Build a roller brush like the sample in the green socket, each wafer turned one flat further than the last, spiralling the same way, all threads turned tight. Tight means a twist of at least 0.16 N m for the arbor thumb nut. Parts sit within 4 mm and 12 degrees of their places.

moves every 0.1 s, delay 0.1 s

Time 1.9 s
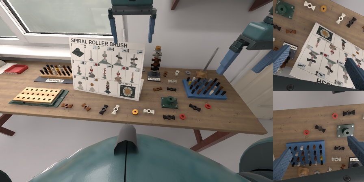C548 R580550316500600500400500493110e622498253 L498540345500600500400500493110e440497298

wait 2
R501500502501500500500
R502499505504501501500
R504498509506501501500
R506498513508501501500e502502494
R508497517510502501500e503502492
R510495520513502502500e504505490
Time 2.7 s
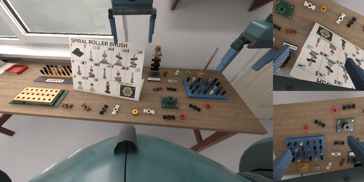C548 R582550320499599510400499495110e623500251 L498540345500600500400500493110e440497298

R512493522515502502500e506508489
R514491525517502502500e506509489
R515488529520502502500e507511489
R516485530521502502500e507512489
R518480532523502501500e507513489
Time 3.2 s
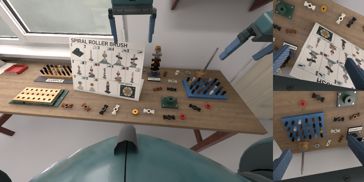C548 R589545333496592540400497498110e627505245 L498540345500600500400500493110e440497298

R519477532525501501500e507516490
R519473533527500500500e508519489
R519469532528499499500e508520491
R517465529528498499500e507520493
R515461527529497498500e507521494
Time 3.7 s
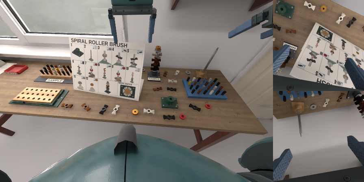C548 R598532349496567574400497497110e630512241 L498540345500600500400500493110e440497298

R512458524531496496500e506523498
R509455521532495495500e506524499
R506453516531495493500e505523502
R503452512531495491500e504521505
R499452507531494489500e503520507
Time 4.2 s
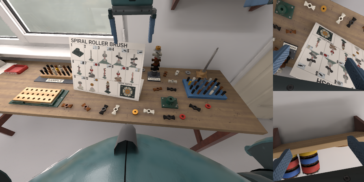C548 R604507361491514599401511489110e633526240 L498540345500600500400500493110e440497298

R494453503531493486500e502518510
R488456499530493484500e502517514
R481459496529493482500e501514515
R474464492527492479500e500511517
R466470490526491476500e499510519
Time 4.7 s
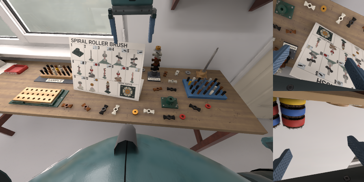C548 R598484360474466591411544491110e634535247 L498540345500600500400500493110e440497298

R460477488525490474500e498509521
R453486487523489472500e497504521 Le500500500
R450495486521489470500e495500520
R442500483522488465500e495495522 Le501500500
R444511486519489464500e494492520
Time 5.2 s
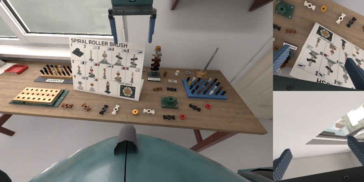C548 R579477355443454568438579501110e633537255 L498540345500600500400500493110e440497298

R452521489516491465500e494490518
R458528491514492464500e494487516
R465533494511493462500e494484514
R475536498509495462500e494483512
R485537501508497463500e494482510
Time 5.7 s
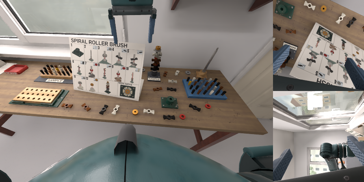C548 R553490349411493546504597522110e629529266 L498540345500600500400500493110e440497298

R494538504506500463500e494481508
R504535506505502464500e494479505
R514531509504503465500e494480504
R522526510503505467500e494480502
R528522509502507468500e495481499
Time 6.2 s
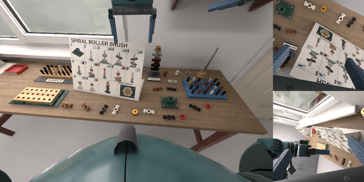C548 R554508352425545548562572530110e626519268 L498540345500600500400500493110e440497298

R533516508501509471500e495482498
R536510507501510473500e495482497
R537505506500510475500e495483497
R536501504500510478500e495485497
R535498502500510480500e496487496
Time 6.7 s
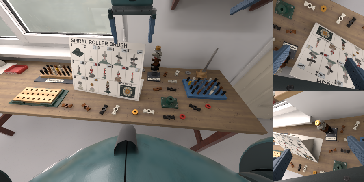C548 R572515356463573558593533518110e624510267 L498540345500600500400500493110e440497298

R533496500500509483500e497489495
R530494499500509485500e497489495
R526494498500508488500e497491495
R521494498500507490500e498493496
R515495498500505493500e499495497
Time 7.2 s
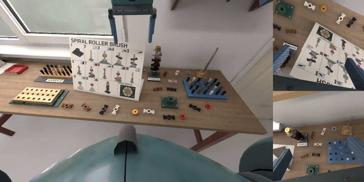C548 R586512356492579561600507504110e623505265 L498540345500600500400500493110e440497298

R510497499500503495500
R505499499
hold
R500499500
hold
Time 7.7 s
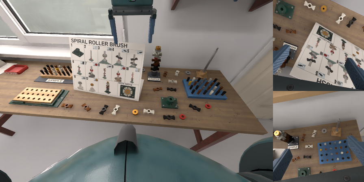C548 R591511355501579561600500499110e622504264 L498540345500600500400500493110e440497298

hold
R497517504499500500460e503510504 L482505497498496500500
R494535508499500500460 L464510494496491500500
R492547510498500500460 L452513493495488499500
R492548508498500500460 L450513492494488499500
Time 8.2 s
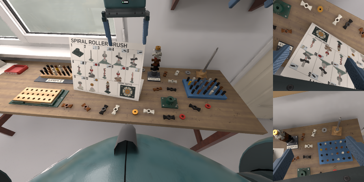C548 R590518357501580561600500499099e623508265 L491542343500600497401500487110e433497297

R493550507498500501460 L449514491494488499500
R492551506498500501466 L449514492494488499500e457508487
R492551505498499500500 L449514492494488498500e459508485
R491551505 L448513491494488498500e460510483
R491551506499500500500 L448514491494488498500e462512482
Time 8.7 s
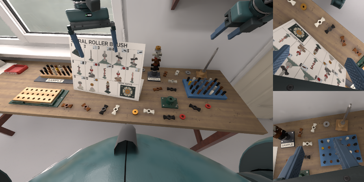C548 R586547361501582558600500499050e626517268 L461550339506599487407500463110e405503290

R492550506498500500500e500514509 L449514492495488498500e464513481
R493543506e499512510 L450514492495488497500e467514480
R495536505e498508508 L449514491495487497500e469515479
R496520503 L449514491495487497500e471515478
L449514491495488497500e474515478
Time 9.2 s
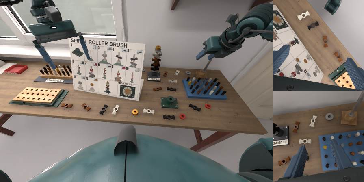C548 R582569364501583556600500499047e625521272 L434557334515597480418501443110e387510279

R500500500 L449514491495488497500e477515479
L450514492495488497500e480515479
L456512493496489497500
L465509494497491497500
L479505497
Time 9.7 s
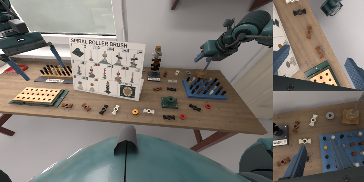C548 R582570364501583556600500499047e625521272 L411563331524594476430500428110e379516271

hold
L500500500
hold
hold
B500498501
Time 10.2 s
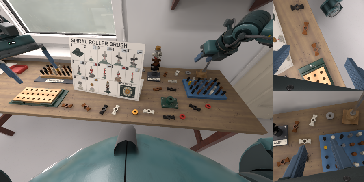C548 R582569364501583556600500499047e625521272 L406565330526593476433500425110e377518269

B499494502
B498490504
B498486506
L500500500 B498482508
B497478510
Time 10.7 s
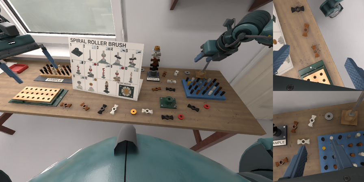C548 R582569364501583556600500499047e625521272 L406565330526594476433500425110e377518269

B496474511
B495471512
B495469513
B495466514
B496464515
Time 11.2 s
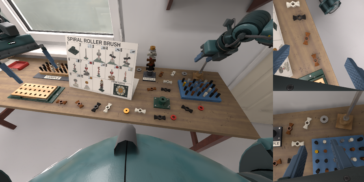C548 R582569364501583556600500499047e625521272 L406565330526594476433500425110e377518269

B495462516
B495462517
B494461517
B495461517
B494460517
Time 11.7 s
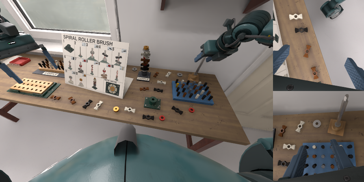C548 R582569364501583556600500499047e625521272 L406565330526594476433500425110e377518269

B495461516
B495462516
B495464516
B495467515
B495469513
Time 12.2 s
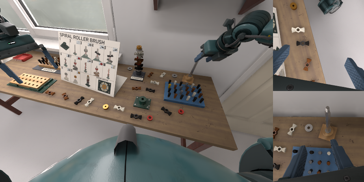C548 R582570364501583556600500499047e625521272 L406565330526594476433500425110e377518269

B496471512
B496474511
B497477510
B497482508
B498486506
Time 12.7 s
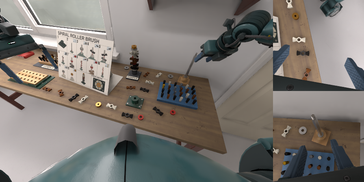C548 R582570364501583556600500499047e626521272 L406565330526594476433500425110e378518269

B499490504
B499494502
hold
hold
hold
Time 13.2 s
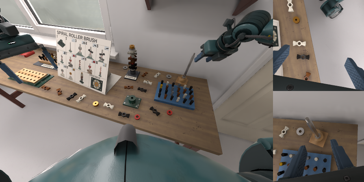C548 R582570364501583556600500499047e625521272 L406565330526594476433500425110e377518269

hold
hold
R497515503498499500500e498506507
R494531506496499500500e496509513
R492543507496499500500e493508517
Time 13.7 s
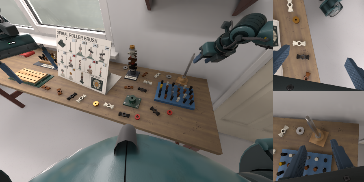C548 R581574365500584555600500500047e625522273 L406565330526594476433500425110e377518269

R491543508496499500500
R494537509
R497529510
R499515506
hold
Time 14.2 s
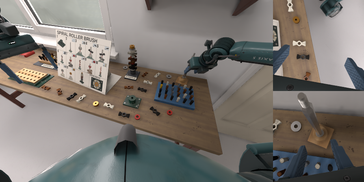C548 R578593369500586550600500501047e621526282 L406565330526594476433500425110e377518269

R500499500500500500500
hold
R501501502
R502504510499503501500
R504507519499506501500
R503507523499505500500
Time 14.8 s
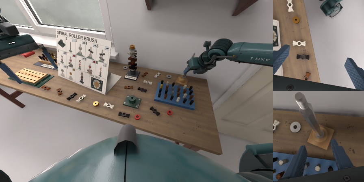C548 R578593371500587550600500500047e620526284 L406565330526594476433500425110e377518269

R501505523500502500477
R500503518
R500502512e492498509
R500501505
hold
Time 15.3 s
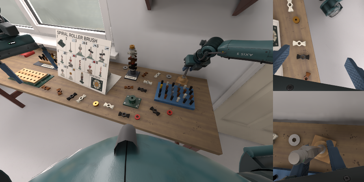C548 R579596381502587549600501495024e614526292 L406565330526594476433500425110e377518269

hold
R500500500500500500482
hold
hold
hold
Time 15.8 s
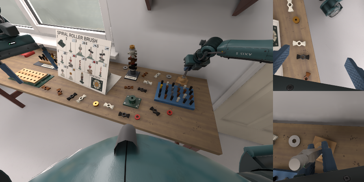C548 R579596381502587549600501495012e614526291 L406565330526594476433500425110e377518269

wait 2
R500499500
R500494500
R500488500
R500479500
R500475499
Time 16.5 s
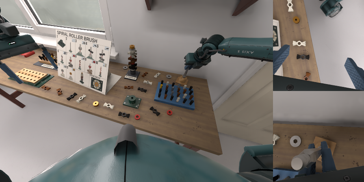C548 R579593381502587549600501495012e614525291 L406565330526594476433500425110e377518269

R500481500
hold
hold
hold
R489489492500497499500
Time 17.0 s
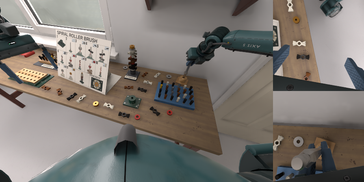C548 R579587381502587549600501495012e614523290 L406565330526594476433500425110e377518269

R477480484501494499500
R465478477501491499500
R460484473500489500500e500490496
R455489471500488500500e498490498
R454492471500488500500e496491501
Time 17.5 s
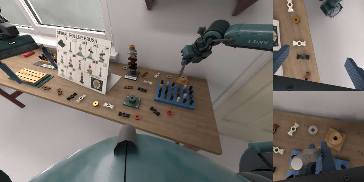C548 R564579371496586550600500509012e615520288 L406565330526594476433500425110e377518269

R454495471500488500500
R454497472500488500500
R452501472500488500500
R452503473500488500500e484494514
R453504473500488501500e482492514
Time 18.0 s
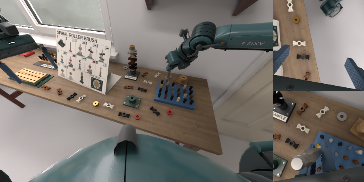C548 R539578356485586548595499531012e611516291 L406565330526594476433500425110e377518269

R454504472499488501500e480492515
R455504470499488500500e478494516
R456505469500488500500e477495516
R457505467500488500500e476495515
R459505465500488500500e474495515
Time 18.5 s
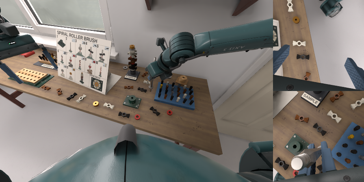C548 R515580341475586544586499550012e601513299 L406565330526594476433500425110e377518269

R459505465500488500500e471495515
R459506468500488500500e468497516
R463506480499491500500e469500515
R470505492500494500500e473501512
R483503499500497500500
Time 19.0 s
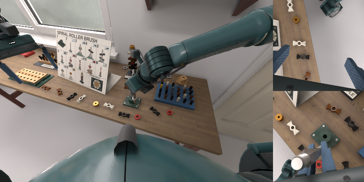C548 R493584327467587538575499566012e582511308 L406565330526594476433500425110e377518269

R494500500
hold
hold
R502501510500500501500
R503503519
R503504523
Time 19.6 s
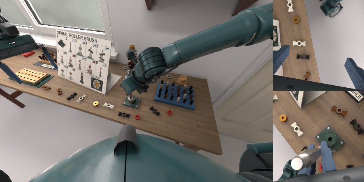C548 R492584328466586537574500567012e581512309 L406565330526594476433500425110e377518269

R502504521
R501504515
R501504509
R500502504
R500501501
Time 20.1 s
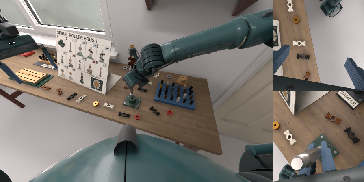C548 R493587337466586537574500567012e582515310 L406565330526594476433500425110e377518269

hold
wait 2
R500501500
R500504500
R500505500
R500505500e500499500
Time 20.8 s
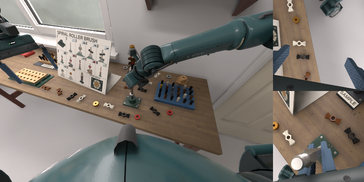C548 R493588337466586537574500567012e582516310 L406565330526594476433500425110e377518269

R500505500
R500505500
R500505500
R500505500
R500505499
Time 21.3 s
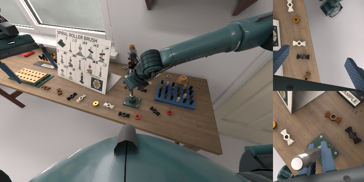C548 R493591337466586537574500567012e581517311 L406565330526594476433500425110e377518269

R500505499
R500505500
R500505500
R500505500
R500506500
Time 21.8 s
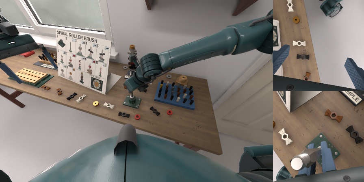C548 R493594337466586537574500567012e581518311 L406565330526594476433500425110e377518269

R501506500
R501505500
R500499500
hold
hold
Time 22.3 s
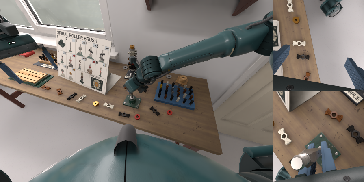C548 R493595338466586537574500567012e581520312 L406565330526594476433500425110e377518269

hold
hold
hold
R500500499500500500523
hold
hold
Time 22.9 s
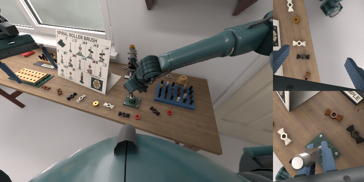C548 R493595337466586537574500567018e581520312 L406565330526594476433500425110e377518269

hold
hold
hold
R502497498
R506490494
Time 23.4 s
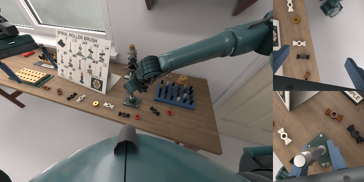C548 R493595337466586537574500567035e581519311 L406565330526594476433500425110e377518269

R515486490500499501500
R526485486501498501500
R535487493503495503500
R541487507504493504500e551501470
R544489521504492505500e550504466
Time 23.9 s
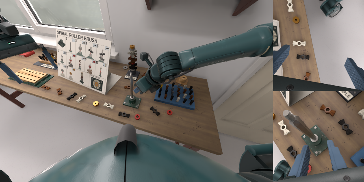C548 R505588333462584538571500571035e594517305 L406565330526593476433500425110e377518269

R544491529504493505500e542507467
R543494534504494504524
R542497536503495503500
R540499537502496502500
R540499539502497502500
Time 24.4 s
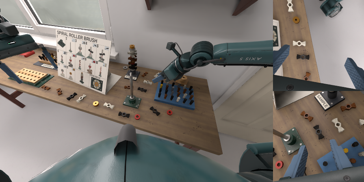C548 R528585349452579538563501578050e614522289 L406565330526594476433500425110e377518269

R538497538503497502500
R539497539503497502500
R538496539503497502500
R537495540503498503500
R537495541503498503500
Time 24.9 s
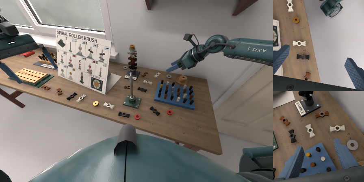C548 R548583370446575539559500581059e619529286 L406565330526594476433500425110e377518269

R536498541502498503500
R529504536502498502500e487509516
R518514527502499501500
R508516516
R503510507501500500500
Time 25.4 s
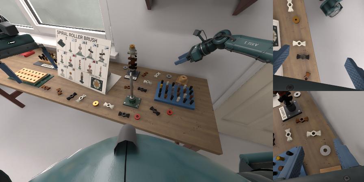C548 R563586387441571539556501583059e614535293 L406564330526594476433500425110e377518269

hold
hold
hold
R496515503
R492532505
R489544507
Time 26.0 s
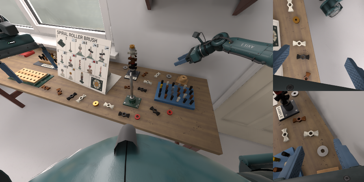C548 R562591389441571540556500583059e611539296 L406564330526594476433500425110e377518269

R490544507
R491539506
R493530504
R496516502
R499506501
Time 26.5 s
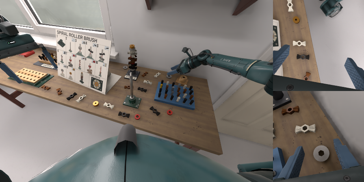C548 R558610391441571540556500583059e605548300 L406564330526594476433500425110e377518269

hold
hold
hold
R500501500500501499500
R501504500500502499500
R501506500
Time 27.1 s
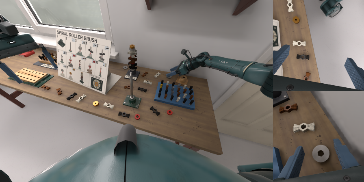C548 R558611392442571540557500582059e605549300 L406564330526594476433500425110e377518269

R500507500
R499506500
R500506500
R500506500
R500506500500500500489
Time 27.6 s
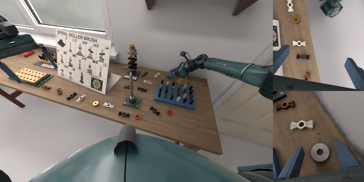C548 R558614392443571541558500582059e604550300 L406564330526594476433500425110e377518269

R500505500
R500505500
R500504500
hold
hold
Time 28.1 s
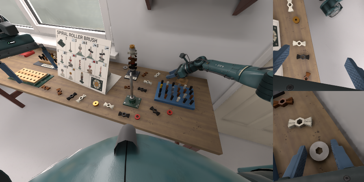C548 R558617392443571541558500582048e604552301 L406564330526594476433500425110e377518269

hold
R500500500500500500483
hold
hold
hold
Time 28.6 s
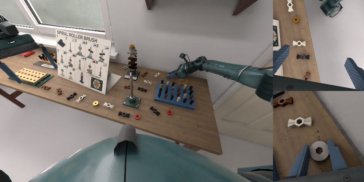C548 R558617392443571541558500582034e604552301 L406564330526594476433500425110e377518269

hold
R500500500500500500496
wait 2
R495485495
R489471489500501501500e514475492
R481463481500502501500
R474466474499503500500
R470469470499503500500
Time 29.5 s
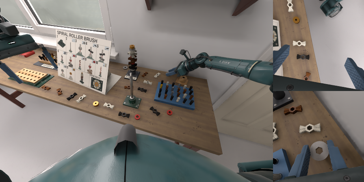C548 R553608388443571542559500581034e608544298 L406565330526594476433500425110e377518269

R469469468500503500500
R470471467499503500500
R469472467499503501500e502468492
R469473466499503501500e503479492
R469474465500504501500e504486492
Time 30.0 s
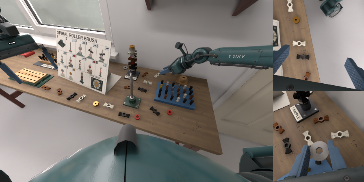C548 R537592371446571545564500577034e612526293 L406565330526594476433500425110e377518269

R470473465500504501500
R471474465500504501500
R470475464499503500500
R471476463499503500500
R472476462500503500500
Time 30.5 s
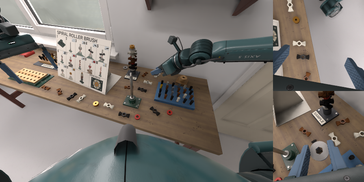C548 R520576351449571549569500573034e612517290 L406565330526594476433500425110e377518269

R472477461500504500500e488484505
R472478460499504500500e483479507
R471480463499503500500e479478509
R472486475500502500500e475481512
R474491488500502500500e474486513
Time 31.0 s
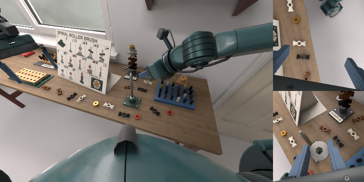C548 R507566333452571552573500568034e605509293 L406565330526594476433500425110e377518269

R484495497e484494509
Re494498503
hold
hold
R495499507
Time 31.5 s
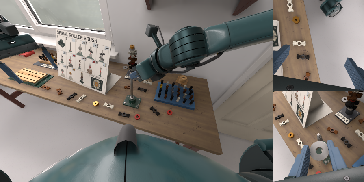C548 R499563330453571553574500567034e598505297 L406564330526594476433500425110e377518269

R490498513
R487499517
R488500516
R491502512e490499506
R495504507
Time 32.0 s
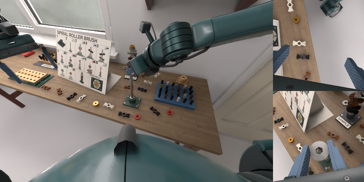C548 R495563336453571552574500567034e593505300 L406565330526594476433500425110e377518269

R498507503
R500511500
R500517499
R500523500
R500534500e496520511
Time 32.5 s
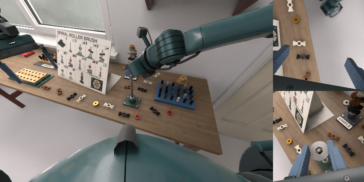C548 R493568337452571552574500567034e591507302 L406565330526594476433500425110e377518269

R501545500e495527513
R500552500e494534515
R500552500e494537513
R500551499e494539511
R501549500e496538508
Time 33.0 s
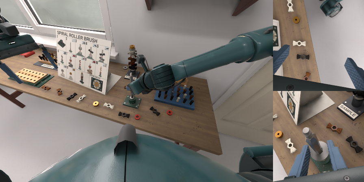C548 R493593337453571553574500567034e588526310 L406565330526594476433500425110e377518269

R500533500e497525505
R500517500
hold
hold
hold
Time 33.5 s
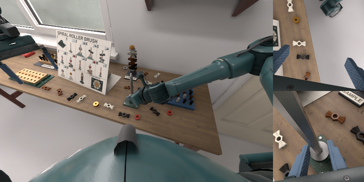C548 R493606338453570553574500567034e587535312 L406565330526594476433500425110e377518269

hold
R501501500500500500517 L515509499499499498500
R501500499 L531519497497498497500
R504494496 L542525495496497496500
R509486492 L545526494496496495500
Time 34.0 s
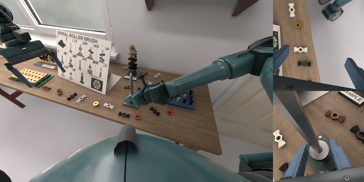C548 R494605337453570553574500567051e588534311 L417572329530592474435500424110e377520271

R521483487499501500500 L546527493496494493500
R533482487498502499500e531482481 L547528492495492493460
R543480497497503497500e536474474 L547527491495491493460e504509508
R548477508495504496500e540476467 L546526490495490492460e503508506
R551476514494505496500e541482462 L547526490496488492460e502510506
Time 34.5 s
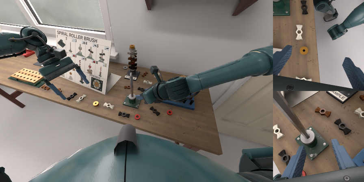C548 R509596333456573552576500564051e600526304 L439584324543585471445500416097e379524275

R552477516494504496500e537487461 L547526490496488492460e504512507
R552478516495503495500e534496461 L547526491497489492466
R553479515495502495500 L547525491497489492500
R554482513494501495500 L548524491498490493500
R553484512494501496500 L547523492498491494500
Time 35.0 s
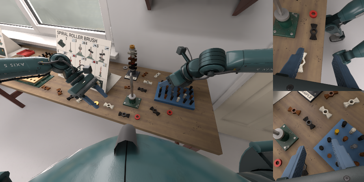C548 R540583342466582545580500560051e622522279 L466599318561576477465500406049e382532281

R554485512494501496500 L546524493499492495500
R555485511494502495500 L544526494499493496500e519514520
R550487509495502495500 L533527495500496497500e517514518
R540490507496501496500 L521525497500498498500e512513512
R524494505 L509516499e506507506
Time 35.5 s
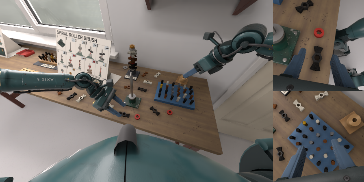C548 R566576346473588538582500558051e628526267 L485612315568571482474500403049e390539290

R509498502499501499500
L500500501
R499500500
hold
hold
L500505498500499500500
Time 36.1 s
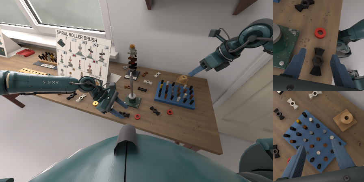C548 R569575347474589537582500557051e629526267 L486613315568571482474500403049e391539291

L501510497500499500488
L500510498
L500507500
hold
hold
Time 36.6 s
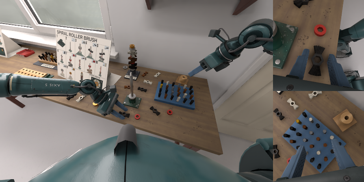C548 R568575347474589537582500557051e629526267 L486616314568571482475500403037e391541291

L500500500500500500483
hold
hold
hold
hold
L500500500500500500496
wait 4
L499483503
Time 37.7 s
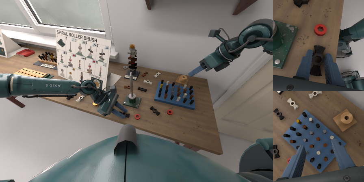C548 R568575347474589537582500557051e629526267 L486617314568571482475500403024e392541291

L497465508500501500500
L495454516500502500500
L494453521500503500500
L493451524e502478500
L494449524500502500500
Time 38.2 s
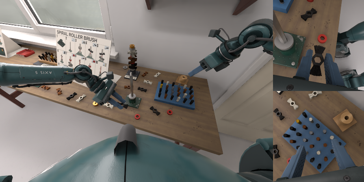C548 R568575347474589537582500557051e629526267 L485600320568571481473500404024e390534289

L495449524
L496451523
L496451524500501499500
L497453524e513482507
L506463519500501500500
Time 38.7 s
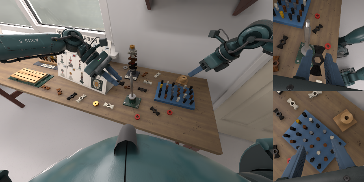C548 R568576347474589537582500557051e629526267 L482572334568571479470500404024e394523291

L514476511
L512489504
L504496501
hold
hold
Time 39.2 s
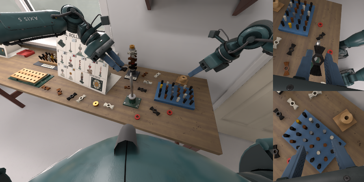C548 R568576347474589537582500557051e629526267 L485563338567571479470500405024e398520294

L509500498
L519501495
L525503494
L524504494
L517504495
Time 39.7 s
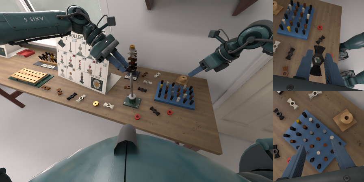C548 R568576347474589537582500557051e628526267 L492563337567571479470500405024e401519295

L510504497
L504508499
L501512500
L500517501
L499522501e500508502
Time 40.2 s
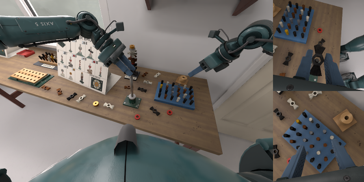C548 R568576347474589537582500557051e629526267 L497567335567571479470500405024e404521297

L500533500e501511503
L500542500
L500548500
L500548500
L500549500
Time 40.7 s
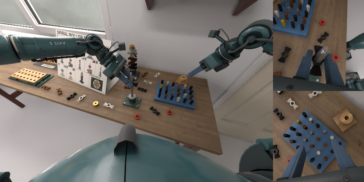C548 R568576347474589537582500557051e629526267 L497585335568571479470500405024e404529299

L500545501
L499531500
L499516500500500500500
L500505500
hold
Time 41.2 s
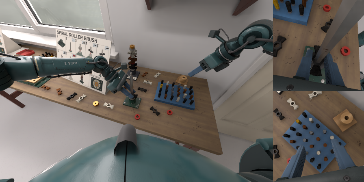C548 R568576347474589537582500557051e629526267 L497604335568571479470500405024e406540301

L500501500
hold
L500501500500500500517
hold
hold
hold
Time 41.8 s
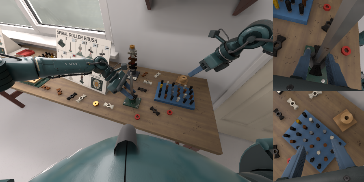C548 R568576347474589537582500557051e629526267 L497604335568570479470500405035e406540301

L499499500e501495501
L495493501
L488488504
L475488506500496500500
L465493506500491500500
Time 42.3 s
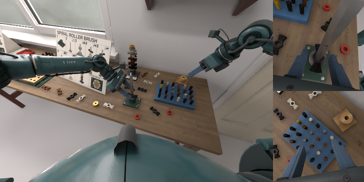C548 R568576347474589537582500557051e628526267 L494602336568571479470500405041e404538300

L462498503500486500500
L464501501500482501500
L467503499500480501500
L467505499500480501508
L465505499500480501500e476491473
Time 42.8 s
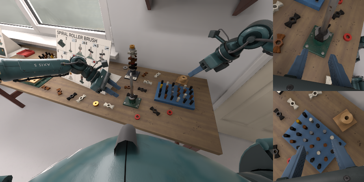C548 R568576347474589537582500557051e629526267 L476601338570571497496500400041e389535288

L462505501500481501500e478489472
L455504504499480501500
L450505506499480502500
L446504507499480502500e479503466
L444504508499481502500e481507466
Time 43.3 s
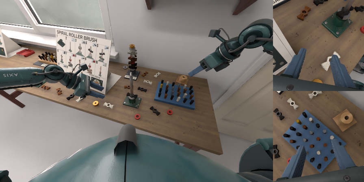C548 R568575347474589537582500557051e629526267 L454602339565573522532500405049e377530273

L443505508499481502500e484511468
L446505507500481501500e487507469
L449504507501480500500e489506471
L452504506501480499500e491508473
L455506506501480498500
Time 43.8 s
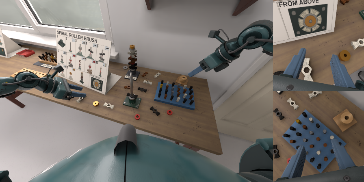C548 R568576347474589537582500557051e629526267 L423605343551573545566500425049e368536253

L459510506502481498500
L469517507502485499500
L479522507502489499500
L490517504501494500500
hold
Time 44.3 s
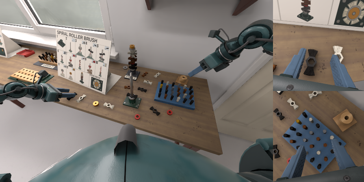C548 R569576347474589537582500557051e629526267 L407612347540571558583500444049e367538250

R500500500
hold
L500501501
L499505502
L499508503500500500488
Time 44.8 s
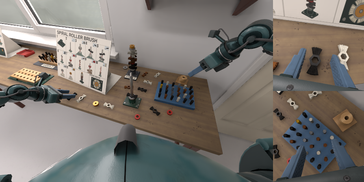C548 R568576347474589537582500557051e628526267 L406614347538571559584500446049e367539251

L499509502
L499506501
L500503500
L500501500
hold
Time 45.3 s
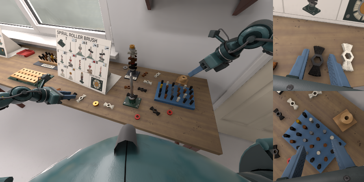C548 R568576347474589537582500557051e628526267 L406617348538571559584500446037e367540252

L500500500500500500483
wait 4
L500500500500500500495
hold
hold
L509485498500501500500
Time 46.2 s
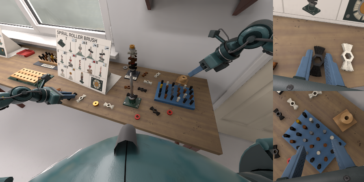C548 R568576347474589537582500557051e629526267 L406617348538571559584500446024e367540252

L520470496500503500500
L533465493501504500500e498492493
L543470490501505499500e499496496
L550472489501506499500e501493502
L550473488500506499500
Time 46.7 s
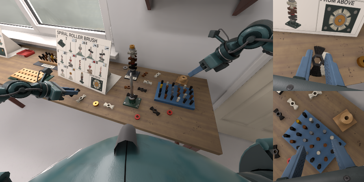C548 R568576347474589537582500557051e629526267 L419605345542570558581500441024e367537250

L550472487500506500500
L548472487500506500500
L548470487499505500500
L547470487499505500500
L546469486499505500500
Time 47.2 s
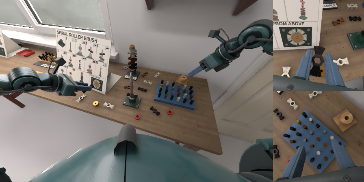C548 R568576347474589537582500557051e628526267 L444589338548570553574500433024e368532255

L547468486499504500500e513480525
L547468486500503500500e515477526
L546469487500503500500e518476527
L546468487500503500500e522475528
L546470490500503500500e525474529
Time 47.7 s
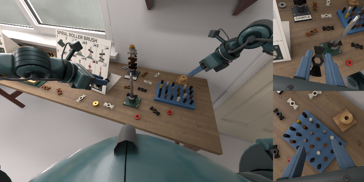C548 R568576347474589537582500557051e628526267 L469573330551571549569500428024e375522268

L542477497
L534486504
L520494504
L507498502
hold
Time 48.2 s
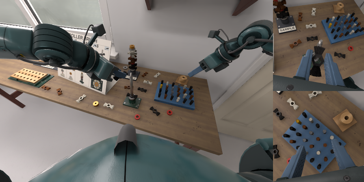C548 R568576347474589537582500557051e628526267 L487563329552571547567500426024e388512281

hold
hold
hold
L507500506
L515500513
L520502517500501500500
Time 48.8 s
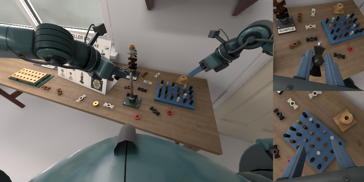C548 R569576347474589537582500557051e629526267 L489563330552571547567500426024e389512282

L518503516e519498516
L513503512e514497511
L507504507
L503507503
L501511501
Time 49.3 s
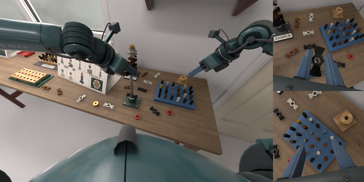C548 R568576347474589537582500557051e628526267 L497565337552571547567500425024e397512290

L500517500
L500522500
L500531500
L499539500e501522508
L499544500e503526509
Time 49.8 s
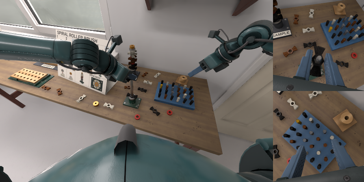C548 R568576347474589537582500557051e628526267 L497577337553571547567500425024e397520293

L500545500e503529509
L500545501
L500541500
L500529500
L500515500
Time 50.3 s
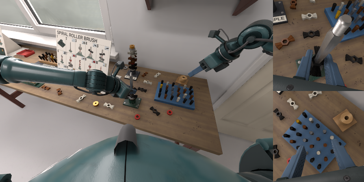C548 R568576347474589537582500557051e628526267 L497598337553571547567500425024e398533296

L500505500
hold
hold
R486511492500499500497 L499501500500500500517
R472522483501497500500 L499500499
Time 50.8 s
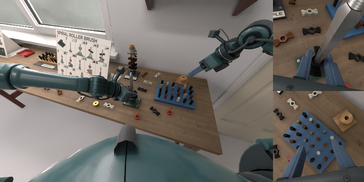C548 R568576347474589537582500557051e629526267 L497601337553571547567500425024e398537296

R462528476501496501500 L495494496
R460529474501497501500 L490488492500499501500e490486493
R460531473501497501500 L479488487499499502500
R459532473501497501500 L468492484497498503500
R459531474501497502500 L456497485494496505500e473482473
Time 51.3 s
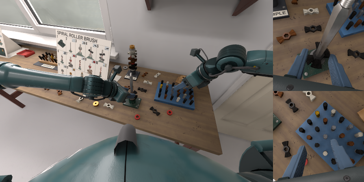C548 R548592334471588538579499562048e625527275 L490598333551572547567500426041e391532290

R458530475501497502500 L449500489492495508500e474478471
R458531476500497501500 L444502492490494510500e479478471
R461532480500497500500 L444502493488493511500e481481472
R472532487501498500500 L444502492488493511500e479494470
R483530495501498501500 L443500490487493510500e480502469
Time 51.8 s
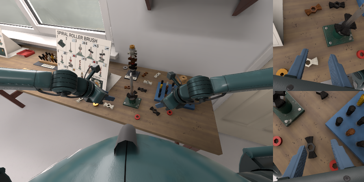C548 R527608322468587537575500566048e612532294 L463597328534586539575500434041e379523275

R493518499 L444499488487494510500
R498507500 L444498487487494510500
L445498488487494510500
L444498488487494509500e488509475
L443498489487495509500
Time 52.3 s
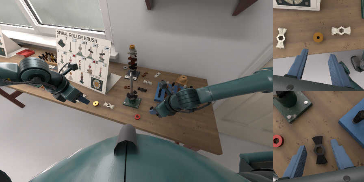C548 R524614322467587537574500567048e610535296 L437597322517596523581500441041e372525262

L444499489488495508500
L451499492490495507500
L460499493491496506500
L476499497
hold
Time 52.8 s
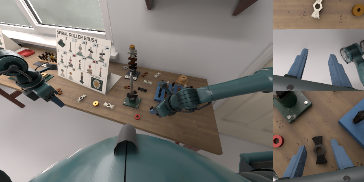C548 R524614322467587537574500567048e610535296 L411596318503600505586500449041e368529253

L499500500
hold
R500501500
R499504500500501500500
R499508500500502500489
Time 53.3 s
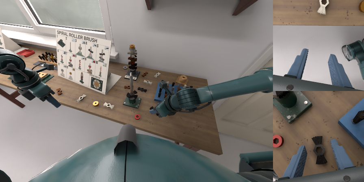C548 R524614322467587537574500567048e610535296 L409596317502600504586500449041e368529252

R499508500500502500500
R500507499
hold
hold
hold
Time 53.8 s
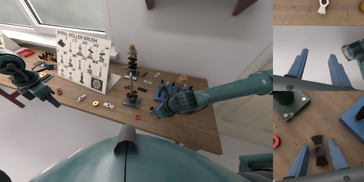C548 R524617322467587538576500565037e609538297 L409596317502600504586500449041e368529252

R500500500500500500483
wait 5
R500500500500500500496
hold
hold
hold
hold
R496483500499502500500
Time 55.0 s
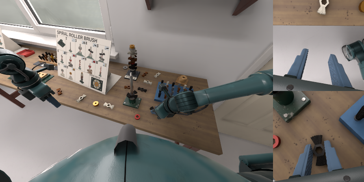C548 R524617322467587538576500565024e609538297 L409596317502600504586500449041e368529252

R491465499499504500500
R483454498499508499500e485475511
R477453498500511499500e473471518
R472452499500513499500e465469521
R472453501500514500500e463468517
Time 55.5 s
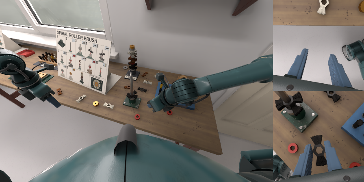C548 R517601321472587540583500557024e604528301 L409596317502600504586500449041e368529252

R472452502500514500500
R473451503501514500500
R475450501501515500500
R477453501501515500500
R481463508500512500500e474476499
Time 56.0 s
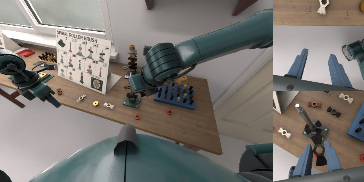C548 R503575322484587547594500533024e585512308 L409596317502600504586500449041e368529252

R486476515500508500500
R492488512
hold
hold
hold
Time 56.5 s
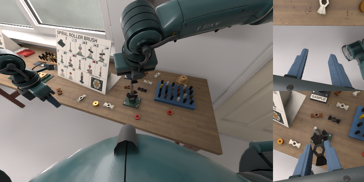C548 R497563326490587548598500521024e576505308 L409596317502600504586500449041e368529252

hold
R498500510
R496500520
R495501525
R495502524
R496503518
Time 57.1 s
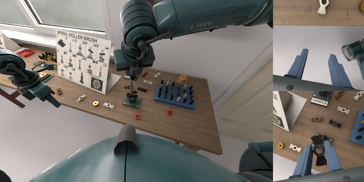C548 R495563332490587548598500521024e575507309 L409596317502600504586500449041e368529252

R497504511
R499507505
R500511501
R500517499
R500522500
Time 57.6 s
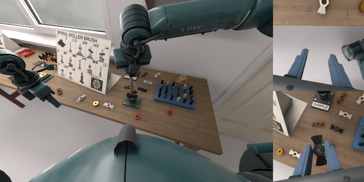C548 R494567338490587548598500521024e574509310 L409596317502600504586500449041e368529252

R500530500e498511505
R500536500e497514506
R500540500e496518507
R500541500e496520507
R500541500
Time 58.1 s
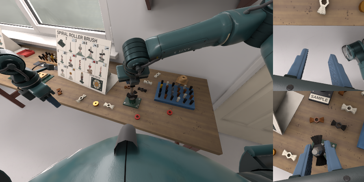C548 R494585338490587548598500521024e572519314 L409596317502600504586500449041e368529252

R500537500
R501527500
R500514500
R500505500
hold
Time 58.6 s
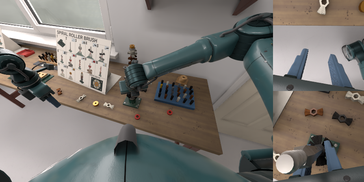C548 R494599338490587548598500521024e570525316 L409596317502600504586500449041e368529252

hold
R500501500500500500517
hold
hold
R500499500
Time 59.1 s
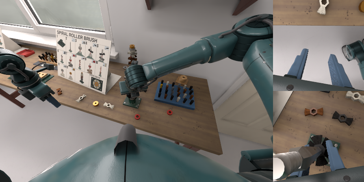C548 R494599338490587549598500521035e570526316 L409596317502600504586500449041e368529252

hold
hold
R501497497
R502491492
R507486485500498500500
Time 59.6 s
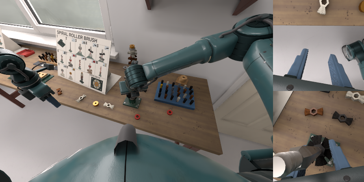C548 R494598337490587548598500521041e571525315 L409596317502600504586500449041e368529252

R514486478500495500500
R522488481499490500500e531489490
R527489492499485500500e542489484
R531493504499482500500
R531499513498482500500
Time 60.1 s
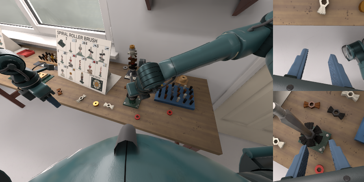C548 R504591330481587546593500538041e588520309 L409596317502600504586500449041e368529252

R531506522498482499508
R530514530499482499500
R523519534499482499500
R511519533500482500500e505508498
R499518530501481500500
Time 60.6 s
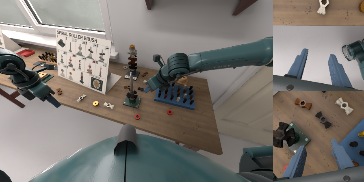C548 R518597343469588535576501565049e603525301 L408596317502600504586500449041e368529252

R490515526501481500500
R483516524501481501500
R479518524502481502500
R481523520502484501500
R485526514502489501500
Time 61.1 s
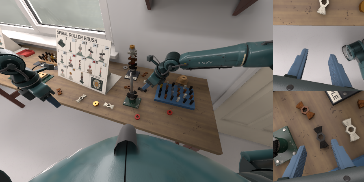C548 R513606356458587525552501585049e596531307 L409596317502600504586500449041e368529252

R491521508501494501500
R496510503
hold
hold
hold
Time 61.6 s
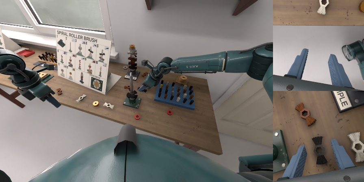C548 R508614360454586521543501590049e591538310 L409596317502600504586500449041e368529252

R500505499500500499500
R500510499500500499488
R500511499
R500507500
hold
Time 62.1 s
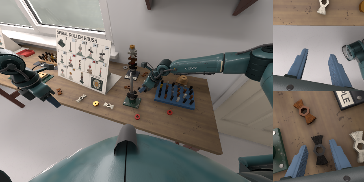C548 R508617359455587521543500590039e591539310 L409596317502600504586500449041e368529252

R500501500
R500500500501500500483
hold
hold
hold
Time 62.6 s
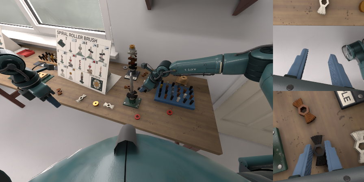C548 R508618359455587522543499590024e590539310 L409596317502600504586500449041e368529252

hold
R500500500500500500496
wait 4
R500483496499500500500
R501466490499499500500e509479495
R501455481499497499500e512471492
R501454473499496499500
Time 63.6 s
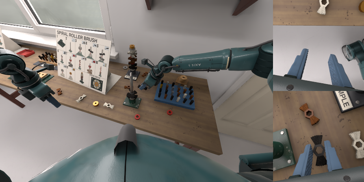C548 R508608357455587521542500591024e592535309 L409596317502600504586500449041e368529252

R499453471499496500500
R498452472499496500500
R498451474500495500500
R498450474500496501500
R500450474500496501500e510478486
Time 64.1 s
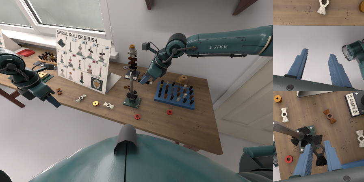C548 R508580341453587517534500594024e601520301 L409596317502600504586500449041e368529252

R501454475499497500500
R494462482499498500500
R488475489500498500500
R489487496
hold
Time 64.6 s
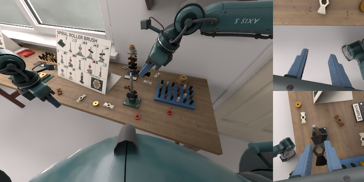C548 R505564333453587515530500595024e602513298 L409596317502600504586500449041e368529252

hold
hold
hold
R491500504
R481500507
R475502508
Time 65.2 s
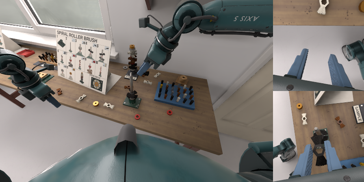C548 R502563334452587515530500595024e597512301 L408596317502600504586500449041e368529252

R477504507
R483504506
R490504504
R496507501
R499512500e498500501
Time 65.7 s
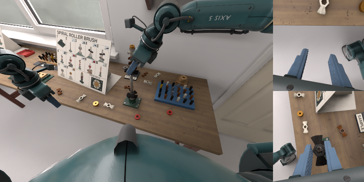C548 R493565337452587515530500595024e590512305 L409596317502600504586500449041e368529252

R500517500
R500522500
R501535500
R501547500
R500554500
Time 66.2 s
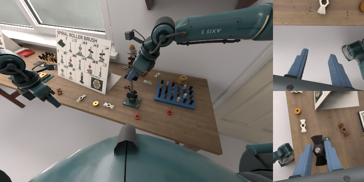C548 R493576337452587515530500595024e590515307 L409596317502600504586500449041e368529252

R500552500
R500535500
R501516500
R501505500e497500501
Re498497500
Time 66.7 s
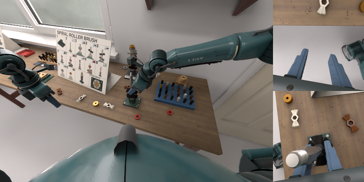C548 R493597337452587515530500595024e588525310 L409596317502600504586500449041e368529252

hold
hold
R500500500500500500500
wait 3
R500500500500500500517
hold
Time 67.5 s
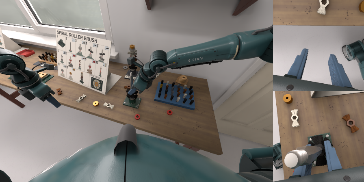C548 R493597337452586515531500595024e588524310 L409596317502600504586500449041e368529252

hold
hold
hold
R505495499
R511490497499500499509
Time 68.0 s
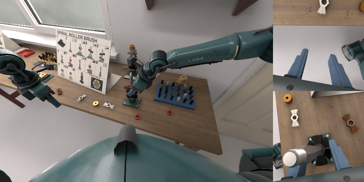C548 R494596336452586515531500595041e589524309 L409596317502600504586500449041e368529252

R521491491499503500500
R529498484500506500500
R527509478500511500500
R519520474500516500500
R510530469500519500500
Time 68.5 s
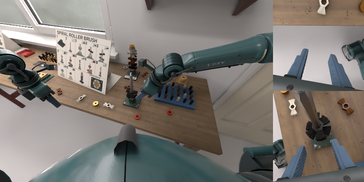C548 R505596329454587521542500591050e598522304 L409596317502600504586500449041e368529252

R505535466500519500500
R496527469500519500500
R487515475499520500500
R484513486500516500500e469520518
R487521494500510500500e474519513
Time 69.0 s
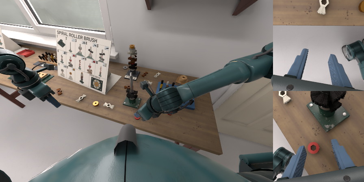C548 R503610314465587536572500570050e591537310 L409596317502600504586500449041e368529252

R493519499500505500500
R497510500
hold
hold
R500504500500501500500
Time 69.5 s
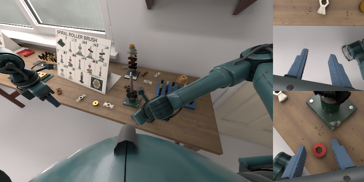C548 R500614314467587537575500567050e587540312 L409595317502600504586500449041e368529252

R499507499500502500488
R499507499
R500505500
R500503500
hold
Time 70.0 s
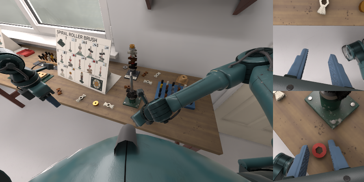C548 R500617313467587538576500565038e586543312 L409595317502600504586500449041e368529252

hold
R500500500500500500484
hold
hold
hold
hold
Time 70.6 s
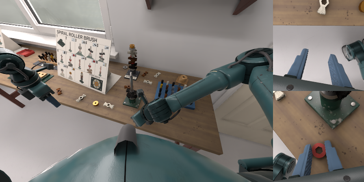C548 R500617313467587538576500565025e586543312 L409595317502600504586500449041e368529252

R500500500500500500496
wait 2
R501484501
R502467502
R503454505500499499500e508463496
R503452508e511460494
R502449513e511462491
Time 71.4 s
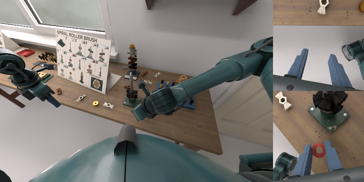C548 R501603315468587538575500566025e588535311 L409596317502600504586500449041e368529252

R501451516499499500500e511468489
R500450518e510469488
R501451517e509474488
R502450515e510475487
R502452514501499500500e507479488
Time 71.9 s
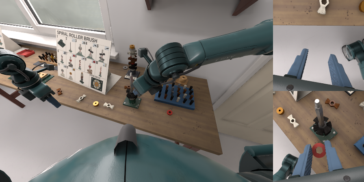C548 R502577323467587536574500567025e594518305 L409596317502600504586500449041e368529252

R497463516e500487495
R493478517e494492501
R493491512
hold
R500500500
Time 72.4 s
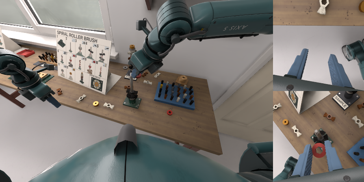C548 R500564330467587537574500568025e593511303 L409596317502600504586500449041e368529252

hold
R499500501
R494500506
R490501512500501500500
R487501516
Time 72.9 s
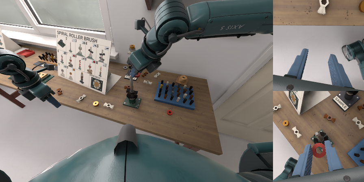C548 R499563332467587537574500567025e592511304 L409596317502600504586500449041e368529252

R486501515
R489502511
R494504507
R498507503
R500511501
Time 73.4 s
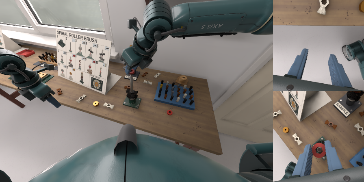C548 R494565337467587537574500567025e586512307 L409596317502600504586500449041e368529252

R500517499
R501523500
R500533500e499513505
R500543500e498517506
R500549500e497521507
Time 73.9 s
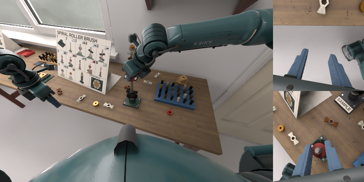C548 R494580338467587537574500567025e585518310 L409596317502600504586500449041e368529252

R500547500
R500531500
R501515500
R501505500
hold
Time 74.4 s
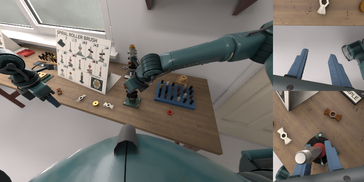C548 R494594337467587537574500567025e584526312 L409596317502600504586500449041e368529252

hold
R500500500500500500517
hold
hold
hold
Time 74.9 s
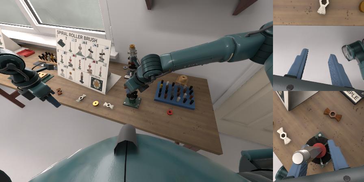C548 R494594337467587537574500567042e584526312 L409596317502600504586500449041e368529252

R501499499
R504494495
R509488492
R519488489500497500500
R527492491499493500500
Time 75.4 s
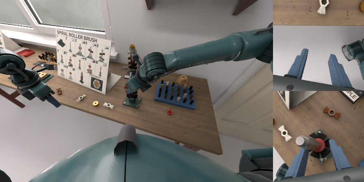C548 R496591335467587537574500567042e586525311 L409596317502600504586500449041e368529252

R531496501499487500500
R530499512500484500500e533501480
R527504521500482500500
R521509525500482500507
R512516530500482500500
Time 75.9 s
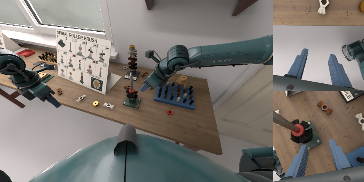C548 R512591341458587525552500585046e604527301 L409596317502600504586500449041e368529252

R503522534500482500500
R491527535501483500500
R482528534501484501500
R471524531501483501500
R462518526501482500500
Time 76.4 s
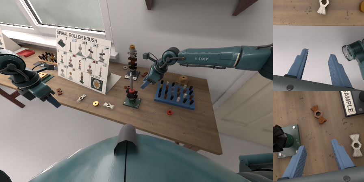C548 R507604358451586511524501597049e592538309 L409596317502600504586500449041e368529252

R454512518501482499500
R453511512501484499500
R464515507501489499500
R478519504501494500500
R490513502
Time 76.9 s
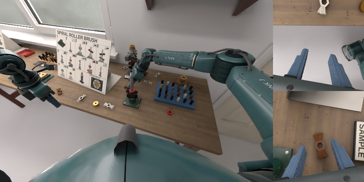C548 R488613364450587499500501600049e570548316 L409596317502600504586500449041e368529252

R497505500501499500500
R500500500
hold
R500501500
R500506500
R501511499500501500488
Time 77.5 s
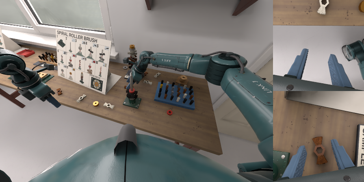C548 R487614364450587500499500600049e569549316 L409596317502600504586500449041e368529252

R501511499
R500507500
hold
R500501500
hold
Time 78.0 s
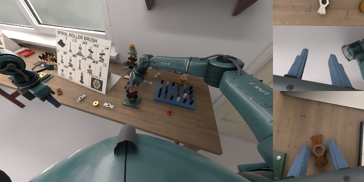C548 R487618364450587500500500600037e568551316 L409596317502600504586500449041e368529252

R500500500500500500483
hold
hold
hold
hold
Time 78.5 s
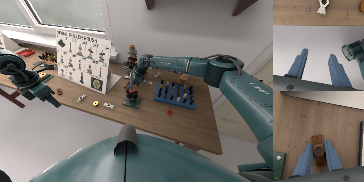C548 R487618364450587500500500600024e568551316 L409596317502600504586500449041e368529252

R500500500500500500495
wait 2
R503485498500498500500
R507470495500495500500e512481500
R513460492500490500500
R517460488500485500500
R514459485500483500500
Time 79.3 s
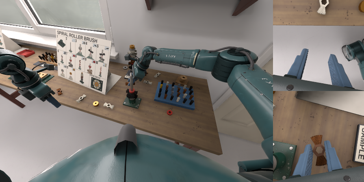C548 R492603361450587494487499599024e575543316 L409596317502600504586500449041e368529252

R508459483499483499500
R502459482499482499500
R501459482500482499500
R505459482500482499500
R513460485500483499500
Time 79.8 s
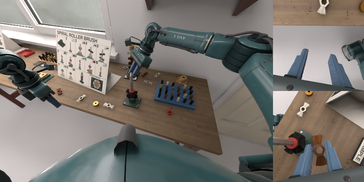C548 R494584353455587480459499591024e576536315 L409596317502600504586500449041e368529252

R520460487499483500500
R523462487499483500500
R515470485499486500500e507485495
R505479484499490500500
R500490489499495500500
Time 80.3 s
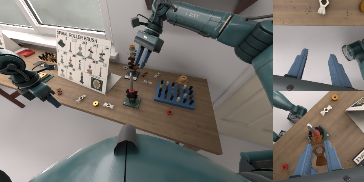C548 R502565345462587468435500576024e579527314 L409596317502600504586500449041e368529252

hold
R500500500
R500500500500500500500
R499500499
R493500493
R486500487
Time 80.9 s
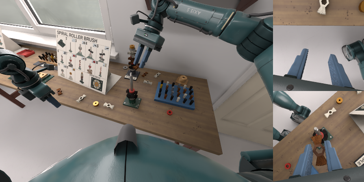C548 R502563343463587466433500574024e579526314 L409596317502600504586500449041e368529252

R482501483
R482502483
R487502488
R493504493
R497508497
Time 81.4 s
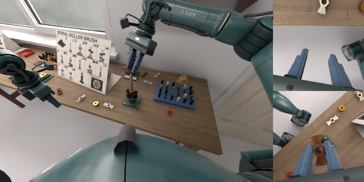C548 R494564335463587466433500574024e577526314 L409596317502600504586500449041e368529252

R499512499
R500516500
R501522500
R500531500
R500539501
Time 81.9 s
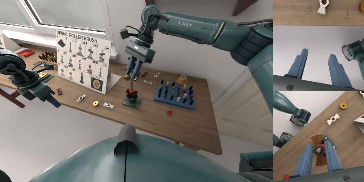C548 R494575335463587466433500574024e578531315 L409596317502600504586500449041e368529252

R500544501e501519501
R501542500e500517501
R500530500e501513500
R500515500e500507500
R500505500
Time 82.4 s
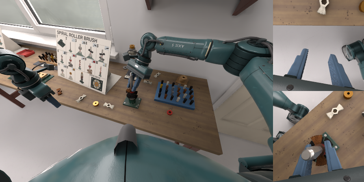C548 R494591335463587466433500574024e578538315 L409596317502600504586500449041e368529252

hold
hold
R500500500500500500517 L497501506502493499500
R501499501 L495503512505487497500
R504494504 L494503515507483497500
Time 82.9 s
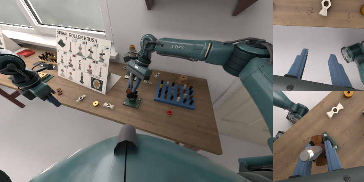C548 R494592335463587466433500574034e578539315 L408597320503600507590500457041e368529252

R510488508 L494503514507483497500
R520487513499501501500 L493504515507483498500
R531491515499503502500 L491505517507483499508
R540495510497507504500 L488506520507483499500
R547497504496510505500 L485508522507482499500
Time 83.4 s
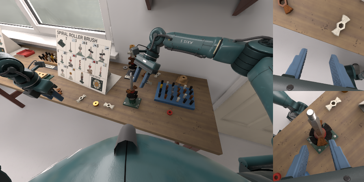C548 R504588340460586467435499576041e583538313 L404599327503598519599500484049e367531251

R550499500495511506500 L482509523506482500500
R551501498495511506500e545504472 L481509524506482500500
R551502499496511506500 L481508523507483501500
R550501500497511506500 L482506521507483501500
R552501503497511506500 L483505520507483502500
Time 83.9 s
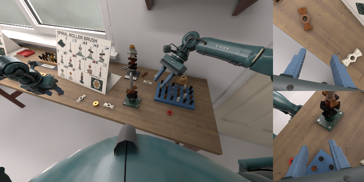C548 R530588340445578470452499588041e606540300 L395603339495595530599500516049e369531255

R552502504497510505500 L484504519507482502500e504497511
R551503504497509505500 L485505518507483503500e505496513
R551502504498510506500 L484505518507483503500
R551502502498511506500 L484508518507483504500
R550501501498512506500 L484512519506483504500e507510518
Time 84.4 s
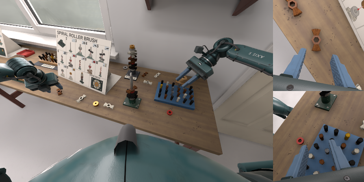C548 R557588342432570479470499595041e620543285 L386606349481590538589500546049e371531261

R544501501498511506500 L487518516505486503500
R535501501499508505500 L490521512504490502500
R520501500499504503500 L494514507502495502500
R507501500
L500500500500500500500
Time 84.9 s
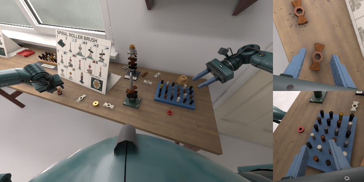C548 R575589342424564488484500599041e626544275 L381614356469587539579500562049e374535269

hold
hold
hold
L498506502
L497511503500500501488
L498512503
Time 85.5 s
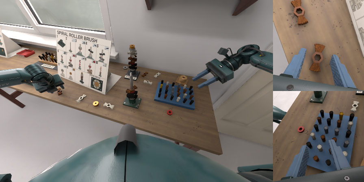C548 R575589342424564487484500599041e626544275 L380616356469587539579500562048e375536271

L500507501
L500503500
L500501500
L500500500500500500483
L500500500
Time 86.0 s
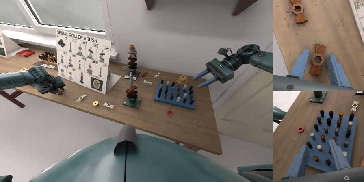C548 R575589342424564487484500599041e626544275 L380618357469587539579500561033e375537271

hold
hold
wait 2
L510486498500501499500
L522473495500502499500
L537470492500503499500
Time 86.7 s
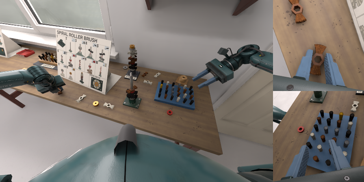C548 R575589342424564487484500599041e626544275 L383614356470587540579500561024e375536271

L546477489499503499500e502488502
L552481488498503499500e506488509
L553481488498503499500e508489512
L553481488499504499500e509490513
R500500500 L552481488500505500500e511490515
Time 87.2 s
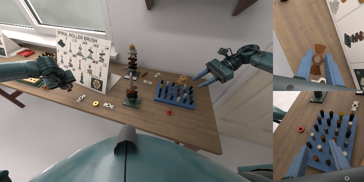C548 R575589342424564487484500599041e626544275 L411601349474588540583500555024e377529274

L552479488500506500500e513488516
L552477488500507500500e515487517
L551477487500508500500e516486517
L550476487501508500500e519485518
L549476487501507500500e521484518
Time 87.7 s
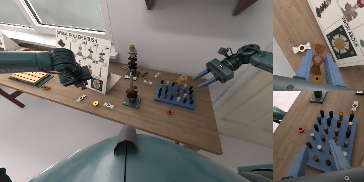C548 R575589342424564487484500599041e626544275 L438589342479587544590499544024e386522283

L549476487501507500500e524484519
L550476486500508500500e527483519
L550477485500507500500
L550478484501506500500
L550478482501506500500
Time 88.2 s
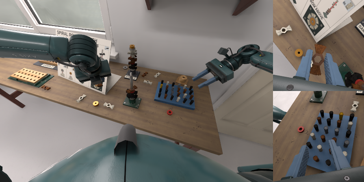C548 R575589342424564487484500599041e626544275 L461578335484587547594500534024e397515291

L550479481500506500500
L550480481500505500500e541483514
L550481481500505500500e544481511
L549481482500505500500
L540485492500504500500
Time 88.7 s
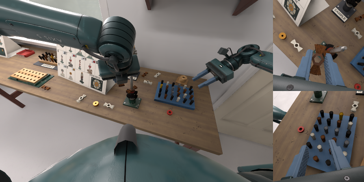C548 R575589342424564487483500599041e626544275 L487567325488586549597500524024e417506299

L529490503500503499500
R500500500 L515495506
hold
L500500500
hold
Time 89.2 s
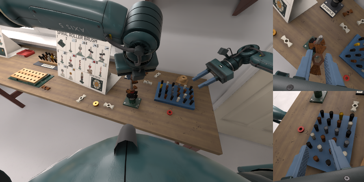C548 R575589342424564487484500599041e626544275 L498564325490587549598499521024e429504301

L500500502
L497500510
L495501519
L494502525
L494503525
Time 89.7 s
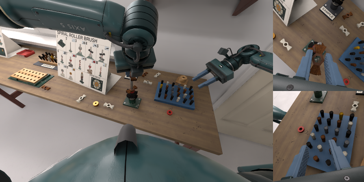C548 R575589342424564487484500599041e626544275 L496564330490587549598499521024e427505301

L495503519
L497504511
L499507505
L500512501
L500517500
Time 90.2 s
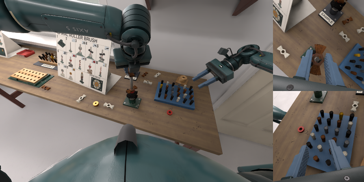C548 R575589342424564487484500599041e626544275 L495567337490587549598499521024e426508302

L500522500
L500528500
L501534500
L500537500500499501500e507514506
L500536500
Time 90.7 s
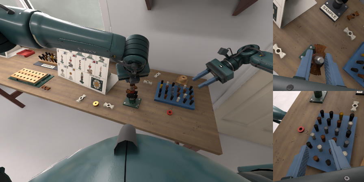C548 R575589342424564487484500599041e626544275 L495581337490587549598499521024e427514305

L500526500500500500500
L500514500
hold
L500501500
hold
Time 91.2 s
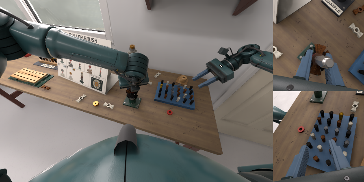C548 R575588342424564487484500599041e626544275 L495590337490586549598500522024e429519306

hold
L500501500500500500517
hold
hold
hold
L501496497
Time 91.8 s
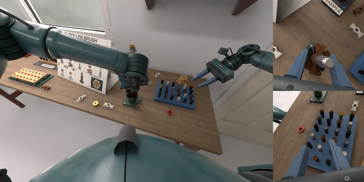C548 R575589342424564487484500599041e626544275 L495590337490586549598500522041e429519306

L502490492
L498487483
L491488473500498500500
L477493470499497500500
L460497475500495500500
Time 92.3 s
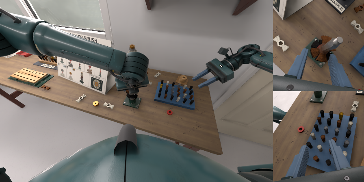C548 R575589342424564487484500599041e626544275 L492585329489587549597499523041e427516305

L448501483500494500500e457495484
L444504489499493500500
L443505495499491501508
L443508502499488501500
L444509508499486500500e458507474
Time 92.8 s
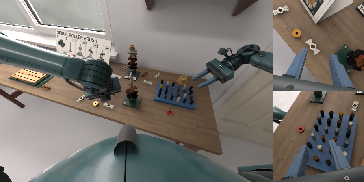C548 R575589342424564487484500599041e626544275 L462587323481587546593500538049e401516294

L445511512499485500500e465509475
L446512516500484500500e471511477
L447513520499483500500e474511479
L448513522499482500500e480511483
L450513523499482500500e487510488
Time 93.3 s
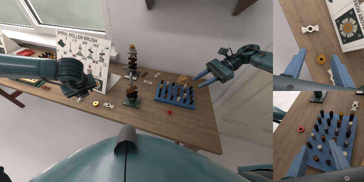C548 R575589342424564487484500599041e626544275 L437593331471588538579500561049e387520284

L451514523500483500500e489510490
L451513524500484500500e491510492
L451512523500484500500e493509494
L450511523500485500500e496509497
L450511522500487500500e497508498
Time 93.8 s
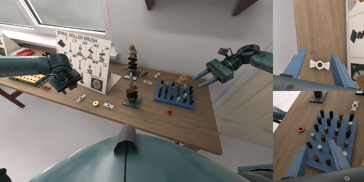C548 R575589342424564487484500599041e626544275 L411600343461588527557500582049e381526279

L450510522501488500500e499506500
L449509521501490500500
L448507520501492501500
L447506518501494501500
L448505517501497501500
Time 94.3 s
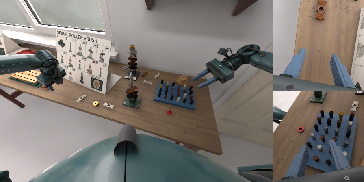C548 R575589342424564487484500599041e626544275 L383605354456588519541500591049e380530278

L447505517501498501500
L448508517
L456514515500499501500
L469521511
L484520506501500501500
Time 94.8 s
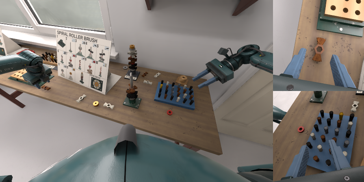C548 R575589342424564487484500599041e626544275 L357610363454587518537500593049e382536281

L495510503501500501500
L500502501
hold
L500500500
L499502502
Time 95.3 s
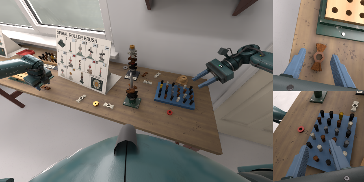C548 R575589342424564487484500599041e626544275 L355614364454587519537500593049e384539283

L499508504
L499511504500501500488
L499509503
L500504501
L500502500
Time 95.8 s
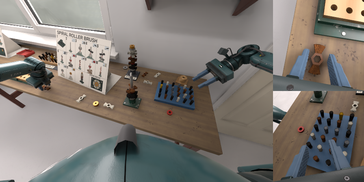C548 R575589342424564487484500599041e626544275 L354618365454587519538500593037e385542285

hold
hold
L500500500500500500483
hold
hold
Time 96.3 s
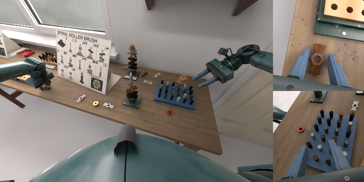C548 R575589342424564487484500599041e626544275 L354618365454587519538500593031e385542285

hold
hold
hold
L500500500500500500496
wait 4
L509484497e495485496
L519469494
L532463489
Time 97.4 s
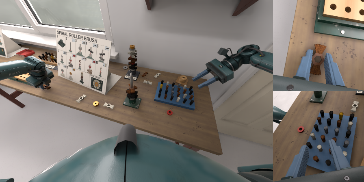C548 R575589342424564487484500599041e626544275 L358612364454586520538500592024e384537283

L541469485
L546470484
L547471484499499500500
L549472483
L548473484e503483499
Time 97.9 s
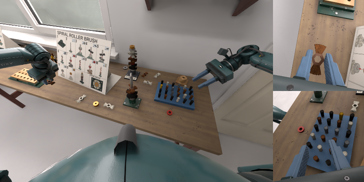C548 R575589342424564487484500599041e626544275 L379598357453586519538500593024e380529278

L549472484
L550472484
L550473485500499500500
L551474486
L551475486e518482514
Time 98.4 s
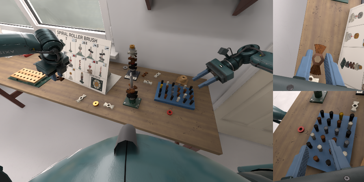C548 R575589342424564487484500599041e626544275 L407581347453586519537500593024e385519281

L551476486499499499500
L552477487
L552478488500499500500
L553479489500498500500
L554480490e537478517
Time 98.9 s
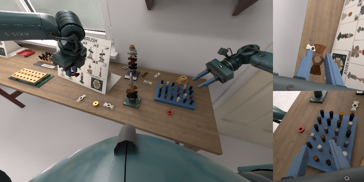C548 R575589342424564487484500599041e626544275 L434569340453586518535500594024e398511290

L554482491500498499500e542473514
L555483492e546472511
L555485492500498500500e549476510
L555486493e551478506
L557488493500498499500e553481504
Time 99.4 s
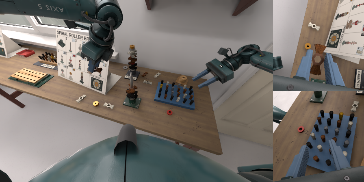C548 R575589342424564487484500599041e626544275 L460561336452586516532500595024e417500295

L557490493e553488503
L556493494500499499500e555490499
L556497495500499500500e555496498
L557504495e554505501
L553511497
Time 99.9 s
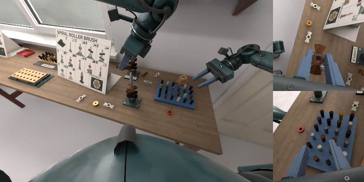C548 R575588342424564487484500599041e626544275 L490557332452587515529500596024e446493295

L540515500
L523515503500501500500
L510510503
hold
hold
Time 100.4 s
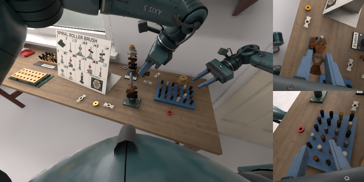C548 R575589342424564487484500599041e626544275 L506564332452587515530501595024e463500296

hold
hold
L490500503
L480501507
L474502509
L475503508
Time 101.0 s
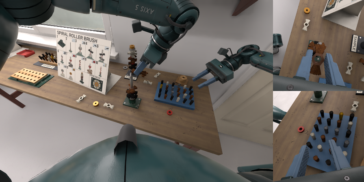C548 R575589342424564487484500599041e626544275 L499564335452587515530500595024e458499298

L482504506
L489504504
L496508501
L499511500
L500517500
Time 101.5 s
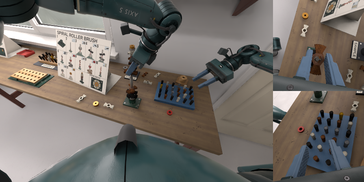C548 R575589342424564487484500599041e626544275 L493567336452587515530500595024e453499298

L500521500
L500526500
L500530500
L500531501
L500530501
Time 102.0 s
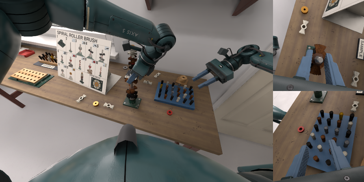C548 R575589342424564487484500599041e626544275 L493580336452587515530501595024e454504301

L500522500
L500513500
hold
L500501500
L500501500
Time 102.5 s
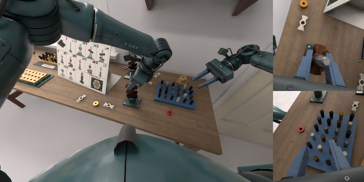C548 R575589342424564487484500599041e626544275 L493588337452587515530500595024e456509303

hold
L500501500500501500517
hold
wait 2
L501498500
L506493498
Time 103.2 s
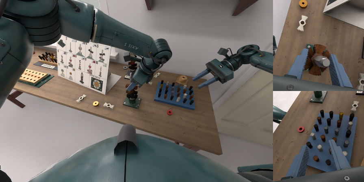C548 R575589342424564487484500599041e626544275 L493588336452587515531501595041e456509303

L512488497
L522487500501504501500
L529490505502509502500
L529494512502515503500
L523497518502518504500e519510498
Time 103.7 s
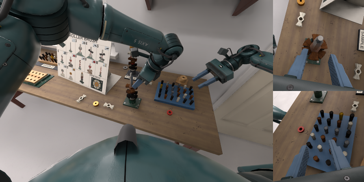C548 R575589342424564487484500599041e626544275 L502583337452586519537500593041e462509301

L517498522502519504500e511512501
L515499523502519504508e507511501
L513498524503519503500e503511503
L512498524503519503500e501509503
L511498524504519503500e500505502
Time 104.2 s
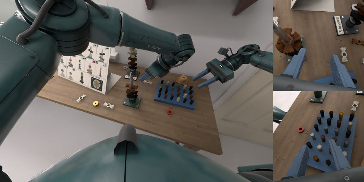C548 R575589342424564487484500599041e626544275 L512582347456581538565500576049e468514301

L511498524504520503500e498506503
L510498523504519503500e494509505
L508497524504519502500
L507496524504519502500
L505497524504519502500
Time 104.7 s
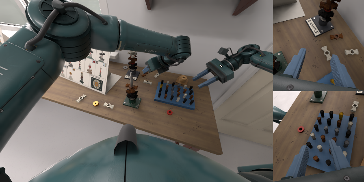C548 R575589342424564487484500599041e626544275 L517581360469576557588500548049e466518303

L503498524504519501500
L500499525504519501500
L498500525504519501500
L497500525504519500500
L496501525504519500500
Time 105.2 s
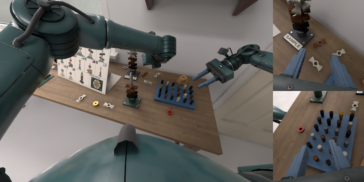C548 R575589342424564487484500599041e626544275 L518580373489571569599500516049e459517305

L495502526504519500500
L495505526504519500500
L494508526504519499500
L496515524503515499500
L498519519502511500500
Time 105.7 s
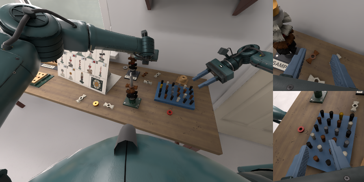C548 R575589342424564487484500599041e626544275 L516582386515566574598500481049e447521308

L500514511501506500500
L499505504
hold
hold
R486503513500507497500 L488493487499501500500e485484498
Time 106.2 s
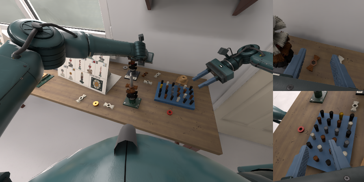C548 R575589342424564487484500599041e626544275 L515587392522565573596500471049e446527309

R471505527501513495500 L475486473498501501500e467472494
R460507535501516494500e489498520 L464481464497501501500
R459509537500516493500e485497525 L463482461495502501500
R460510538500516493500e482499527 L460484462495502502500
R459511539500516493540e478498530 L456486463494502502500
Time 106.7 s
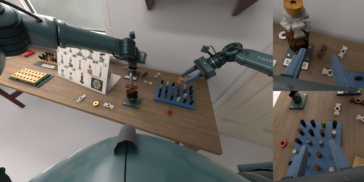C548 R559592357430571504507500600041e619543286 L501580377523568569595500468049e424512303

R461513539499515493540 L453491467493502502500
R461513539499515493537 L450494471493502502500
R461514539499515493500 L447498473493502503500e454491471
R461513539499515493500 L445501475492502503500e457493469
R460513538498516493500 L445502477492502503500e458500468
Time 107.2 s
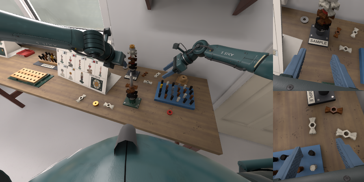C548 R538599377442579519533500595077e602542303 L475575361523576561594500465049e401506289

R460514537498517493500 L445503478492501502500e455513467
R460516536498516494500 L444503477493500502500
R464519532498515495500 L445502477494500503500
R472524524498511496500 L446501477494500503500e465521461
R483525516499507497500 L446501477494499502500
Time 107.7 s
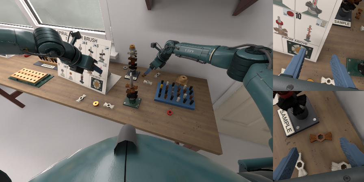C548 R519607394456585528555501583082e579543314 L449576351520583552593500463049e383512274

R492518508 L445501477494498502500
L448499477495498502500
L453499479496498502500
L461500483496498501500
L476500490
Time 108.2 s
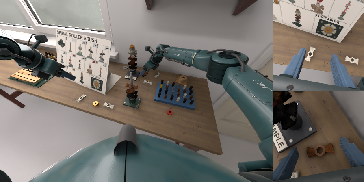C548 R515614398460587530560500580082e569547317 L420576338516588545594500466049e368525250

hold
hold
hold
R500506500
R501512500500501501489
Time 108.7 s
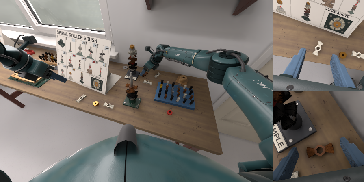C548 R515614398460587530560500580082e569547316 L416576337516589543594500467049e368526249

R500513500
R500508500
hold
R500501500
R500500500501500500482
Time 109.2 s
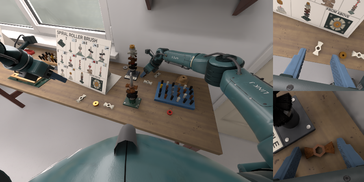C548 R515618398460586530561500579071e568550316 L416576337515589543594500467049e368526249

hold
hold
hold
hold
hold
R500486492
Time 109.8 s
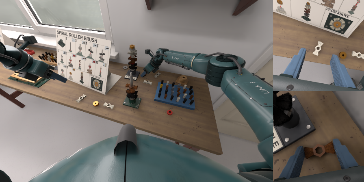C548 R515618398460586531561500579057e569550316 L416576337516589543594500467049e368526249

R500473482499501500500
R501469469499502500500
R500473458499503500500
R501475452499503500500
R500475452499503500500
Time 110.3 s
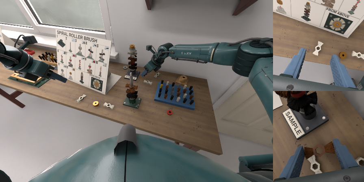C548 R515605384461586532564500577057e582537313 L416576337516589543594500467049e368526249

R500473454499504500500
R500471455499504500500e519469485
R500468456499503500500e519470483
R499467458499503500500e515474484
R498466458499503499500
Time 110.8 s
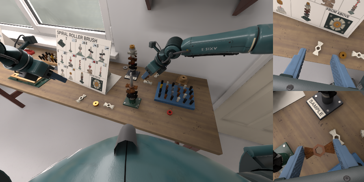C548 R515588358463586535569500573057e597518303 L416576337516589543594500467049e368526249

R496466458499503499500
R492466459499503500500
R488467460499503500500
R483468461499503499500e492474492
R478471463500502499500e485473495
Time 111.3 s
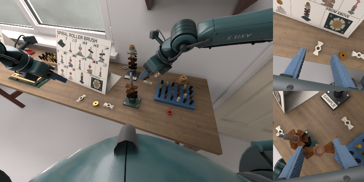C548 R510570337466587536573500568057e599506297 L416576337515589543594500467049e367526249

R475478475500501500500e480479501
R476486489500501500500
R485493498
hold
hold
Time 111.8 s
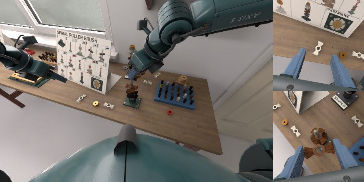C548 R501563330467587537574500567057e591500298 L416576337516589543594500467049e368526249

R500500500
R499500501
R494500506
R489500512
R485501515
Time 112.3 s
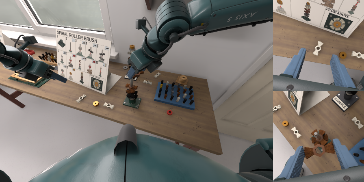C548 R499563332467587537574500567057e590500299 L416576337515589543594500467049e367526249

R485502515
R489503511
R494504507
R497507503 L500500500
R499511501
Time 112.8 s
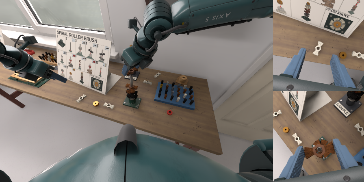C548 R494565337467587537574500567057e584501303 L416576337515589543594500467049e368526249

R500517500
R500523500e497507505
R500535500e495511508
R501543500e494515510
R501534500
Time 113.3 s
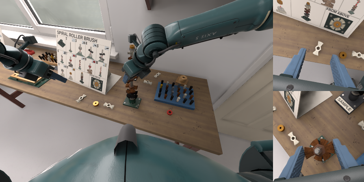C548 R493581337467587537574500567057e581507307 L416576337515589543594500467049e368526249

R500517500
R500505499
R500501500
hold
hold
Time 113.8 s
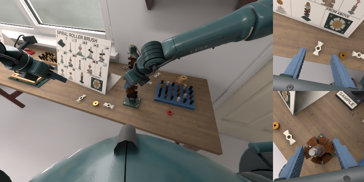C548 R493585337467587537574500567057e581509308 L416576337515589543594500467049e368526249

R500501500499500500517
hold
R500500500500500500500
hold
R501498499
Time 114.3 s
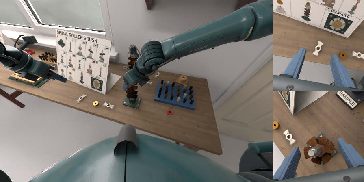C548 R493585337467587537574500567074e581509308 L416576337516589543594500467049e368526249

R504493496
R509489491500500500476
R521492484498502499500
R532501478496505497500
R542514480493509494500e524499488
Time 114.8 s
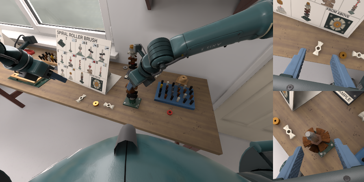C548 R502582331469588536576500565052e588507304 L416576337516589543594500467049e368526249

R547525483489511492500e520505491
R547532486487512491500e519509494
R547535485486512491500e517512495
R546535484486512491500e519515495
R544534484486511492500e522525495
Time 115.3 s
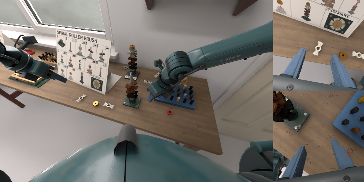C548 R524596323487597521587501549050e597510300 L416576337516589543594500467049e368526249

R543532487485511493500e526532493
R541529493487512494500e522532492
R530530497491509496500
R516530499495505498500e506521500
R506520499e501515502
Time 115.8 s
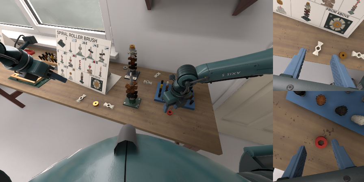C548 R543613318499600501595501533050e608524297 L416576337516589543594500467049e367526249

hold
hold
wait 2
R500500500
R500502500
R500505499500501499500
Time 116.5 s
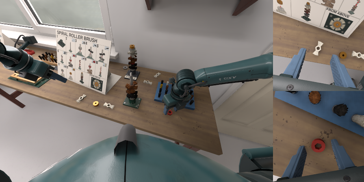C548 R544616318499600500595501532050e608528297 L416576337516589543594500467049e368526249

R499507499500501499488
R499506500
R500505500
hold
hold
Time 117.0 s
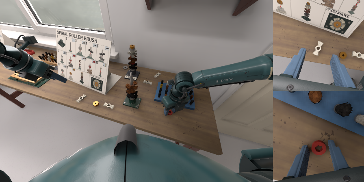C548 R544619318500600500595500531038e607529299 L416576337515589543594500467049e368526249

R500500500500500500484
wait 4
R500500500500500500495
hold
hold
R493483501500502500500
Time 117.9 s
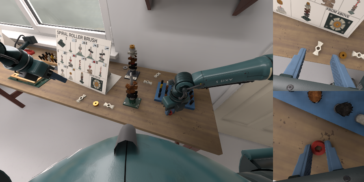C548 R544619318500600500595500531025e607529299 L416576337516589543594500467049e368526249

R483466501500505501500
R471459502500508500500
R462462503500511500500
R457462505500513500500e467476517
R457460506500514500500
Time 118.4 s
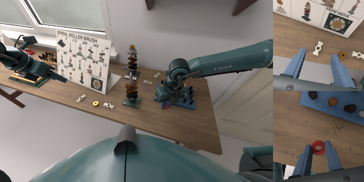C548 R533604319500600500598500520025e601523302 L416576337515589543594500467049e368526249

R459459507500515500500
R460459508500515500500
R460459508500515500500
R459459506500515501500
R457460504501515501500
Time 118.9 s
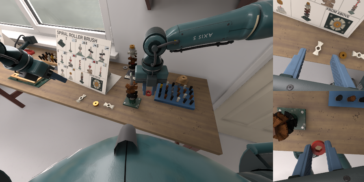C548 R509580323500600500600500491025e579509309 L416576337515589543594500467049e368526249

R459462504501515500500
R467469510500512500500
R478479516500509500500
R490490513
hold
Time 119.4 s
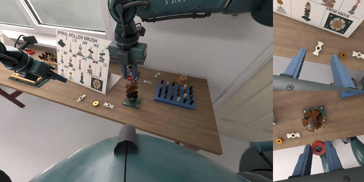C548 R492565328500600500595500470025e564503309 L416576337515589543594500467049e368526249

hold
hold
hold
hold
R502500506
R504500512
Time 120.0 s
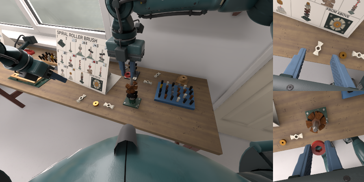C548 R492564329500600500595500470025e564503309 L416576337516589543594500467049e368526249

R506502516500501500500
R506504515
R504504511
R502505507
R501507503
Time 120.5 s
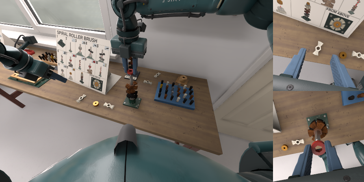C548 R494566335500600500595500469025e565505310 L416576337515589543594500467049e368526249

R500512501
R500517500e500504502
R500522500e499506503 Le500503501
R500529500e499512505
R500534500e499513505
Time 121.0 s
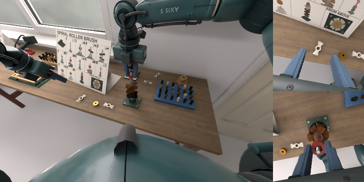C548 R495574336500600500595500469025e565509312 L416576337516589543594500467049e367527249

R500526500e499511504
R500514500e500506502
hold
hold
R500500500
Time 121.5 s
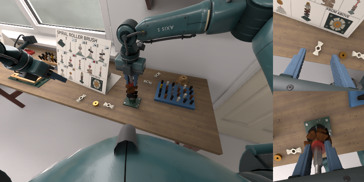C548 R495584336500600500595500469025e564512313 L416576337516589543594500467049e367526249

hold
R500500500500500500517
hold
hold
hold
R500499499
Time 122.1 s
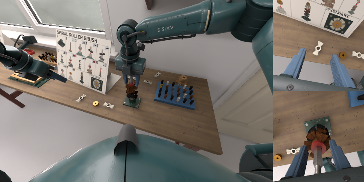C548 R495584336500600500595500469042e564512313 L416576337516589543594500467049e367526249

R498494495
R497488491
R499486497503500499500
R504488509506502498500
R510493528507503498500
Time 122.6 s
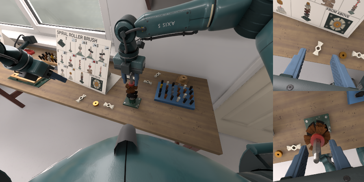C548 R494580334500600502595500469042e564509312 L416576337516589543594500467049e367526249

R516497544508503497500
R521501552508504497500
R524504551509505497507
R527509548509507496500
R531514545510510496500
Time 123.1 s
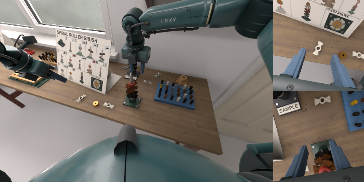C548 R503579355506599515593500462044e565510312 L416576337516589543594500467049e367526249

R534519540510512495500
R536523536510513495500
R536525534509513495500
R536527533508512495500
R534529533508510495500
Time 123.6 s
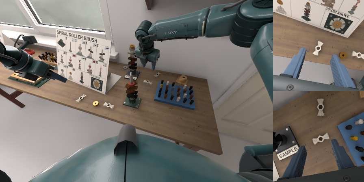C548 R522591377521593529581500442049e565518315 L416576337516589543594500467049e367526249

R531530533507508495500
R527532532506506495500
R523534530505504495500e489535505
R517534522504502497500
R510529513
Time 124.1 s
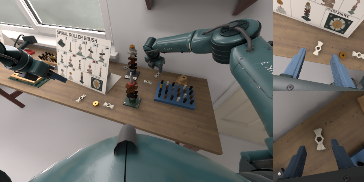C548 R537606392533588535574499433049e562531317 L416576337515589543594500467049e367526249

R504517506
R500506502501500500500
hold
hold
hold
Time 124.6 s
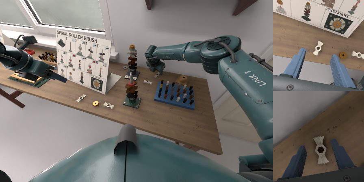C548 R539614396534587537573500432049e560538318 L416576337516589543594500467049e367527249

hold
R501506500500501499500
R502511499500502499488
R501512499
R500507500
R500503500
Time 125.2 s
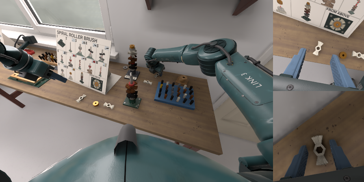C548 R540618395535586536572500431037e558540318 L416576337516589543594500467049e367526249

R500501500
R500501500500500500483
hold
R500500500
hold
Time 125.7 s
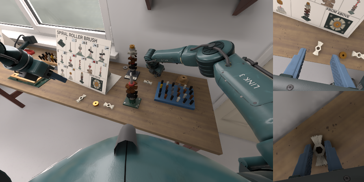C548 R540619395535586536572500431024e558541318 L416576337516589543594500467049e367527249

hold
R500500500500500500496
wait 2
R498485494500498500500
R495470487500496501500
R491461478500493501500
R486463469499491500500
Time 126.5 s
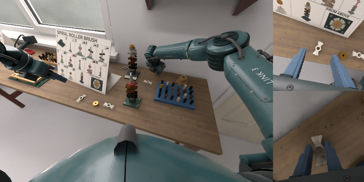C548 R538608391532586539576501435024e565531317 L416576337516589543594500467049e367526249

R484464464499489500500
R484466463499489500500
R483467462499488500500e516467488
R482467461499487499500
R482467461500485499500
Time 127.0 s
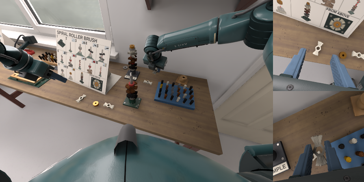C548 R528590371523586545588500453024e575513311 L416576337516589543594500467049e367527249

R482468461500484500500
R482469461500484500500
R482469461499484499500
R480471460499484499500
R478473459500483500500e504480486
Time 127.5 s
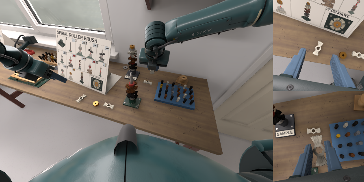C548 R519573351510586550598500481024e582501304 L416576337516589543594500467049e367527249

R475477457500483500500e500481488
R472481457499483500500e496484491
R470487458498483500500
R468492460498484500500
R469496472499486500500
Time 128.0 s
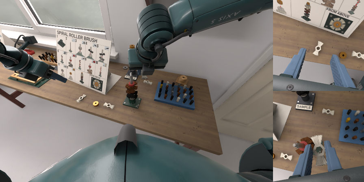C548 R506564331496586550600500509024e580494300 L416576337516589543594500467049e367527249

R473499487499489500500
R484501497499494500500
hold
hold
hold
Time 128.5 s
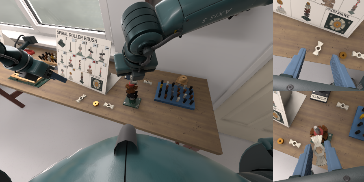C548 R497563325489587548598500521024e574493301 L416576337515589543594500467049e367527249

hold
R498500510
R496500520
R495501526e496504504
R495501525
R496501518
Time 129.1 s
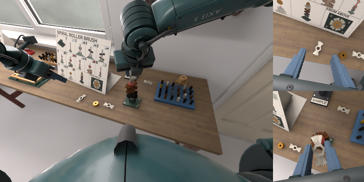C548 R495564332490587548598500521024e573495302 L416576337515589543594500467049e367527249

R498503511
R499507504
R499511501
R500517500
R500522500
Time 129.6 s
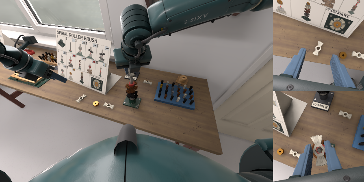C548 R494567338489587548598500521024e571498305 L416576337516589543594500467049e367527249

R500526500
R500528499
R501522500
R500513500
hold
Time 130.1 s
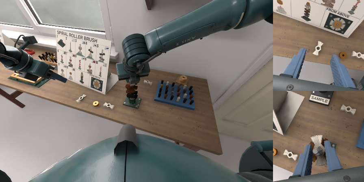C548 R494579338489587548598500521024e570503308 L416576337516589543594500467049e367527249

hold
hold
R501501500500500500517
hold
hold
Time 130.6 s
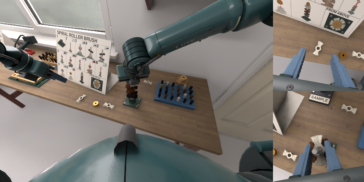C548 R494580338489587549598500521033e569504308 L416576337516589543594500467049e367527249

hold
R500499499
R501493494
R503488488500499500500e504489493
R511489477500497500500
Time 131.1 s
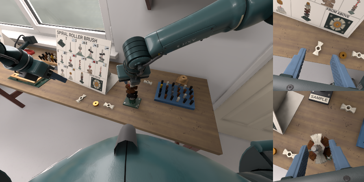C548 R495578335489587549598500522041e570501307 L416576337516589543594500467049e367526249

R520496471500494500500
R532506476500488500500
R540515488500483500500
R538521508501481500500e556522486
R530523525502480501508e546524486
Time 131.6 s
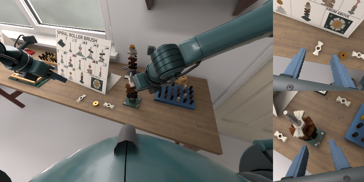C548 R509580326479586546591500540041e587503302 L416576337516589543594500467049e367527249

R520525538502480501500e531522491
R512525546501480500500e516522499
R506525550500480499500e506527507
R504524550500480499500e500529511
R504524549500480499500e492526514
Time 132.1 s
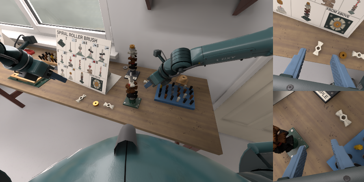C548 R518595350463586536569500572049e601518301 L416576337516589543594500467049e367526249

R503524551500479499500
R501526549500480499500
R500529545500482499500
R498531533500487499500
R496529520500492500500
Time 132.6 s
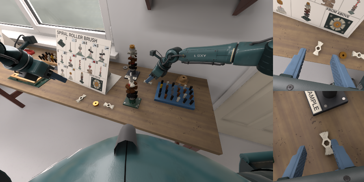C548 R519608373455586522544500590049e594533308 L416576337515589543594500467049e367526249

R497518508500496500500
hold
R499500500
hold
hold
hold
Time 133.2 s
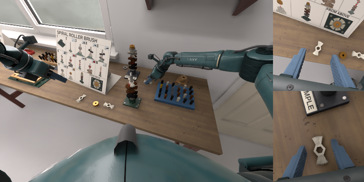C548 R518615376454587520540500592049e589541311 L416576337516589543594500467049e367526249

R500503500
R499507500501501499488
R499508500
R499506500500500500500
R501504500
hold
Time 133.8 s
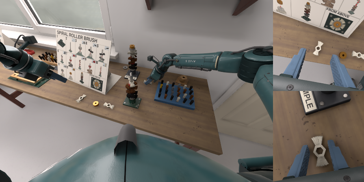C548 R518618376455587520540500592037e588542311 L416576337516589543594500467049e367526249

R500500500
R500500500500500500483
hold
hold
hold
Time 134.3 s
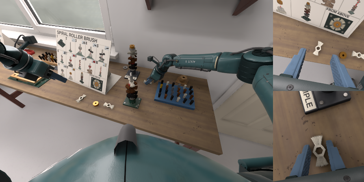C548 R518618376454587520540500592025e588542311 L416576337516589543594500467049e367526249

hold
hold
R499484494500500500496
R497468487
R495459477500499500500
R493461468e517469489
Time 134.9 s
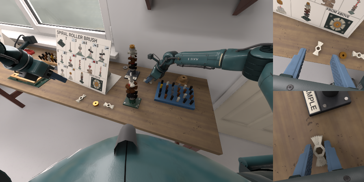C548 R517609372454587521540499592024e592535309 L416576337516589543594500467049e367527249

R493460464499498501500e517468487
R492459463499498501500
R492459465499497500500
R492459465499497499500
R492458465499497499500
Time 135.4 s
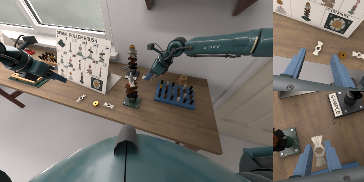C548 R514590356453586519537500593024e598522304 L416576337516589543594500467049e367527249

R492459465500497500500
R492459463500497500500
R492463464499497500500
R486471473499497500500e497482494
R481481484e489485501
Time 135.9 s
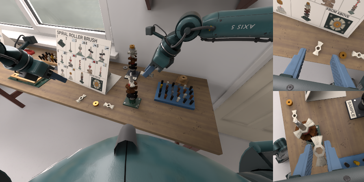C548 R510569337453587517532500595024e603512297 L416576337516589543594500467049e367527249

R486492493e490492503
R494498498e496498502
hold
hold
hold
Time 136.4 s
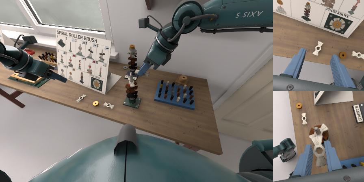C548 R504564333453587515531500595024e600507297 L416576337516589543594500467049e367526249

hold
R491499503
R481499507
R476500508500499500500
R477501508
R483502506
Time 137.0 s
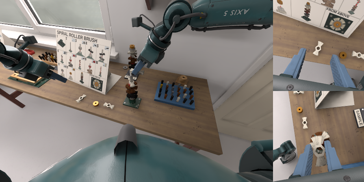C548 R498563335453587515530500595024e594507301 L416576337516589543594500467049e368526249

R490504503
R496508501
R499512501
R500517500
R501520500e499503502
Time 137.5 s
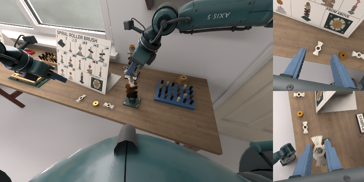C548 R493567337452587515530500595024e589508304 L416576337515589543594500467049e367526249

R500521500
R500519500
R501515500
R500510500
R500505500
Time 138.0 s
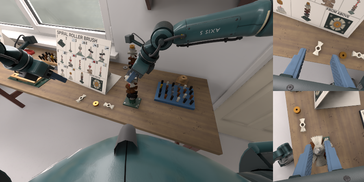C548 R493576337452587515530500595024e588510305 L416576337516589543594500467049e367527249

hold
hold
R500500500500500500517 L503517503501503500500
R501499500 L506536507502507500500
R506494499 L509548509502510500500
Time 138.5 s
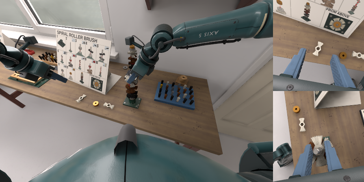C548 R493578337452587515530500595031e588511306 L416581338517589543593500464049e368528250

R512488496 L510549509502510500500
R525486494500500499500 L510552508502510499500
R535487493499500498500 L508550508502509499500
R546488494498500495500 L506543507502506499500
R552488497498501492500 L505533505501503500500
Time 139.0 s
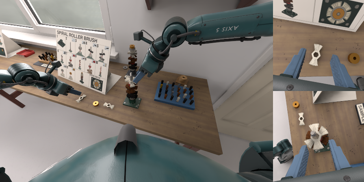C548 R503572335454587515530500595041e597510300 L421605342525587543586500450049e369532258

R555488499497501491500e528498475 L502518503
R556488499496501491500e525498474 L500506501
R556488498497501491500 L500500500
R556489497497501490500
R557489498497501490500
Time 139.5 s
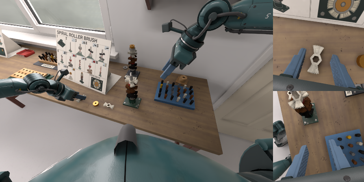C548 R534565333468594511532500595041e615511284 L422614343526587543585501447049e371534262

R557489498496502490500
R557489498496501490500
R556489497497501490500e513504480
R550490498497501491500e510502483
R542491498497501492500
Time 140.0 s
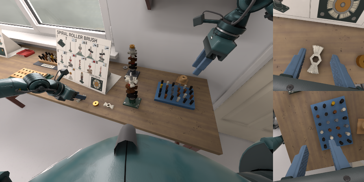C548 R563560331484599506534500594041e623515273 L422614343526587543585501447049e371534262

R525496499498500495500
hold
hold
hold
R500500501
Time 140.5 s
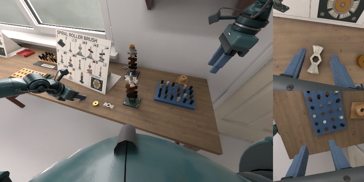C548 R572558331490599504534500594041e624515271 L422614343526587543585501447049e371534262

L500501500
L498505501
L497510501500501499488
L498510500
L500506500
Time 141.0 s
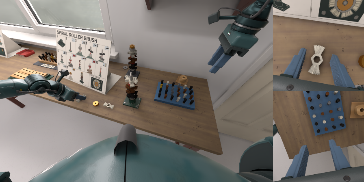C548 R572558331490599504534500594041e624515272 L421616343526587542585500447044e371535262

L500503500
hold
hold
L500500500500500500483
hold
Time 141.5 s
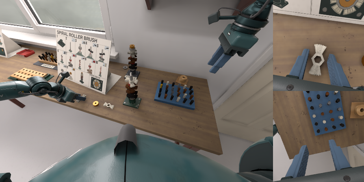C548 R572558331490599504534500594041e624515272 L421618343527586542585500447037e371536263

hold
hold
hold
hold
L500500500500500500496
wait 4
L508484499500501500500
L517469498500502500500
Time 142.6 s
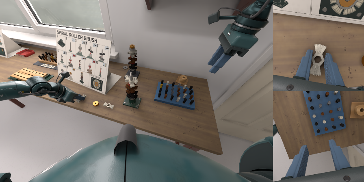C548 R572558331490599504534500594041e624515272 L422617343527587542585500447024e371536263

L531462496501504500500
L540465494501506500500
L546465492500507500500
L545466491500506499500
L544466489500506500500
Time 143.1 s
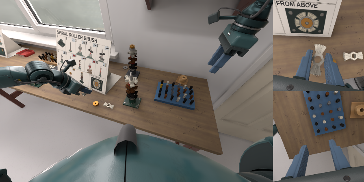C548 R572558331490599504534500594041e624515272 L440598340531586541579500439024e372530265

L543466489499506500500
L543465488499506500500
L543465487499505500500e517477519
L542465486499505500500
L542465486499505500500
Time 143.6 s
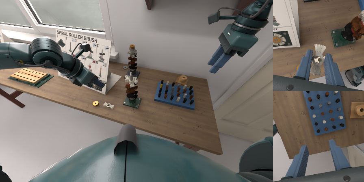C548 R572558331490599504534500594041e624515272 L463580334534587537573500432024e379521274

L543466486500505500500
L543469488500504500500
L539477495500503500500e527479518
L533485502
L519493504500501499500
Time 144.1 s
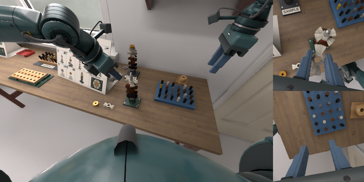C548 R572558331490599504534500594041e624515272 L484565328536587534568500427024e392510284

hold
hold
hold
L508500507
L515500513
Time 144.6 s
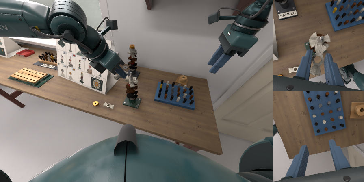C548 R572558331490599504534500594041e624515272 L487564329537587533568500426024e396508287

R500500500 L519501517500501500500
L518502516501501500500
L514503512
L508503507
L503507503
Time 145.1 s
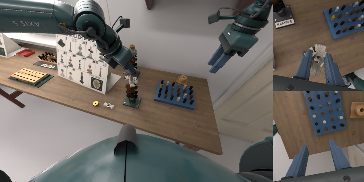C548 R572558331490599504534500594041e624515272 L496565336537587533567500426024e404508293

L501512501
L500517500
L500519500
L499516500
L499512500e500501501
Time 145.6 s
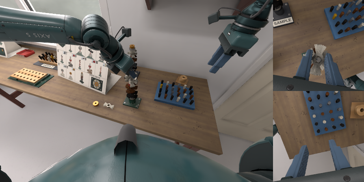C548 R572558331490599504534500594041e624515272 L496573337537587533567500426024e405512295

L500509500
L500508500
L500505500
hold
hold
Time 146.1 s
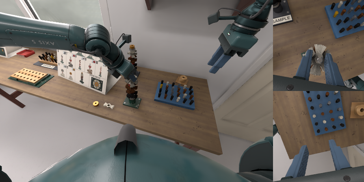C548 R572558331490599504534500594041e624515272 L496576337538586534567500426024e406512296

L500501500500500500517
hold
hold
hold
L499499500
L495494497
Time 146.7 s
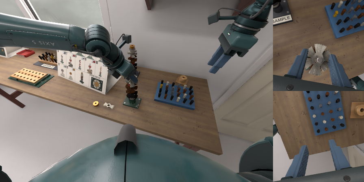C548 R572558331490599504534500594041e624515272 L496576337537586534567500426041e406512296

L490488492500501500500
L482490486500504500500
L476498483499509501500
L477507488499514501500
L482512494500518500500
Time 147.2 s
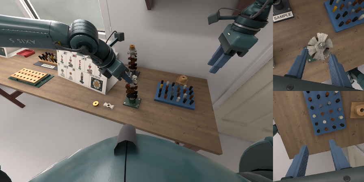C548 R572558331490599504534500594041e624515272 L489573332539587531562500422041e397513290

L485516499500519500500
L486518501499519500508
L488522500499519500500
L488526499500520500500
L488531499500520501500
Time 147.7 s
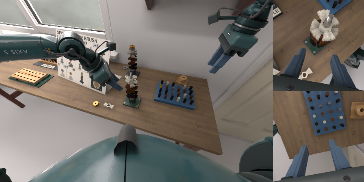C548 R572558331490599504534500594041e624515272 L481581331547587516533499406049e389523287

L487535498500519500500e498519501
L486533498500519500500e496519499
L484528498501519500500e497519499
L482523498500520500500
L481520498500520500500
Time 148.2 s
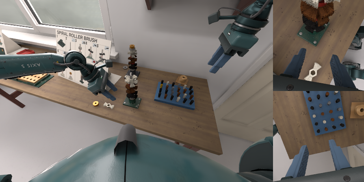C548 R572558331490599504534500594041e624515272 L473599330550587498495500400049e387536286

L481520498500519500500
L482523498500518500500
L487527498500515500500
L493527498500510500500
L497519498500505501500
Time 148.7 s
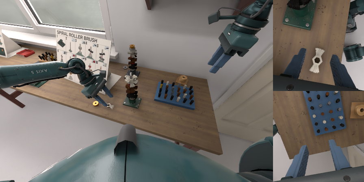C548 R572558331490599504534500594041e624515272 L465611329547586482465500406049e388543287

hold
hold
hold
L500504500
L500509500501500499488
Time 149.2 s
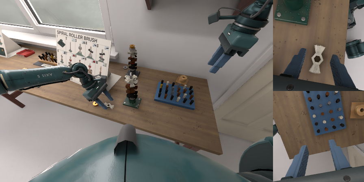C548 R572558331490599504534500594041e624515272 L464615328546587481463500407049e388544288

L500510500
L500507500
hold
L500501500
L500500500500500500483
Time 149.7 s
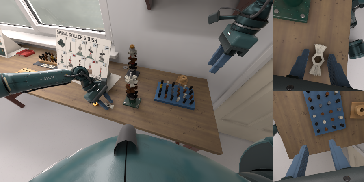C548 R572558331490599504534500594041e624515272 L464618328547587482463501407037e388546287

hold
L500500500
hold
hold
L500500500500500500496
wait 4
L503486499499494501500
L506473498499488501500e493481495
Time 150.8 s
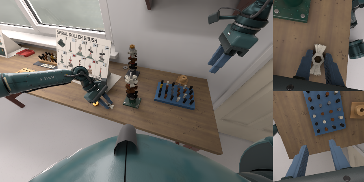C548 R572558331490599504534500594041e624515272 L464617328547587482463500407024e388546287

L508469498500484501500
L509475497500482500500
L509478498500481500500
L509480497500481500500
L509481497500481500500
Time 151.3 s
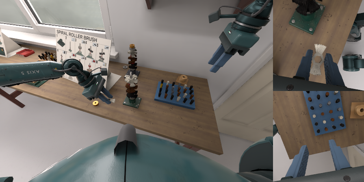C548 R572557331490599504534500594041e624515272 L469603327549587496493500400024e385537284

L509482497500481500500
L509482498500481501500
L509482497500480501500
L509483497500480500500
L508482496500480500500
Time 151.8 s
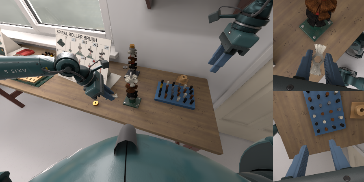C548 R572557331490599504534500594041e624515272 L473593325546588514528500404024e383529282

L507482496500481500500
L507481496500481499500
L507481495500480499500
L506481494500480499500e507482503
L505480494501480499500
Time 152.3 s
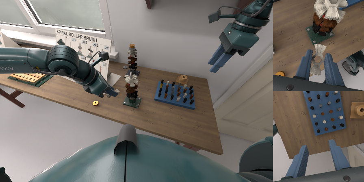C548 R572557331490599504534500594041e624515272 L477583323540587529559500420024e385522282

L504481494501481499500
L505482494501481499500
L507482494501480499500
L509483496500480500500
L511486497500480500500
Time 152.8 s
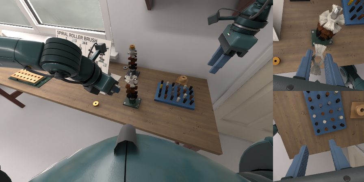C548 R572558331490599504534500594041e624515272 L480574320527586543585500448024e392513286

L512487498500480500500e528479513
L514488499501481499500e530479512
L515489500500481499500e533481512
L516491501500480500500
L517492502499481500500
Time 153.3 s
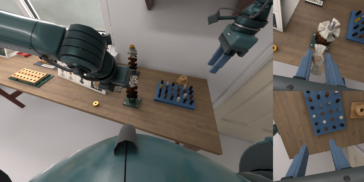C548 R572558331490599504534500594041e624515272 L487568319512586549597500477024e405504291

L518492503500481500500
L517493505500481500500
L516493507500481499500
L513495512499484499500
L509497515499487500500
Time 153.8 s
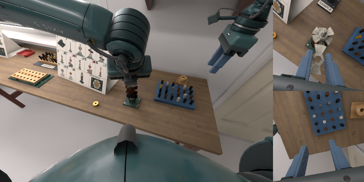C548 R572558331490599504534500594041e624515272 L496564323493587549599499515024e427498297

L504499511500492500500
hold
hold
L500500500
L500500502
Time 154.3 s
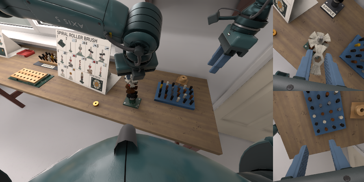C548 R572558331490599504534500594041e624515272 L497564325490587549598499522024e430498298

L498500509
L496500518
L494501524500501500500
L494502524
L496503518
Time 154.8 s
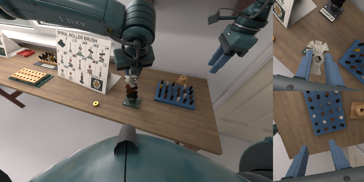C548 R572558331490599504534500594041e624515272 L496564333490587549598500521024e428500298

L498504510
L499508504e501501501
L500511501
L501515500
L500517500
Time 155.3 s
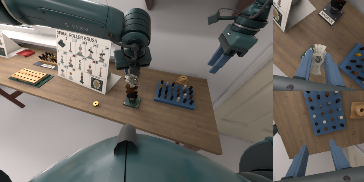C548 R572558331490599504534500594041e624515272 L495568337490587549598499521024e428502300

L500514500
L500510500
hold
hold
hold
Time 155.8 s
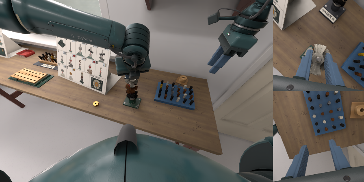C548 R572558331490599504534500594041e624515272 L495574337490587549598499521024e428505301

L500500500
L500500500500500500517
hold
hold
hold
hold
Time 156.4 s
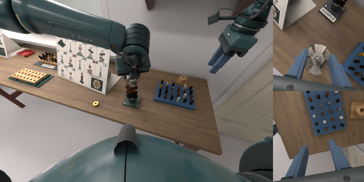C548 R572558331490599504534500594041e624515272 L495574337490587549598500521041e428505301

hold
L501497497
L502490492
L499486482
L492486471499499500500
L477488467499498500500
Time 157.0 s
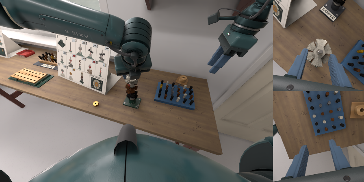C548 R572558331490599504534500594041e624515272 L494569330490587549598500521041e426502299

L461489471498497500500e464489481
L450490477498496500500
L445491481498495500500
L444492484498495500526
L443491486498495500500
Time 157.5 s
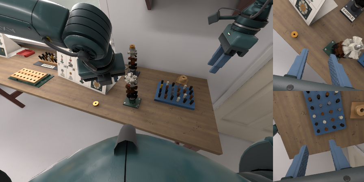C548 R572558331490599504534500594041e624515272 L469563318487588546596500528043e403500287

L443491487498494500500e449511460
L442491488497494500500e452514456
L443491489497494500500e456519454
L442491490498493500500
L443491490499493500500
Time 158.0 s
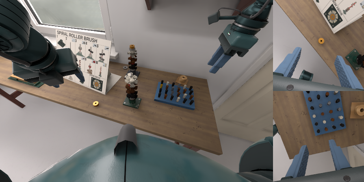C548 R572558331490599504534500594041e624515272 L439558312483590541593500538067e378509264

L443491490498493500500
L442491490498493499500
L443491490498493499500
L442492489498493500500
L443492489498492500500
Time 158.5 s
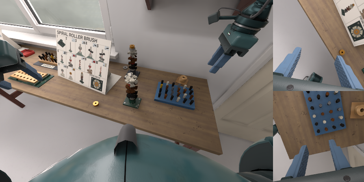C548 R572558331490599504534500594041e624515272 L412554308481591537588499548067e367524244

L443493488498491500500
L443493487498491499500
L443494485498491499500
L443495484498491499500
L447496485498491499500e502517486
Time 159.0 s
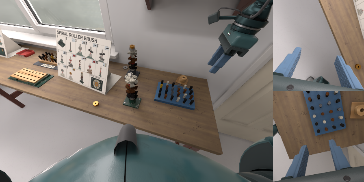C548 R572558331490599504534500594041e624515272 L380550300477593530579499562067e365540226

L453496487498492499500e502513492
L467497491498494500500
L484498496
hold
hold
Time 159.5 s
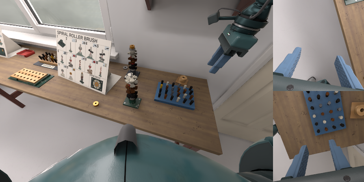C548 R572558331490599504534500594041e624515272 L366549296476594526573500568067e365544224

L500500500
R500499500 L500499500
R500495500e500495500 L500495500e500496500
R500490500e500489500 L500490500e500490500
R500484500e500484500 L500485500e500484499
R500481500e500481500 L500481500e500481500
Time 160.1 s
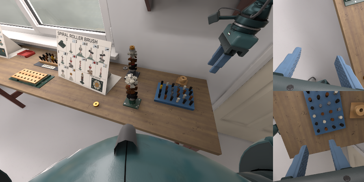C548 R572558331490599504534500594041e624514272 L366549296475593526573500568067e365543224

R500475500e499478500 L500475501e500477501
R500475500e499478501 L500474500e500477502
R500476500e499478501 L500476500e500478501
R500479500e500479500 L500478500e500479500
R500479500e500479500 L500479500e500479500
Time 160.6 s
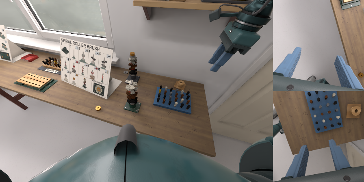C548 R572556331490599504534500594041e624515272 L366547296476593526573500568067e365543225

R500480500e500479500 L500480500e500480500
R500479500e500479500 L500480500e500480500
R500480500e500480500 L500480500e500480500
R500481500e500481500 L500480500e500481500
R500481500e500481500 L500481500e500481500
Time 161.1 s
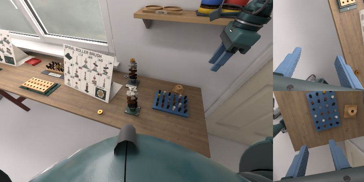C548 R572556331490599504534500594041e624515272 L365547296475593526573500568067e365542225

R500481500e500481500 L500481500e500482500
R500481500e500481500 L500481500e500482500
R500482500e500482500 L500482500e500482500
R500482500e500482500 L500482500e500483500
R500482500e500482500 L500482500e500483500
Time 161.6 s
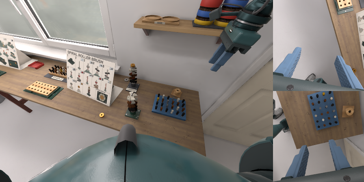C548 R572556331490599504534500594041e623514272 L365547296475593526573500568067e365542225

R500483500e500482500 L500483500e500483500
R500483500e500482500 L500483500e500483500
R500482500e500482500 L500482500e500482500
R500482500e500482500 L500483500e500483500
R500483500e501483500 L500483500e500483500
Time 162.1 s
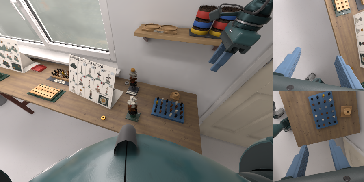C548 R572556331490599504534500594041e623513272 L365547296475593526573500568067e365541225

R500482500e501481500 L500481500e500481500
R500482500e501480500 L500482500e500481499
R500486500e501481500 L500486500e500483498
R500492500e500488500 L500491500e500489498
R500496500
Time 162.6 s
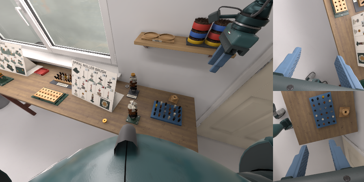C548 R572558331490599504534500594041e624515272 L365549296475593526573501568067e365544224

hold
hold
hold
hold
R500500500 B500501498
B499503493
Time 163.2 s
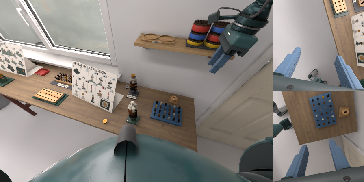C548 R572558331490599504534500594041e624515272 L366549296475593526573500568067e365544224

B498507485
B498510478
B497514470
B496517463
B495521456
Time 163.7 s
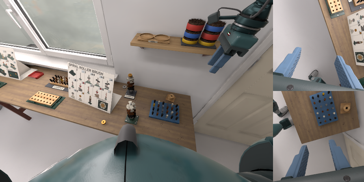C548 R572558331490599504534500594041e624515271 L366549296475593526573500568067e365543224

B495524449
B495526443
B495528438
B495531433
B494534428
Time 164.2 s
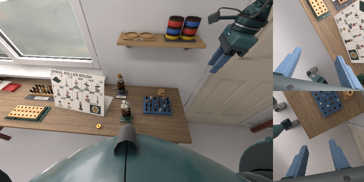C548 R572558331490599504534500594041e624515271 L366549296475593526573501568067e365543224

B493536424
B493536422
B494538418
B494539416
B494539415
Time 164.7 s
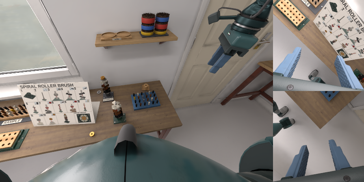C548 R572558331490599504534500594041e624515272 L365549296475593526573501568067e365543224

B493540413
B493540413
B493540413
B493540414
B493539417
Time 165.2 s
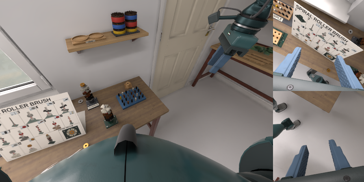C548 R572558331490599504534500594041e623515267 L365549296475593526573501568067e363543228

B494537421
B494536423
B494534426
B494532431
B494530436
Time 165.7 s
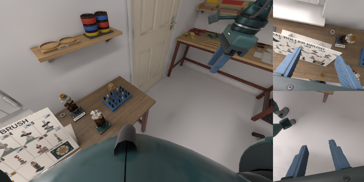C548 R572558331490599504534500594041e624515268 L366549296475594526573501568067e364543227

B495527442
B495524447
B496521454
B496518460
B497515468
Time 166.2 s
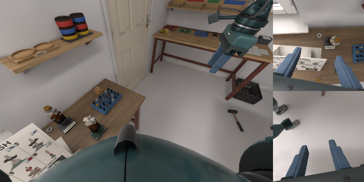C548 R572558331490599504534500594041e624515271 L366549296475593526573501568067e365543224

B497512475
B498508482
B499504489
hold
hold
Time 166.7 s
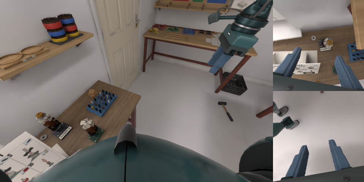C548 R572558331490599504534500594041e624515272 L366549296475593526573500568067e365543224

hold
hold
L496510493498493498500
L493521486497486496500
L492530484496482495500e503507484
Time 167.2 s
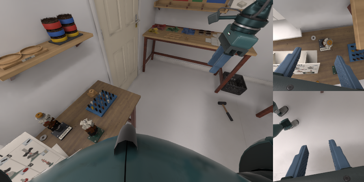C548 R572558331490599504534500594041e624515272 L365550295475594524571500571067e365544223

L492533487497481495500e503502481
L493539492497481495500e503498482
L495544498497481496500e502499488
L496547503498481496500e502500495
L496551506499481496500
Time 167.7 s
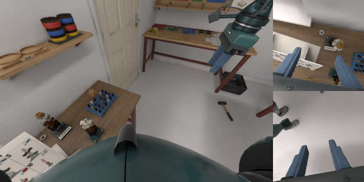C548 R572557331490599504534500594041e624515272 L361568290478597510543500590067e367545215

L496553509499481496500
L497555510499481496500
L496553512500481496500
L495551512500481496500e496495518
L493550512500481495500e497496521
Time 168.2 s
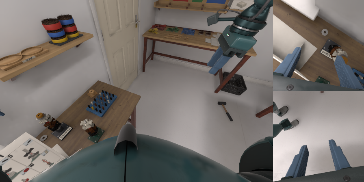C548 R572559331490599503534500594041e624515271 L359598294484599502509500600067e366544218

L492547512501481495500
L490545512501481495500
L490545511501481494500
L489546512502482494500
L490547511503484495500
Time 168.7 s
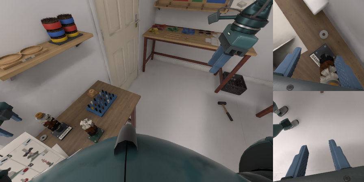C548 R572558331490599504534500594041e624515272 L355623301494600498474501597067e365540232

Re500500500 L493544508502488497500e503508527
L496535505502493498500
L499521502
L499506501
L500500500
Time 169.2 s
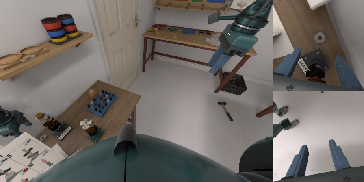C548 R572558331490599504534500594041e624515271 L352643304500600500456500590067e366543245

hold
L500502499
L499515492
L498530487499501500500
L499541495
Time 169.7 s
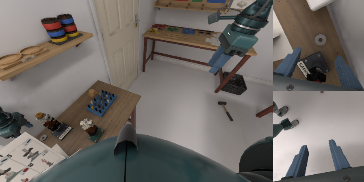C548 R572558331490599504534500594041e624515272 L351647302500600500456500590067e366544245

L500545507500500500500
L501542510
L500533506
L500518502
hold
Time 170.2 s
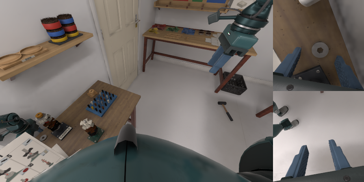C548 R572558331490599504534500594041e624515271 L351668304500600499457501590067e372556259

hold
hold
L499500500
L499502500
L499504499
L499505500501500500500
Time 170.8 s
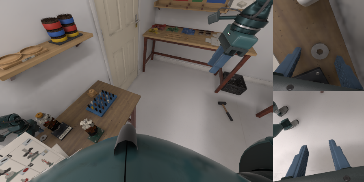C548 R572558331490599504534500594041e624515272 L351668304500600500457500590067e372556259

L500506500
L501506500
L500506500
L500506501
L500506500500500500488
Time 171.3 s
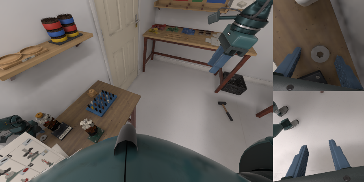C548 R572558331490599504534500594041e624515272 L351671304500600501457500590067e372558260

L500506500
L500506500
hold
hold
hold
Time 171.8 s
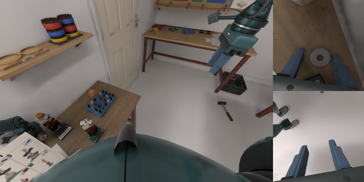C548 R572558331490599504534500594041e624515271 L351674304500600500457500590055e374561261

hold
hold
L500500500500500500476
hold
hold
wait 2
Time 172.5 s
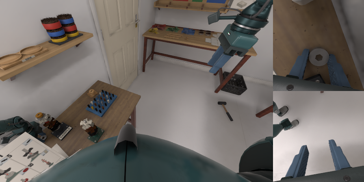C548 R572558331490599504534500594041e624515272 L351674304500600501457500590035e374561261

hold
L500500500500500500495
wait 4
L501482497500501500500
L502464493499502500500
L503451487499504500500
L504448484500506500500
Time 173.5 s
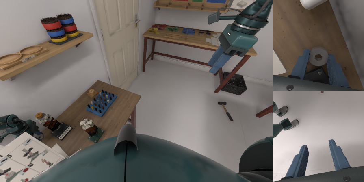C548 R572558331490599504534500594041e624515272 L352661301500600500460500591035e368550253

L505447482500507499500
L505446480500508499500
L505447480500508499500
L505446480499508499500
L506447481499508499500
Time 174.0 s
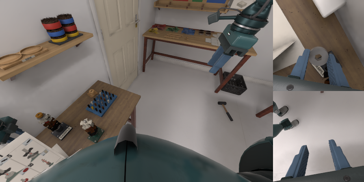C548 R572558331490599504534500594041e624515272 L354636292500600501471499596035e365541231

L507447481500508500500
L510447482500508500500
L515447484499509499500e508502470
L523449488499510499500
L530454493499511499500
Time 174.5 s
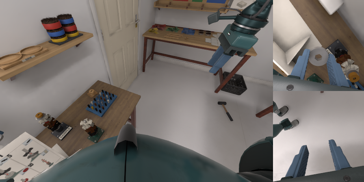C548 R572558331490599504534500594041e624515272 L360607283500600501486499599035e368540210

L538461498499511499500
L545467504499511499500
L550477510500511499500
L553486515500511499500e493500525
L553495519500509499500e492500533
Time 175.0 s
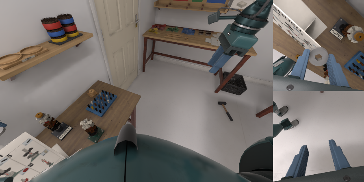C548 R572558331490599504534500594041e624515272 L382590284501600500506500600035e368539209

L553500521500508500500
L553505522500508500500
L553508523500508500500
L552510523500507499500
L551511522500507499500
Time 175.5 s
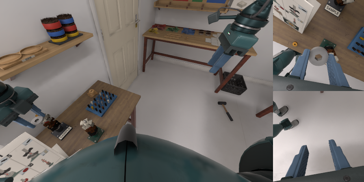C548 R572558331490599504534500594041e624515272 L410592295501600500520500598035e365538232

Re500500500 L552513521500507500500e510498561
L551514520500507500500e515498560
L550518519501508500500
L546524516501508500500
L535536507501508500500
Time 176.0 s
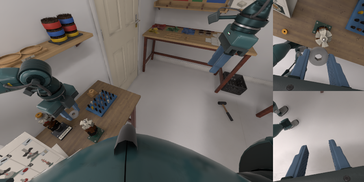C548 R572558331490599504534500594041e624515272 L439601306500600500535500594035e374539269

L520544499501507500500
L502541496500505500500
L489530499500503501500
L489516500
L495506500501501500500
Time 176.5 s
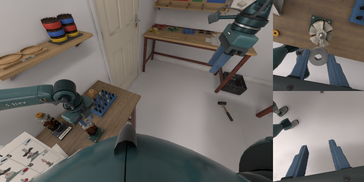C548 R572558331490599504534500594041e624515272 L441618306499600500542501591035e377546273

hold
hold
L495499502
L489498505
L486499507
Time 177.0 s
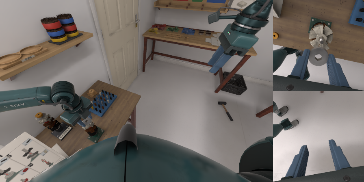C548 R572558331490599504534500594041e624515271 L439619306500600501542500591035e376546271

L487501507
L490502505
L494503502e499498498
L497507501e501500501
L499511501e502501503
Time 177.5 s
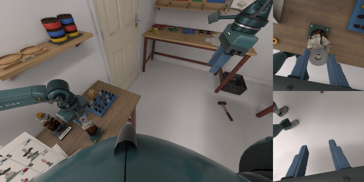C548 R572558331490599504534500594041e624515272 L434620309500600501542500591035e374546268

L500514500
L500514500
L500509500
L500503500
hold
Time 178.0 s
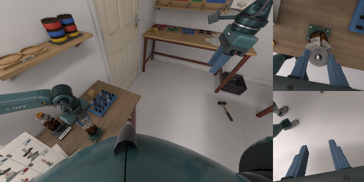C548 R572558331490599504534500594041e624515272 L434626309500600501542499591035e375547269

hold
L500500500499500500517
hold
L500500500
hold
hold
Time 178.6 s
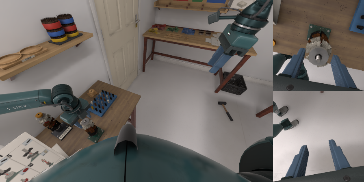C548 R572558331490599504534500594041e624515272 L434626309500600500542500591052e375547269

hold
L503497499
L508490496
L516488490500501500500
L524493481500503500500
L522504470499507499500
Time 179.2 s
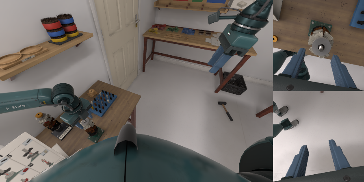C548 R572558331490599504534500594041e624515272 L439622306500600500543500590052e375547270

L513518460499510498500
L501531458499511499500
L494539464499508500500
L490543468500505500500e496515485
L487543466500504500500e495512483
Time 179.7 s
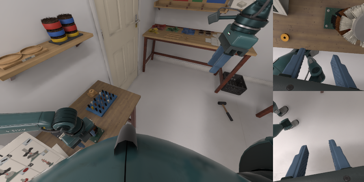C548 R572558331490599504534500594041e624515272 L442636287501600498557501582052e375553267

L486538463501503500500
L485535460501502501500
L486535458500502501500
L486536460500502501500
L489536468
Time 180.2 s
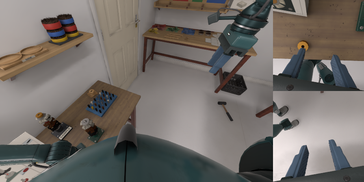C548 R572558331490599504534500594041e624515271 L434658264500600499561501579052e372561255

L492534479
L496525490
L499511497
hold
hold
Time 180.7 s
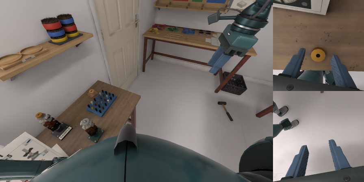C548 R572558331490599504534500594041e624515271 L432668258500600499561501579052e373566254

hold
L501506500501500500500
L502512499501500500489
L502513498
L501509499
hold
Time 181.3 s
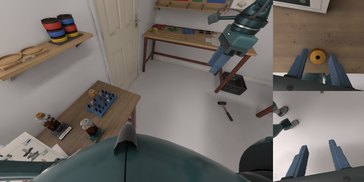C548 R572558331490599504534500594041e624515271 L433672258500600500561500579041e375569255

L501501501
hold
L500500500500500500484
hold
hold
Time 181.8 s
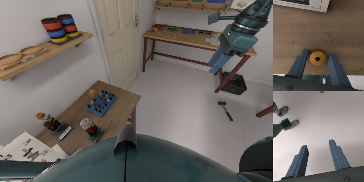C548 R572558331490599504534500594041e624515272 L433673258500600500561500579032e375570255

hold
hold
L500500500500500500495
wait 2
L504483506
L508467514500499500500
L514460524500497499500
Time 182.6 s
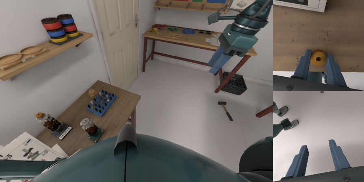C548 R572558331490599504534500594041e624515272 L434668260500600500561500579029e374569255

L518460531500496499500
L519458535500496500500
L517458534499496500500e504488522
L515456533499496499500
L513455533500496499500
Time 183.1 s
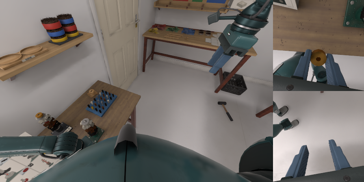C548 R572558331490599504534500594041e624515271 L443644278501600499555500584029e374560263

L510456533500496500500
L507458536500495500500
L502461541500494500500
L498466542500493501500e504483515
L491475537501494501500e502484509
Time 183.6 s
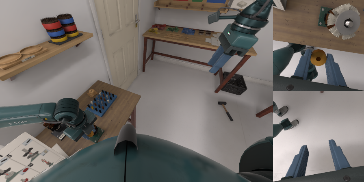C548 R572558331490599504534500594041e624515272 L446622298501600499546500589029e377552271

L486485528501496500500
L488494515
L495498506
hold
hold
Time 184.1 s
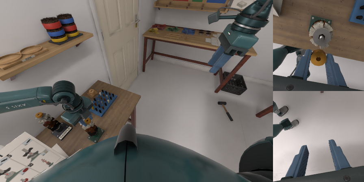C548 R572558331490599504534500594041e624515272 L442618306501600500543499590029e376549271

L495501502500500501500
L489502505
L485503507
L486503507
L490503505
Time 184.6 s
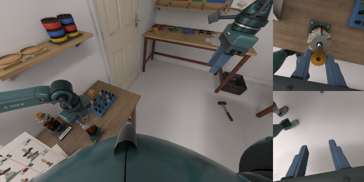C548 R572558331490599504534500594041e624515272 L436619308500600500543500590029e374548269

L494502502
L497502501
hold
L500500500
hold
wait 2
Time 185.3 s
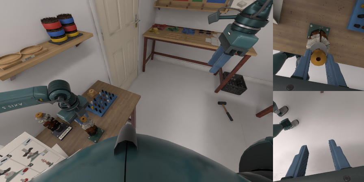C548 R572558331490599504534500594041e624515272 L435620309500600500543500590029e374548268

L500501500
L500503500
L500505500
L500506500
L500506500
L500506500
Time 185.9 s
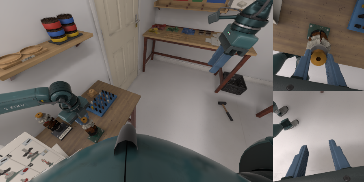C548 R572558331490599504534500594041e624515272 L435622309500600500543500590029e374549268

L500500500
hold
hold
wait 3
L500500500499500500490
hold
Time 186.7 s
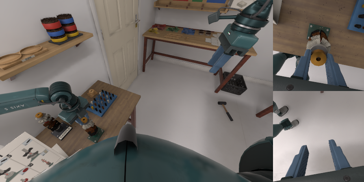C548 R572558331490599504534500594041e624515272 L435622309500600500543500590029e374549268

hold
hold
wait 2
L500501500499507500500
L500501500499527500500
L500501500499545500500
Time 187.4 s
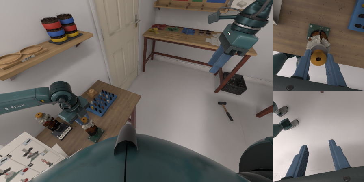C548 R572558331490599504534500594041e624515272 L435622309500600500546500589028e374549268

L500501499499553501500
L500501499499556501500e501496503
L500501499499556501500
L499501500499555501500
L499502500499556501500e501495503
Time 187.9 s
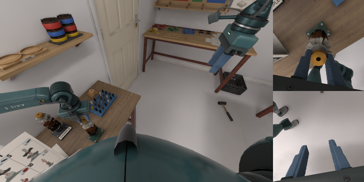C548 R572558331490599504534500594041e624515272 L435622309500600501600500508028e374548269

L499502500499556501500
L499502500499556501500
L499502500499556501500
L499502500500555501500
L499502500500556501500e501494503
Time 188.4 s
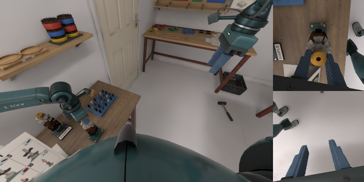C548 R572558331490599504534500594041e624515272 L435622309500600500568500426028e374546269

L499502501500555501500
L499502501500552501500
L499502501500538501500
L499501501501525501500
L499501501501519501500
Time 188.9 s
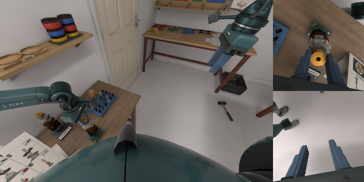C548 R572558331490599504534500594041e624515272 L435622309500600500484500401028e375544270

L499501501501518501500
L499501501500518500500
L500501501500523500500
L500501501500536500500e501496502
L500502501500548500500
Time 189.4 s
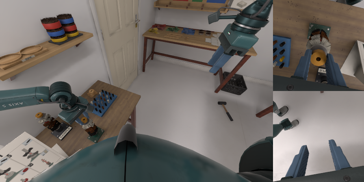C548 R572558331490599504534500594041e624515272 L435622309500600500450500413028e375544270

L500502501500554500500
L500502500500555500500e501496502
L500502500500556500500
L500502500500551500500
L500502501500538500500
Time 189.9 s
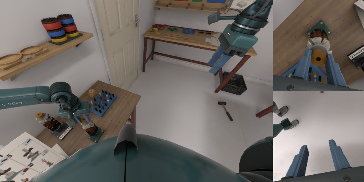C548 R572558331490599504534500594041e624515272 L435623309500600500401500490028e375542271

L500502501500526500500
L500502501500520500500
L500502500500518500500
L500502500500518500500e501497502
L500502500500523500500
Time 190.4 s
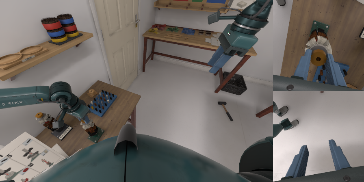C548 R572558331490599504534500594041e624515272 L435623309501600500408501539028e375541271

L500502500500536500500
L500502500500541500500e501494504
L500502500500528501500
hold
hold
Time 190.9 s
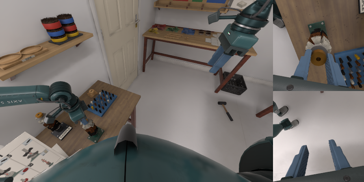C548 R572558331490599504534500594041e624515272 L435622309500600500441500581028e376538272

L500500500500500500500
hold
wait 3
L500500500500500500510
hold
hold
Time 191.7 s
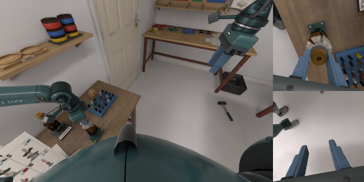C548 R572558331490599504534500594041e624515272 L435622309500600500443500582036e376538272

hold
L500501501500487500500
L499501501501465500500
L499501500501449500500
L500500499500444500500
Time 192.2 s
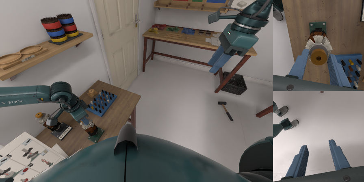C548 R572558331490599504534500594041e624515271 L435623309500600500420500560038e376539272

L500500500500443500500e501502501
L500500500500443500500
L500500501501443500500
L500500500500443500500
L500500500500443500500e500501500
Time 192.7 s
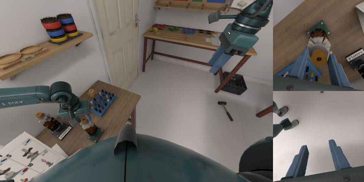C548 R572558331490599504534500594041e624515272 L435622309500600500412500453038e375541271

L500499500500443500500
L500499500501443500500
L500500499500443500500
L500500500500443500500
L500500500500443500500
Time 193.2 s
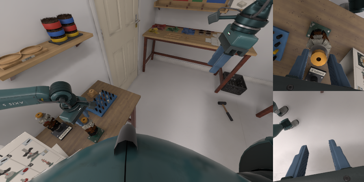C548 R572558331490599504534500594041e624515272 L435622309500600499484499401038e375543271

L500500500501443501500e500501500
L500500500501444501500
L500499500500443500500
L500499500500443500500
L500500500500444500500e500503499
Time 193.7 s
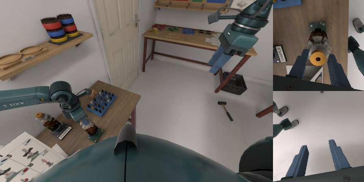C548 R572558331490599504534500594041e624515271 L435622309500600499577499436038e375545270

L500500500501444500500
L500500500501444500500
L500500500500443500500e500503499
L500500500500443500500
L500499500500443501500
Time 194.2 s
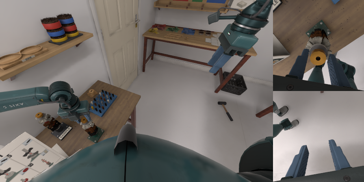C548 R572558331490599504534500594041e624515272 L435622309501600499595499532038e374547269

L500499500500443501500
L500500500501443500500e500502499
L500500500501443500500
L500500500500443500500
L500500500500456500500
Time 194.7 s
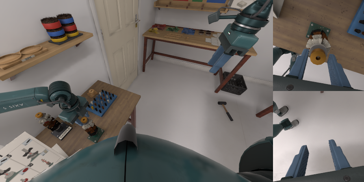C548 R572558331490599504534500594041e624515272 L435622309500600500521500598038e374548268

L500500500500477500500
hold
hold
L500500500500500500483
hold
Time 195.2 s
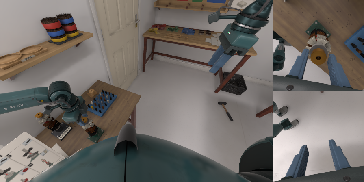C548 R572558331490599504534500594041e624515272 L435622309500600500491500600036e374549268

hold
hold
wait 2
L500500500500512500490
L500500500500534500500e500494502
L500500500500550500500
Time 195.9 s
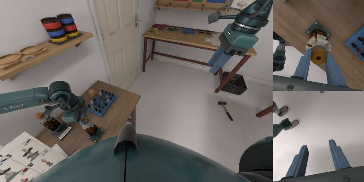C548 R572558331490599504534500594041e624515272 L435622309500600500504500600028e374548268

L501500500500554500500
L501500500500555500500
L500500501500556500500
L500500501499556500500e500495502
L500500500499556500500
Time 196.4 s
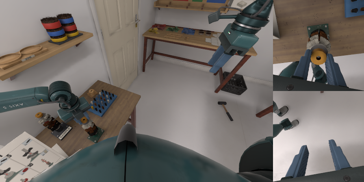C548 R572558331490599504534500594041e624515272 L435622309500600500580500561028e374547268

L500500500500548500500
L500500500500533500500
L500500500500523500500
L500500500500519500500
L500500500499518500500
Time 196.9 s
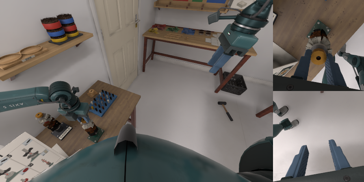C548 R572558331490599504534500594041e624515272 L435622309500600500600500491028e374546269

L500500500499518500500e500495502
L500500500500526500500
L500500500500540500500
L500500500500551500500
L500500501499555500500
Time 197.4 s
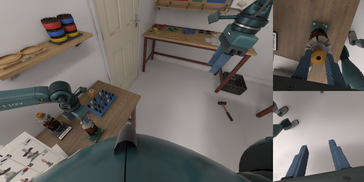C548 R572558331490599504534500594041e624515272 L435622309500600500585499447028e374545269

L500500501499556500500e501495503
L500500500500556500500
L500500500500556500500
L500500500500556500500
L500500500499555500500e501494503
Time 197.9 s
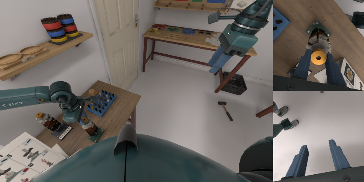C548 R572558331490599504534500594041e624515272 L435622309500600500491500400028e375543270

L500500500499556500500
L500500500500555500500
L500500500500556500500
L500500500500548500500
L500500500500534501500
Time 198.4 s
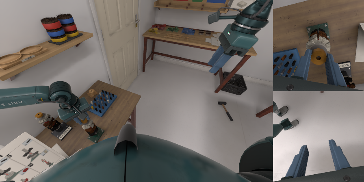C548 R572558331490599504534500594041e624515272 L435622309500600500416500446028e375542271

L500500500500522501500e502497503
L500500500500519500500
L500500500500518500500
L500500500500518500500
L500500500500526501500
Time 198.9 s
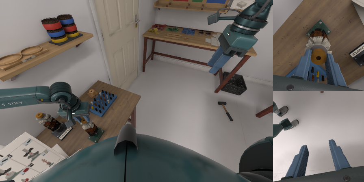C548 R572558331490599504534500594041e624515272 L435623309500600500401500490028e375541271

L500500500500540501500
L500500500500552500500e502494504
L500500501499556500500
L500500501500543501500
L500500500500522500500
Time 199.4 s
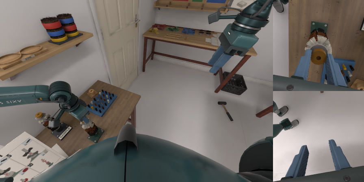C548 R572557331490599504534500594041e624515272 L435622309500600500425500566028e376538272

hold
hold
hold
L500500500500500501510
hold
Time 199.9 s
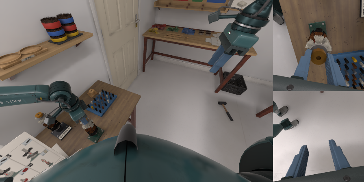C548 R572557331490599504534500594041e624515272 L435622309501600500433500574028e375538272

hold
hold
L500500500500487500500
L500500500500466500500
L500500500500450500500
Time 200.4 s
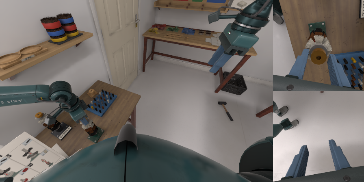C548 R572557331490599504534500594041e624515272 L435622309500600500428500570038e376538272

L500500500501444500500e498501498
L500500500501443500500
L500500500500443500500
L500500500500443500500
L500500500500444500500
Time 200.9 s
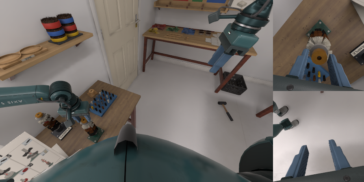C548 R572557331490599504534500594041e624515272 L435622309500600500402500479038e375540271

L500500500500443500500e499503498
L500501500500443500500
L500500500501444500500
L500501500500444500500e498501498
L500500500500443500500
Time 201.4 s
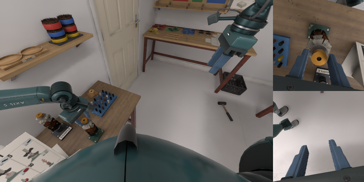C548 R572558331490599504534500594041e624515271 L435623309500600499467499406038e375544270

L500500500500444500500
L500499500501444500500
L500500500500443500500
L500500500500442500500e500503499
L500500500500444500500
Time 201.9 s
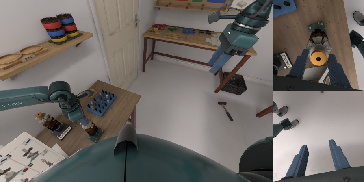C548 R572558331490599504534500594041e624515272 L435622309501600500564499423038e374545269

L500500500500444500500
L500500500500443500500e500503499
L500500500500444500500
L500500500500443500500
L500500500500443501500e500502500
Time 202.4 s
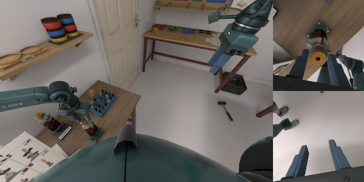C548 R572558331490599504534500594041e624515272 L435622309501600500599499514038e374546268

L500500500500443501500
L500500500500444500500
L500501500500443500500
L500500500500442500500e500502500
L500500500500443500500
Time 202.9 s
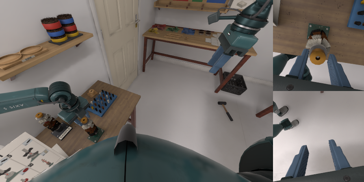C548 R572558331490599504534500594041e624515272 L435622309501600500529500596038e374549268

L500500500500455500500
L500500500500477500500
hold
hold
L500500500500500500483
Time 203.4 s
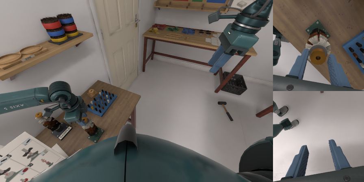C548 R572558331490599504534500594041e624515272 L435622309501600500478500598038e374549268

hold
hold
hold
hold
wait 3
L500500500500513500500
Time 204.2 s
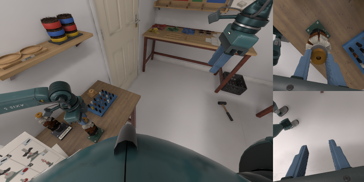C548 R572558331490599504534500594041e624515272 L435622309501600500478500598028e374549268

L500500500500535500490
L500500500500551500500e501496502
L500500500500556500500
L500500500500556500500
L500500501500557500500e500494502
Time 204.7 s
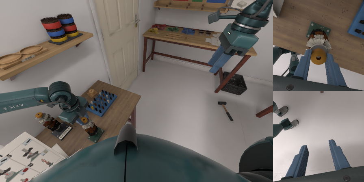C548 R572558331490599504534500594041e624515272 L435622309501600500540500592028e374548268

L500500501500557500500
L501500501500557500500
L501500500500557500500
L500500500501557500500
L500500500500557500500e500494502
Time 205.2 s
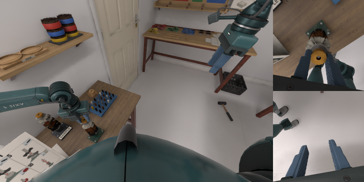C548 R572558331490599504534500594041e624515272 L435622309501600500599499514028e374547269

L500500501500557500500
L501500501500557500500
L500500501500558499500
L500500500500556499500e501494502
L501500500500556500500
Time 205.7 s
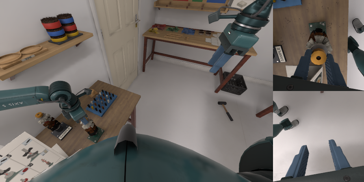C548 R572557331490599504534500594041e624515272 L435622309501600499554499416028e375543270

L501500500500556500500
L501500500500556499500
L500500500500556499500
L500500500500557500500e501496502
L501500500500557500500
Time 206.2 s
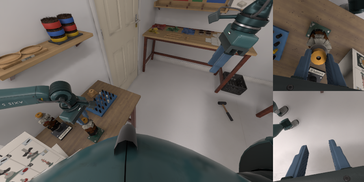C548 R572558331490599504534500594041e624515272 L435622309500600499466499406028e375543270

L501500500500558500500
L500500500500557500500
L500500500500557499500e501493502
L500500500500556500500
L500500501500556500500
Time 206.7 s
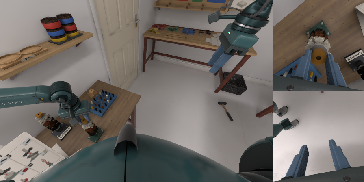C548 R572558331490599504534500594041e624515272 L435622309500600500402500481028e375540271

L500500501500557500500
L500500500500556500500
L500500500500545500500
L500500500500524500500
hold
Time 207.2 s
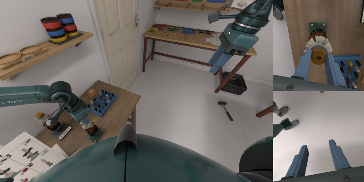C548 R572557331490599504534500594041e624515272 L435622309500600500428500570028e376539272

hold
hold
L500500500500500500510
hold
hold
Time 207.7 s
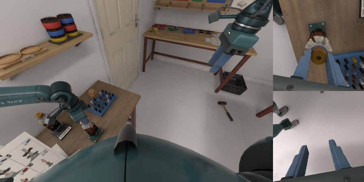C548 R572557331490599504534500594041e624515272 L435622309500600500433500574033e376539272

hold
L500500500500487500500
L500500500501465500500e500500500
L500500500501449500500
L500500500501444500500
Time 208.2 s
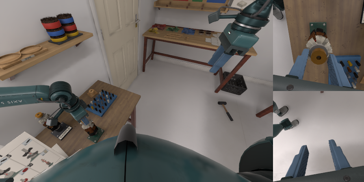C548 R572557331490599504534500594041e624515272 L435622309500600500418500557038e375539272

L500500500500443500500
L500500500500443500500e500502500
L500500500500444500500
L500500500501443500500
L500501500501443500500
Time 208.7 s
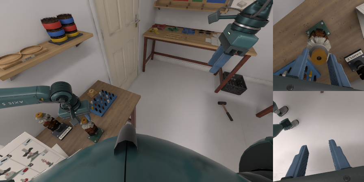C548 R572558331490599504534500594041e624515272 L435622309500600500408499460038e375541271

L500500500501443500500e499501499
L500500500501443500500
L500500500500444500500
L500500500500443500500
L500500500501443500500
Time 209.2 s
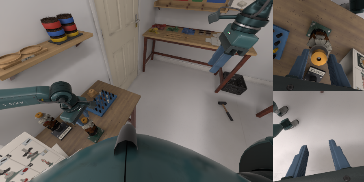C548 R572558331490599504534500594041e624515272 L435622309499600499497499400038e375543271

L500500500501444500500e500502499
L500500500501443500500
L500500500501443500500
L500500500500443500500
L500500500500444500500
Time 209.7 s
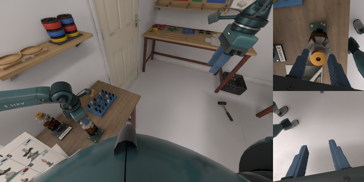C548 R572558331490599504534500594041e624515271 L435623309500600500584500446038e375546270

L500500500501443500500e500502499
L500500500501443500500
L500500500501444500500
L499501500500443500500
L500500500500443500500e500501500
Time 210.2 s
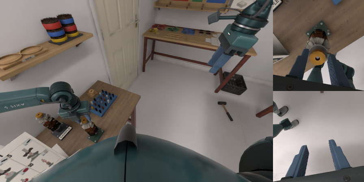C548 R572558331490599504534500594041e624515272 L435623309500600500594500535038e374547269

L500500500500444500500
L501500500501443500500
L500500500501443500500
L500500500500443500500
L500500500500456500500e500501500
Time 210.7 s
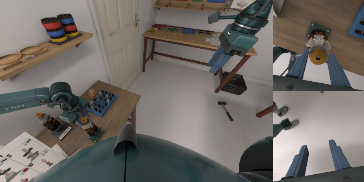C548 R572558331490599504534500594041e624515272 L435623309500600500518500598038e374549268

L500500500500478500500
hold
hold
L500500500500500500483
hold
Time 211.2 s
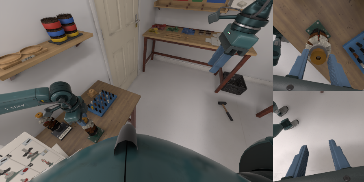C548 R572558331490599504534500594041e624515272 L435622309500600500479500598038e374549268

hold
hold
hold
hold
L500500500500512500490
L500500500500534500500
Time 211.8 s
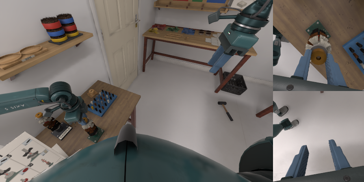C548 R572558331490599504534500594041e624515272 L435622309500600500484500599028e374549268

L500500500500551500500
L500500500499556500500e501495503
L500500500499557500500
L500500500499557500500
L500500500499557500500
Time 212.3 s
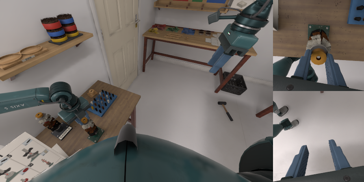C548 R572558331490599504534500594041e624515272 L435623309501600500573500568028e374548268

L500500500499557500500e501496503
L500500500499557501500
L500500501499557501500
L500500501500557500500e502496503
L500500501500558500500
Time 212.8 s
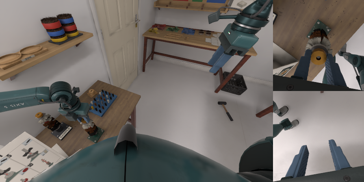C548 R572558331490599504534500594041e624515272 L435623309500600499596500473028e375546269

L500500501500557500500
L500500501500557500500e501494503
L500500500500557500500
L500500500500557500500
L500500500500557500500
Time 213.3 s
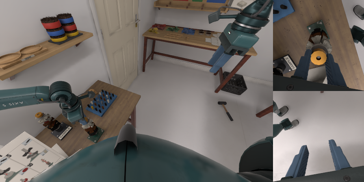C548 R572557331490599504534500594041e624515271 L435622309500600500526500403028e375543270

L500500501500557500500
L500500501500556501500e501494503
L500500501500557501500
L500500500500557500500
L500500500499556500500
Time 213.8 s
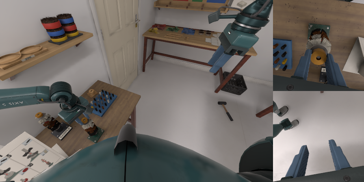C548 R572558331490599504534500594041e624515272 L435622309500600500438500421028e375542271

L501500500499556500500e501494503
L501500500499557500500
L500500500500558500500
L500500500500557500500
L500500500499556501500
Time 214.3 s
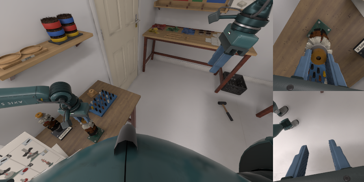C548 R572558331490599504534500594041e624515272 L435623309501600500402501522028e375540271

L500500500499557501500e501493504
L500500500500545501500
L500500500500523500500
L500500500500507500500
hold
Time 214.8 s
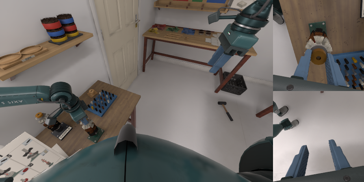C548 R572558331490599504534500594041e624515272 L435623309501600500433500574028e376539272

hold
L500500500500500501510
hold
hold
hold
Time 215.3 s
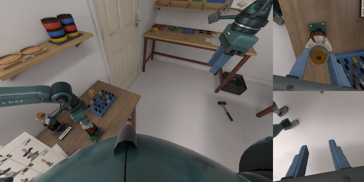C548 R572558331490599504534500594041e624515271 L435623309500600500433500574038e376539272

L500500500500487500500
L500500500500466500500
L500500500500450500500
L500500500501444500500
L499500500501444500500e499502498
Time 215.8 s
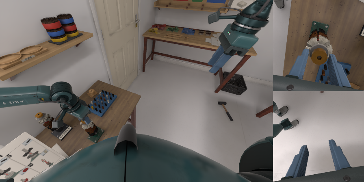C548 R572558331490599504534500594041e624515272 L435623309500600500405500531038e376540272

L500500500500444500500
L500500500500443500500
L500501500500444500500
L500500500500444500500e498501498
L500500500500444500500
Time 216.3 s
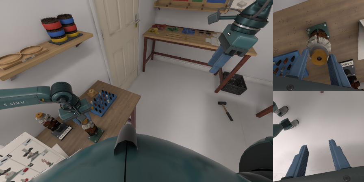C548 R572558331490599504534500594041e624515272 L435623309500600499424499435038e375542271

L501500500501444500500
L500500500501444500500
L500500500500444500500
L500500500500444500500e499500499
L500500500500444500500
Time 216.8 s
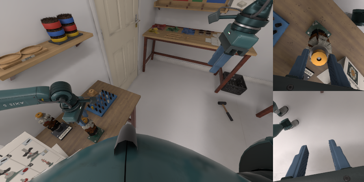C548 R572558331490599504534500594041e624515272 L435623309501600499524499403038e375544270

L500500500500444500500
L500500499500443500500
L500500500501443500500
L500500500500456500500
L500500500500478500500
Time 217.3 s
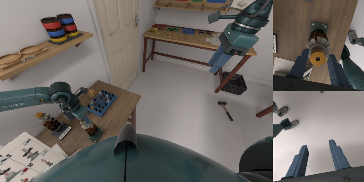C548 R572558331490599504534500594041e624515272 L435623309501600500591499459038e374545269

hold
hold
L500500500500500500483
hold
hold
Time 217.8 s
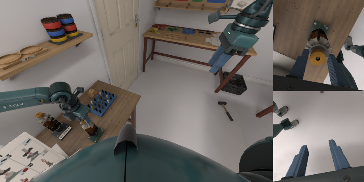C548 R572558331490599504534500594041e624515272 L435623309501600500595499470029e374546269

hold
hold
hold
L500500500500510500490e501496502
L500500500500527500500
L500500500500540500500
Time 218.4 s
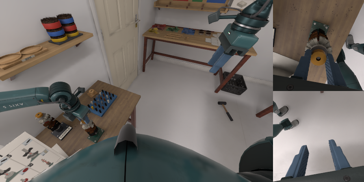C548 R572558331490599504534500594041e624515272 L435623309501600500592499460028e374546269

L500500500500545500500
L500500501500535500500
L500500501500518500500
hold
L500500500
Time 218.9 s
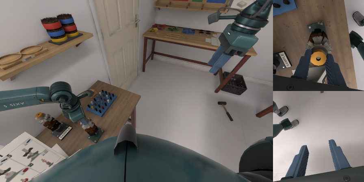C548 R572558331490599504534500594041e624515272 L435623309501600499557499418028e375545270

hold
L500500500501504500500
L500500500501513500500
L500500500500519500500e500497501
L500500501500521500500
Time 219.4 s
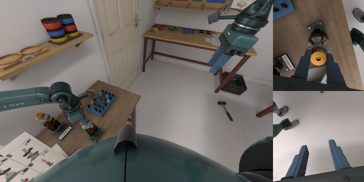C548 R572558331490599504534500594041e624515272 L435623309501600499546499411028e375545270

L500500501500521500500
L500500500501521500500
L500500500501520499500
L500500501500521499500
L501500501500521500500
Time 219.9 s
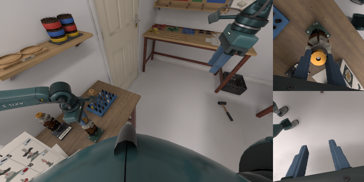C548 R572558331490599504534500594041e624515272 L435623309501600499510499401028e375544270

L501500500501521500500e501496502
L500500500501521499500
L500500501500521499500
L500500501500521500500
L501500500501521500500
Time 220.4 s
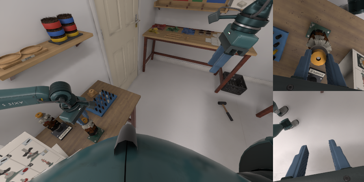C548 R572558331490599504534500594041e624515272 L435623309501600499468499405028e375543271

L501500500501521500500
L500500501500521499500
L500500501500521499500
L500500501501521499500
L501500501501521500500
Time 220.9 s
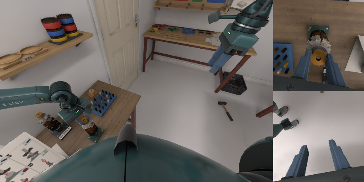C548 R572558331490599504534500594041e624515272 L435623309501600499438500421028e375542271

L501500501501521500500e502496503
L501500501500519499500
L501500501500513499500
L501500501501509499500
L500500500500497500500
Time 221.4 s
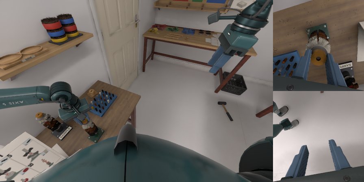C548 R572558331490599504534500594041e624515272 L435623309501600499417500444028e375542271

hold
hold
L500500500500499500500
hold
L500500500500497500500
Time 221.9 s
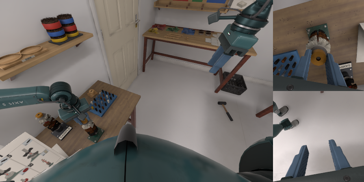C548 R572558331490599504534500594041e624515272 L435623309501600499421500439028e375542271

L500500500500492500500
L500500500500488500500
L500500500500487500500
L500500500500489501500
hold
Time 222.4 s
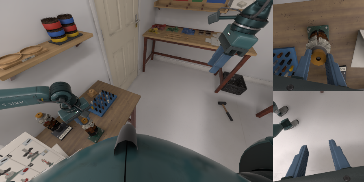C548 R572558331490599504534500594041e624515272 L435623309501600499433500426028e375542271

hold
hold
L499500500500500500517
hold
L500500500
hold
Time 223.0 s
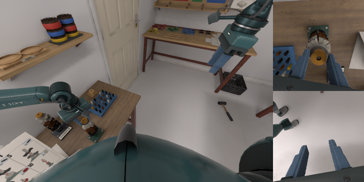C548 R572558331490599504534500594041e624515272 L435623309502600499434500425043e375542270

hold
hold
L500497500
L500490500
L499479498
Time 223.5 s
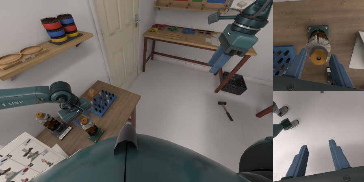C548 R572558331490599504534500594041e624515271 L435622309501600499434500425045e375542270

L498468495
L496464490
L493467483
L493477482
L496489489
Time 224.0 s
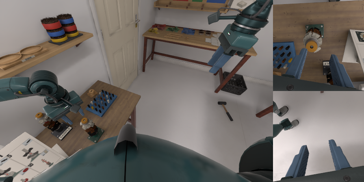C548 R572558331490599504534500594041e624515271 L433606304501600499434500425045e371538264

hold
hold
hold
hold
hold
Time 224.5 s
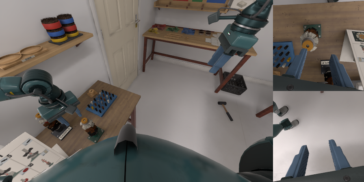C548 R572558331490599504534500594041e624515272 L432605302501600499434500425045e370537261

hold
hold
hold
hold
hold
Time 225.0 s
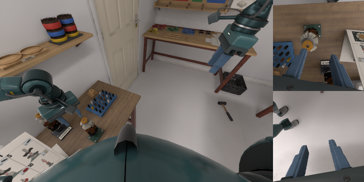C548 R572558331490599504534500594041e624515272 L432605302501600499434500425045e370537261

done
